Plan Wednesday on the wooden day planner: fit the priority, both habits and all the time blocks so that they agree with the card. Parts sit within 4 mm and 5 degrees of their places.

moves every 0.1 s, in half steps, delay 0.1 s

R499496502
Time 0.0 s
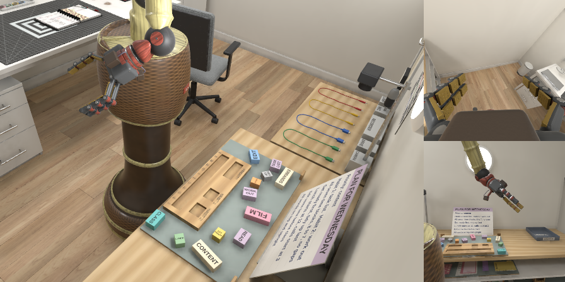C541 R418639449419554479454462580132e462519528

B499497500
B496491500
B492483500
B489475500
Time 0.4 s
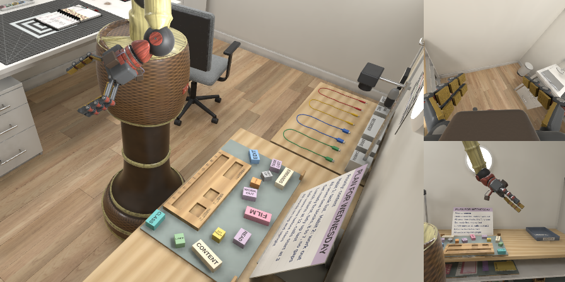C541 R417638447419554478454462580132e460519526

B487468500
B485464500
B484462501
B484462501
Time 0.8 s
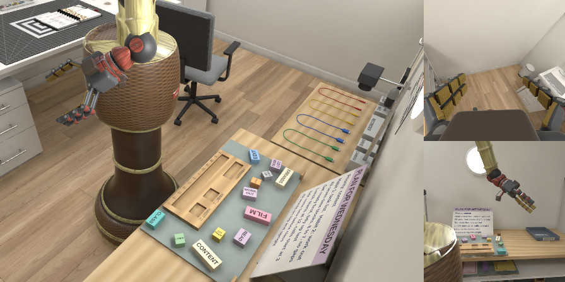C541 R407638437419554479454462580132e451519516

B484464500
B486469500
B489475500
B493483500
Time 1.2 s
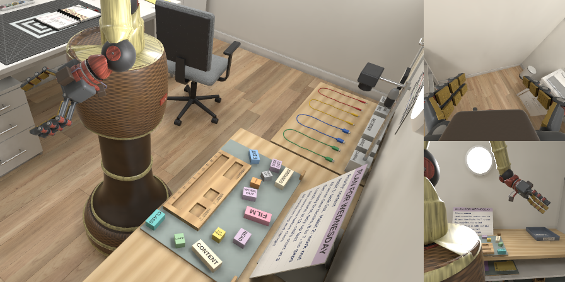C541 R395639423419554479454462580132e440519504

R502496506 B497492500
hold
hold
hold
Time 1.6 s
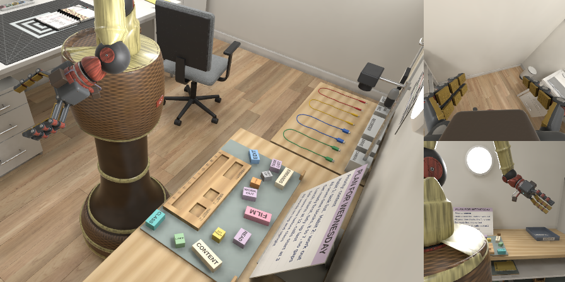C541 R394638421419554479454462580132e437519500

hold
R517510493509494495460
R543518491517488489460
R569526488523482485460
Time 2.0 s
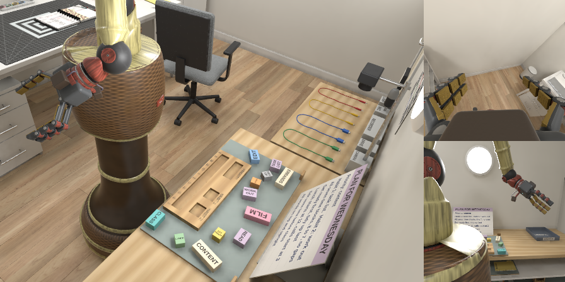C541 R395639420420556479452461578132e437519499

R585532483528476481500
R596538480531472478500
R600538478530468476500
R606532477527466473460
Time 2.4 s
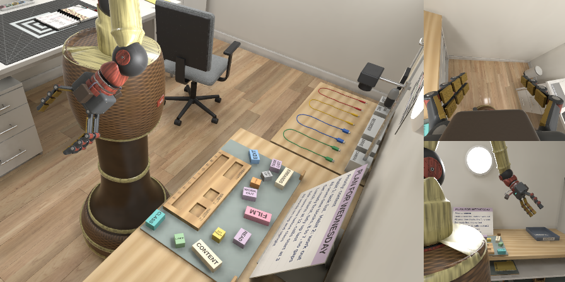C541 R416648416433571479432453556123e442519497

R607522474523464472460
R612514475519462473460
R614512476517462474460
R614510476515460475460
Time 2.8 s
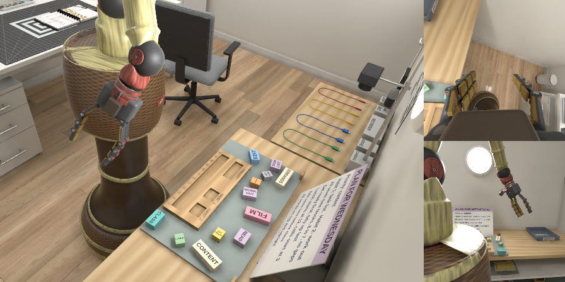C541 R440653410453585477413459527087e446519495

R613510474512458476467
R615510474508458477500
R615510474506458477500
R615512474504458478500
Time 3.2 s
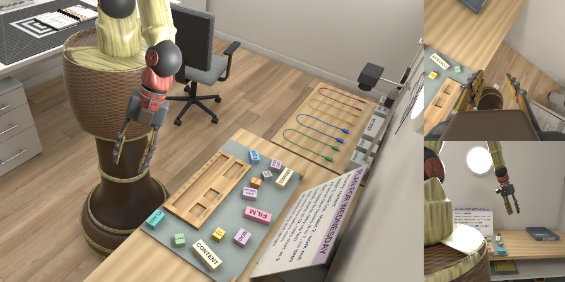C541 R466657404475593474404473495050e451520492

R615514474502458479500
R617514473500456479500
R617514473497456482500
R615516474493458483500
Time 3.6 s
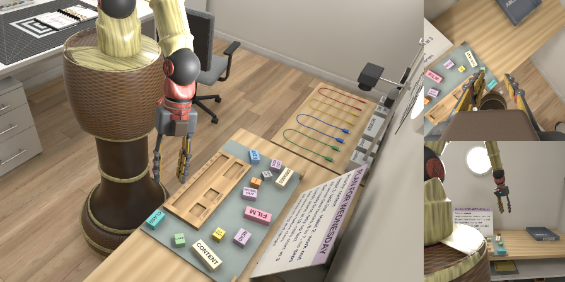C541 R492661398497596472408487464049e457523488

R612520477493460483500
R601524480492464486500
R582526482493470490500
R557526487494480493500
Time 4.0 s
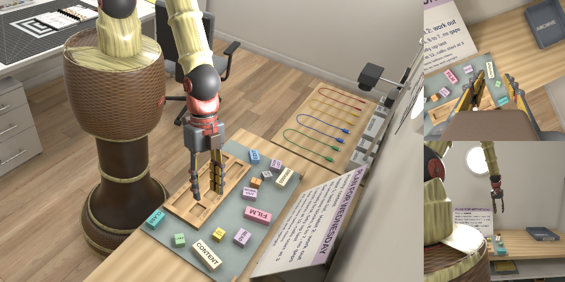C541 R515666392514594469420492440049e465530483

R534522494496488495500
R513512500
hold
hold
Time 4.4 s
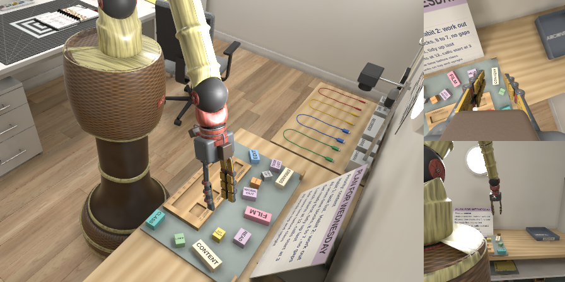C541 R522671390519593469425493434049e468535479

hold
hold
hold
R499494504
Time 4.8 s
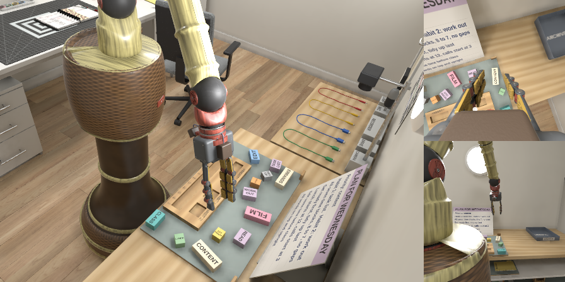C541 R522671390519593468425493434049e468535479

R497492505
hold
hold
hold
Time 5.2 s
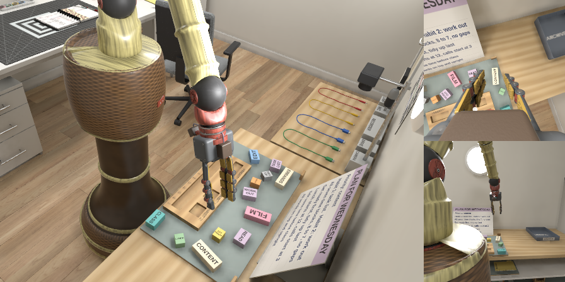C541 R522670391519593468425493434049e468535480

hold
R499500502
R499506502e506516492
R499518502e505526494
R499530502e505538494
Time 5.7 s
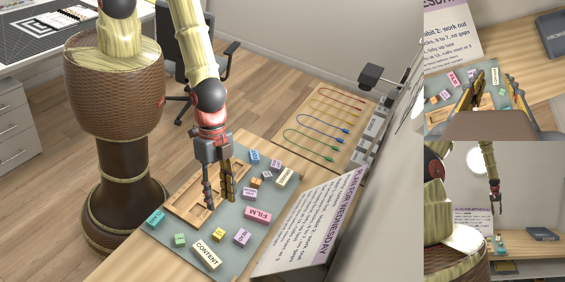C541 R522672391519593468425493434049e468536479

R497540505e506544492
R499536502e506542492
R499528502e505538494
R499524502e503538497
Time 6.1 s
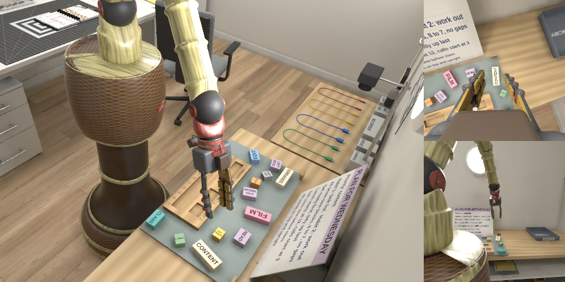C541 R522681390519593468425493434049e469543478

R497526505e503538497
R497528503e505540494
R499526502e505538494
R499528502e505538494
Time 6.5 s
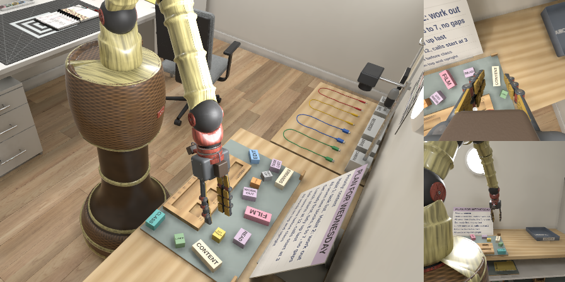C541 R521687391519593468425493434049e468550479

R499528502e505538494
R499526502e503538495
R499526502e503538497
R499526502e503538497
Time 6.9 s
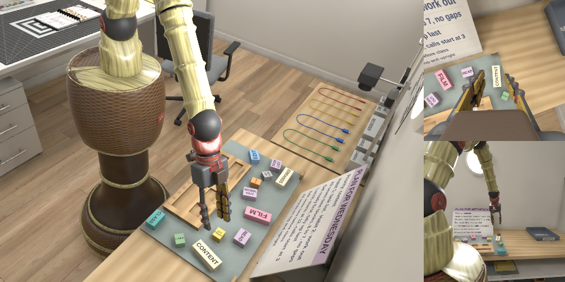C541 R522694391519593468425493434049e469557479

R499528502e505540494
R499530502e505540494
R499528502e505538494
R499524502e503536497
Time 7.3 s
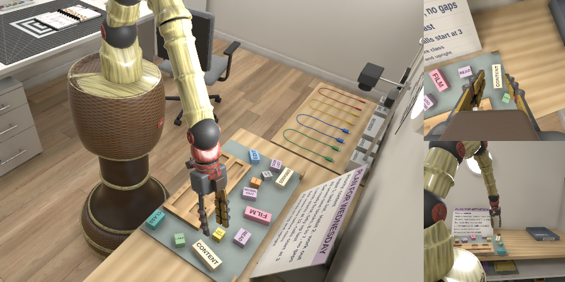C541 R522702391519593468425493434049e469564479

R499526502e503538497
R497532505e505542494
R499530502e505540494
R499526502e505538494
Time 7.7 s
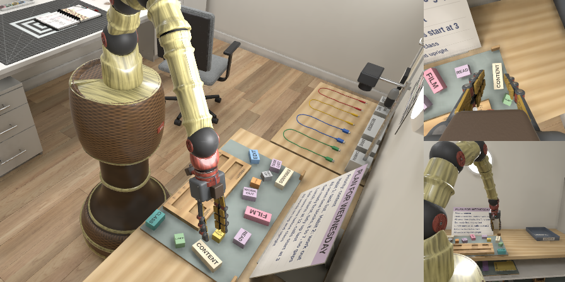C541 R522708391519593468425493434049e469571479

R499526502e503536495
R499526502e503536495
R499526502e503536495
R499520502e503534497
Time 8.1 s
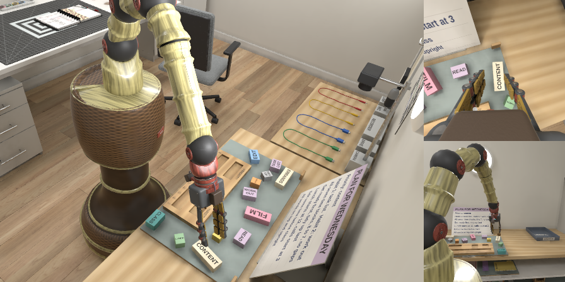C541 R522715391519593468425493434049e469578479

R499512502e500528500
R499500502e502516499
Re503506497
hold
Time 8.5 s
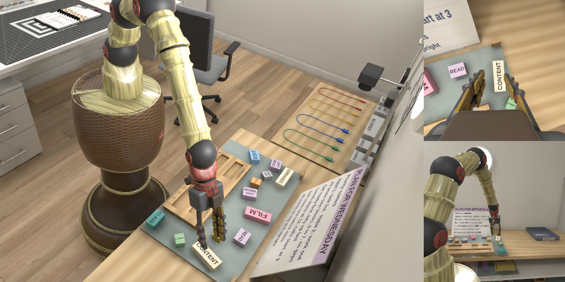C541 R522718391519593468425493434049e468583479

hold
hold
R494510493511498507500
R489524484523498514500
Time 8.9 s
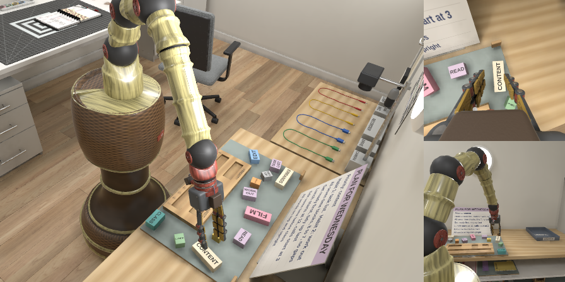C541 R521718391519593469425493434049e468582479

R490532480528498517500
R494530485529498519500
R495528491529498519500
R496526495525500515500
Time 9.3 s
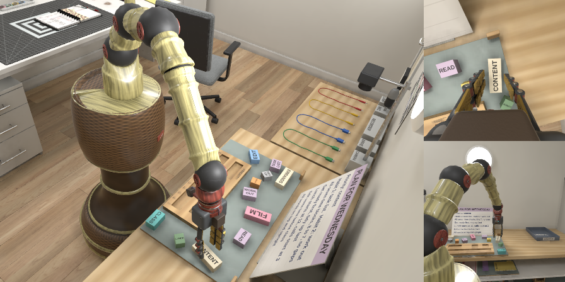C541 R520725386506599490427498432049e472593469

R498522499515500508500
R498516501503500503473
R497506503
R499502504
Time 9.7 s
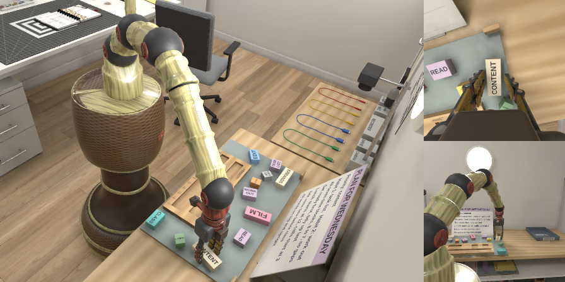C541 R519731385500600500427500432049e475604463

hold
hold
hold
hold
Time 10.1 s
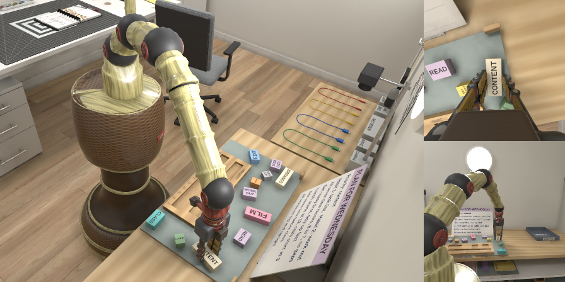C541 R520731386500600500427500432036e476604463

hold
hold
R499470502
R500444506499502498500
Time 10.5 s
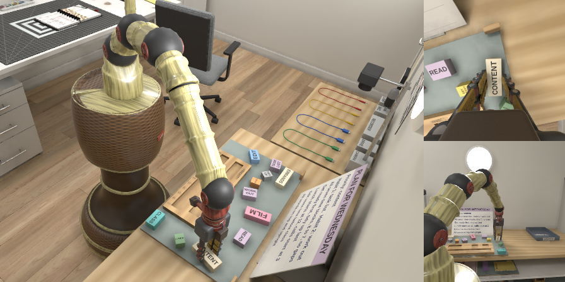C541 R520731386500600500427499432035e476604463

R505432530489510493500
R508440562481522485500
R516450589475532478500
R520462603478538475500
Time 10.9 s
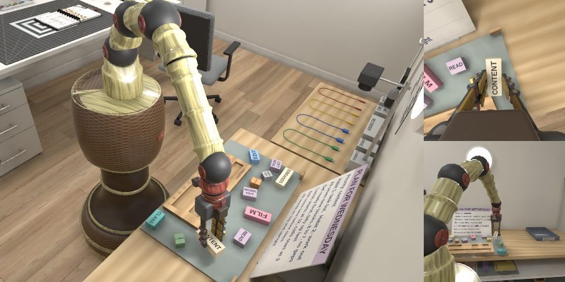C541 R521718394507599488419499441035e472590472

R522474608486540475500
R524480610494542475500
R527488611503542476500
R528492615511544480500
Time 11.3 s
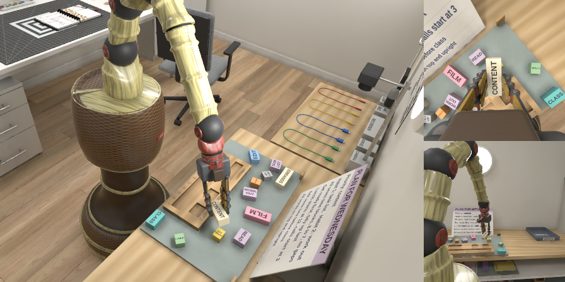C541 R527713418520594474406511469035e469573492

R529496617516544483500
R529500617519544486500
R528506615522544491500
R530508614526544496500
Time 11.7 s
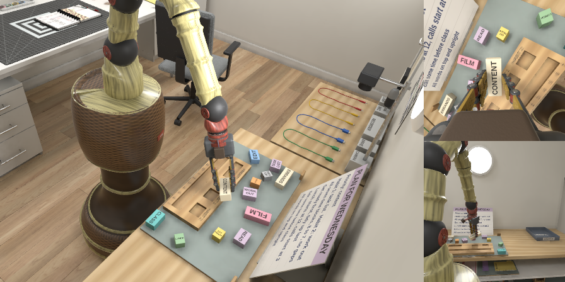C541 R532713440523594476403523499035e469567505

R533512611528544504500
R534516607531542512500
R529518591528538517500
R523518577524532518500
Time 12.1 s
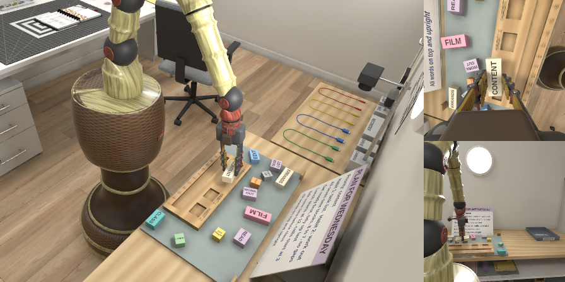C541 R539716464514598488408518535035e476567512

R517516556517522516500
R510514534512514511500
R505508517506508507500
hold
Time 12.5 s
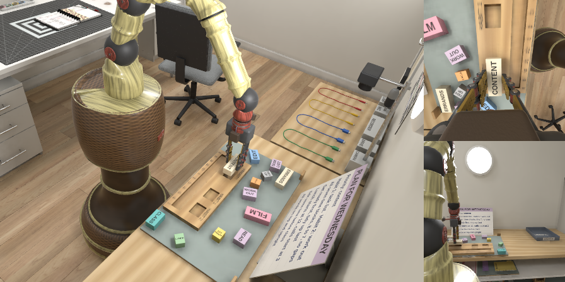C541 R543721477500600499416501554035e484571513

hold
hold
hold
hold
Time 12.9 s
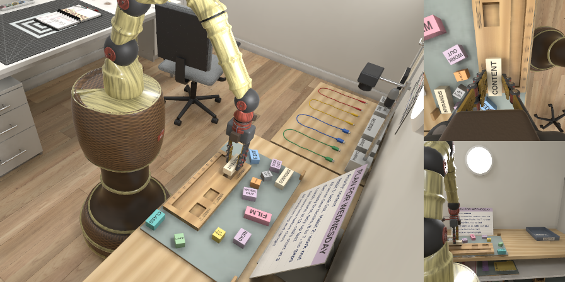C541 R543721477500600500416500554035e485572513

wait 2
R498498499
hold
R498496501
hold
R499498502501500504500
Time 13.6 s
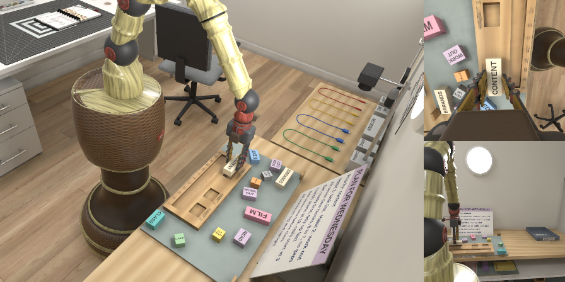C541 R543721477500600500416500554035e485572513

R501506504503500510500
R505512503504502513500
R504514501504502513500
R501512502503500510500
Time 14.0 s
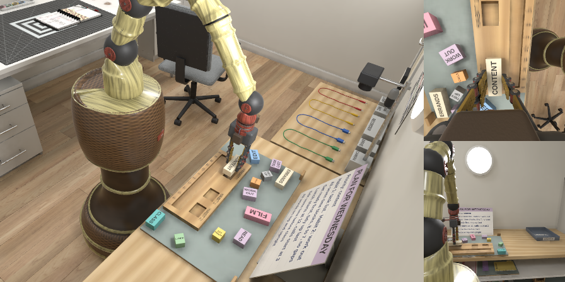C541 R544723477493600502416494555035e489575511

R498508501
R500504500
R502500501
R503500503498500494500
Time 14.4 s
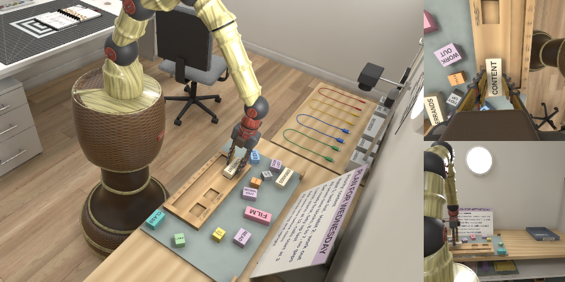C541 R544726477489599503417489554035e492578510

R497504503497500484500
R493508504496500480500
R493510504497500489500
R495508504499500496500
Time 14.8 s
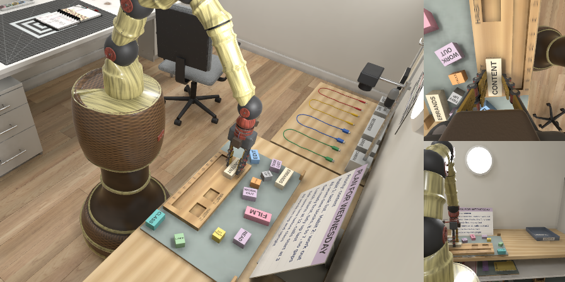C541 R544727477498600501416498555035e489576511

R496504501
hold
hold
R497500503500500500514
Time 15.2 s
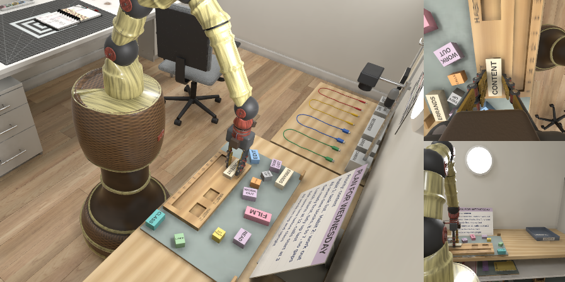C541 R544729478500600500416500555035e489576511

hold
hold
hold
R498496501
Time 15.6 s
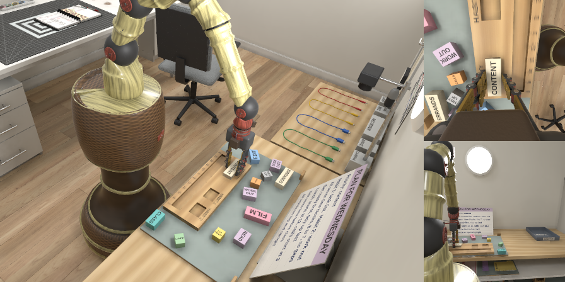C541 R544729478499600500416500555041e489576511

hold
R500484500
R502462501499498496500
R517446509492496486500
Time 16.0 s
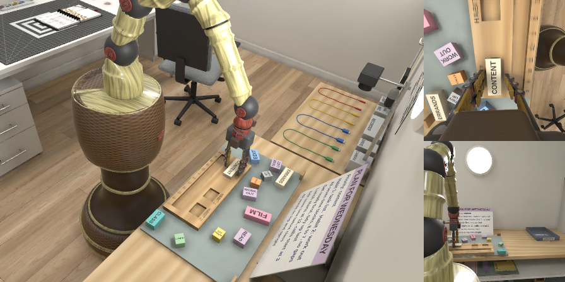C541 R544727478500600500416500555049e489576511

R544446522483492470500
R572458533478488463494
R599472537482484468500
R614488539491482484500
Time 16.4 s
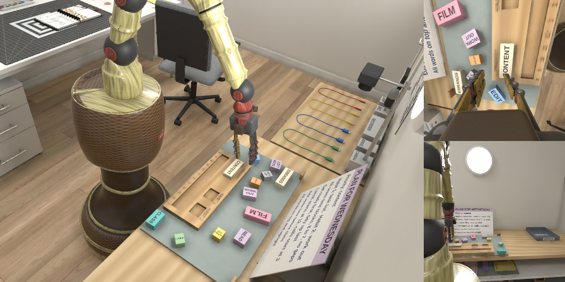C541 R556717483522597489415525547049e482568519

R619504535501482504500
R609514530510482520500
R587522524514486531500
R559524516514490531500
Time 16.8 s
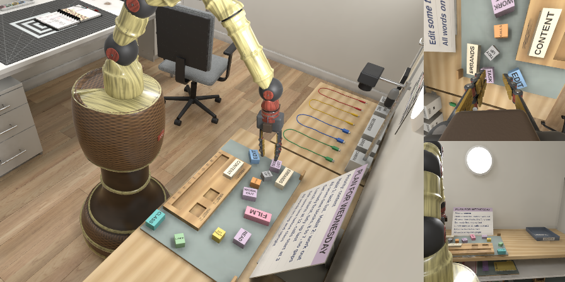C541 R578719489519598492409521537043e496576522

R534522509511494522500
R514516504506498513500
R502504501
hold
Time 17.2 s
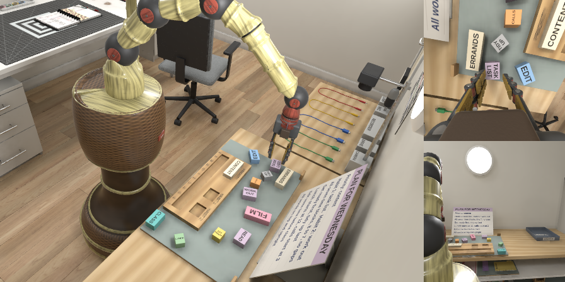C541 R588724492499600500406499533043e509589520

R498496499
hold
hold
hold
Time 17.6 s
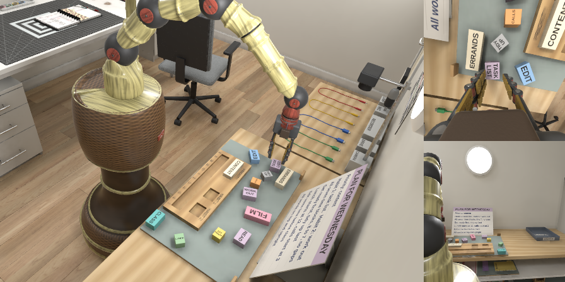C541 R588724492500600500406500533043e510589520

hold
R497496497
hold
hold
hold
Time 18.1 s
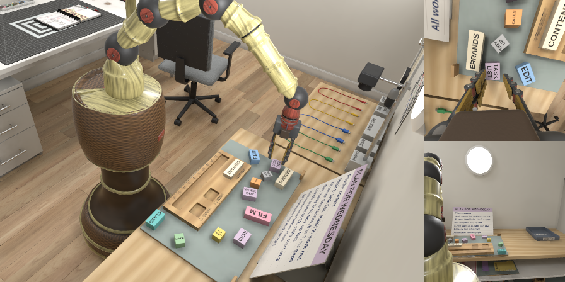C541 R588724492500600500406500533043e510589519

R496486501498488494500
R496476501495474489500
R494472500491462484500
R494476500488450481500
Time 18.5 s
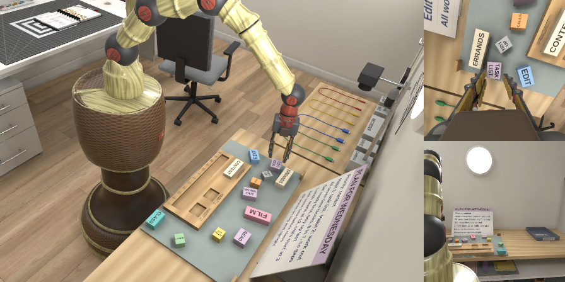C541 R588722492506600498402506520043e507586520

R494480500485442479500
R494484502482438482500
R496488499479436485500
R496490499478436490500
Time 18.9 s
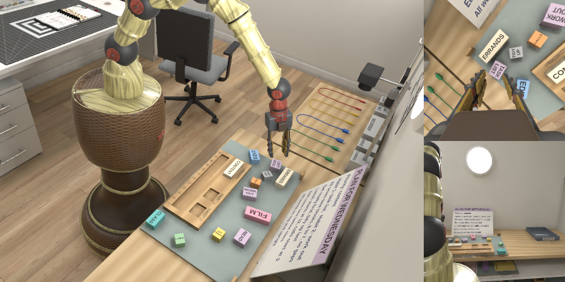C541 R587718492522597492405520474043e500579523

R496494499477436494500
R498494501475436495500
R496498501475434499500
R496500499476434503500
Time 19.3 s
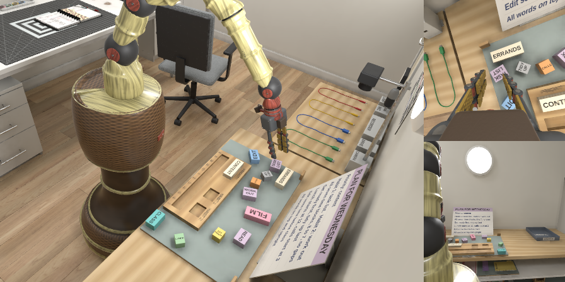C541 R587718492532594489431515430043e496576524

R498498499477436507500
R499494498478436509500
R499490498478436509500
R498490499478436509500
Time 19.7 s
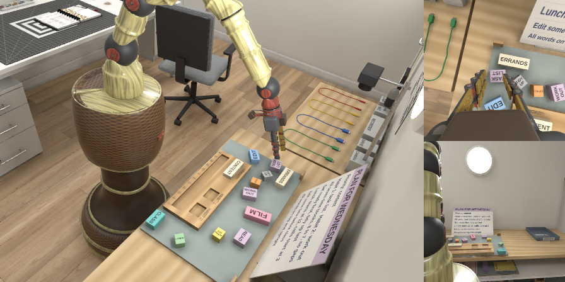C541 R587717492533594489473498404043e495576524

R498492499478434511500
R499494498479434513500
R499498498482436516500
R502500499485436519500
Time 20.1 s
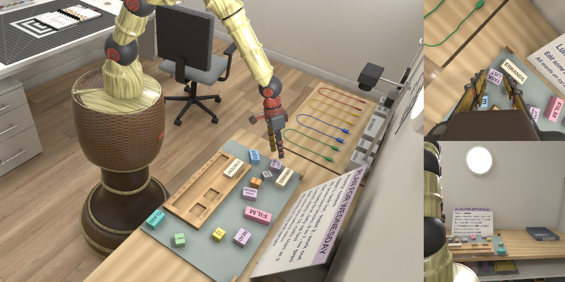C541 R587717492530595489523482404043e496576524

R502504499489436520500
R501508498492436521500
R501510498494436523500
R501514498497438526500
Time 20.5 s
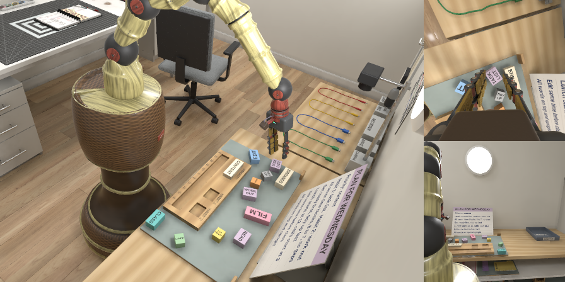C541 R588718492519598494568483429043e500579523

R501514498501446523500
R501516498502456520500
R499514498502468514500
R500514500503478510500
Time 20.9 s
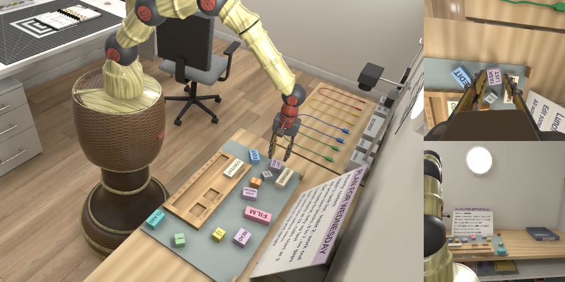C541 R589722491503600499592497460043e507587520

hold
hold
R496496499500500500500
hold
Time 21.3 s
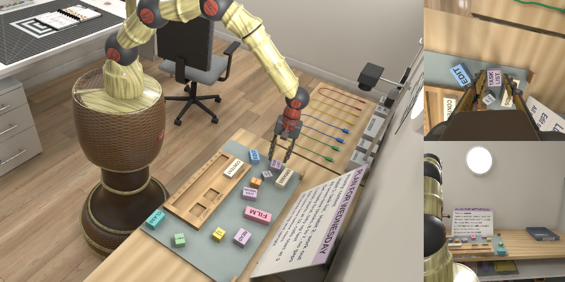C541 R589724491500600500594500466043e510590519

hold
R499512498500500500510
R501526498
R500526500
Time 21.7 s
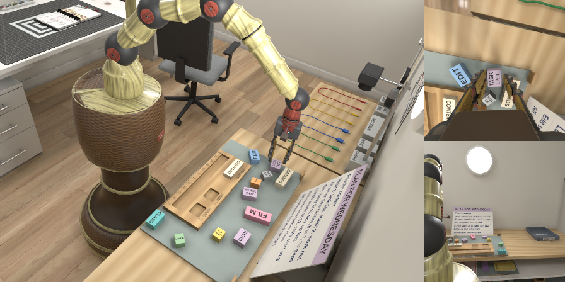C541 R589726491500600500594500467043e510591519

R500516500499500498483
R498506499
R496502499
hold
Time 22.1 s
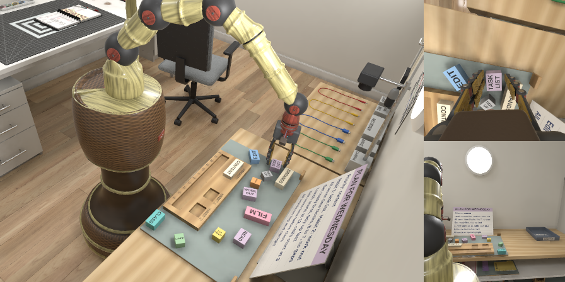C541 R589730491500600500594500467053e512594519

hold
hold
hold
hold
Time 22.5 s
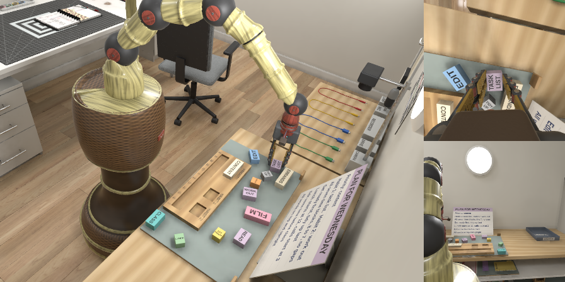C541 R589730491500600500594500467040e512594518

hold
hold
hold
R496496501
hold
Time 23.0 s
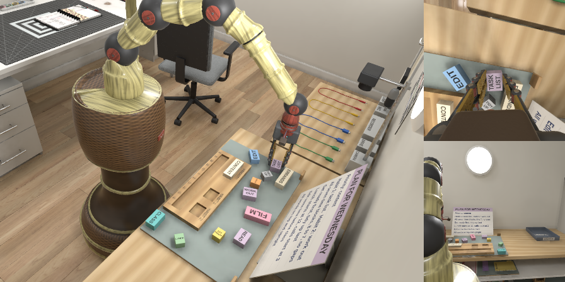C541 R589730491500600500594500467039e512594518

hold
hold
R498470499
R495444497499504498500
R482436489497522490500
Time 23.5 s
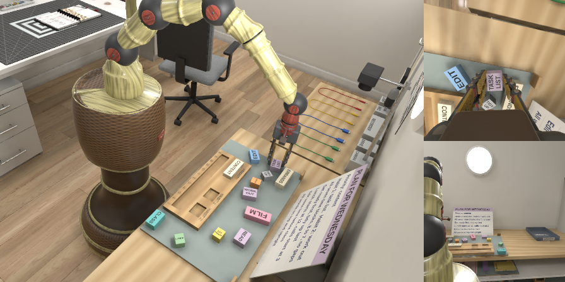C541 R589730492500600500594500467039e511592519

R463450482497540484500
R452462473498554478500
R449474469499562475500
R449480467501566477500
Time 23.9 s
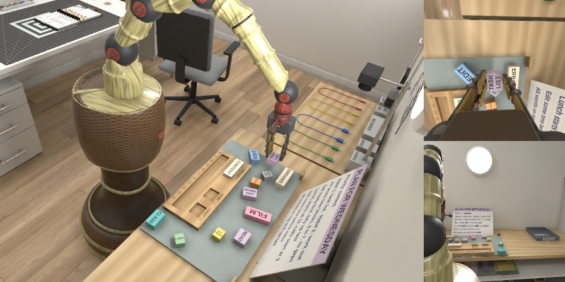C541 R583718488511599496581488443039e500580520

R449482467504566480500
R448484465505566482500
R446488466507568483500
R446490466509568483500
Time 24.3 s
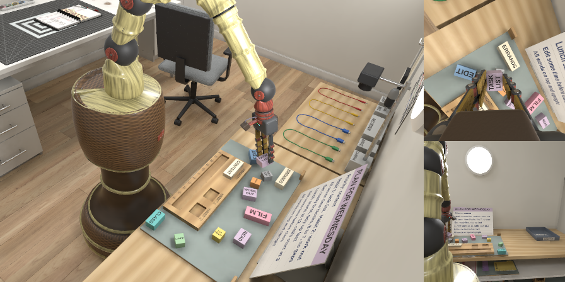C541 R572714481524596489540480411039e488572519

R448492465512568484500
R448492465515568487500
R448496465517568489500
R448496465518566490500
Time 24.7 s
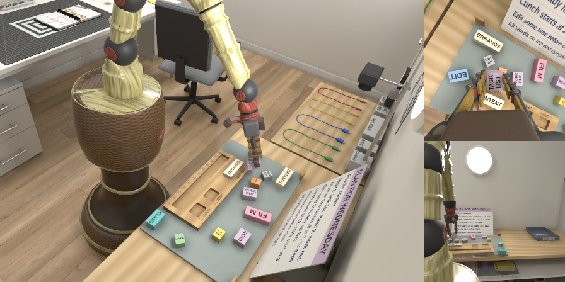C541 R561713473529594484487487402039e480568518

R448498465516566491500
R450496465516568491500
R448498465516568491500
R447498464517568493500
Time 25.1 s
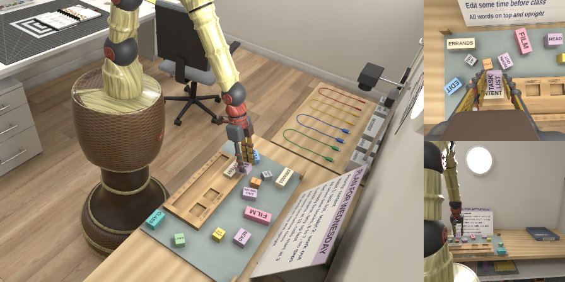C541 R550713465527594482440502420039e475567515

R450498465519568494500
R452500464520568498500
R452502464521568500500
R452506464520568503500
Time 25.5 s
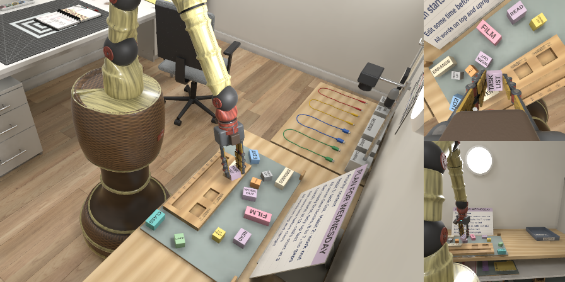C541 R540713458523596482411513456039e472566512

R452508464520568504500
R452510466519566509500
R455510468520564511500
R462512470518558511500
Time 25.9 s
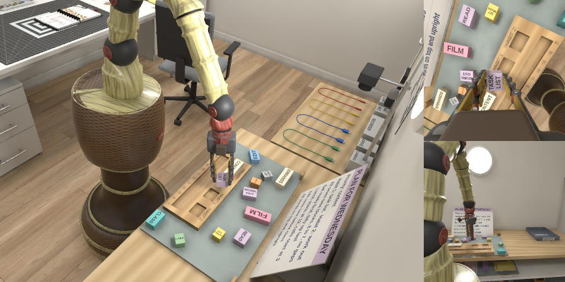C541 R529716449511599490402512514039e471569505

R467512474514550511500
R476512482511536509500
R485510492506522507500
R491504498503510503500
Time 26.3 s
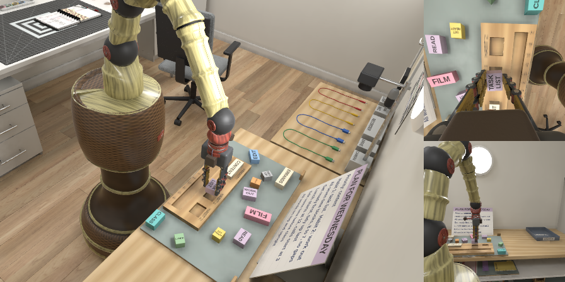C541 R522719443501600499414501550039e473573497

hold
hold
hold
hold
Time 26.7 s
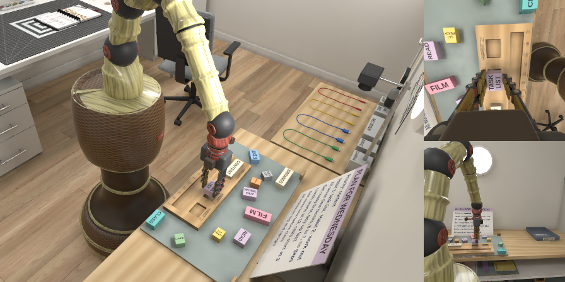C541 R521720442499600501416499554039e474574496

Re508496493
R501496504499502498500
hold
R499498502500500500500
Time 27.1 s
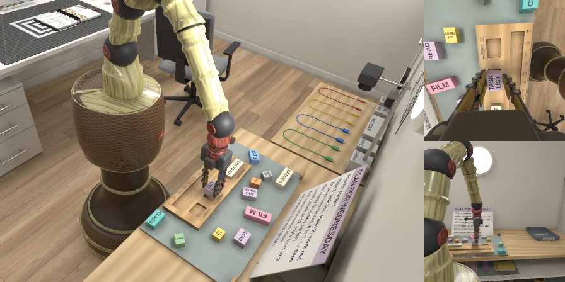C541 R521720443500600501416500555039e474574495

hold
R499496502
R499500504499500504500
R499508504498500513500
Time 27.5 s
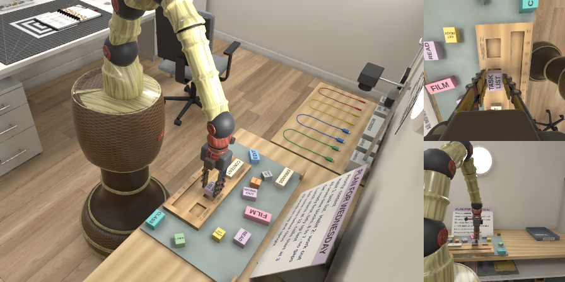C541 R521720443499600501416499555039e474574495

R502514506499500517500
R505514503499500517500
R501512502500500513500
R499508502
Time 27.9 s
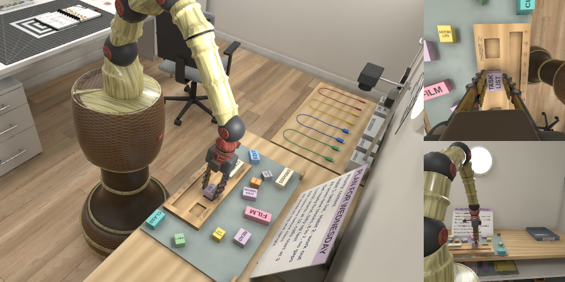C541 R522724443487599500417489555039e480578494

R499502504
R504498505
R504500505500500492500
R497506503502500479500
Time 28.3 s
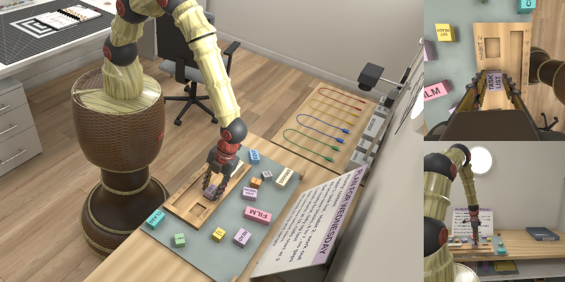C541 R523725443487599500417489555039e481579494

R490510503501500475500
R492512502
R497508503
hold
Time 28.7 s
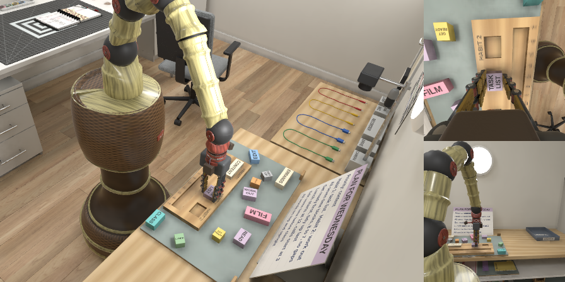C541 R521728443500600500416500555039e477578493

hold
hold
R499496502
hold
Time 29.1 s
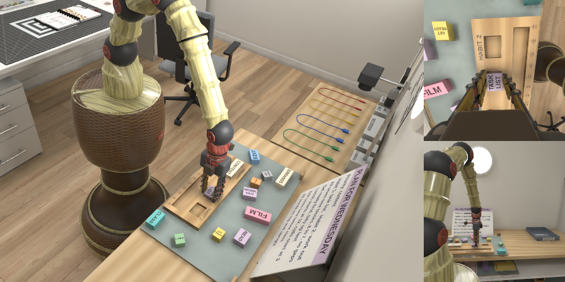C541 R521728443499600501416499555039e477578493

hold
hold
R499496502500500500510
hold
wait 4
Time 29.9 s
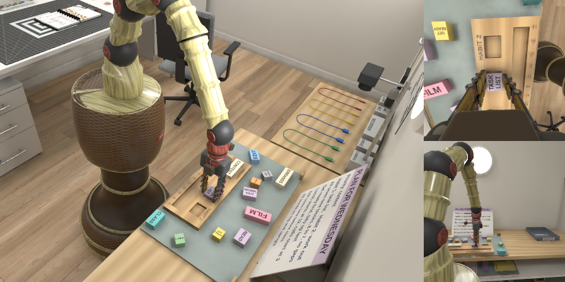C541 R521728443499600501416499555042e477578493

hold
hold
R498488501
R499468502498496499500
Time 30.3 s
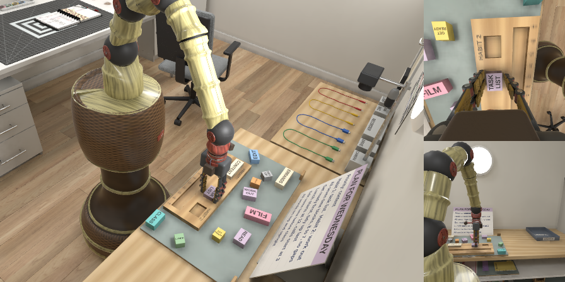C541 R521728443499600501416499555049e477578493

R504454505492488494500
R514456511483470486500
R520466513478454483500
R527474515475446485500
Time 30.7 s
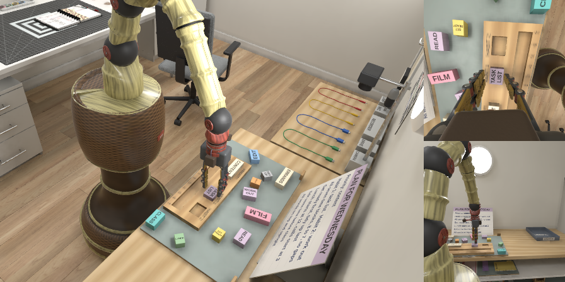C541 R523720444507599493409509540049e473572498

R533480513471442488500
R535486512473438493500
R535490512477436499500
R537494512480436504500
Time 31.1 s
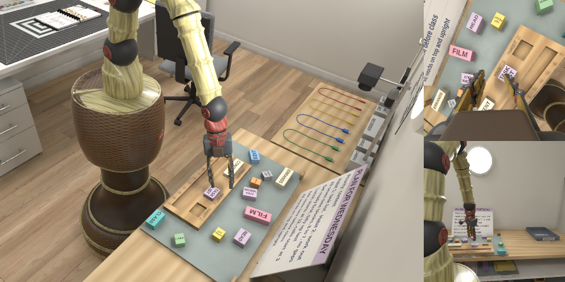C541 R531717447521596479402519493049e470568506

R539498511481436508500
R539500511483436511500
R539502511485436513500
R539498511485436513500
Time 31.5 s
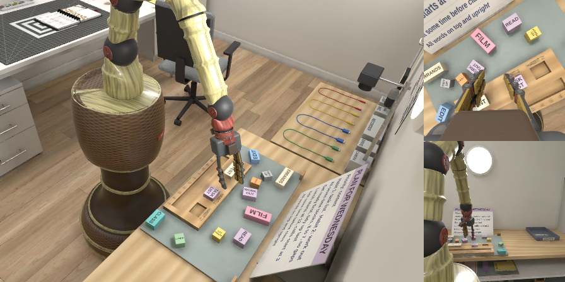C541 R540717449524594478417509445049e473569507

R539496511484436511500
R539496511482436510500
R535500512484440509500
R532502509486448510500
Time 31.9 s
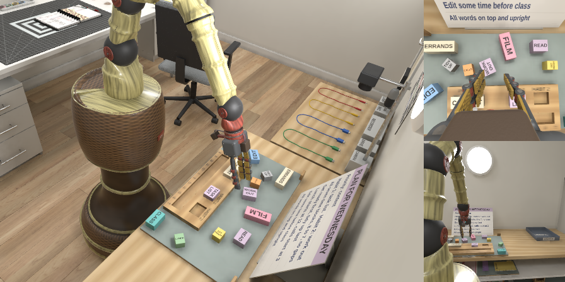C541 R548718451527594479452494412049e477571507

R525506507488458508500
R516510506491470505500
R507508504495482504500
R503502503498492501500
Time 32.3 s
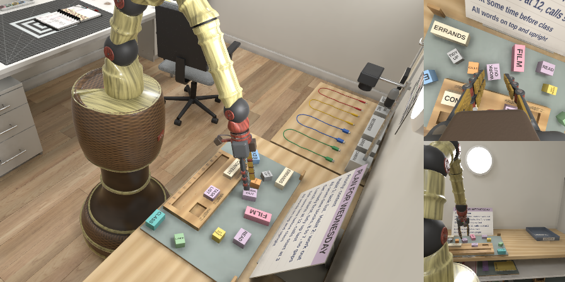C541 R554720452527594479479485403049e481574507

hold
hold
hold
R505508496507500510500
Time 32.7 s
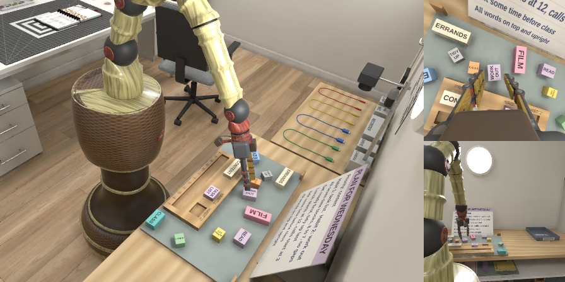C541 R554720453528594480481484403049e481574507

R512518490515500521500
R517522487518500524500
R514520490520502523500
R509518495520502523500
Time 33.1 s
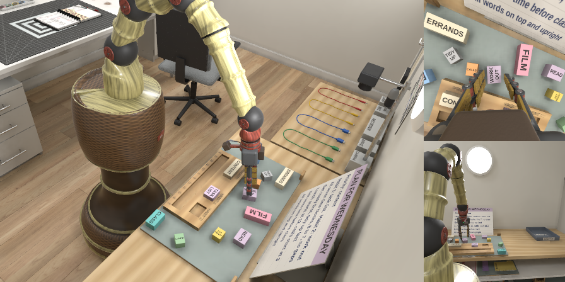C541 R557725450513599490483492402049e488580502

R505518496517500522500
R502518499508500514500
R500516500501500504477
R499508502500500500500
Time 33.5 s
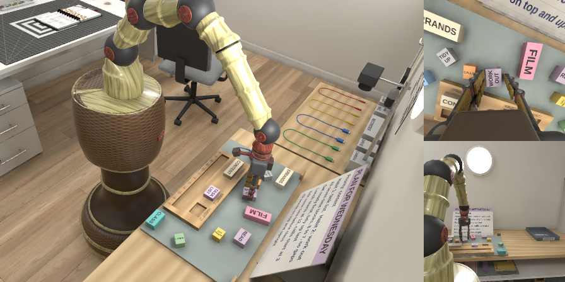C541 R558730449500600500483500401049e495589497

R499502502
hold
hold
hold
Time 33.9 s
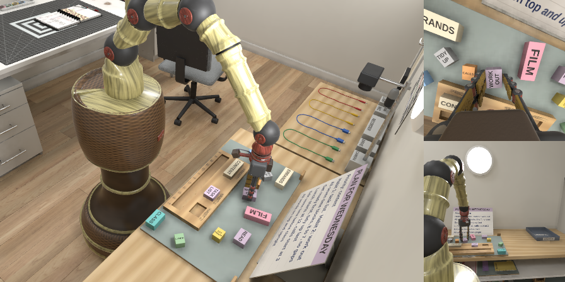C541 R558731449500600500483500401042e496590496

hold
hold
hold
R499468502
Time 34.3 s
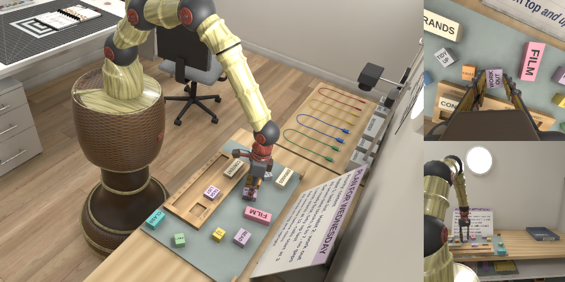C541 R558731449500600500483500401039e496590496

R496442501499504496500
R480432496492518488500
R460444491485536479500
R450458486486552473500
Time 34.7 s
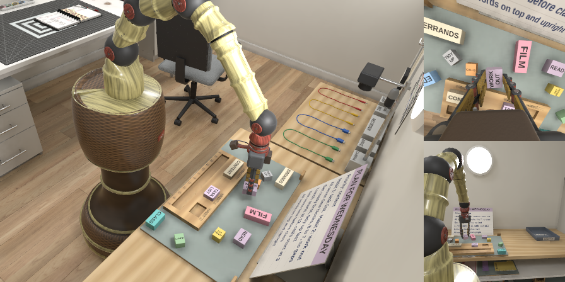C541 R556720448506600496473497404039e491583499

R445472483487560470500
R442482480491564471500
R441486478496564474500
R439490477504566480500
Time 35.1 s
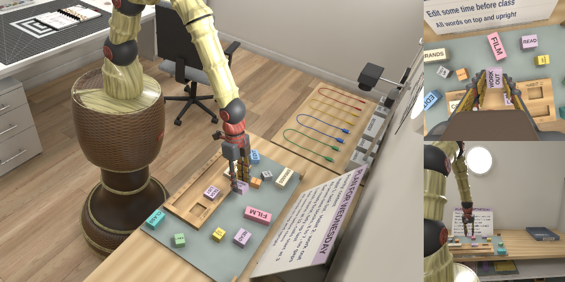C541 R543715444522595481433501426039e477572504

R438492475510568484500
R438492475514568485500
R440494474515568487500
R440500474519568494500
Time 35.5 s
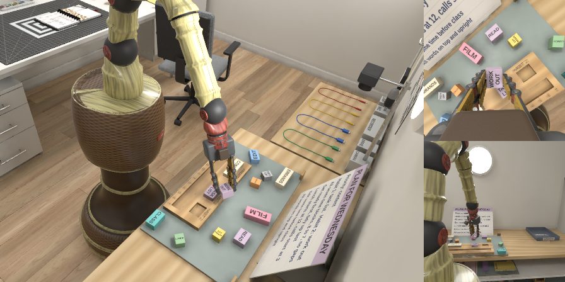C541 R530714438523594476406516470039e469568504

R442502473523568499500
R445506470526566505500
R448512472528562508500
R455514476527554513500
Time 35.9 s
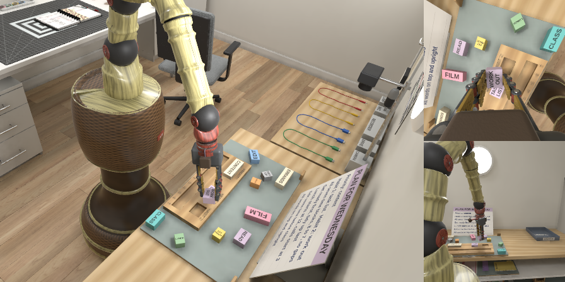C541 R518716432513598485404516523039e466569499

R465514481525546513500
R476516488518532511500
R483514493511520509500
R491508498506510505500
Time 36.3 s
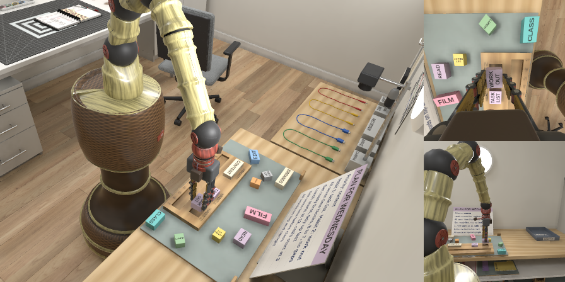C541 R512719428502600498414502551039e468575489

hold
hold
hold
hold
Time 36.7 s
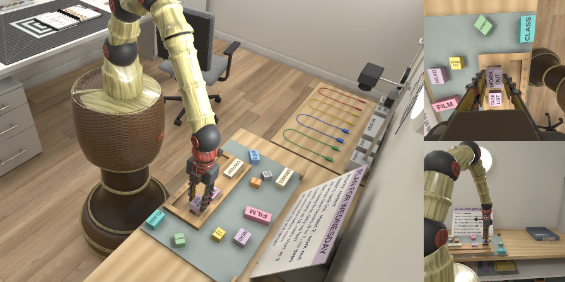C541 R511721427500600501416499555039e469577487

R501504502498500509500
R501512504499500517500
R503514503499500519500
R503514503500500515500
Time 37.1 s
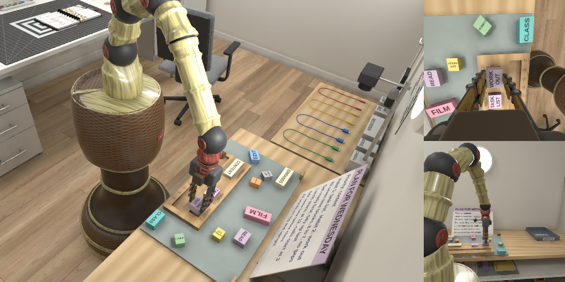C541 R511723427492600501417493555039e472579487

R501510504498500507500
R499508504499500502500
R501500504
R506498505501500498500
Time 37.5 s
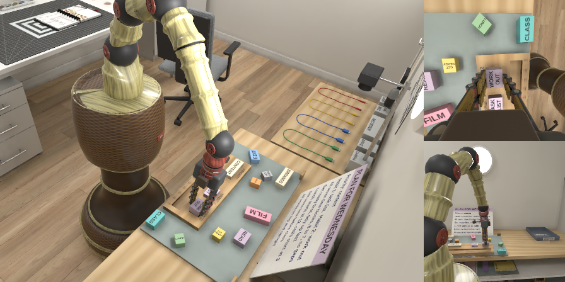C541 R512726427486599500417488555039e476582486

R501502504500500485500
R492506502501500475500
R490510503500500479500
R494510502
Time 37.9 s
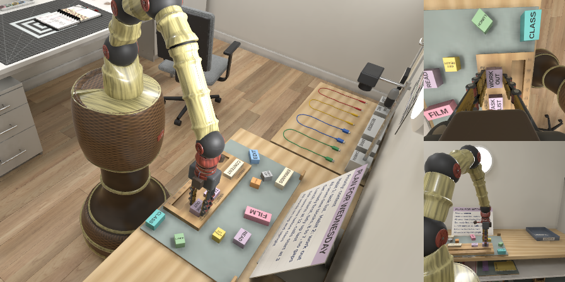C541 R511727427498600501416498555039e472581485

R499506502
R499500502
hold
hold
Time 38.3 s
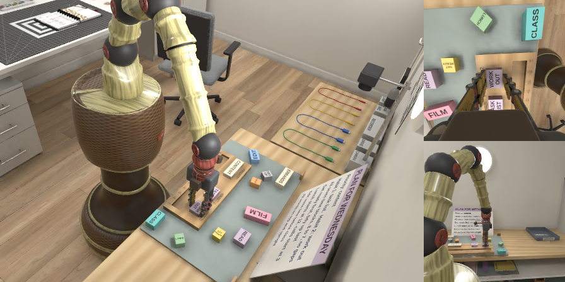C541 R511729428499600501416499555039e471581485

R497498503500500500510
hold
hold
hold
hold
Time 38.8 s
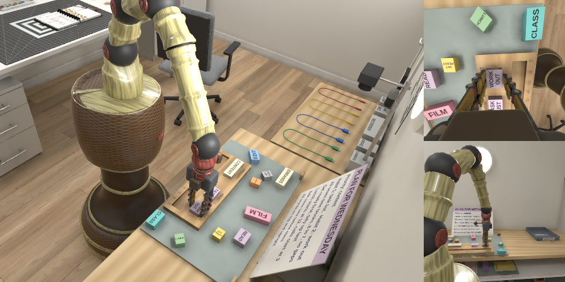C541 R511729428499600501416499555041e471581485

hold
R500482500
R502456499497496497500
R503444497487484491500
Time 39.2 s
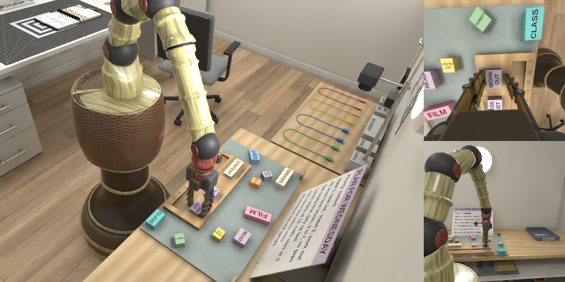C541 R511728428499600501416499555049e471581485

R506452492475466487500
R512466486466450485500
R518474478463440488500
R520484475468436497500
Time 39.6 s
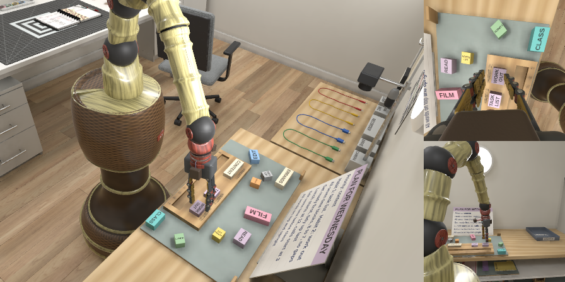C541 R513718425510598485406515532049e466572493

R521492471473434506500
R522498468477432513500
R524500468482430516500
R524500470482430518500
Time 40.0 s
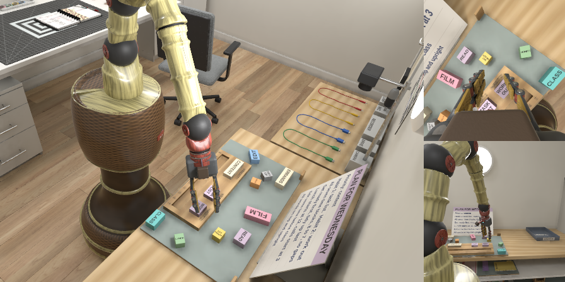C541 R518717419519594473403513479049e465572494

R524496468483430520500
R521498473485436519500
R520500475486444517500
R515506481487456512500
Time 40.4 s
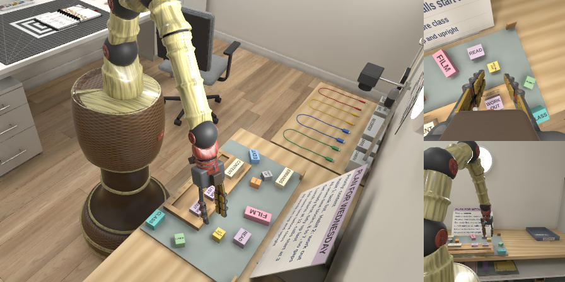C541 R523718411520594472426496433049e468576490

R511510486490468509500
R505510494495482504500
R501502498498494501500
hold
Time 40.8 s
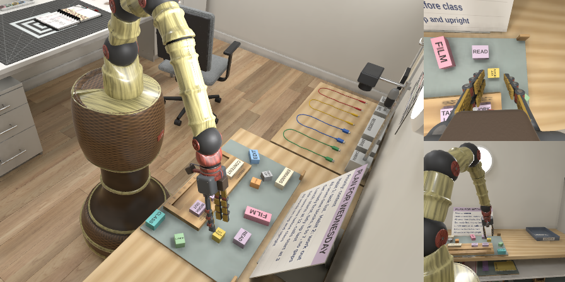C541 R526721408521594471446486417049e470579487

hold
hold
R503506497511502507500
R508516491521502515500
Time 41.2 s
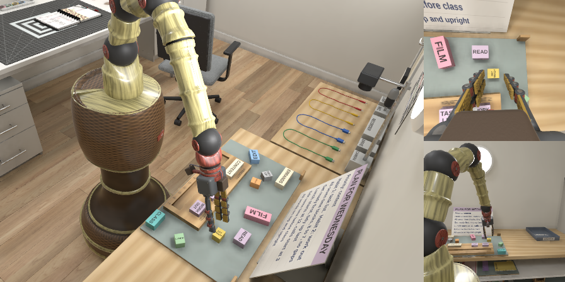C541 R526721408520594472446487417049e470579487

R511522488526504517500
R510520491528504517500
R507516494526504517500
R503516497524504516500
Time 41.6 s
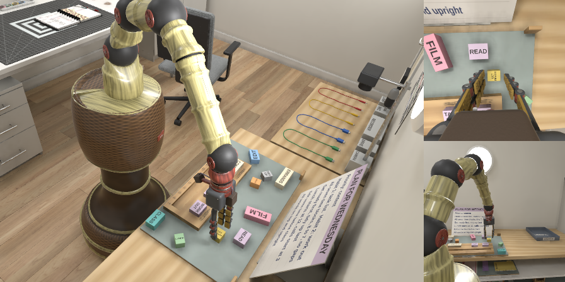C541 R529726405507599491445496417049e476588479

R502516499514502511500
R501516502505502503473
R499508504
R497502503
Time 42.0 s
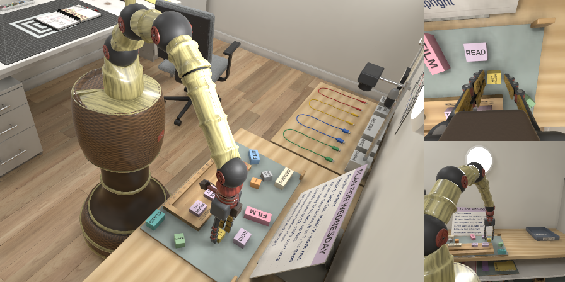C541 R529730404500600500444500417049e480597473

hold
hold
hold
hold
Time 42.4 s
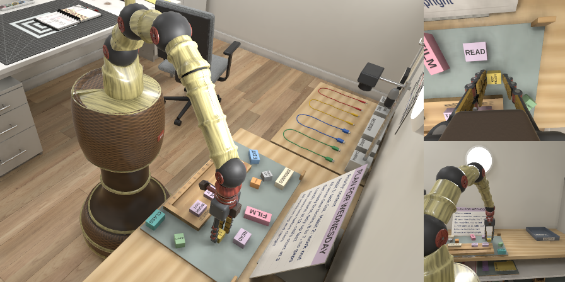C541 R529731404500600500444500417038e480597473

hold
hold
hold
hold
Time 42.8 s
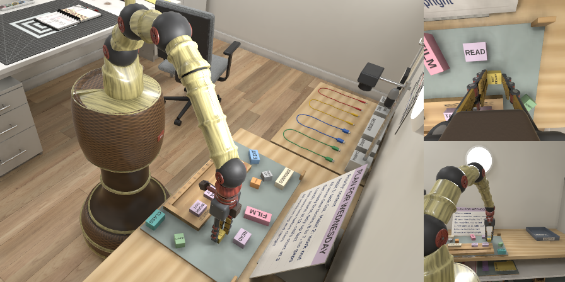C541 R529731404500600500444500417035e480597473

R499496504
hold
hold
hold
R499468502
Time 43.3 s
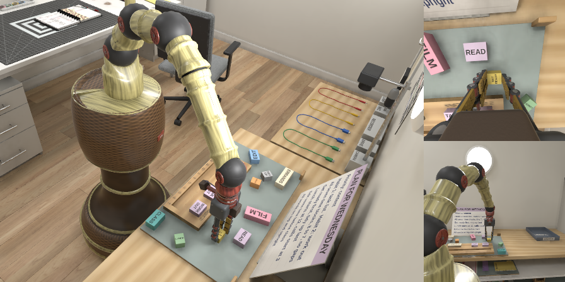C541 R529731404500600500444500417035e480597473

R498442507498502499500
R499432532489512493500
R500444563481526485500
R501458587479538477500
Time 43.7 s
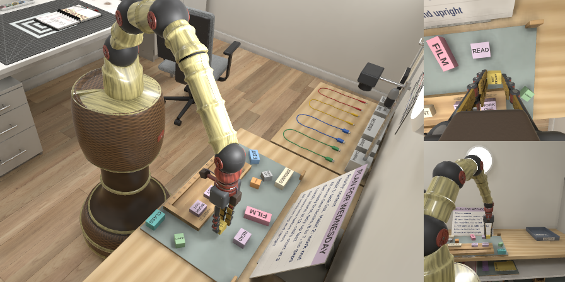C541 R529720409504600494438498421035e478589478

R501472602481546472500
R503484608490550472500
R505486607498550473500
R505490609508550477500
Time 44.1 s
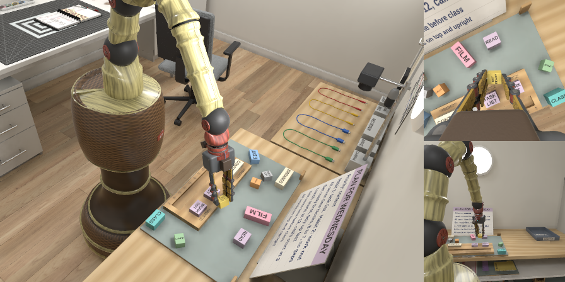C541 R530715431519596477415505448035e470572497

R505492613515550481500
R505494613518552484500
R507494613521552487500
R508498612525552493500
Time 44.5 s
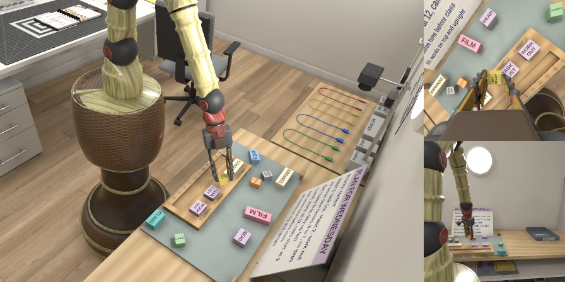C541 R531714455524595478403521486035e467565511

R510504612529552500500
R511508607531552507500
R510510603531550514500
R510512591526544517500
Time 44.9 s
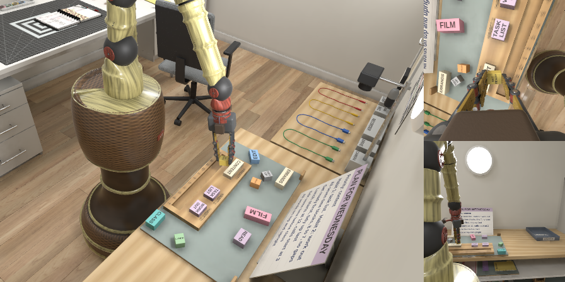C541 R533715479515598489406518529035e469563520

R508514575520538519500
R505514553515528516500
R503514532510518512500
R500508515506508505500
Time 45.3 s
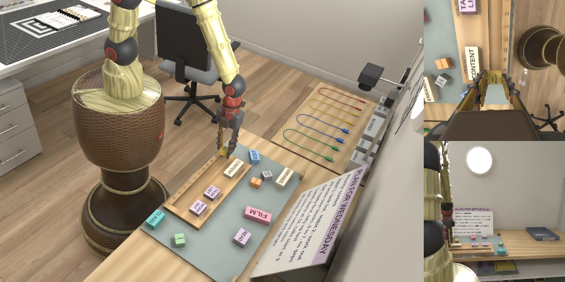C541 R535719492502600498414503552035e477565522

R499500504502502501500
hold
hold
hold
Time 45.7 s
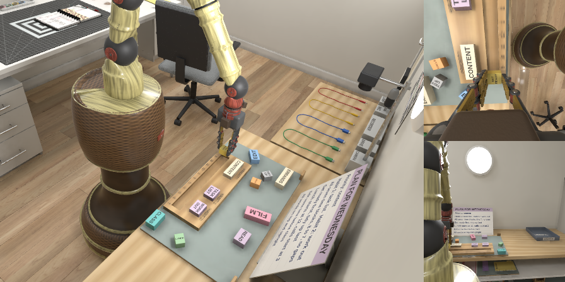C541 R535720494499600500416499555035e479567522

hold
R499498498
R497498497
R497498497
hold
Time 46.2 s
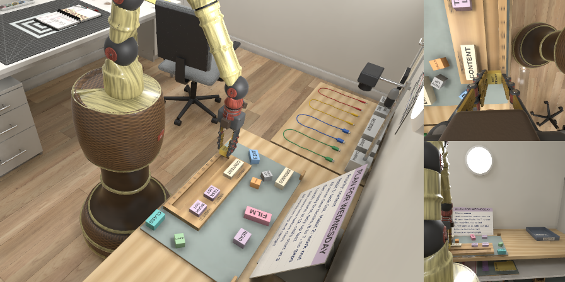C541 R535720494499600501416499555035e479567522

hold
R498508499504500505500
R499518496508500512500
R501520496508500512500
R501516498507500508500
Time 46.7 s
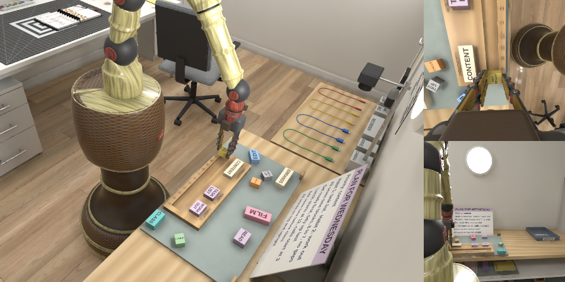C541 R535722493495600503417494555035e483569520

R498512501504500505500
R498506501
R501502502
R505500503499500498500
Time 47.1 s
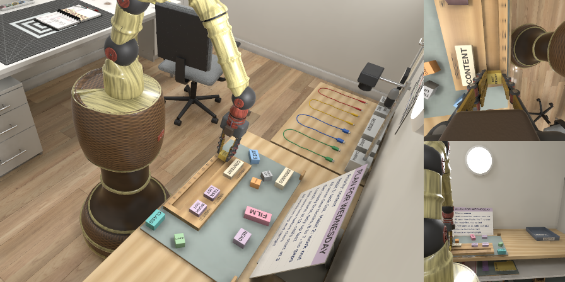C541 R535726493490599507417488554035e486573517

R501500504493500490500
R495502504489500483500
R493506504492500486500
R495510504
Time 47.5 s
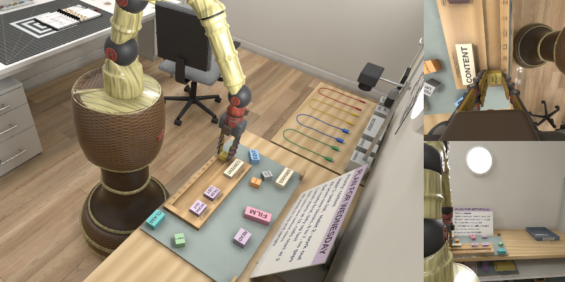C541 R536727494495600503416494555035e484571519

R498508501
hold
hold
R498496501
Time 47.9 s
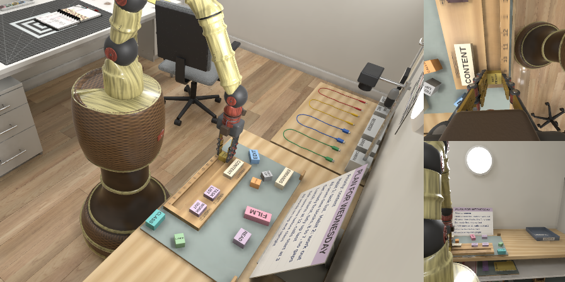C541 R535728494499600501416499555035e484572520

hold
hold
hold
R498496501500500500514
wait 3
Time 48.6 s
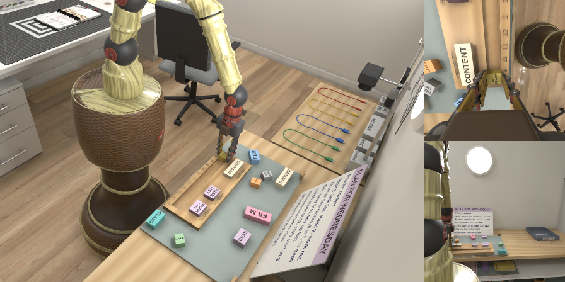C541 R535728494499600500416499555035e484571520

hold
hold
hold
R498480499499498498500
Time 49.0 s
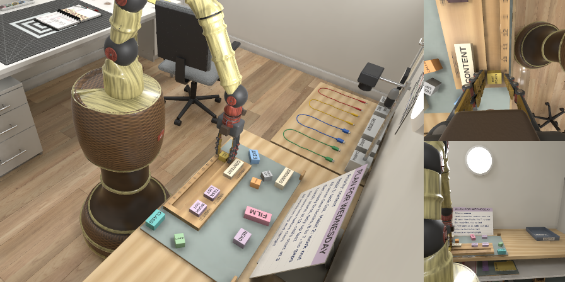C541 R535728494499600501416499555049e484571520

R499460496499496496500
R504454478492482488500
R510462457485464479500
R516472441481452479500
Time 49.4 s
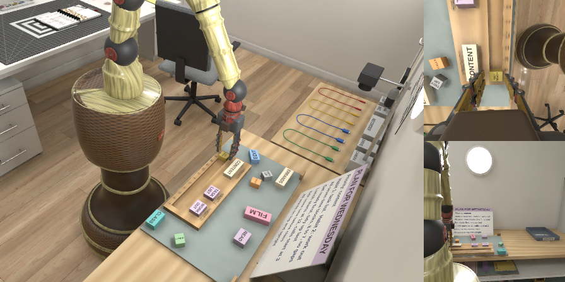C541 R536722492503600498413504549049e479567521

R521476431475446480500
R524482428473444485500
R524486428472442492500
R524492426475442499500
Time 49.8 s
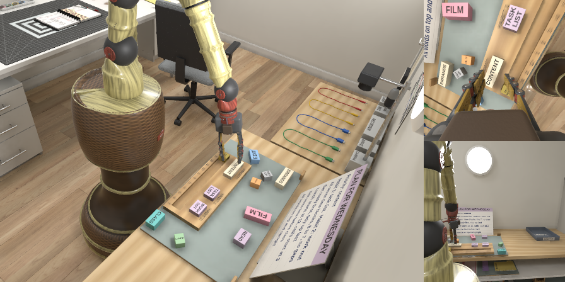C541 R541717478521597487403522510049e473565520

R527496423476442505500
R528500421478442509500
R527502421478440511500
R527502421478440511500
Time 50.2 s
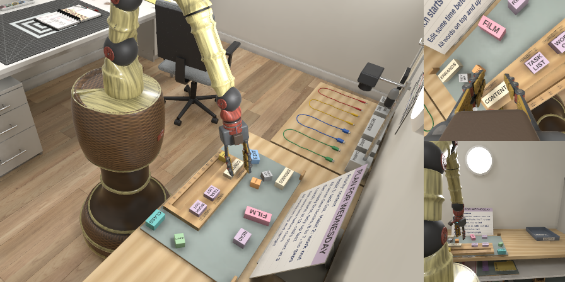C541 R547717461526595481409518463049e476569512

R527502423476442511500
R528500425477444513500
R528498427477444513500
R524498432481450512500
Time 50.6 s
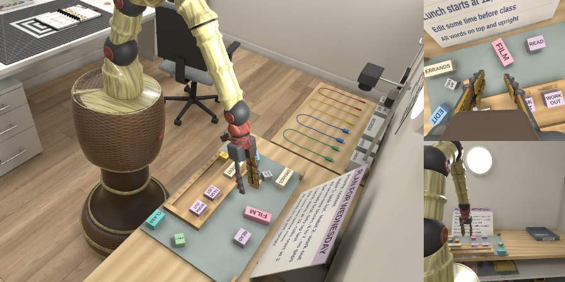C541 R554718444526594478433501425049e481575504

R519502444484458509500
R513506461487468506500
R507510475491478505500
R505506488
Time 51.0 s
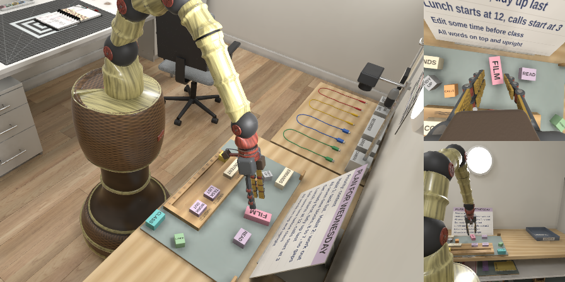C541 R559720431527593476461488409049e484581497

R499500498498498501500
R499496502
hold
hold
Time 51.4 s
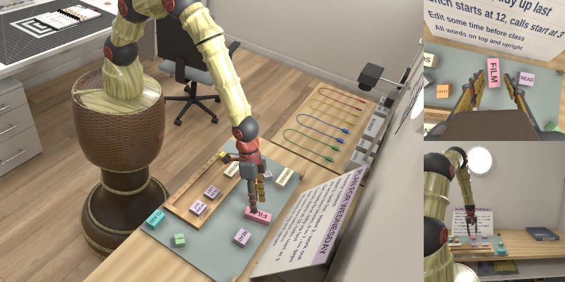C541 R559721429527593476466486407049e485582496

hold
hold
R499494504
hold
hold
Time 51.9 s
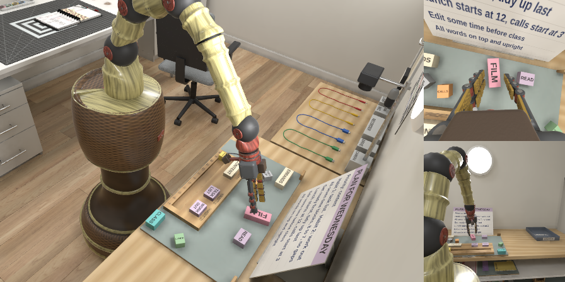C541 R559721429527593476466486407049e485582496

hold
R505506496509500510500
R512516490518500520500
R515520487522500525500
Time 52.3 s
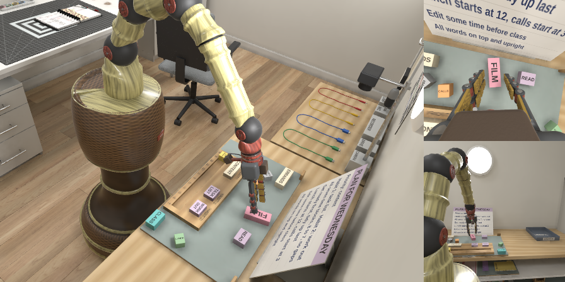C541 R560721429524594478466487407049e486583495

R512520490522500525500
R509518495521500523500
R506518498519500521500
R502516499512500513500
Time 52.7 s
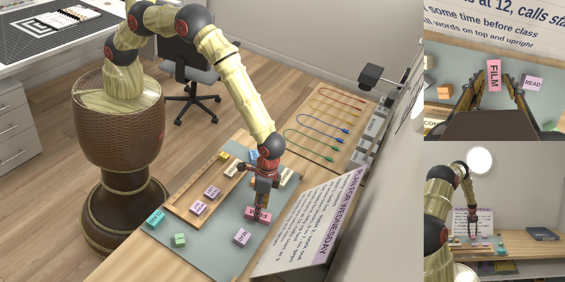C541 R563727426504600497468498405049e495595487

R500514500503500503473
R497508503
R497502505
R499500502500500500500
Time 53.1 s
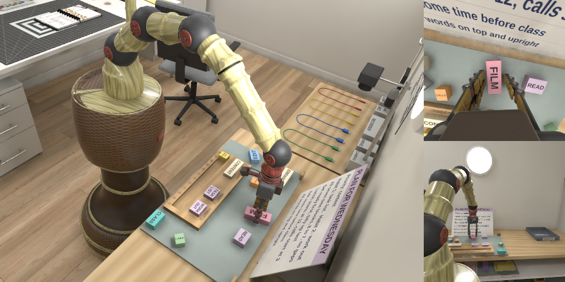C541 R563730426500600500468500405047e498601484

hold
hold
hold
hold
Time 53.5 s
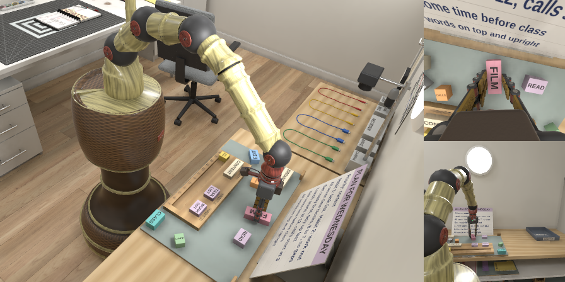C541 R563730426500600500468500405035e498602484

R499472502
R497446505498498499500
R487430520491490490500
R472434540482478482500
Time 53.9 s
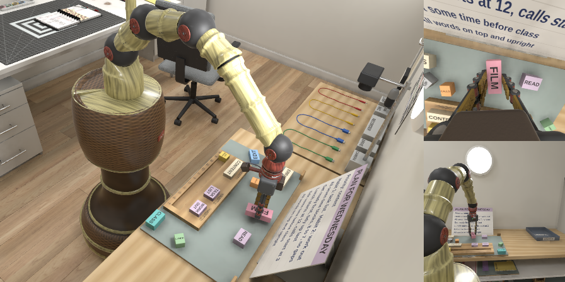C541 R563724426502600499469499405035e497598486

R460446556475466478500
R453462566473460481500
R449478574475456487500
R448484576477450494500
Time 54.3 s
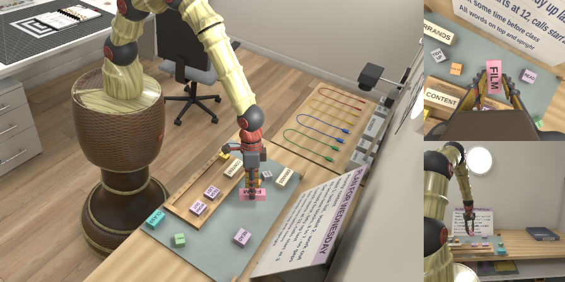C541 R554714439520597483494484402035e483578499

R445490581482446503500
R444496586488446510500
R444502586492446515500
R445506583497444520500
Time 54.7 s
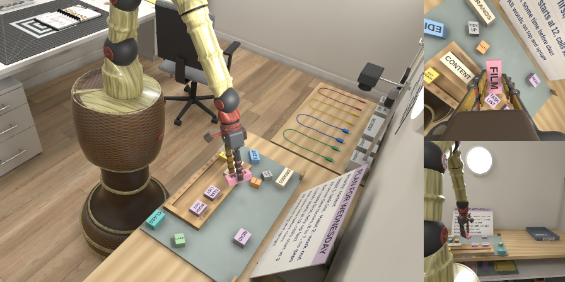C541 R542713457525595480534472410035e473567511

R449508580504446526500
R453512574512448532500
R460516562515454531500
R467516551517462528500
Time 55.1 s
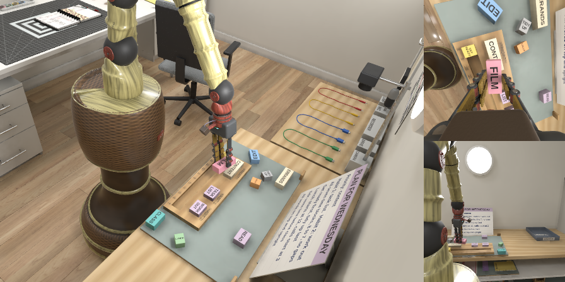C541 R531716474512599491571485431035e470564517

R475516537513474521500
R484514524508482514500
R491510513507490508500
R495502506
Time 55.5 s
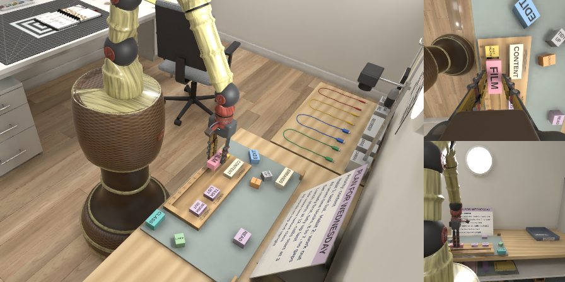C541 R527720481499600500584501445035e474566516

hold
hold
hold
hold
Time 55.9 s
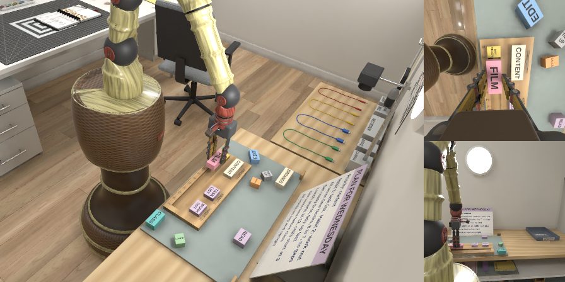C541 R526720481498600501584502445035e475567515

hold
R498498501498500499500
hold
R498498501
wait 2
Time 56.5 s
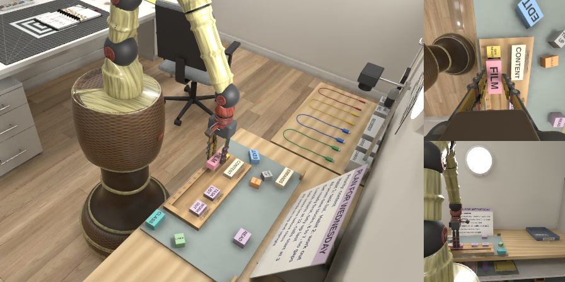C541 R526720481499600500584501446035e475567516

R500506500504500505500
R500514500507500510500
R502518499507500510500
R502516499507500508500
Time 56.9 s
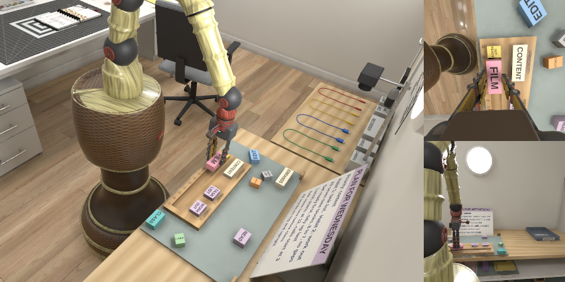C541 R527722481495600503584506446035e478569514

R500510500
R498506501
R502502501
R505500503498500499500
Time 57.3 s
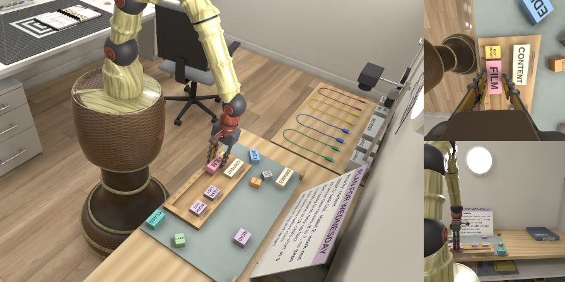C541 R527726480491599506583511446035e482572511

R501500504493500490500
R497502505489500483500
R497504503492500486500
R498508501
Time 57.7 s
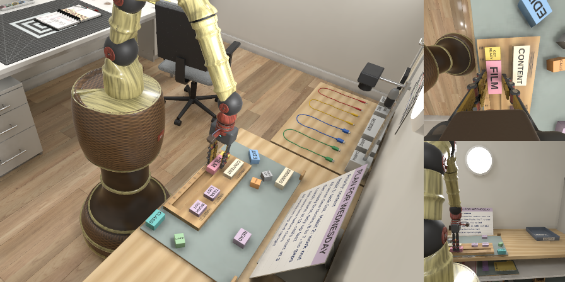C541 R527727481498600501584503445035e479571513

R498508501
hold
hold
R498496501
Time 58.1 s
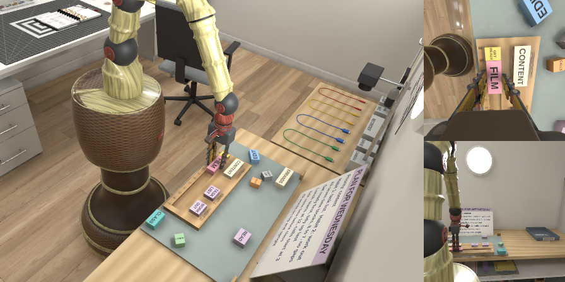C541 R527728481499600500584501445035e479571513

hold
hold
hold
R498496501500500500514
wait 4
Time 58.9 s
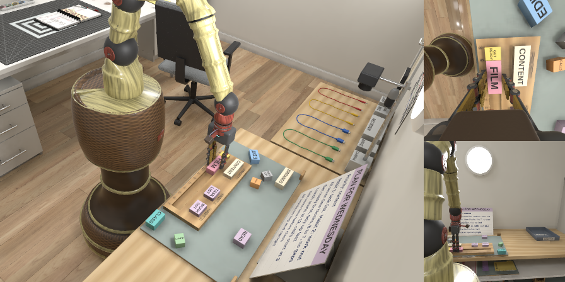C541 R527728481499600501584501445035e479571513

hold
hold
hold
R498488499499500498500
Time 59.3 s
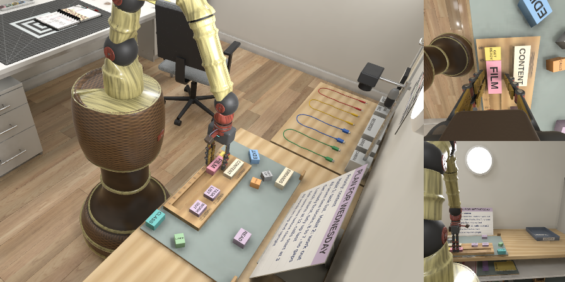C541 R527728481499600500584501445049e479571513

R494468493497502497500
R486452475493508490500
R472454442485518479500
R459464410479524473500
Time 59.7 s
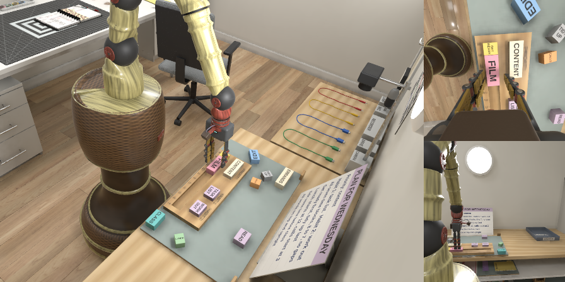C541 R525721477506600496581493442049e474567515

R453474391477528473500
R452480381482532480500
R453488378488534487500
R455494376493534492500
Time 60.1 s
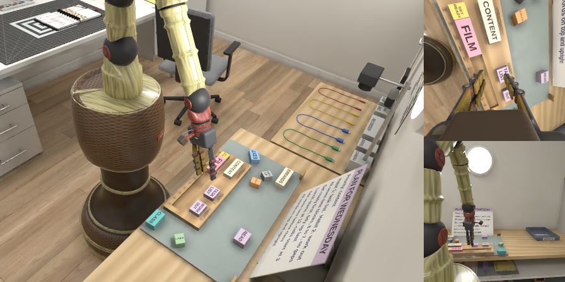C541 R517717456520596481566473430049e462564512

R452496374496534495500
R452498374497534497500
R451500377498532499500
R454504382495532497500
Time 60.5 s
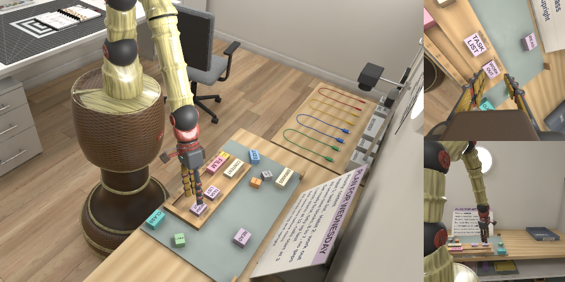C541 R506717426518595474542468415049e459568500

R460508395497528497500
R467510418499522496500
R477512442497516497500
R486512469498510499500
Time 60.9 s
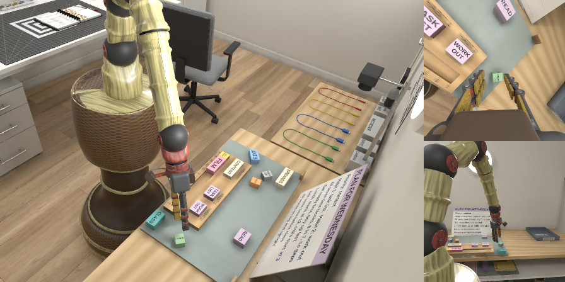C541 R499719404516594470525467409049e457574488

R495504489
R498498499
hold
hold
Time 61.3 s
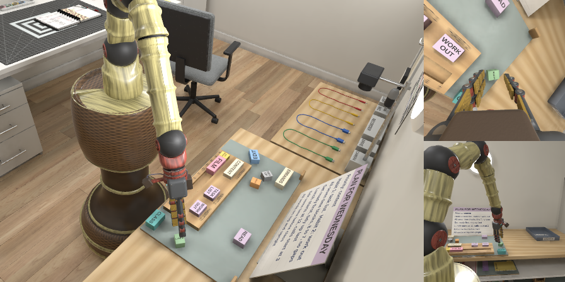C541 R498720402515594469522466408049e457576485

R503508495512500505500
R507516489524500512500
R509522487527500513500
R507520489527500513500
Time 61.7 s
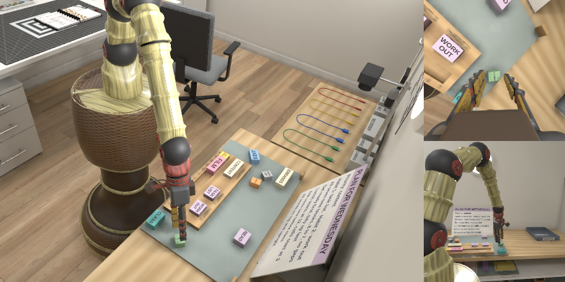C541 R499723400510597480523478405049e459580481

R504518493527500513500
R503516495527500513500
R500518500
R501516502505500503473
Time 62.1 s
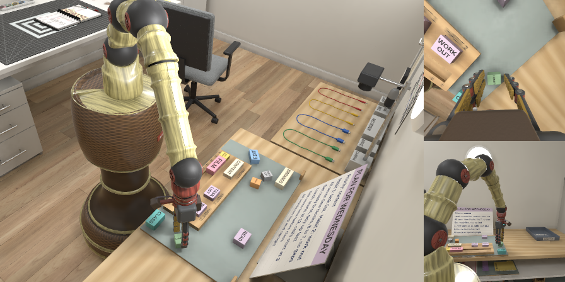C541 R500728398501600498525498403049e464590471

R499506504
R499500502
hold
hold
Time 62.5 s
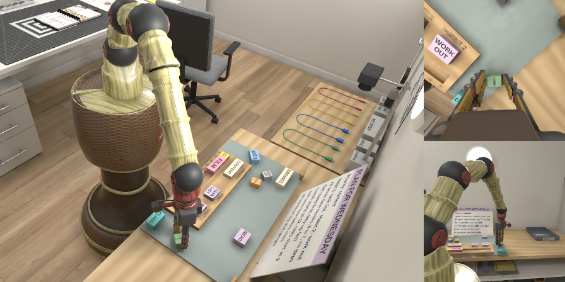C541 R500730398500600500525501403041e465592469

hold
hold
hold
hold
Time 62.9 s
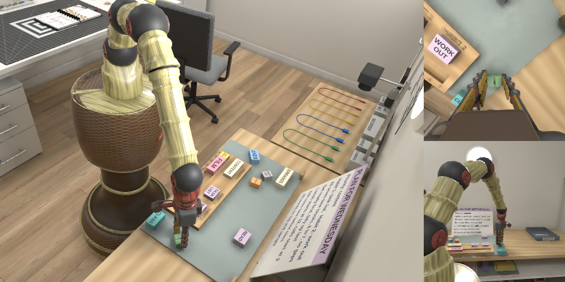C541 R500731398500600501525501403035e465592469

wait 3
R499496504
hold
hold
R499496502
R499492502
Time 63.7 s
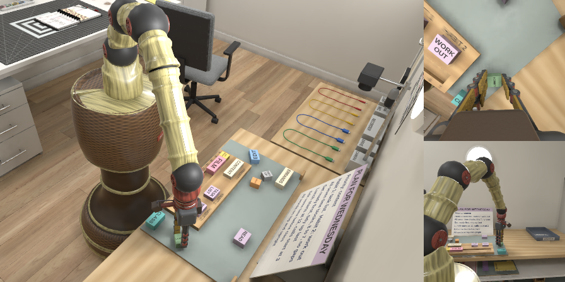C541 R500731398500600500525500403035e465592469

R499470502
R499446504498504499500
R502436520489518493500
R506446542484534488500
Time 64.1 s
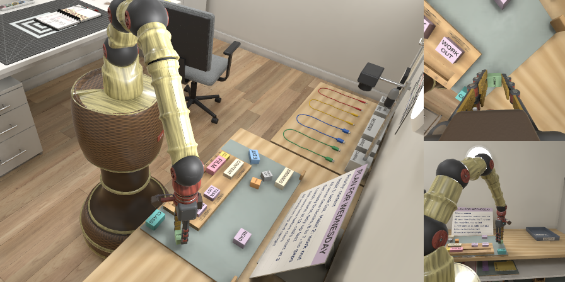C541 R500723398501600498521498402035e464588472

R509458560480548483500
R512472567482558480500
R512480567485560477500
R514484567491562476500
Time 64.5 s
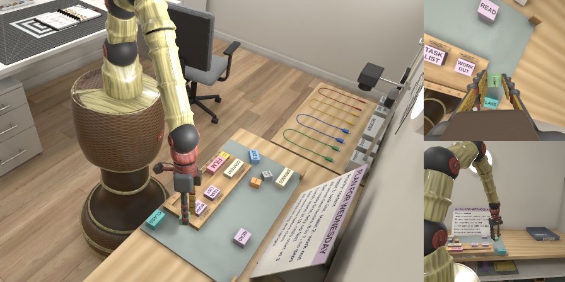C541 R502716409509598483488485402035e460575487

R514488569499562475500
R517492570505562474500
R517494570510564476500
R517496570513564480500
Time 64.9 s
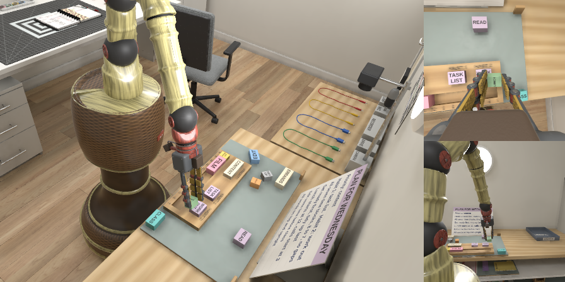C541 R506714426517595473437490423035e458568499

R517496570515562479500
R517496570517562480500
R516496568522564483500
R516498568523564487500
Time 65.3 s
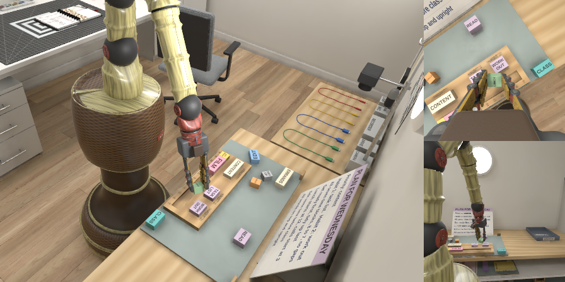C541 R509714439519595474410506456035e458564507

R518502566524564491500
R519504565526562496500
R519508563528562502500
R518510559527560507500
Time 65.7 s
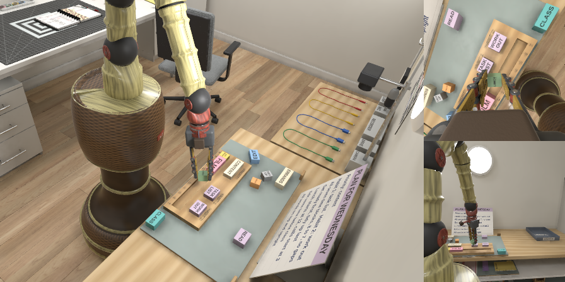C541 R514715455513598485402515511035e461563511

R518512553524554510500
R514512546520546511500
R510514533515534508500
R506512519508522506500
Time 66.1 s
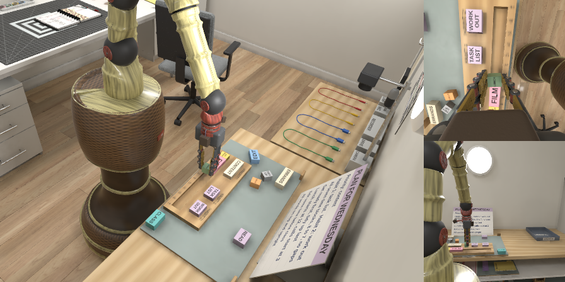C541 R517718465502600497413503549035e468566510

R501506510505510503500
hold
hold
hold
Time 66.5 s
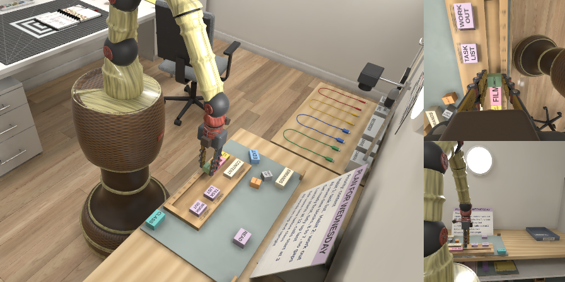C541 R518720467500600501416499555035e471567509

R498508501504500507500
R496518501508500512500
R499520502508500514500
R501516502505500511500
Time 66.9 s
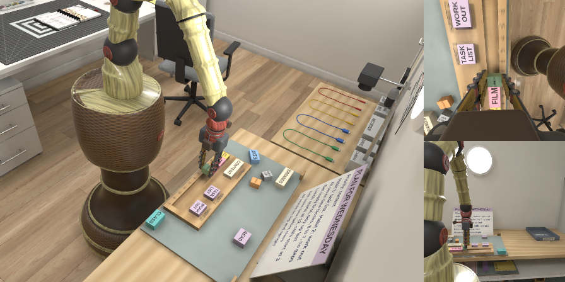C541 R518723467494600505417492554035e474570507

R500512500
R499506502
R501502504
R505498503499500498500
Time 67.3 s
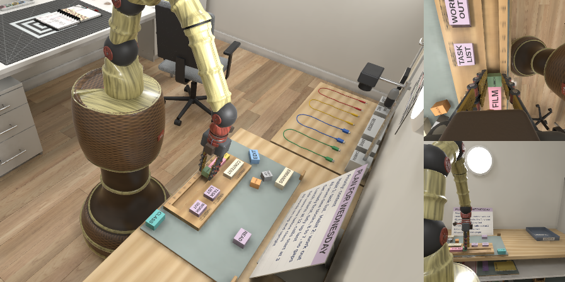C541 R518726467490599506417488554035e477573504

R501500504495500491500
R495502506489500483500
R493508506492500486500
R495510506
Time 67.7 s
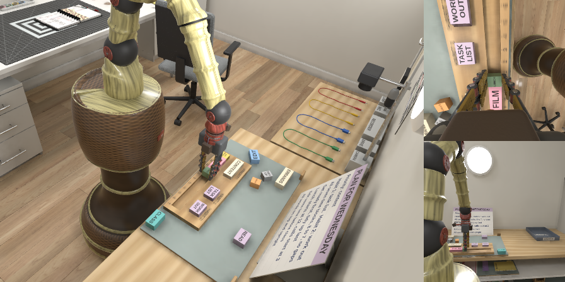C541 R518727468498600501416498555035e475571506

R499508502500500500500
hold
hold
hold
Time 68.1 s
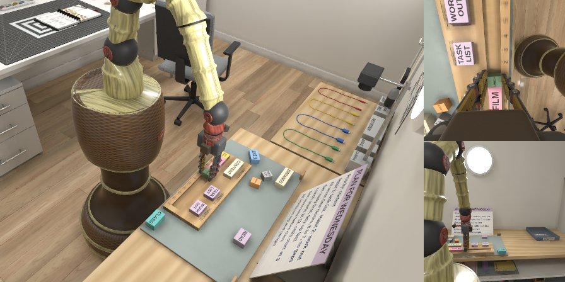C541 R518728468499600501416499555035e475572506

R497498503500500500514
hold
hold
hold
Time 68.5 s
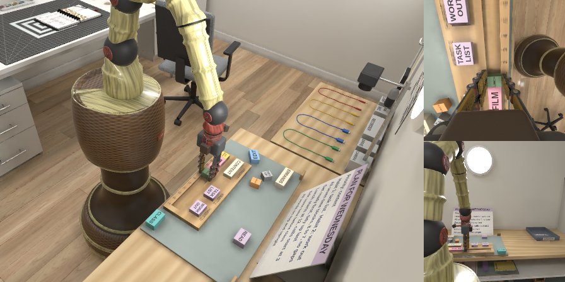C541 R518728468499600501416499555036e475572506

hold
hold
R501484502
R501462504498498499500
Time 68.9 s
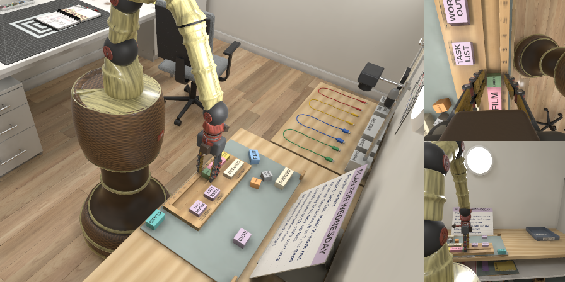C541 R518728468499600501416499555049e475572506

R513448517491492490500
R534452536481484479500
R553462551477476471500
R571470562476468470500
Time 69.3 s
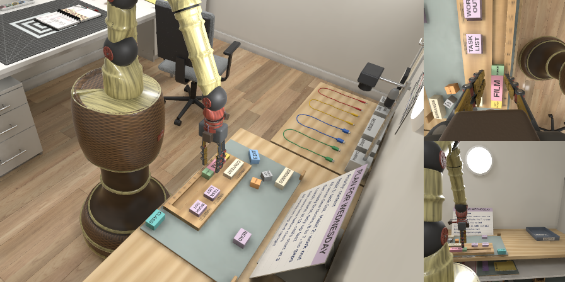C541 R522720471507600494413509549049e469565514

R582480565480464477500
R589488567488462489500
R593496568494462495500
R593502568498462499500
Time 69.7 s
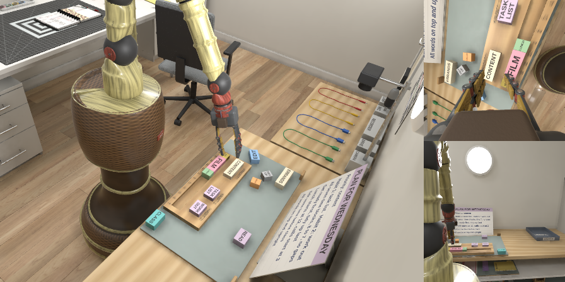C541 R541716487527595484406529519049e469563525

R583506563498464499500
R570508554498470499500
R552512541498478499500
R535514527498486499500
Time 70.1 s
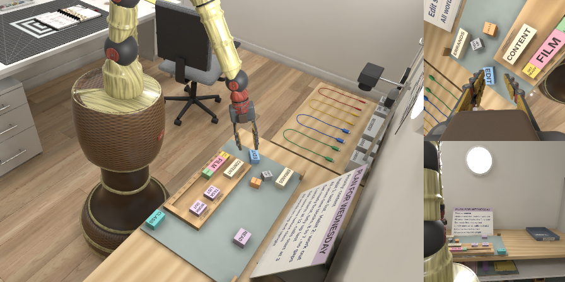C541 R558718499530595489404529495049e479567528

R519514515499492498500
R506506505499496498500
hold
hold
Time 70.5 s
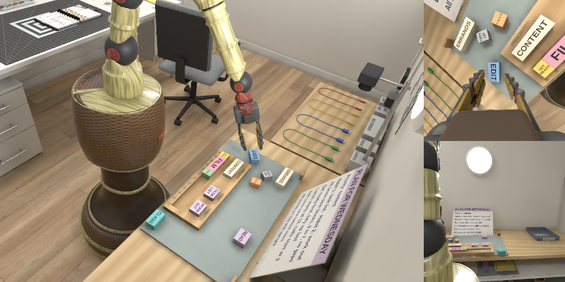C541 R562721502530595489405529490049e483570529

hold
hold
hold
R499498496
hold
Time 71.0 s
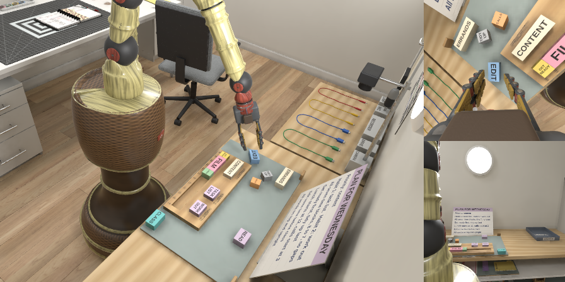C541 R562720502531595489405530490049e483570529

hold
R498496499
hold
R498498499501500502500
R505506496505500511500
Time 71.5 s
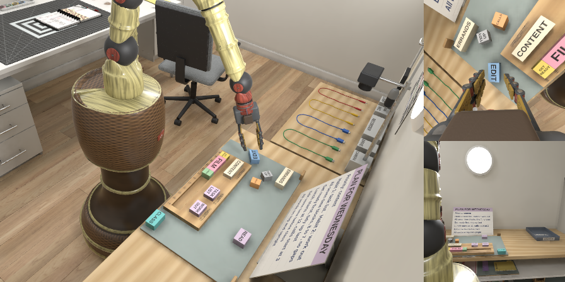C541 R562721502530595489405529490049e483570529

R513514494508500521500
R515520494510500526500
R513520494510502528500
R509518495510502526500
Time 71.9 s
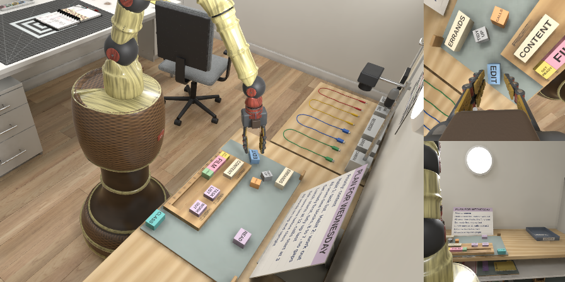C541 R565725501515599495401514491049e490574527

R505518496509500524500
R501518498505500515500
R499516498501500504473
R498508499
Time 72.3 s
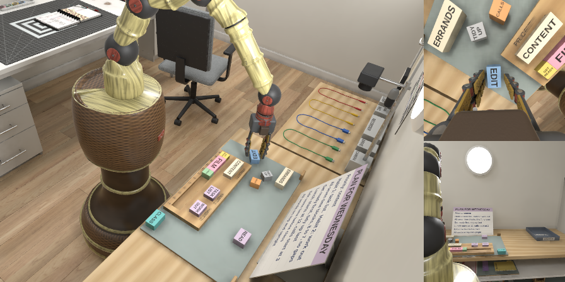C541 R567729500500600500400500492049e499581523

R496502499
R498500499500500500500
hold
hold
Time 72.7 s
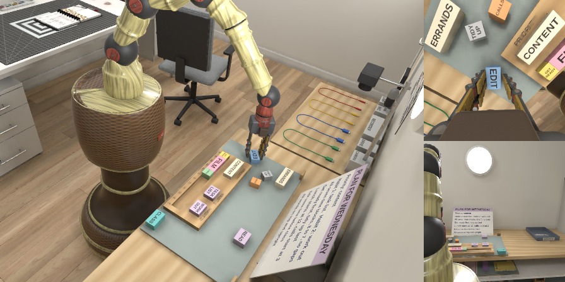C541 R567730500500600500400500492037e500582523

hold
hold
hold
R498470501
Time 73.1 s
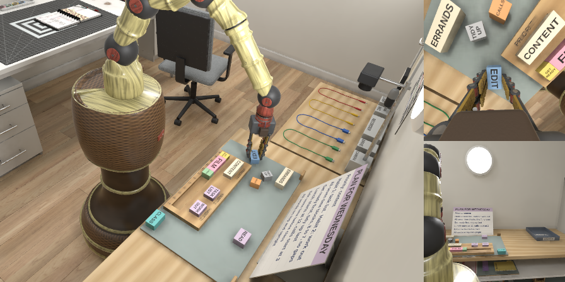C541 R567730500500600500400500492035e500582523

R496444499499496498500
R480434489495480489500
R462446478490462482500
R451458469485448479500
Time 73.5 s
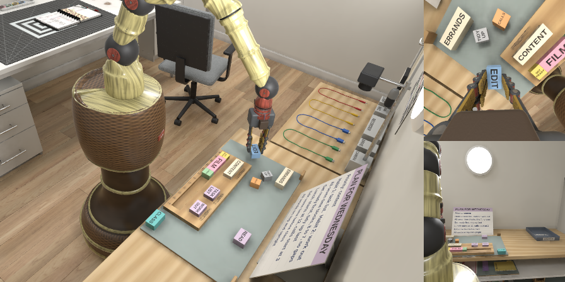C541 R564720499506600497402505481035e494576525

R448472465482440482500
R445482464477438486500
R445486464476436490500
R445488462474434497500
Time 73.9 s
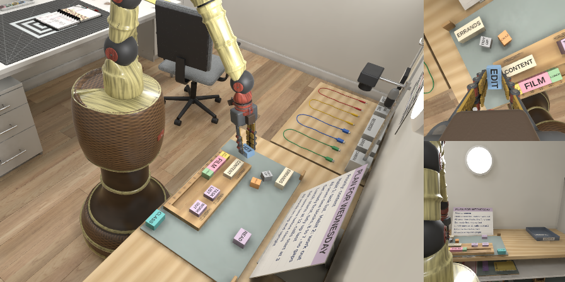C541 R553715491522597490422512439035e479567525

R444490460473434502500
R445492462475436507500
R445494462476436511500
R446496460477434515500
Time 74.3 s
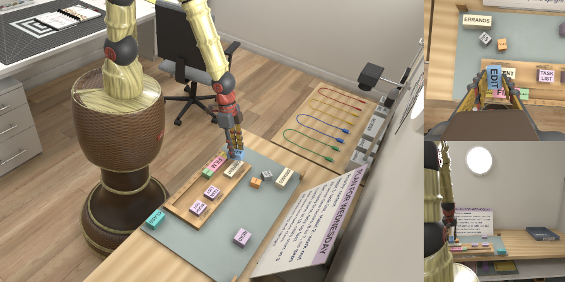C541 R541714483527595485460496408035e470563524

R446496458478434517500
R446498460480434518500
R446502460485434521500
R448504459490436524500
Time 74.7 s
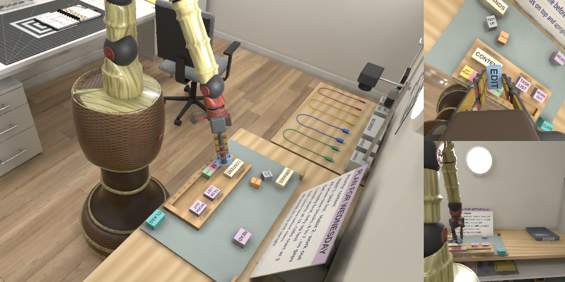C541 R531714475524596483505482402035e465562521

R450508459495436526500
R451510460500436527500
R453512462504436528500
R458512465507444525500
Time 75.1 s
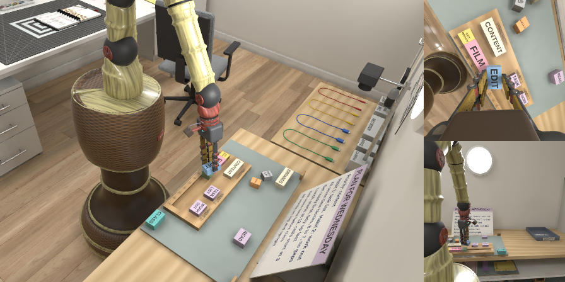C541 R519716465512599491559486421035e465563515

R466512470510454520500
R475512480508466514500
R484512488507478510500
R491506497504490505500
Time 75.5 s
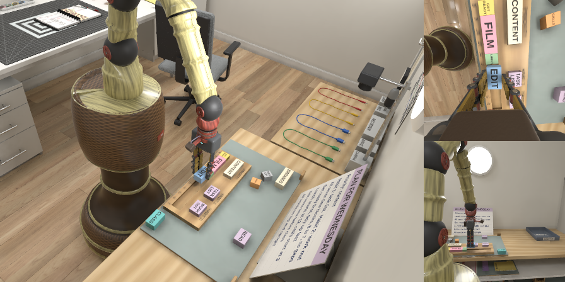C541 R513719459500600500582500443035e468567506

hold
hold
hold
hold
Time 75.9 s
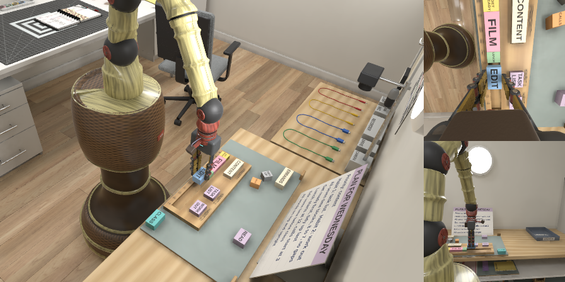C541 R512720459499600501583502445035e468568505

R501498502
R501496504
hold
hold
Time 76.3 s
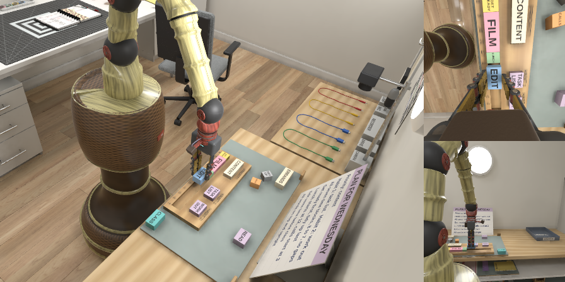C541 R513720459499600501583502445035e469568505

R499496502500498500500
hold
R499502502501500502500
R499512502504500507500
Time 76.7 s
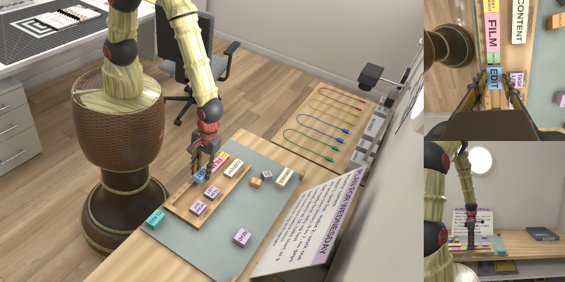C541 R513720459498600501584502445035e469568505

R500518500505500509500
R502518499505500509500
R502514501504500507500
R499510504
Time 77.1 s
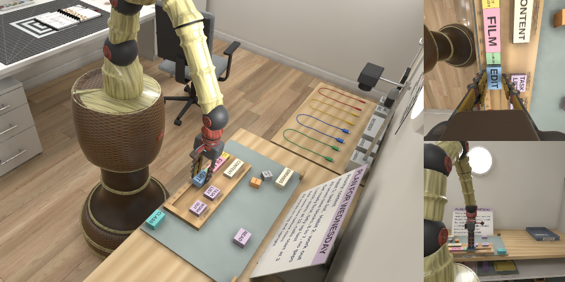C541 R513725459492600505583510446035e473572501

R501504504
R505498503
R503498503496500495500
R497502505489500484500
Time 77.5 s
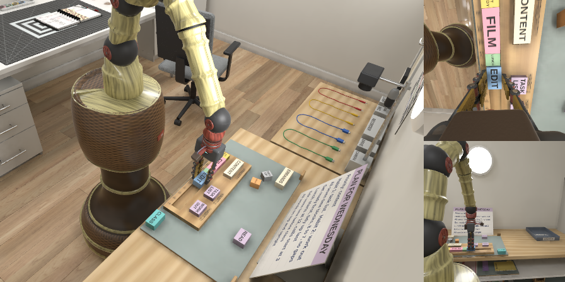C541 R514726459491599506583511446035e475574500

R495504504489500483500
R497508503
R499508502
hold
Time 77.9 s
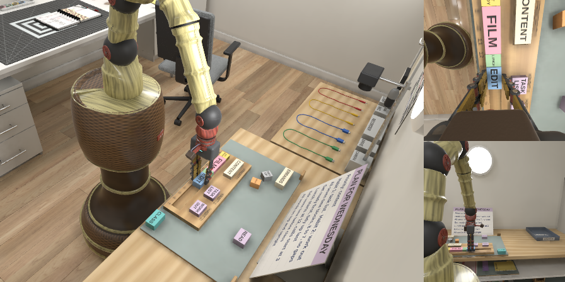C541 R513728460500600500584500445035e472572502

R498498501
hold
hold
R498498501498500499514
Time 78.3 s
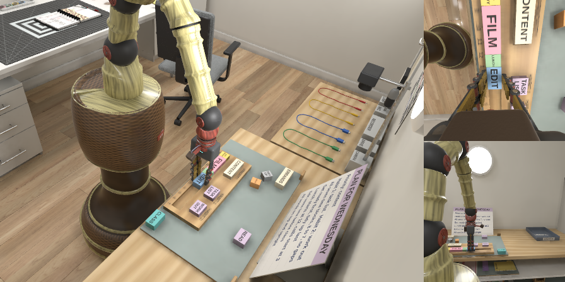C541 R513728460500600501584501445035e472572502

hold
hold
R499500502500500500500
hold
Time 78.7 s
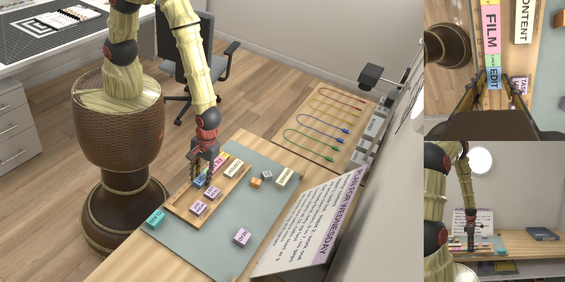C541 R513729460500600500584500445045e472572502

R499496502
R499482502
R503460503497500497500
R521446506488496489500
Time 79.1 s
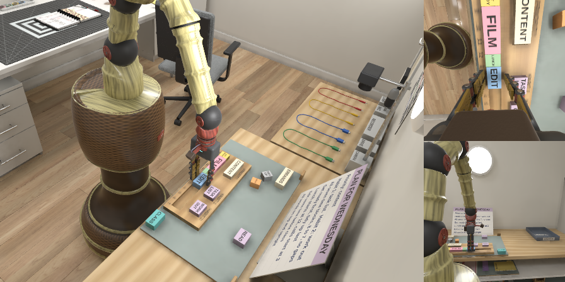C541 R513727460500600500584500445049e471572502

R547448511476492476500
R577460514472488469500
R600472514476486474500
R616482511484484482500
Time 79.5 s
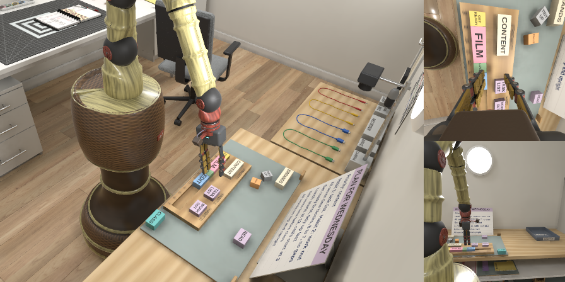C541 R526717462518597484585476453049e467565512

R622494510493482490500
R611502509498484492500
R595508509498486494500
R571510506499488496500
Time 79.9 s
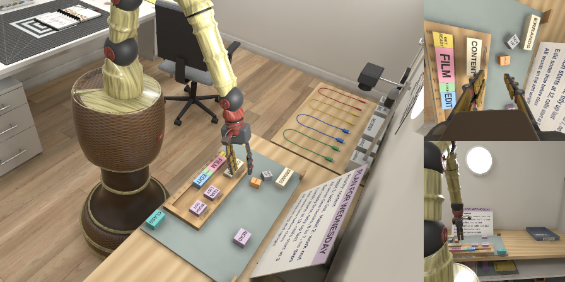C541 R551717464527595481588468465049e476569514

R545516505499492496500
R522514504
R505506503
hold
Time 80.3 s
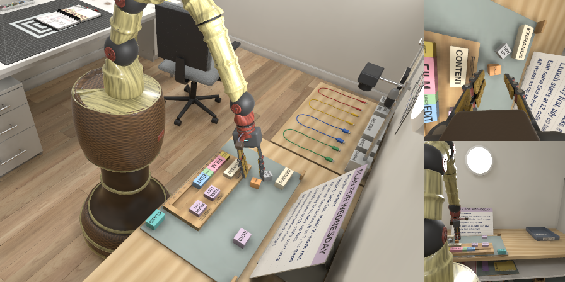C541 R560720465529594482589467469049e483574513

hold
hold
hold
R499498498
hold
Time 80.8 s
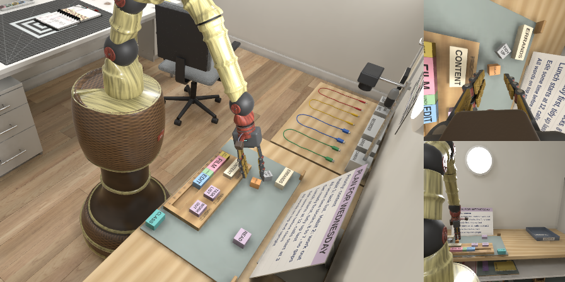C541 R560720465529594482589466469049e483574513

hold
hold
R506506498507502510500
R513516494513502523500
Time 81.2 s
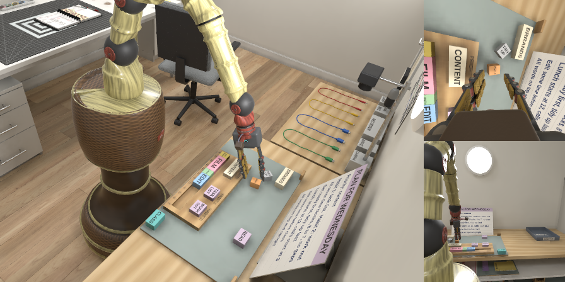C541 R560721464528594483589467469049e483574512

R516522491516502526500
R512520492518504526500
R507518496518504524500
R505516496515502523500
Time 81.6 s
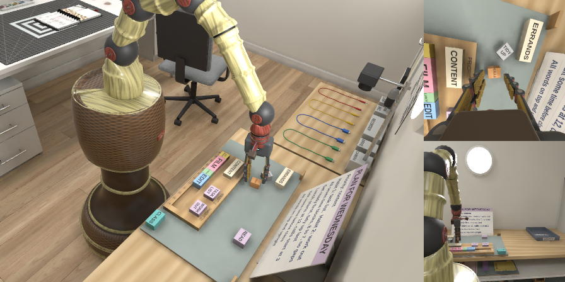C541 R564726462509599495593490464049e492582507

R502516499508502514500
R500516500501500504473
R499508502
R499502502500500500500
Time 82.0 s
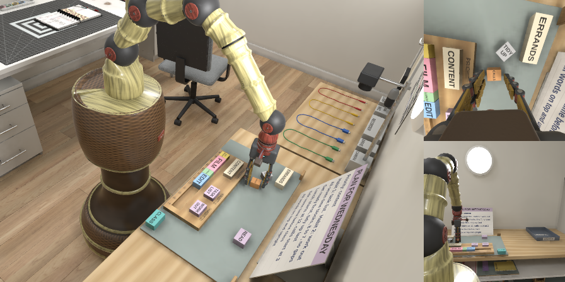C541 R564730462500600500593500463049e498589503

hold
hold
hold
hold
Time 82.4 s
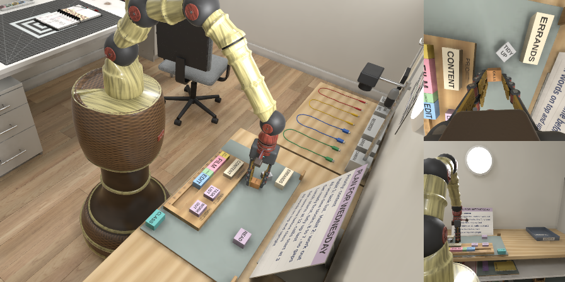C541 R564730462500600500593500463036e499589503

hold
hold
R498470501
R494442500497500497500
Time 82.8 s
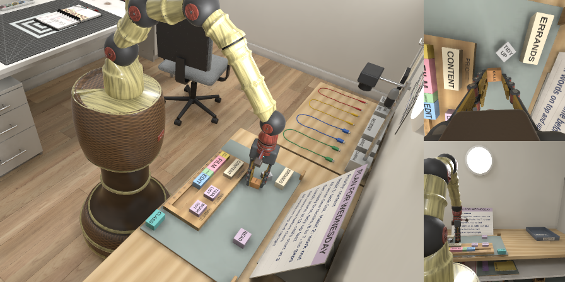C541 R564730462500600500593500463035e499589503

R468430497489502484500
R433440493481506472500
R404454487478508467500
R388468481479510471500
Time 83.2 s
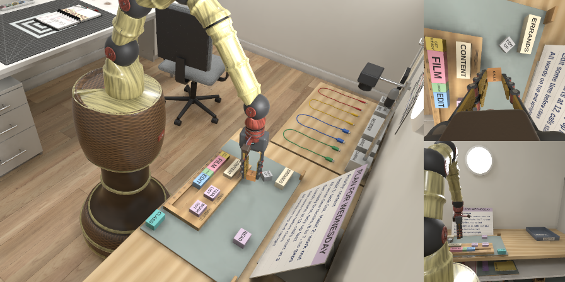C541 R555717460515598490591482461035e486576508

R380484477485512484500
R377494474493512498500
R378502470505512511500
R380508469515514521500
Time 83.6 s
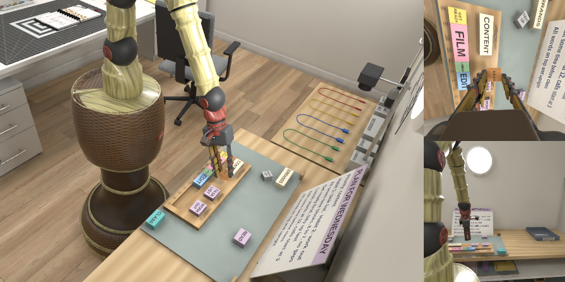C541 R532714456525595479585468457035e467566513

R395514471523512527500
R417518475528508529500
R444520481524506524500
R466520491515504516500
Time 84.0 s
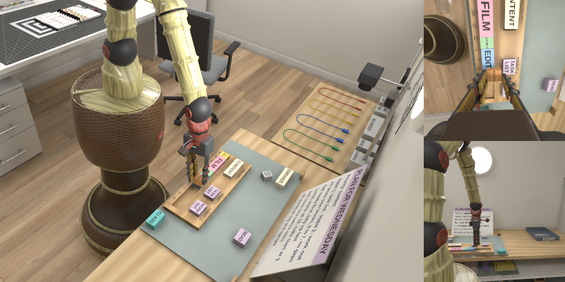C541 R508718449506600495584493447035e463566505

R485510498507502508500
R494500502501500504500
hold
hold
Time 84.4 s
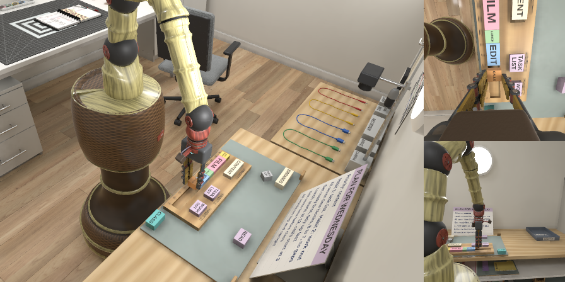C541 R505720448500600500584500446035e465569500

R501508502504500505500
R501516502507500510500
R502520501508500512500
R502516501507500508500
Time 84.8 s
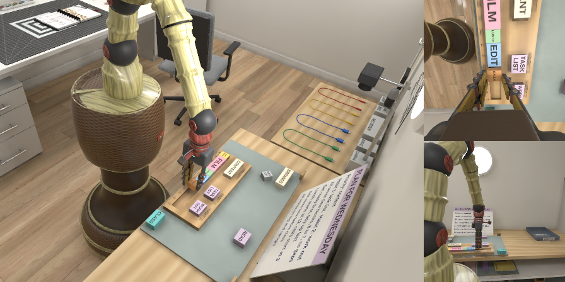C541 R506723448495600503584506446035e467571498

R501510502504500505500
R501504502
R501502504
R503500503497500497500
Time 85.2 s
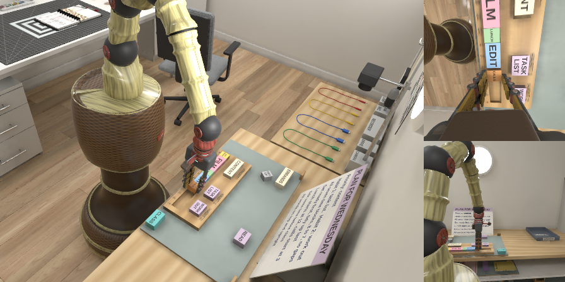C541 R506726448491599506583511446035e471575495

R501500504493500490500
R497502505489500483500
R497506503492500486500
R499510502
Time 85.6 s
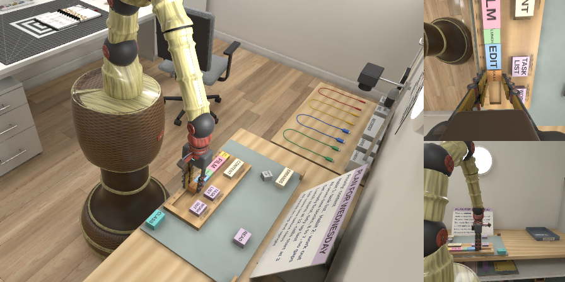C541 R506727449499600500584501446035e468573497

hold
R498500501
hold
hold
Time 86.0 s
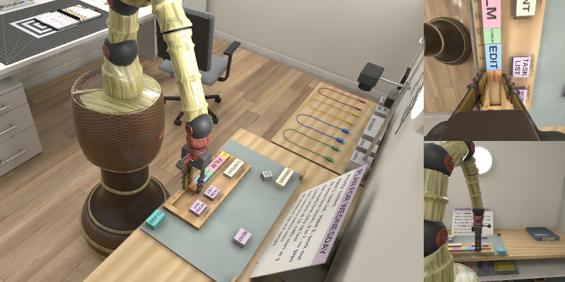C541 R506728449500600501584500446035e468574496

R499496502
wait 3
R499496502500500500514
hold
hold
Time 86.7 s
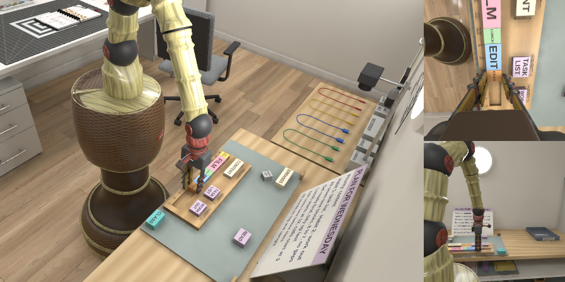C541 R506728449500600501584500446035e468573496

hold
hold
hold
R498488501
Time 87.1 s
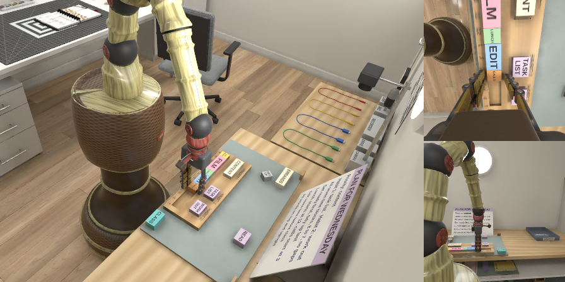C541 R506728449500600501584500446049e468573496

R496468501498500499500
R488452493490500495500
R468450476479500485500
R446458458469498480500
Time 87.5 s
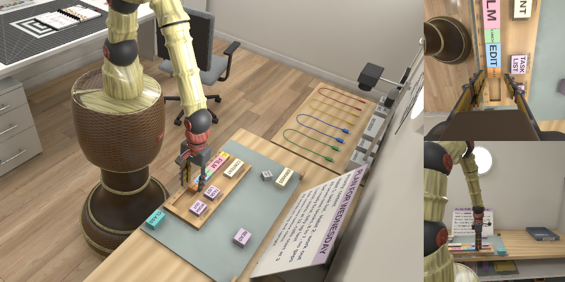C541 R505723448502600497584497446049e464570500

R430468440470498484500
R422480427477498492500
R422494421485498500500
R427502424489498505500
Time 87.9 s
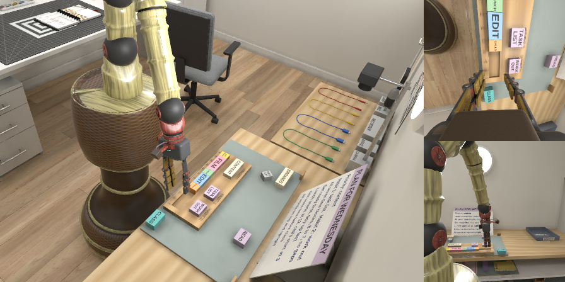C541 R491716436514597478583477450049e452564504

R436506433492500507500
R448510451493500504500
R464514471492500502500
R479514485
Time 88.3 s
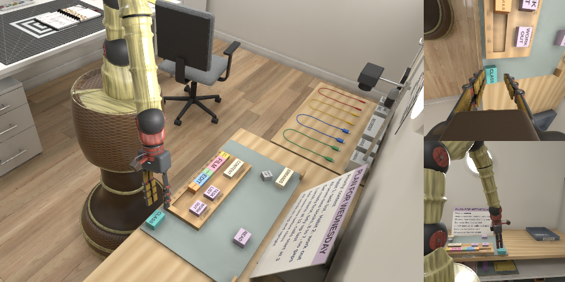C541 R478718421512595472584476452049e447567497

R492508494
hold
hold
hold
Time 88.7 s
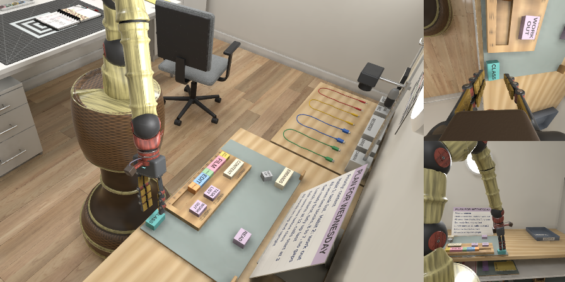C541 R475721419511595470584475452049e447568495

hold
hold
R499496504
hold
hold
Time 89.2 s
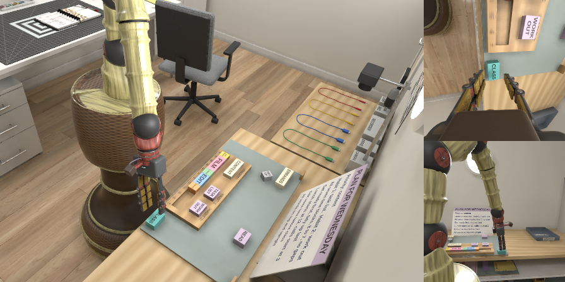C541 R475720419511595470584475452049e447568495

hold
R501506498511500503500
R504516493523500508500
R507520488526500509500
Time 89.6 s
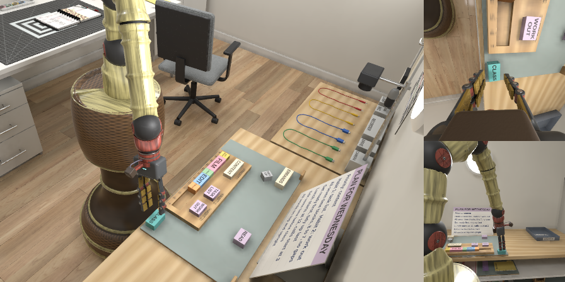C541 R475722418509597476585479451049e447569493

R505520490526500509500
R503518495526500509500
R501518498524500510500
R502516499514500506500
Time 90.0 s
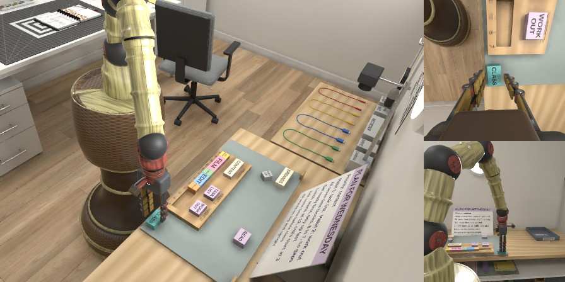C541 R477726416503600493586494449049e451576483

R501514502504500501473
R499508502
R499502502500500500500
hold
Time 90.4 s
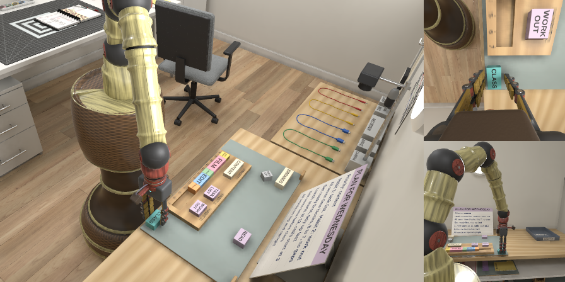C541 R477730416500600500586500448049e453580479

hold
R499498502
hold
hold
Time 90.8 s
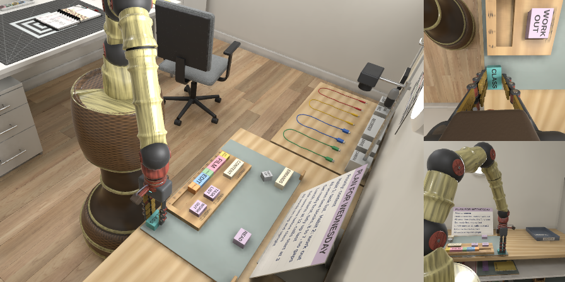C541 R477730416500600500586500449036e453580478

hold
R499468502
R502440508498500499500
R518426526481500493500
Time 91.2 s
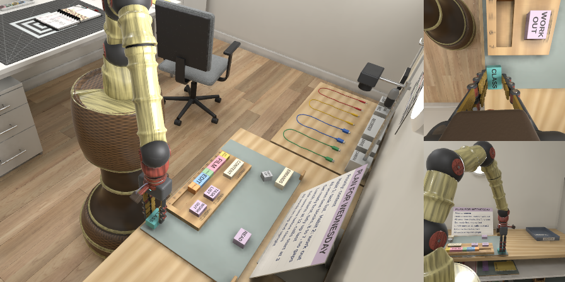C541 R477726416500600500586500448035e453579479

R537432554469502486500
R561450580475502485500
R579476591491502490500
R578504579511502501500
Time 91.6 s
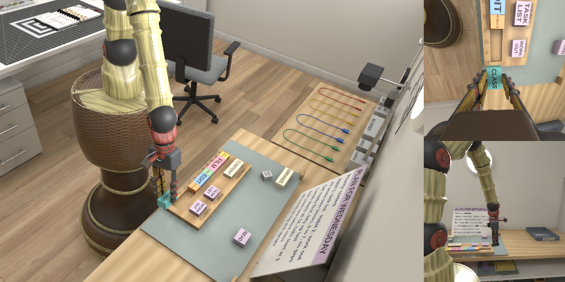C541 R487714429509598482584483449035e451566498

R566520560526502511500
R544524537528502510500
R525524522521502508500
R508512512512500505500
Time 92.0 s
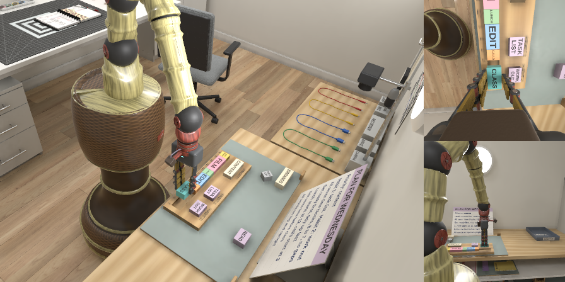C541 R500719440501600497584497446035e460568499

hold
hold
hold
R500508500504500505500
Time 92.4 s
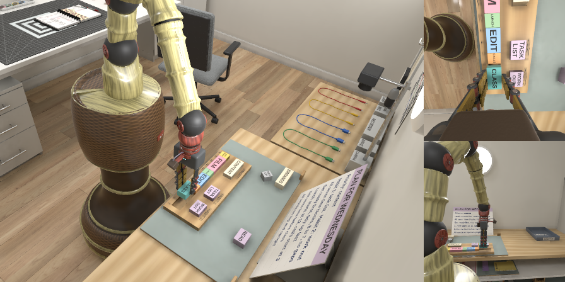C541 R500720441500600500584500446035e462570496

R502518499507500510500
R504520499508502512500
R502516499505500509500
R499510502
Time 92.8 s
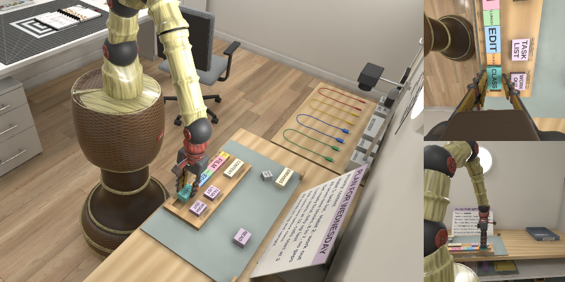C541 R501723441494600505583508446035e466574493

R499506504
R503500503500500500500
R505500503499500498500
R501500502493500492500
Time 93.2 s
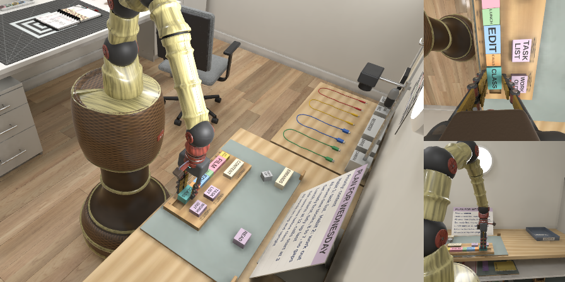C541 R501726441492600506584510446035e468576491

R495504506489500483500
R495506504490500486500
R497508503496500495500
R499506502
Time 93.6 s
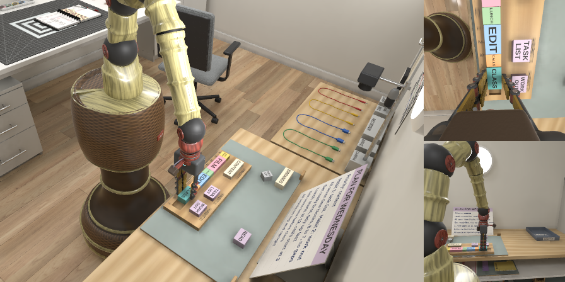C541 R501727441500600500584499446035e465574493

hold
hold
R499496502
hold
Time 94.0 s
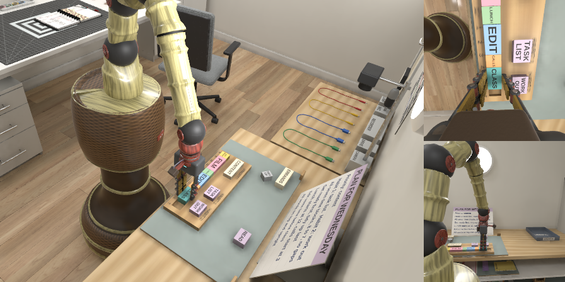C541 R501728441500600500584500446035e465575493

hold
hold
R499496502500500500514
hold
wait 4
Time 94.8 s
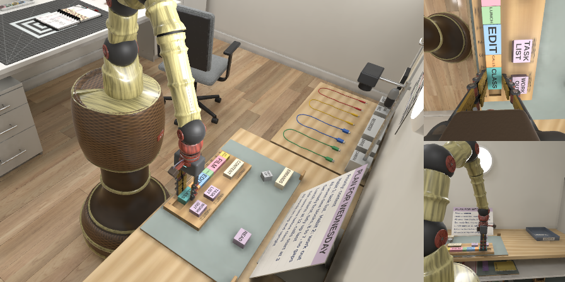C541 R501728441500600500584500446038e465575493

hold
hold
R501488504
R504466505497498497500
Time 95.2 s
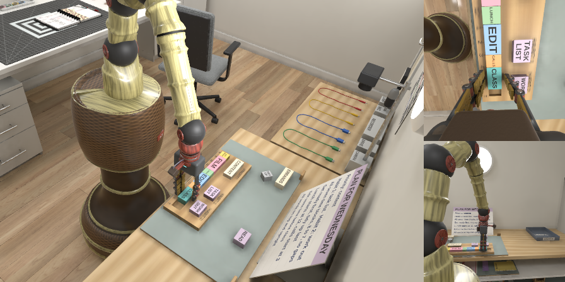C541 R501728441500600500584500446049e465575493

R520450513489492493500
R550450529479482485500
R580460543471472481500
R596470551471466479500
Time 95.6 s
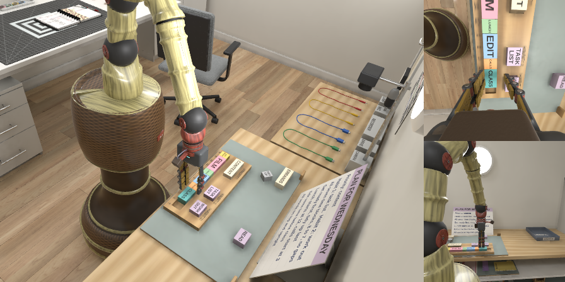C541 R504721443505600495586494450049e463568501

R608478553476462482500
R614486552484460490500
R615492551490460495500
R617496551495460497500
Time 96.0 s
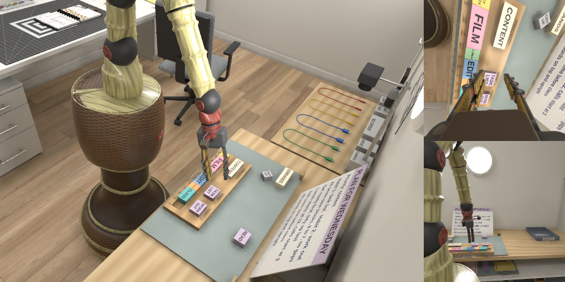C541 R529716455522595479595474480049e467566512

R618498552496460499500
R616500553495460497500
R609504551495462497500
R597508544494466500500
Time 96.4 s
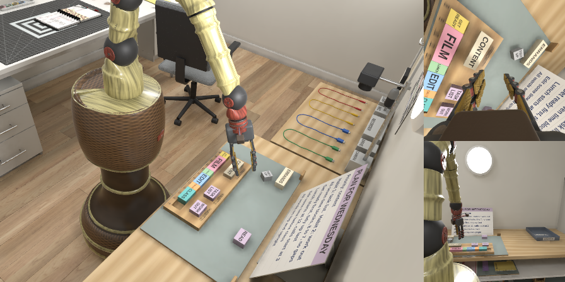C541 R551716465527595481596474507049e478570515

R579512535494472500500
R553514524498480499500
R529512514499488498500
R510506505499496498500
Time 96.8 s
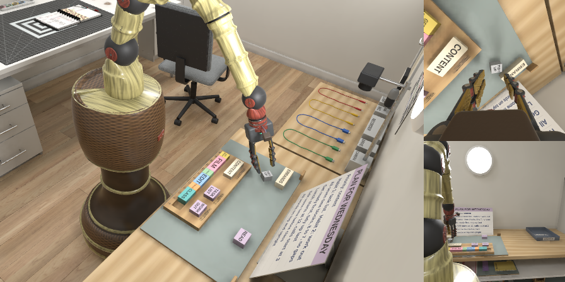C541 R572719474530594484592476531049e488576517

R501500502
hold
hold
hold
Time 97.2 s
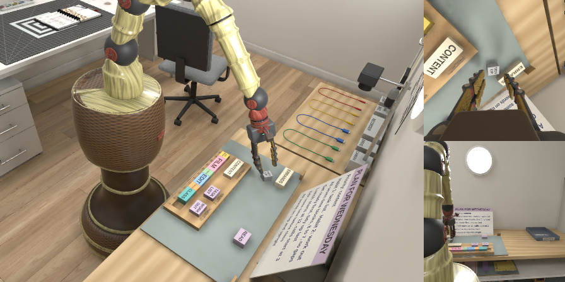C541 R574720475531594484591475533049e489577517

R498498499
R497498497
hold
hold
hold
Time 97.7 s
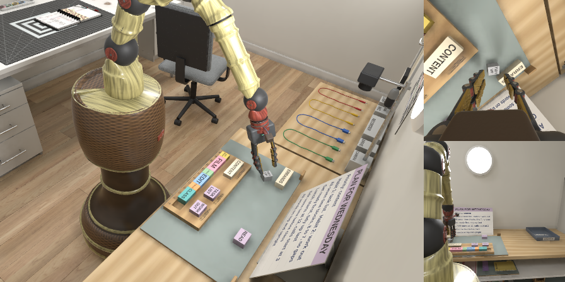C541 R574720474531594484591475533049e489577517

R505506496505500511500
R512516492511500524500
R516522491515500529500
R513522494514498527500
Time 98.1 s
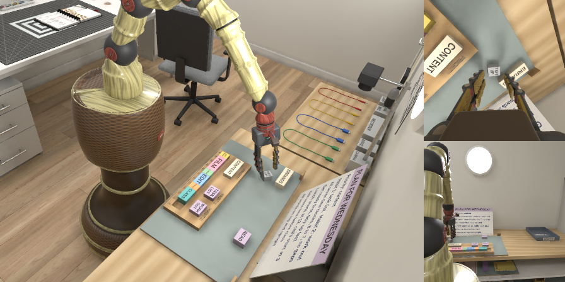C541 R576723473520597490594484532049e494580515

R509518495514498527500
R505516496512500526500
R501516498506500515500
R498516501503500503473
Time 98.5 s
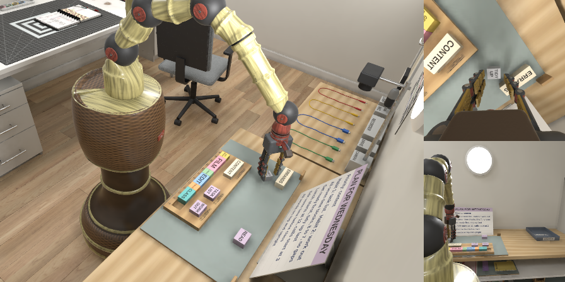C541 R578728472500600499595500531049e504590510

R496508501
R498502501
hold
hold
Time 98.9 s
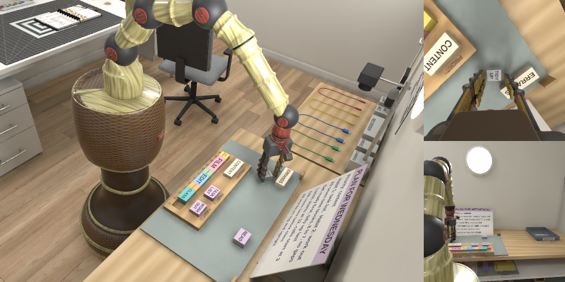C541 R578730472500600500595500531046e505593509

hold
hold
hold
hold
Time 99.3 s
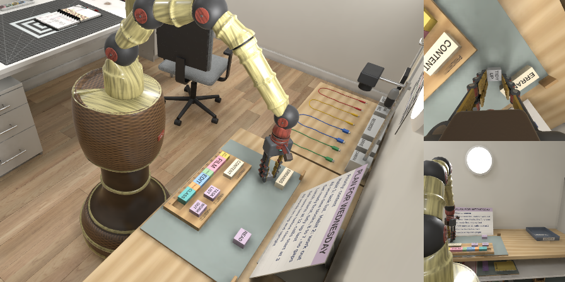C541 R578730472500600500595500531035e505593508

hold
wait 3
R499472502
R494446500498502499500
R472434490493508490500
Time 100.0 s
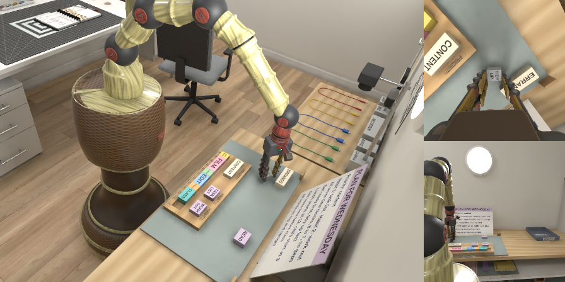C541 R578730472500600500595500531035e505592509

R442442480490514480500
R417454466488522474500
R404468458488526472500
R396482454489528476500
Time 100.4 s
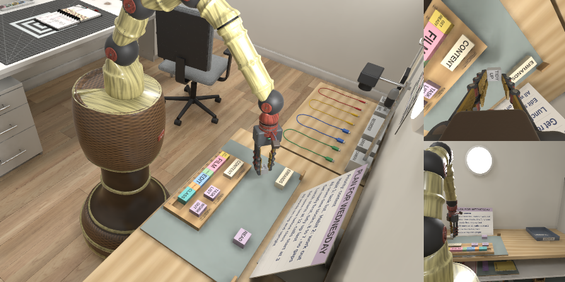C541 R570718469511599494597491524035e490577512

R394488452490530482500
R393490450495532489500
R393492449498534494500
R392496447502534499500
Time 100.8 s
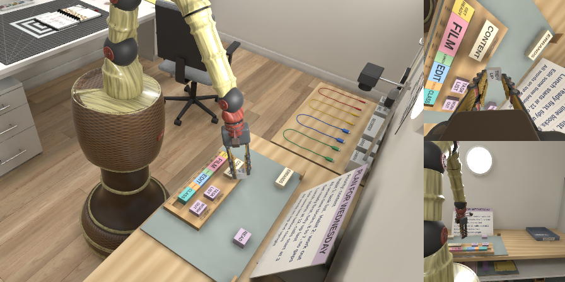C541 R544714457526595481596474501035e473568512

R392498447503532503500
R392500447508532506500
R392502445511532509500
R395508444517532514500
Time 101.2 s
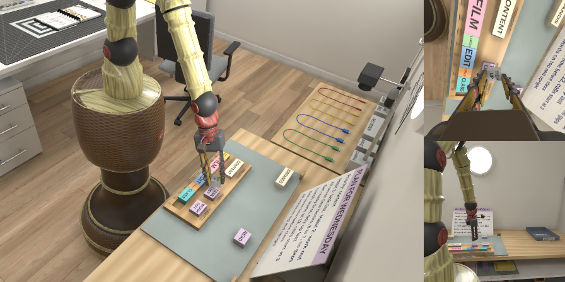C541 R521714445521595478594474476035e463566509

R402512446522532518500
R415514452524526518500
R432514462524520516500
R453516474519516513500
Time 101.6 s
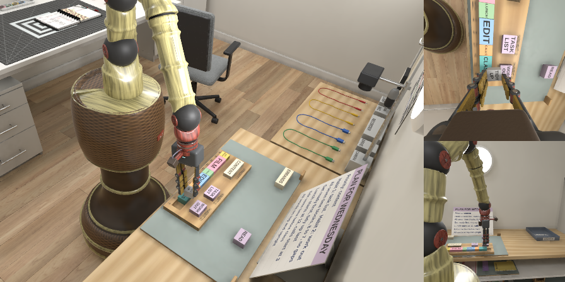C541 R500717433508599490588489453035e459568498

R470514484511510509500
R486508494
R496500499501500502500
R499496502
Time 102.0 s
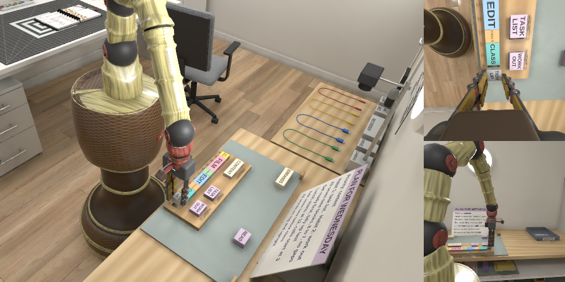C541 R493720429501600500584499446035e459572490

R499496502
R499498502
R501508502504500505500
R501516502507500510500
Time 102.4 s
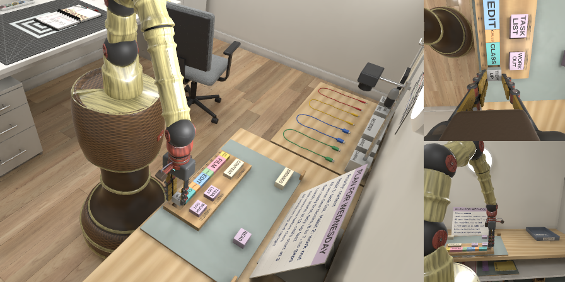C541 R493720429500600500584500446035e459573490

R502514501508500512500
R502508501505500511500
R501506504
R500506508
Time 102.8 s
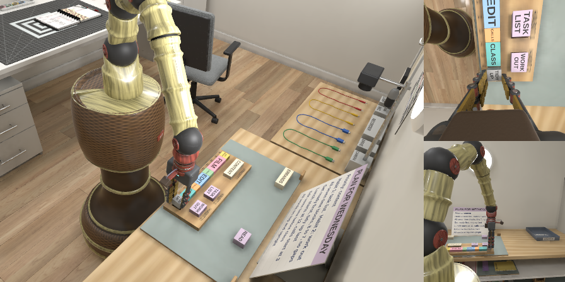C541 R494724429492600505584510446035e463577486

R500504506
R499504504
R502502499
R504500499499500498500
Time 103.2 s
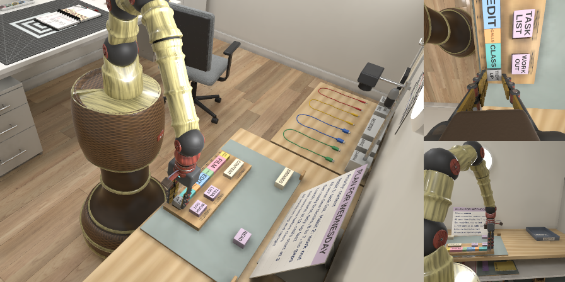C541 R494726430491599505584510446035e464578486

R499500502495500489500
R497504503488500481500
R497508503490500486500
R499508502
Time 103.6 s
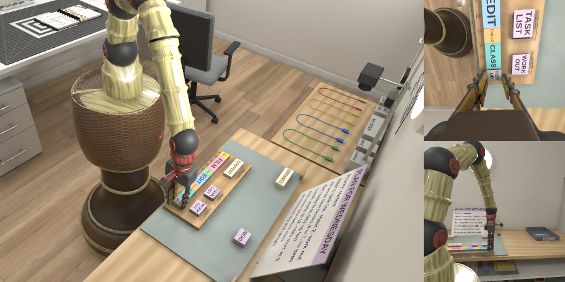C541 R494727430498600502584502446035e462577487

R499506502
hold
R498500501
hold
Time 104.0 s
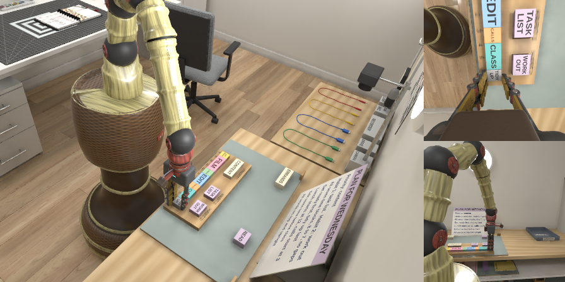C541 R493728430500600500584500446035e461577487

R499496502
hold
hold
hold
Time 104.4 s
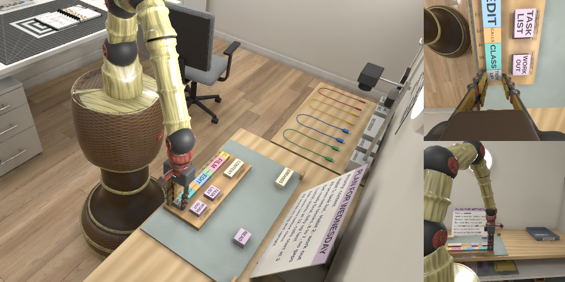C541 R493728430500600500584500446035e461577487

R499496502500500500514
hold
hold
hold
hold
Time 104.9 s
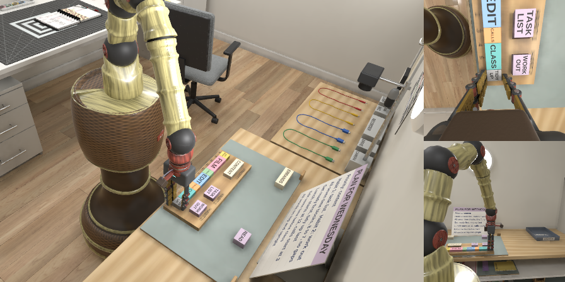C541 R493728430500600500584500446043e461577487

hold
hold
R499482502
R499462502499500498500
R497440505492500494500
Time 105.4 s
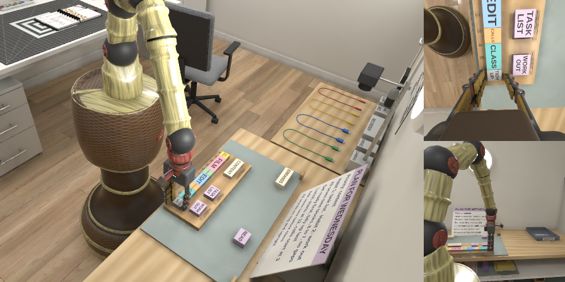C541 R493728430500600500584500446049e461576488

R493430511485500492500
R490430516478500488500
R489436520473500487500
R491442517475500487500
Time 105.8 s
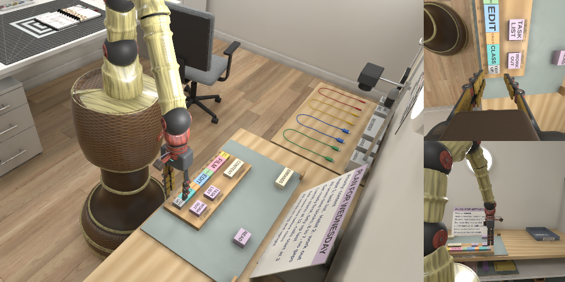C541 R493715431505600492584492446049e454566499

R494446514480500489500
R494454508488500493500
R497464505493500496500
R499478502
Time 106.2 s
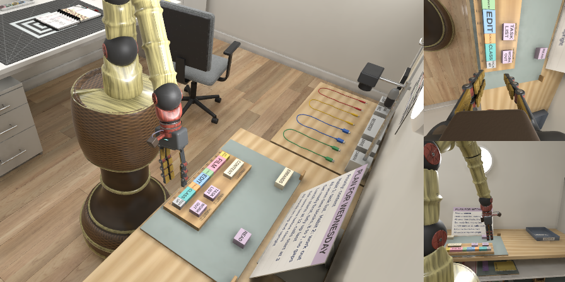C541 R491703434514596475582475449049e447558513

hold
hold
hold
hold
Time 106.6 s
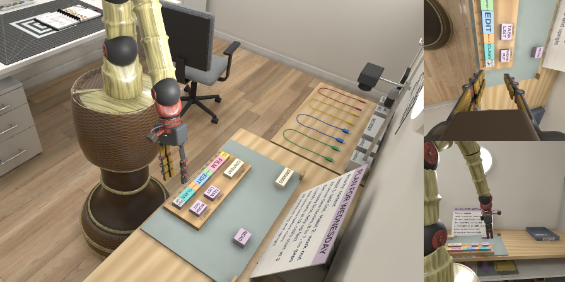C541 R491700435515595473582473449049e446557515

hold
hold
R499496504
hold
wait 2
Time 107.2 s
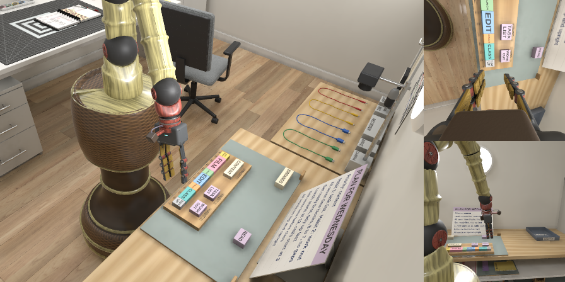C541 R491700435515595473582473449049e446557515

hold
hold
hold
hold
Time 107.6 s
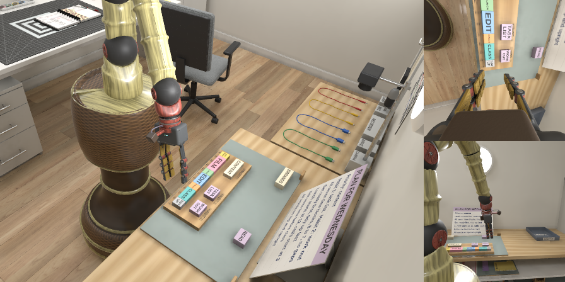C541 R491700435515595473582473449049e446557515

hold
hold
hold
hold
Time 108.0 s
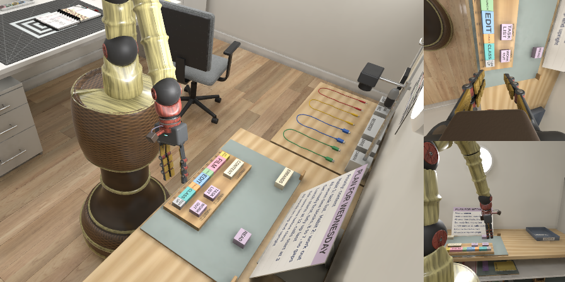C541 R491700435515595473582473449049e446557515

done
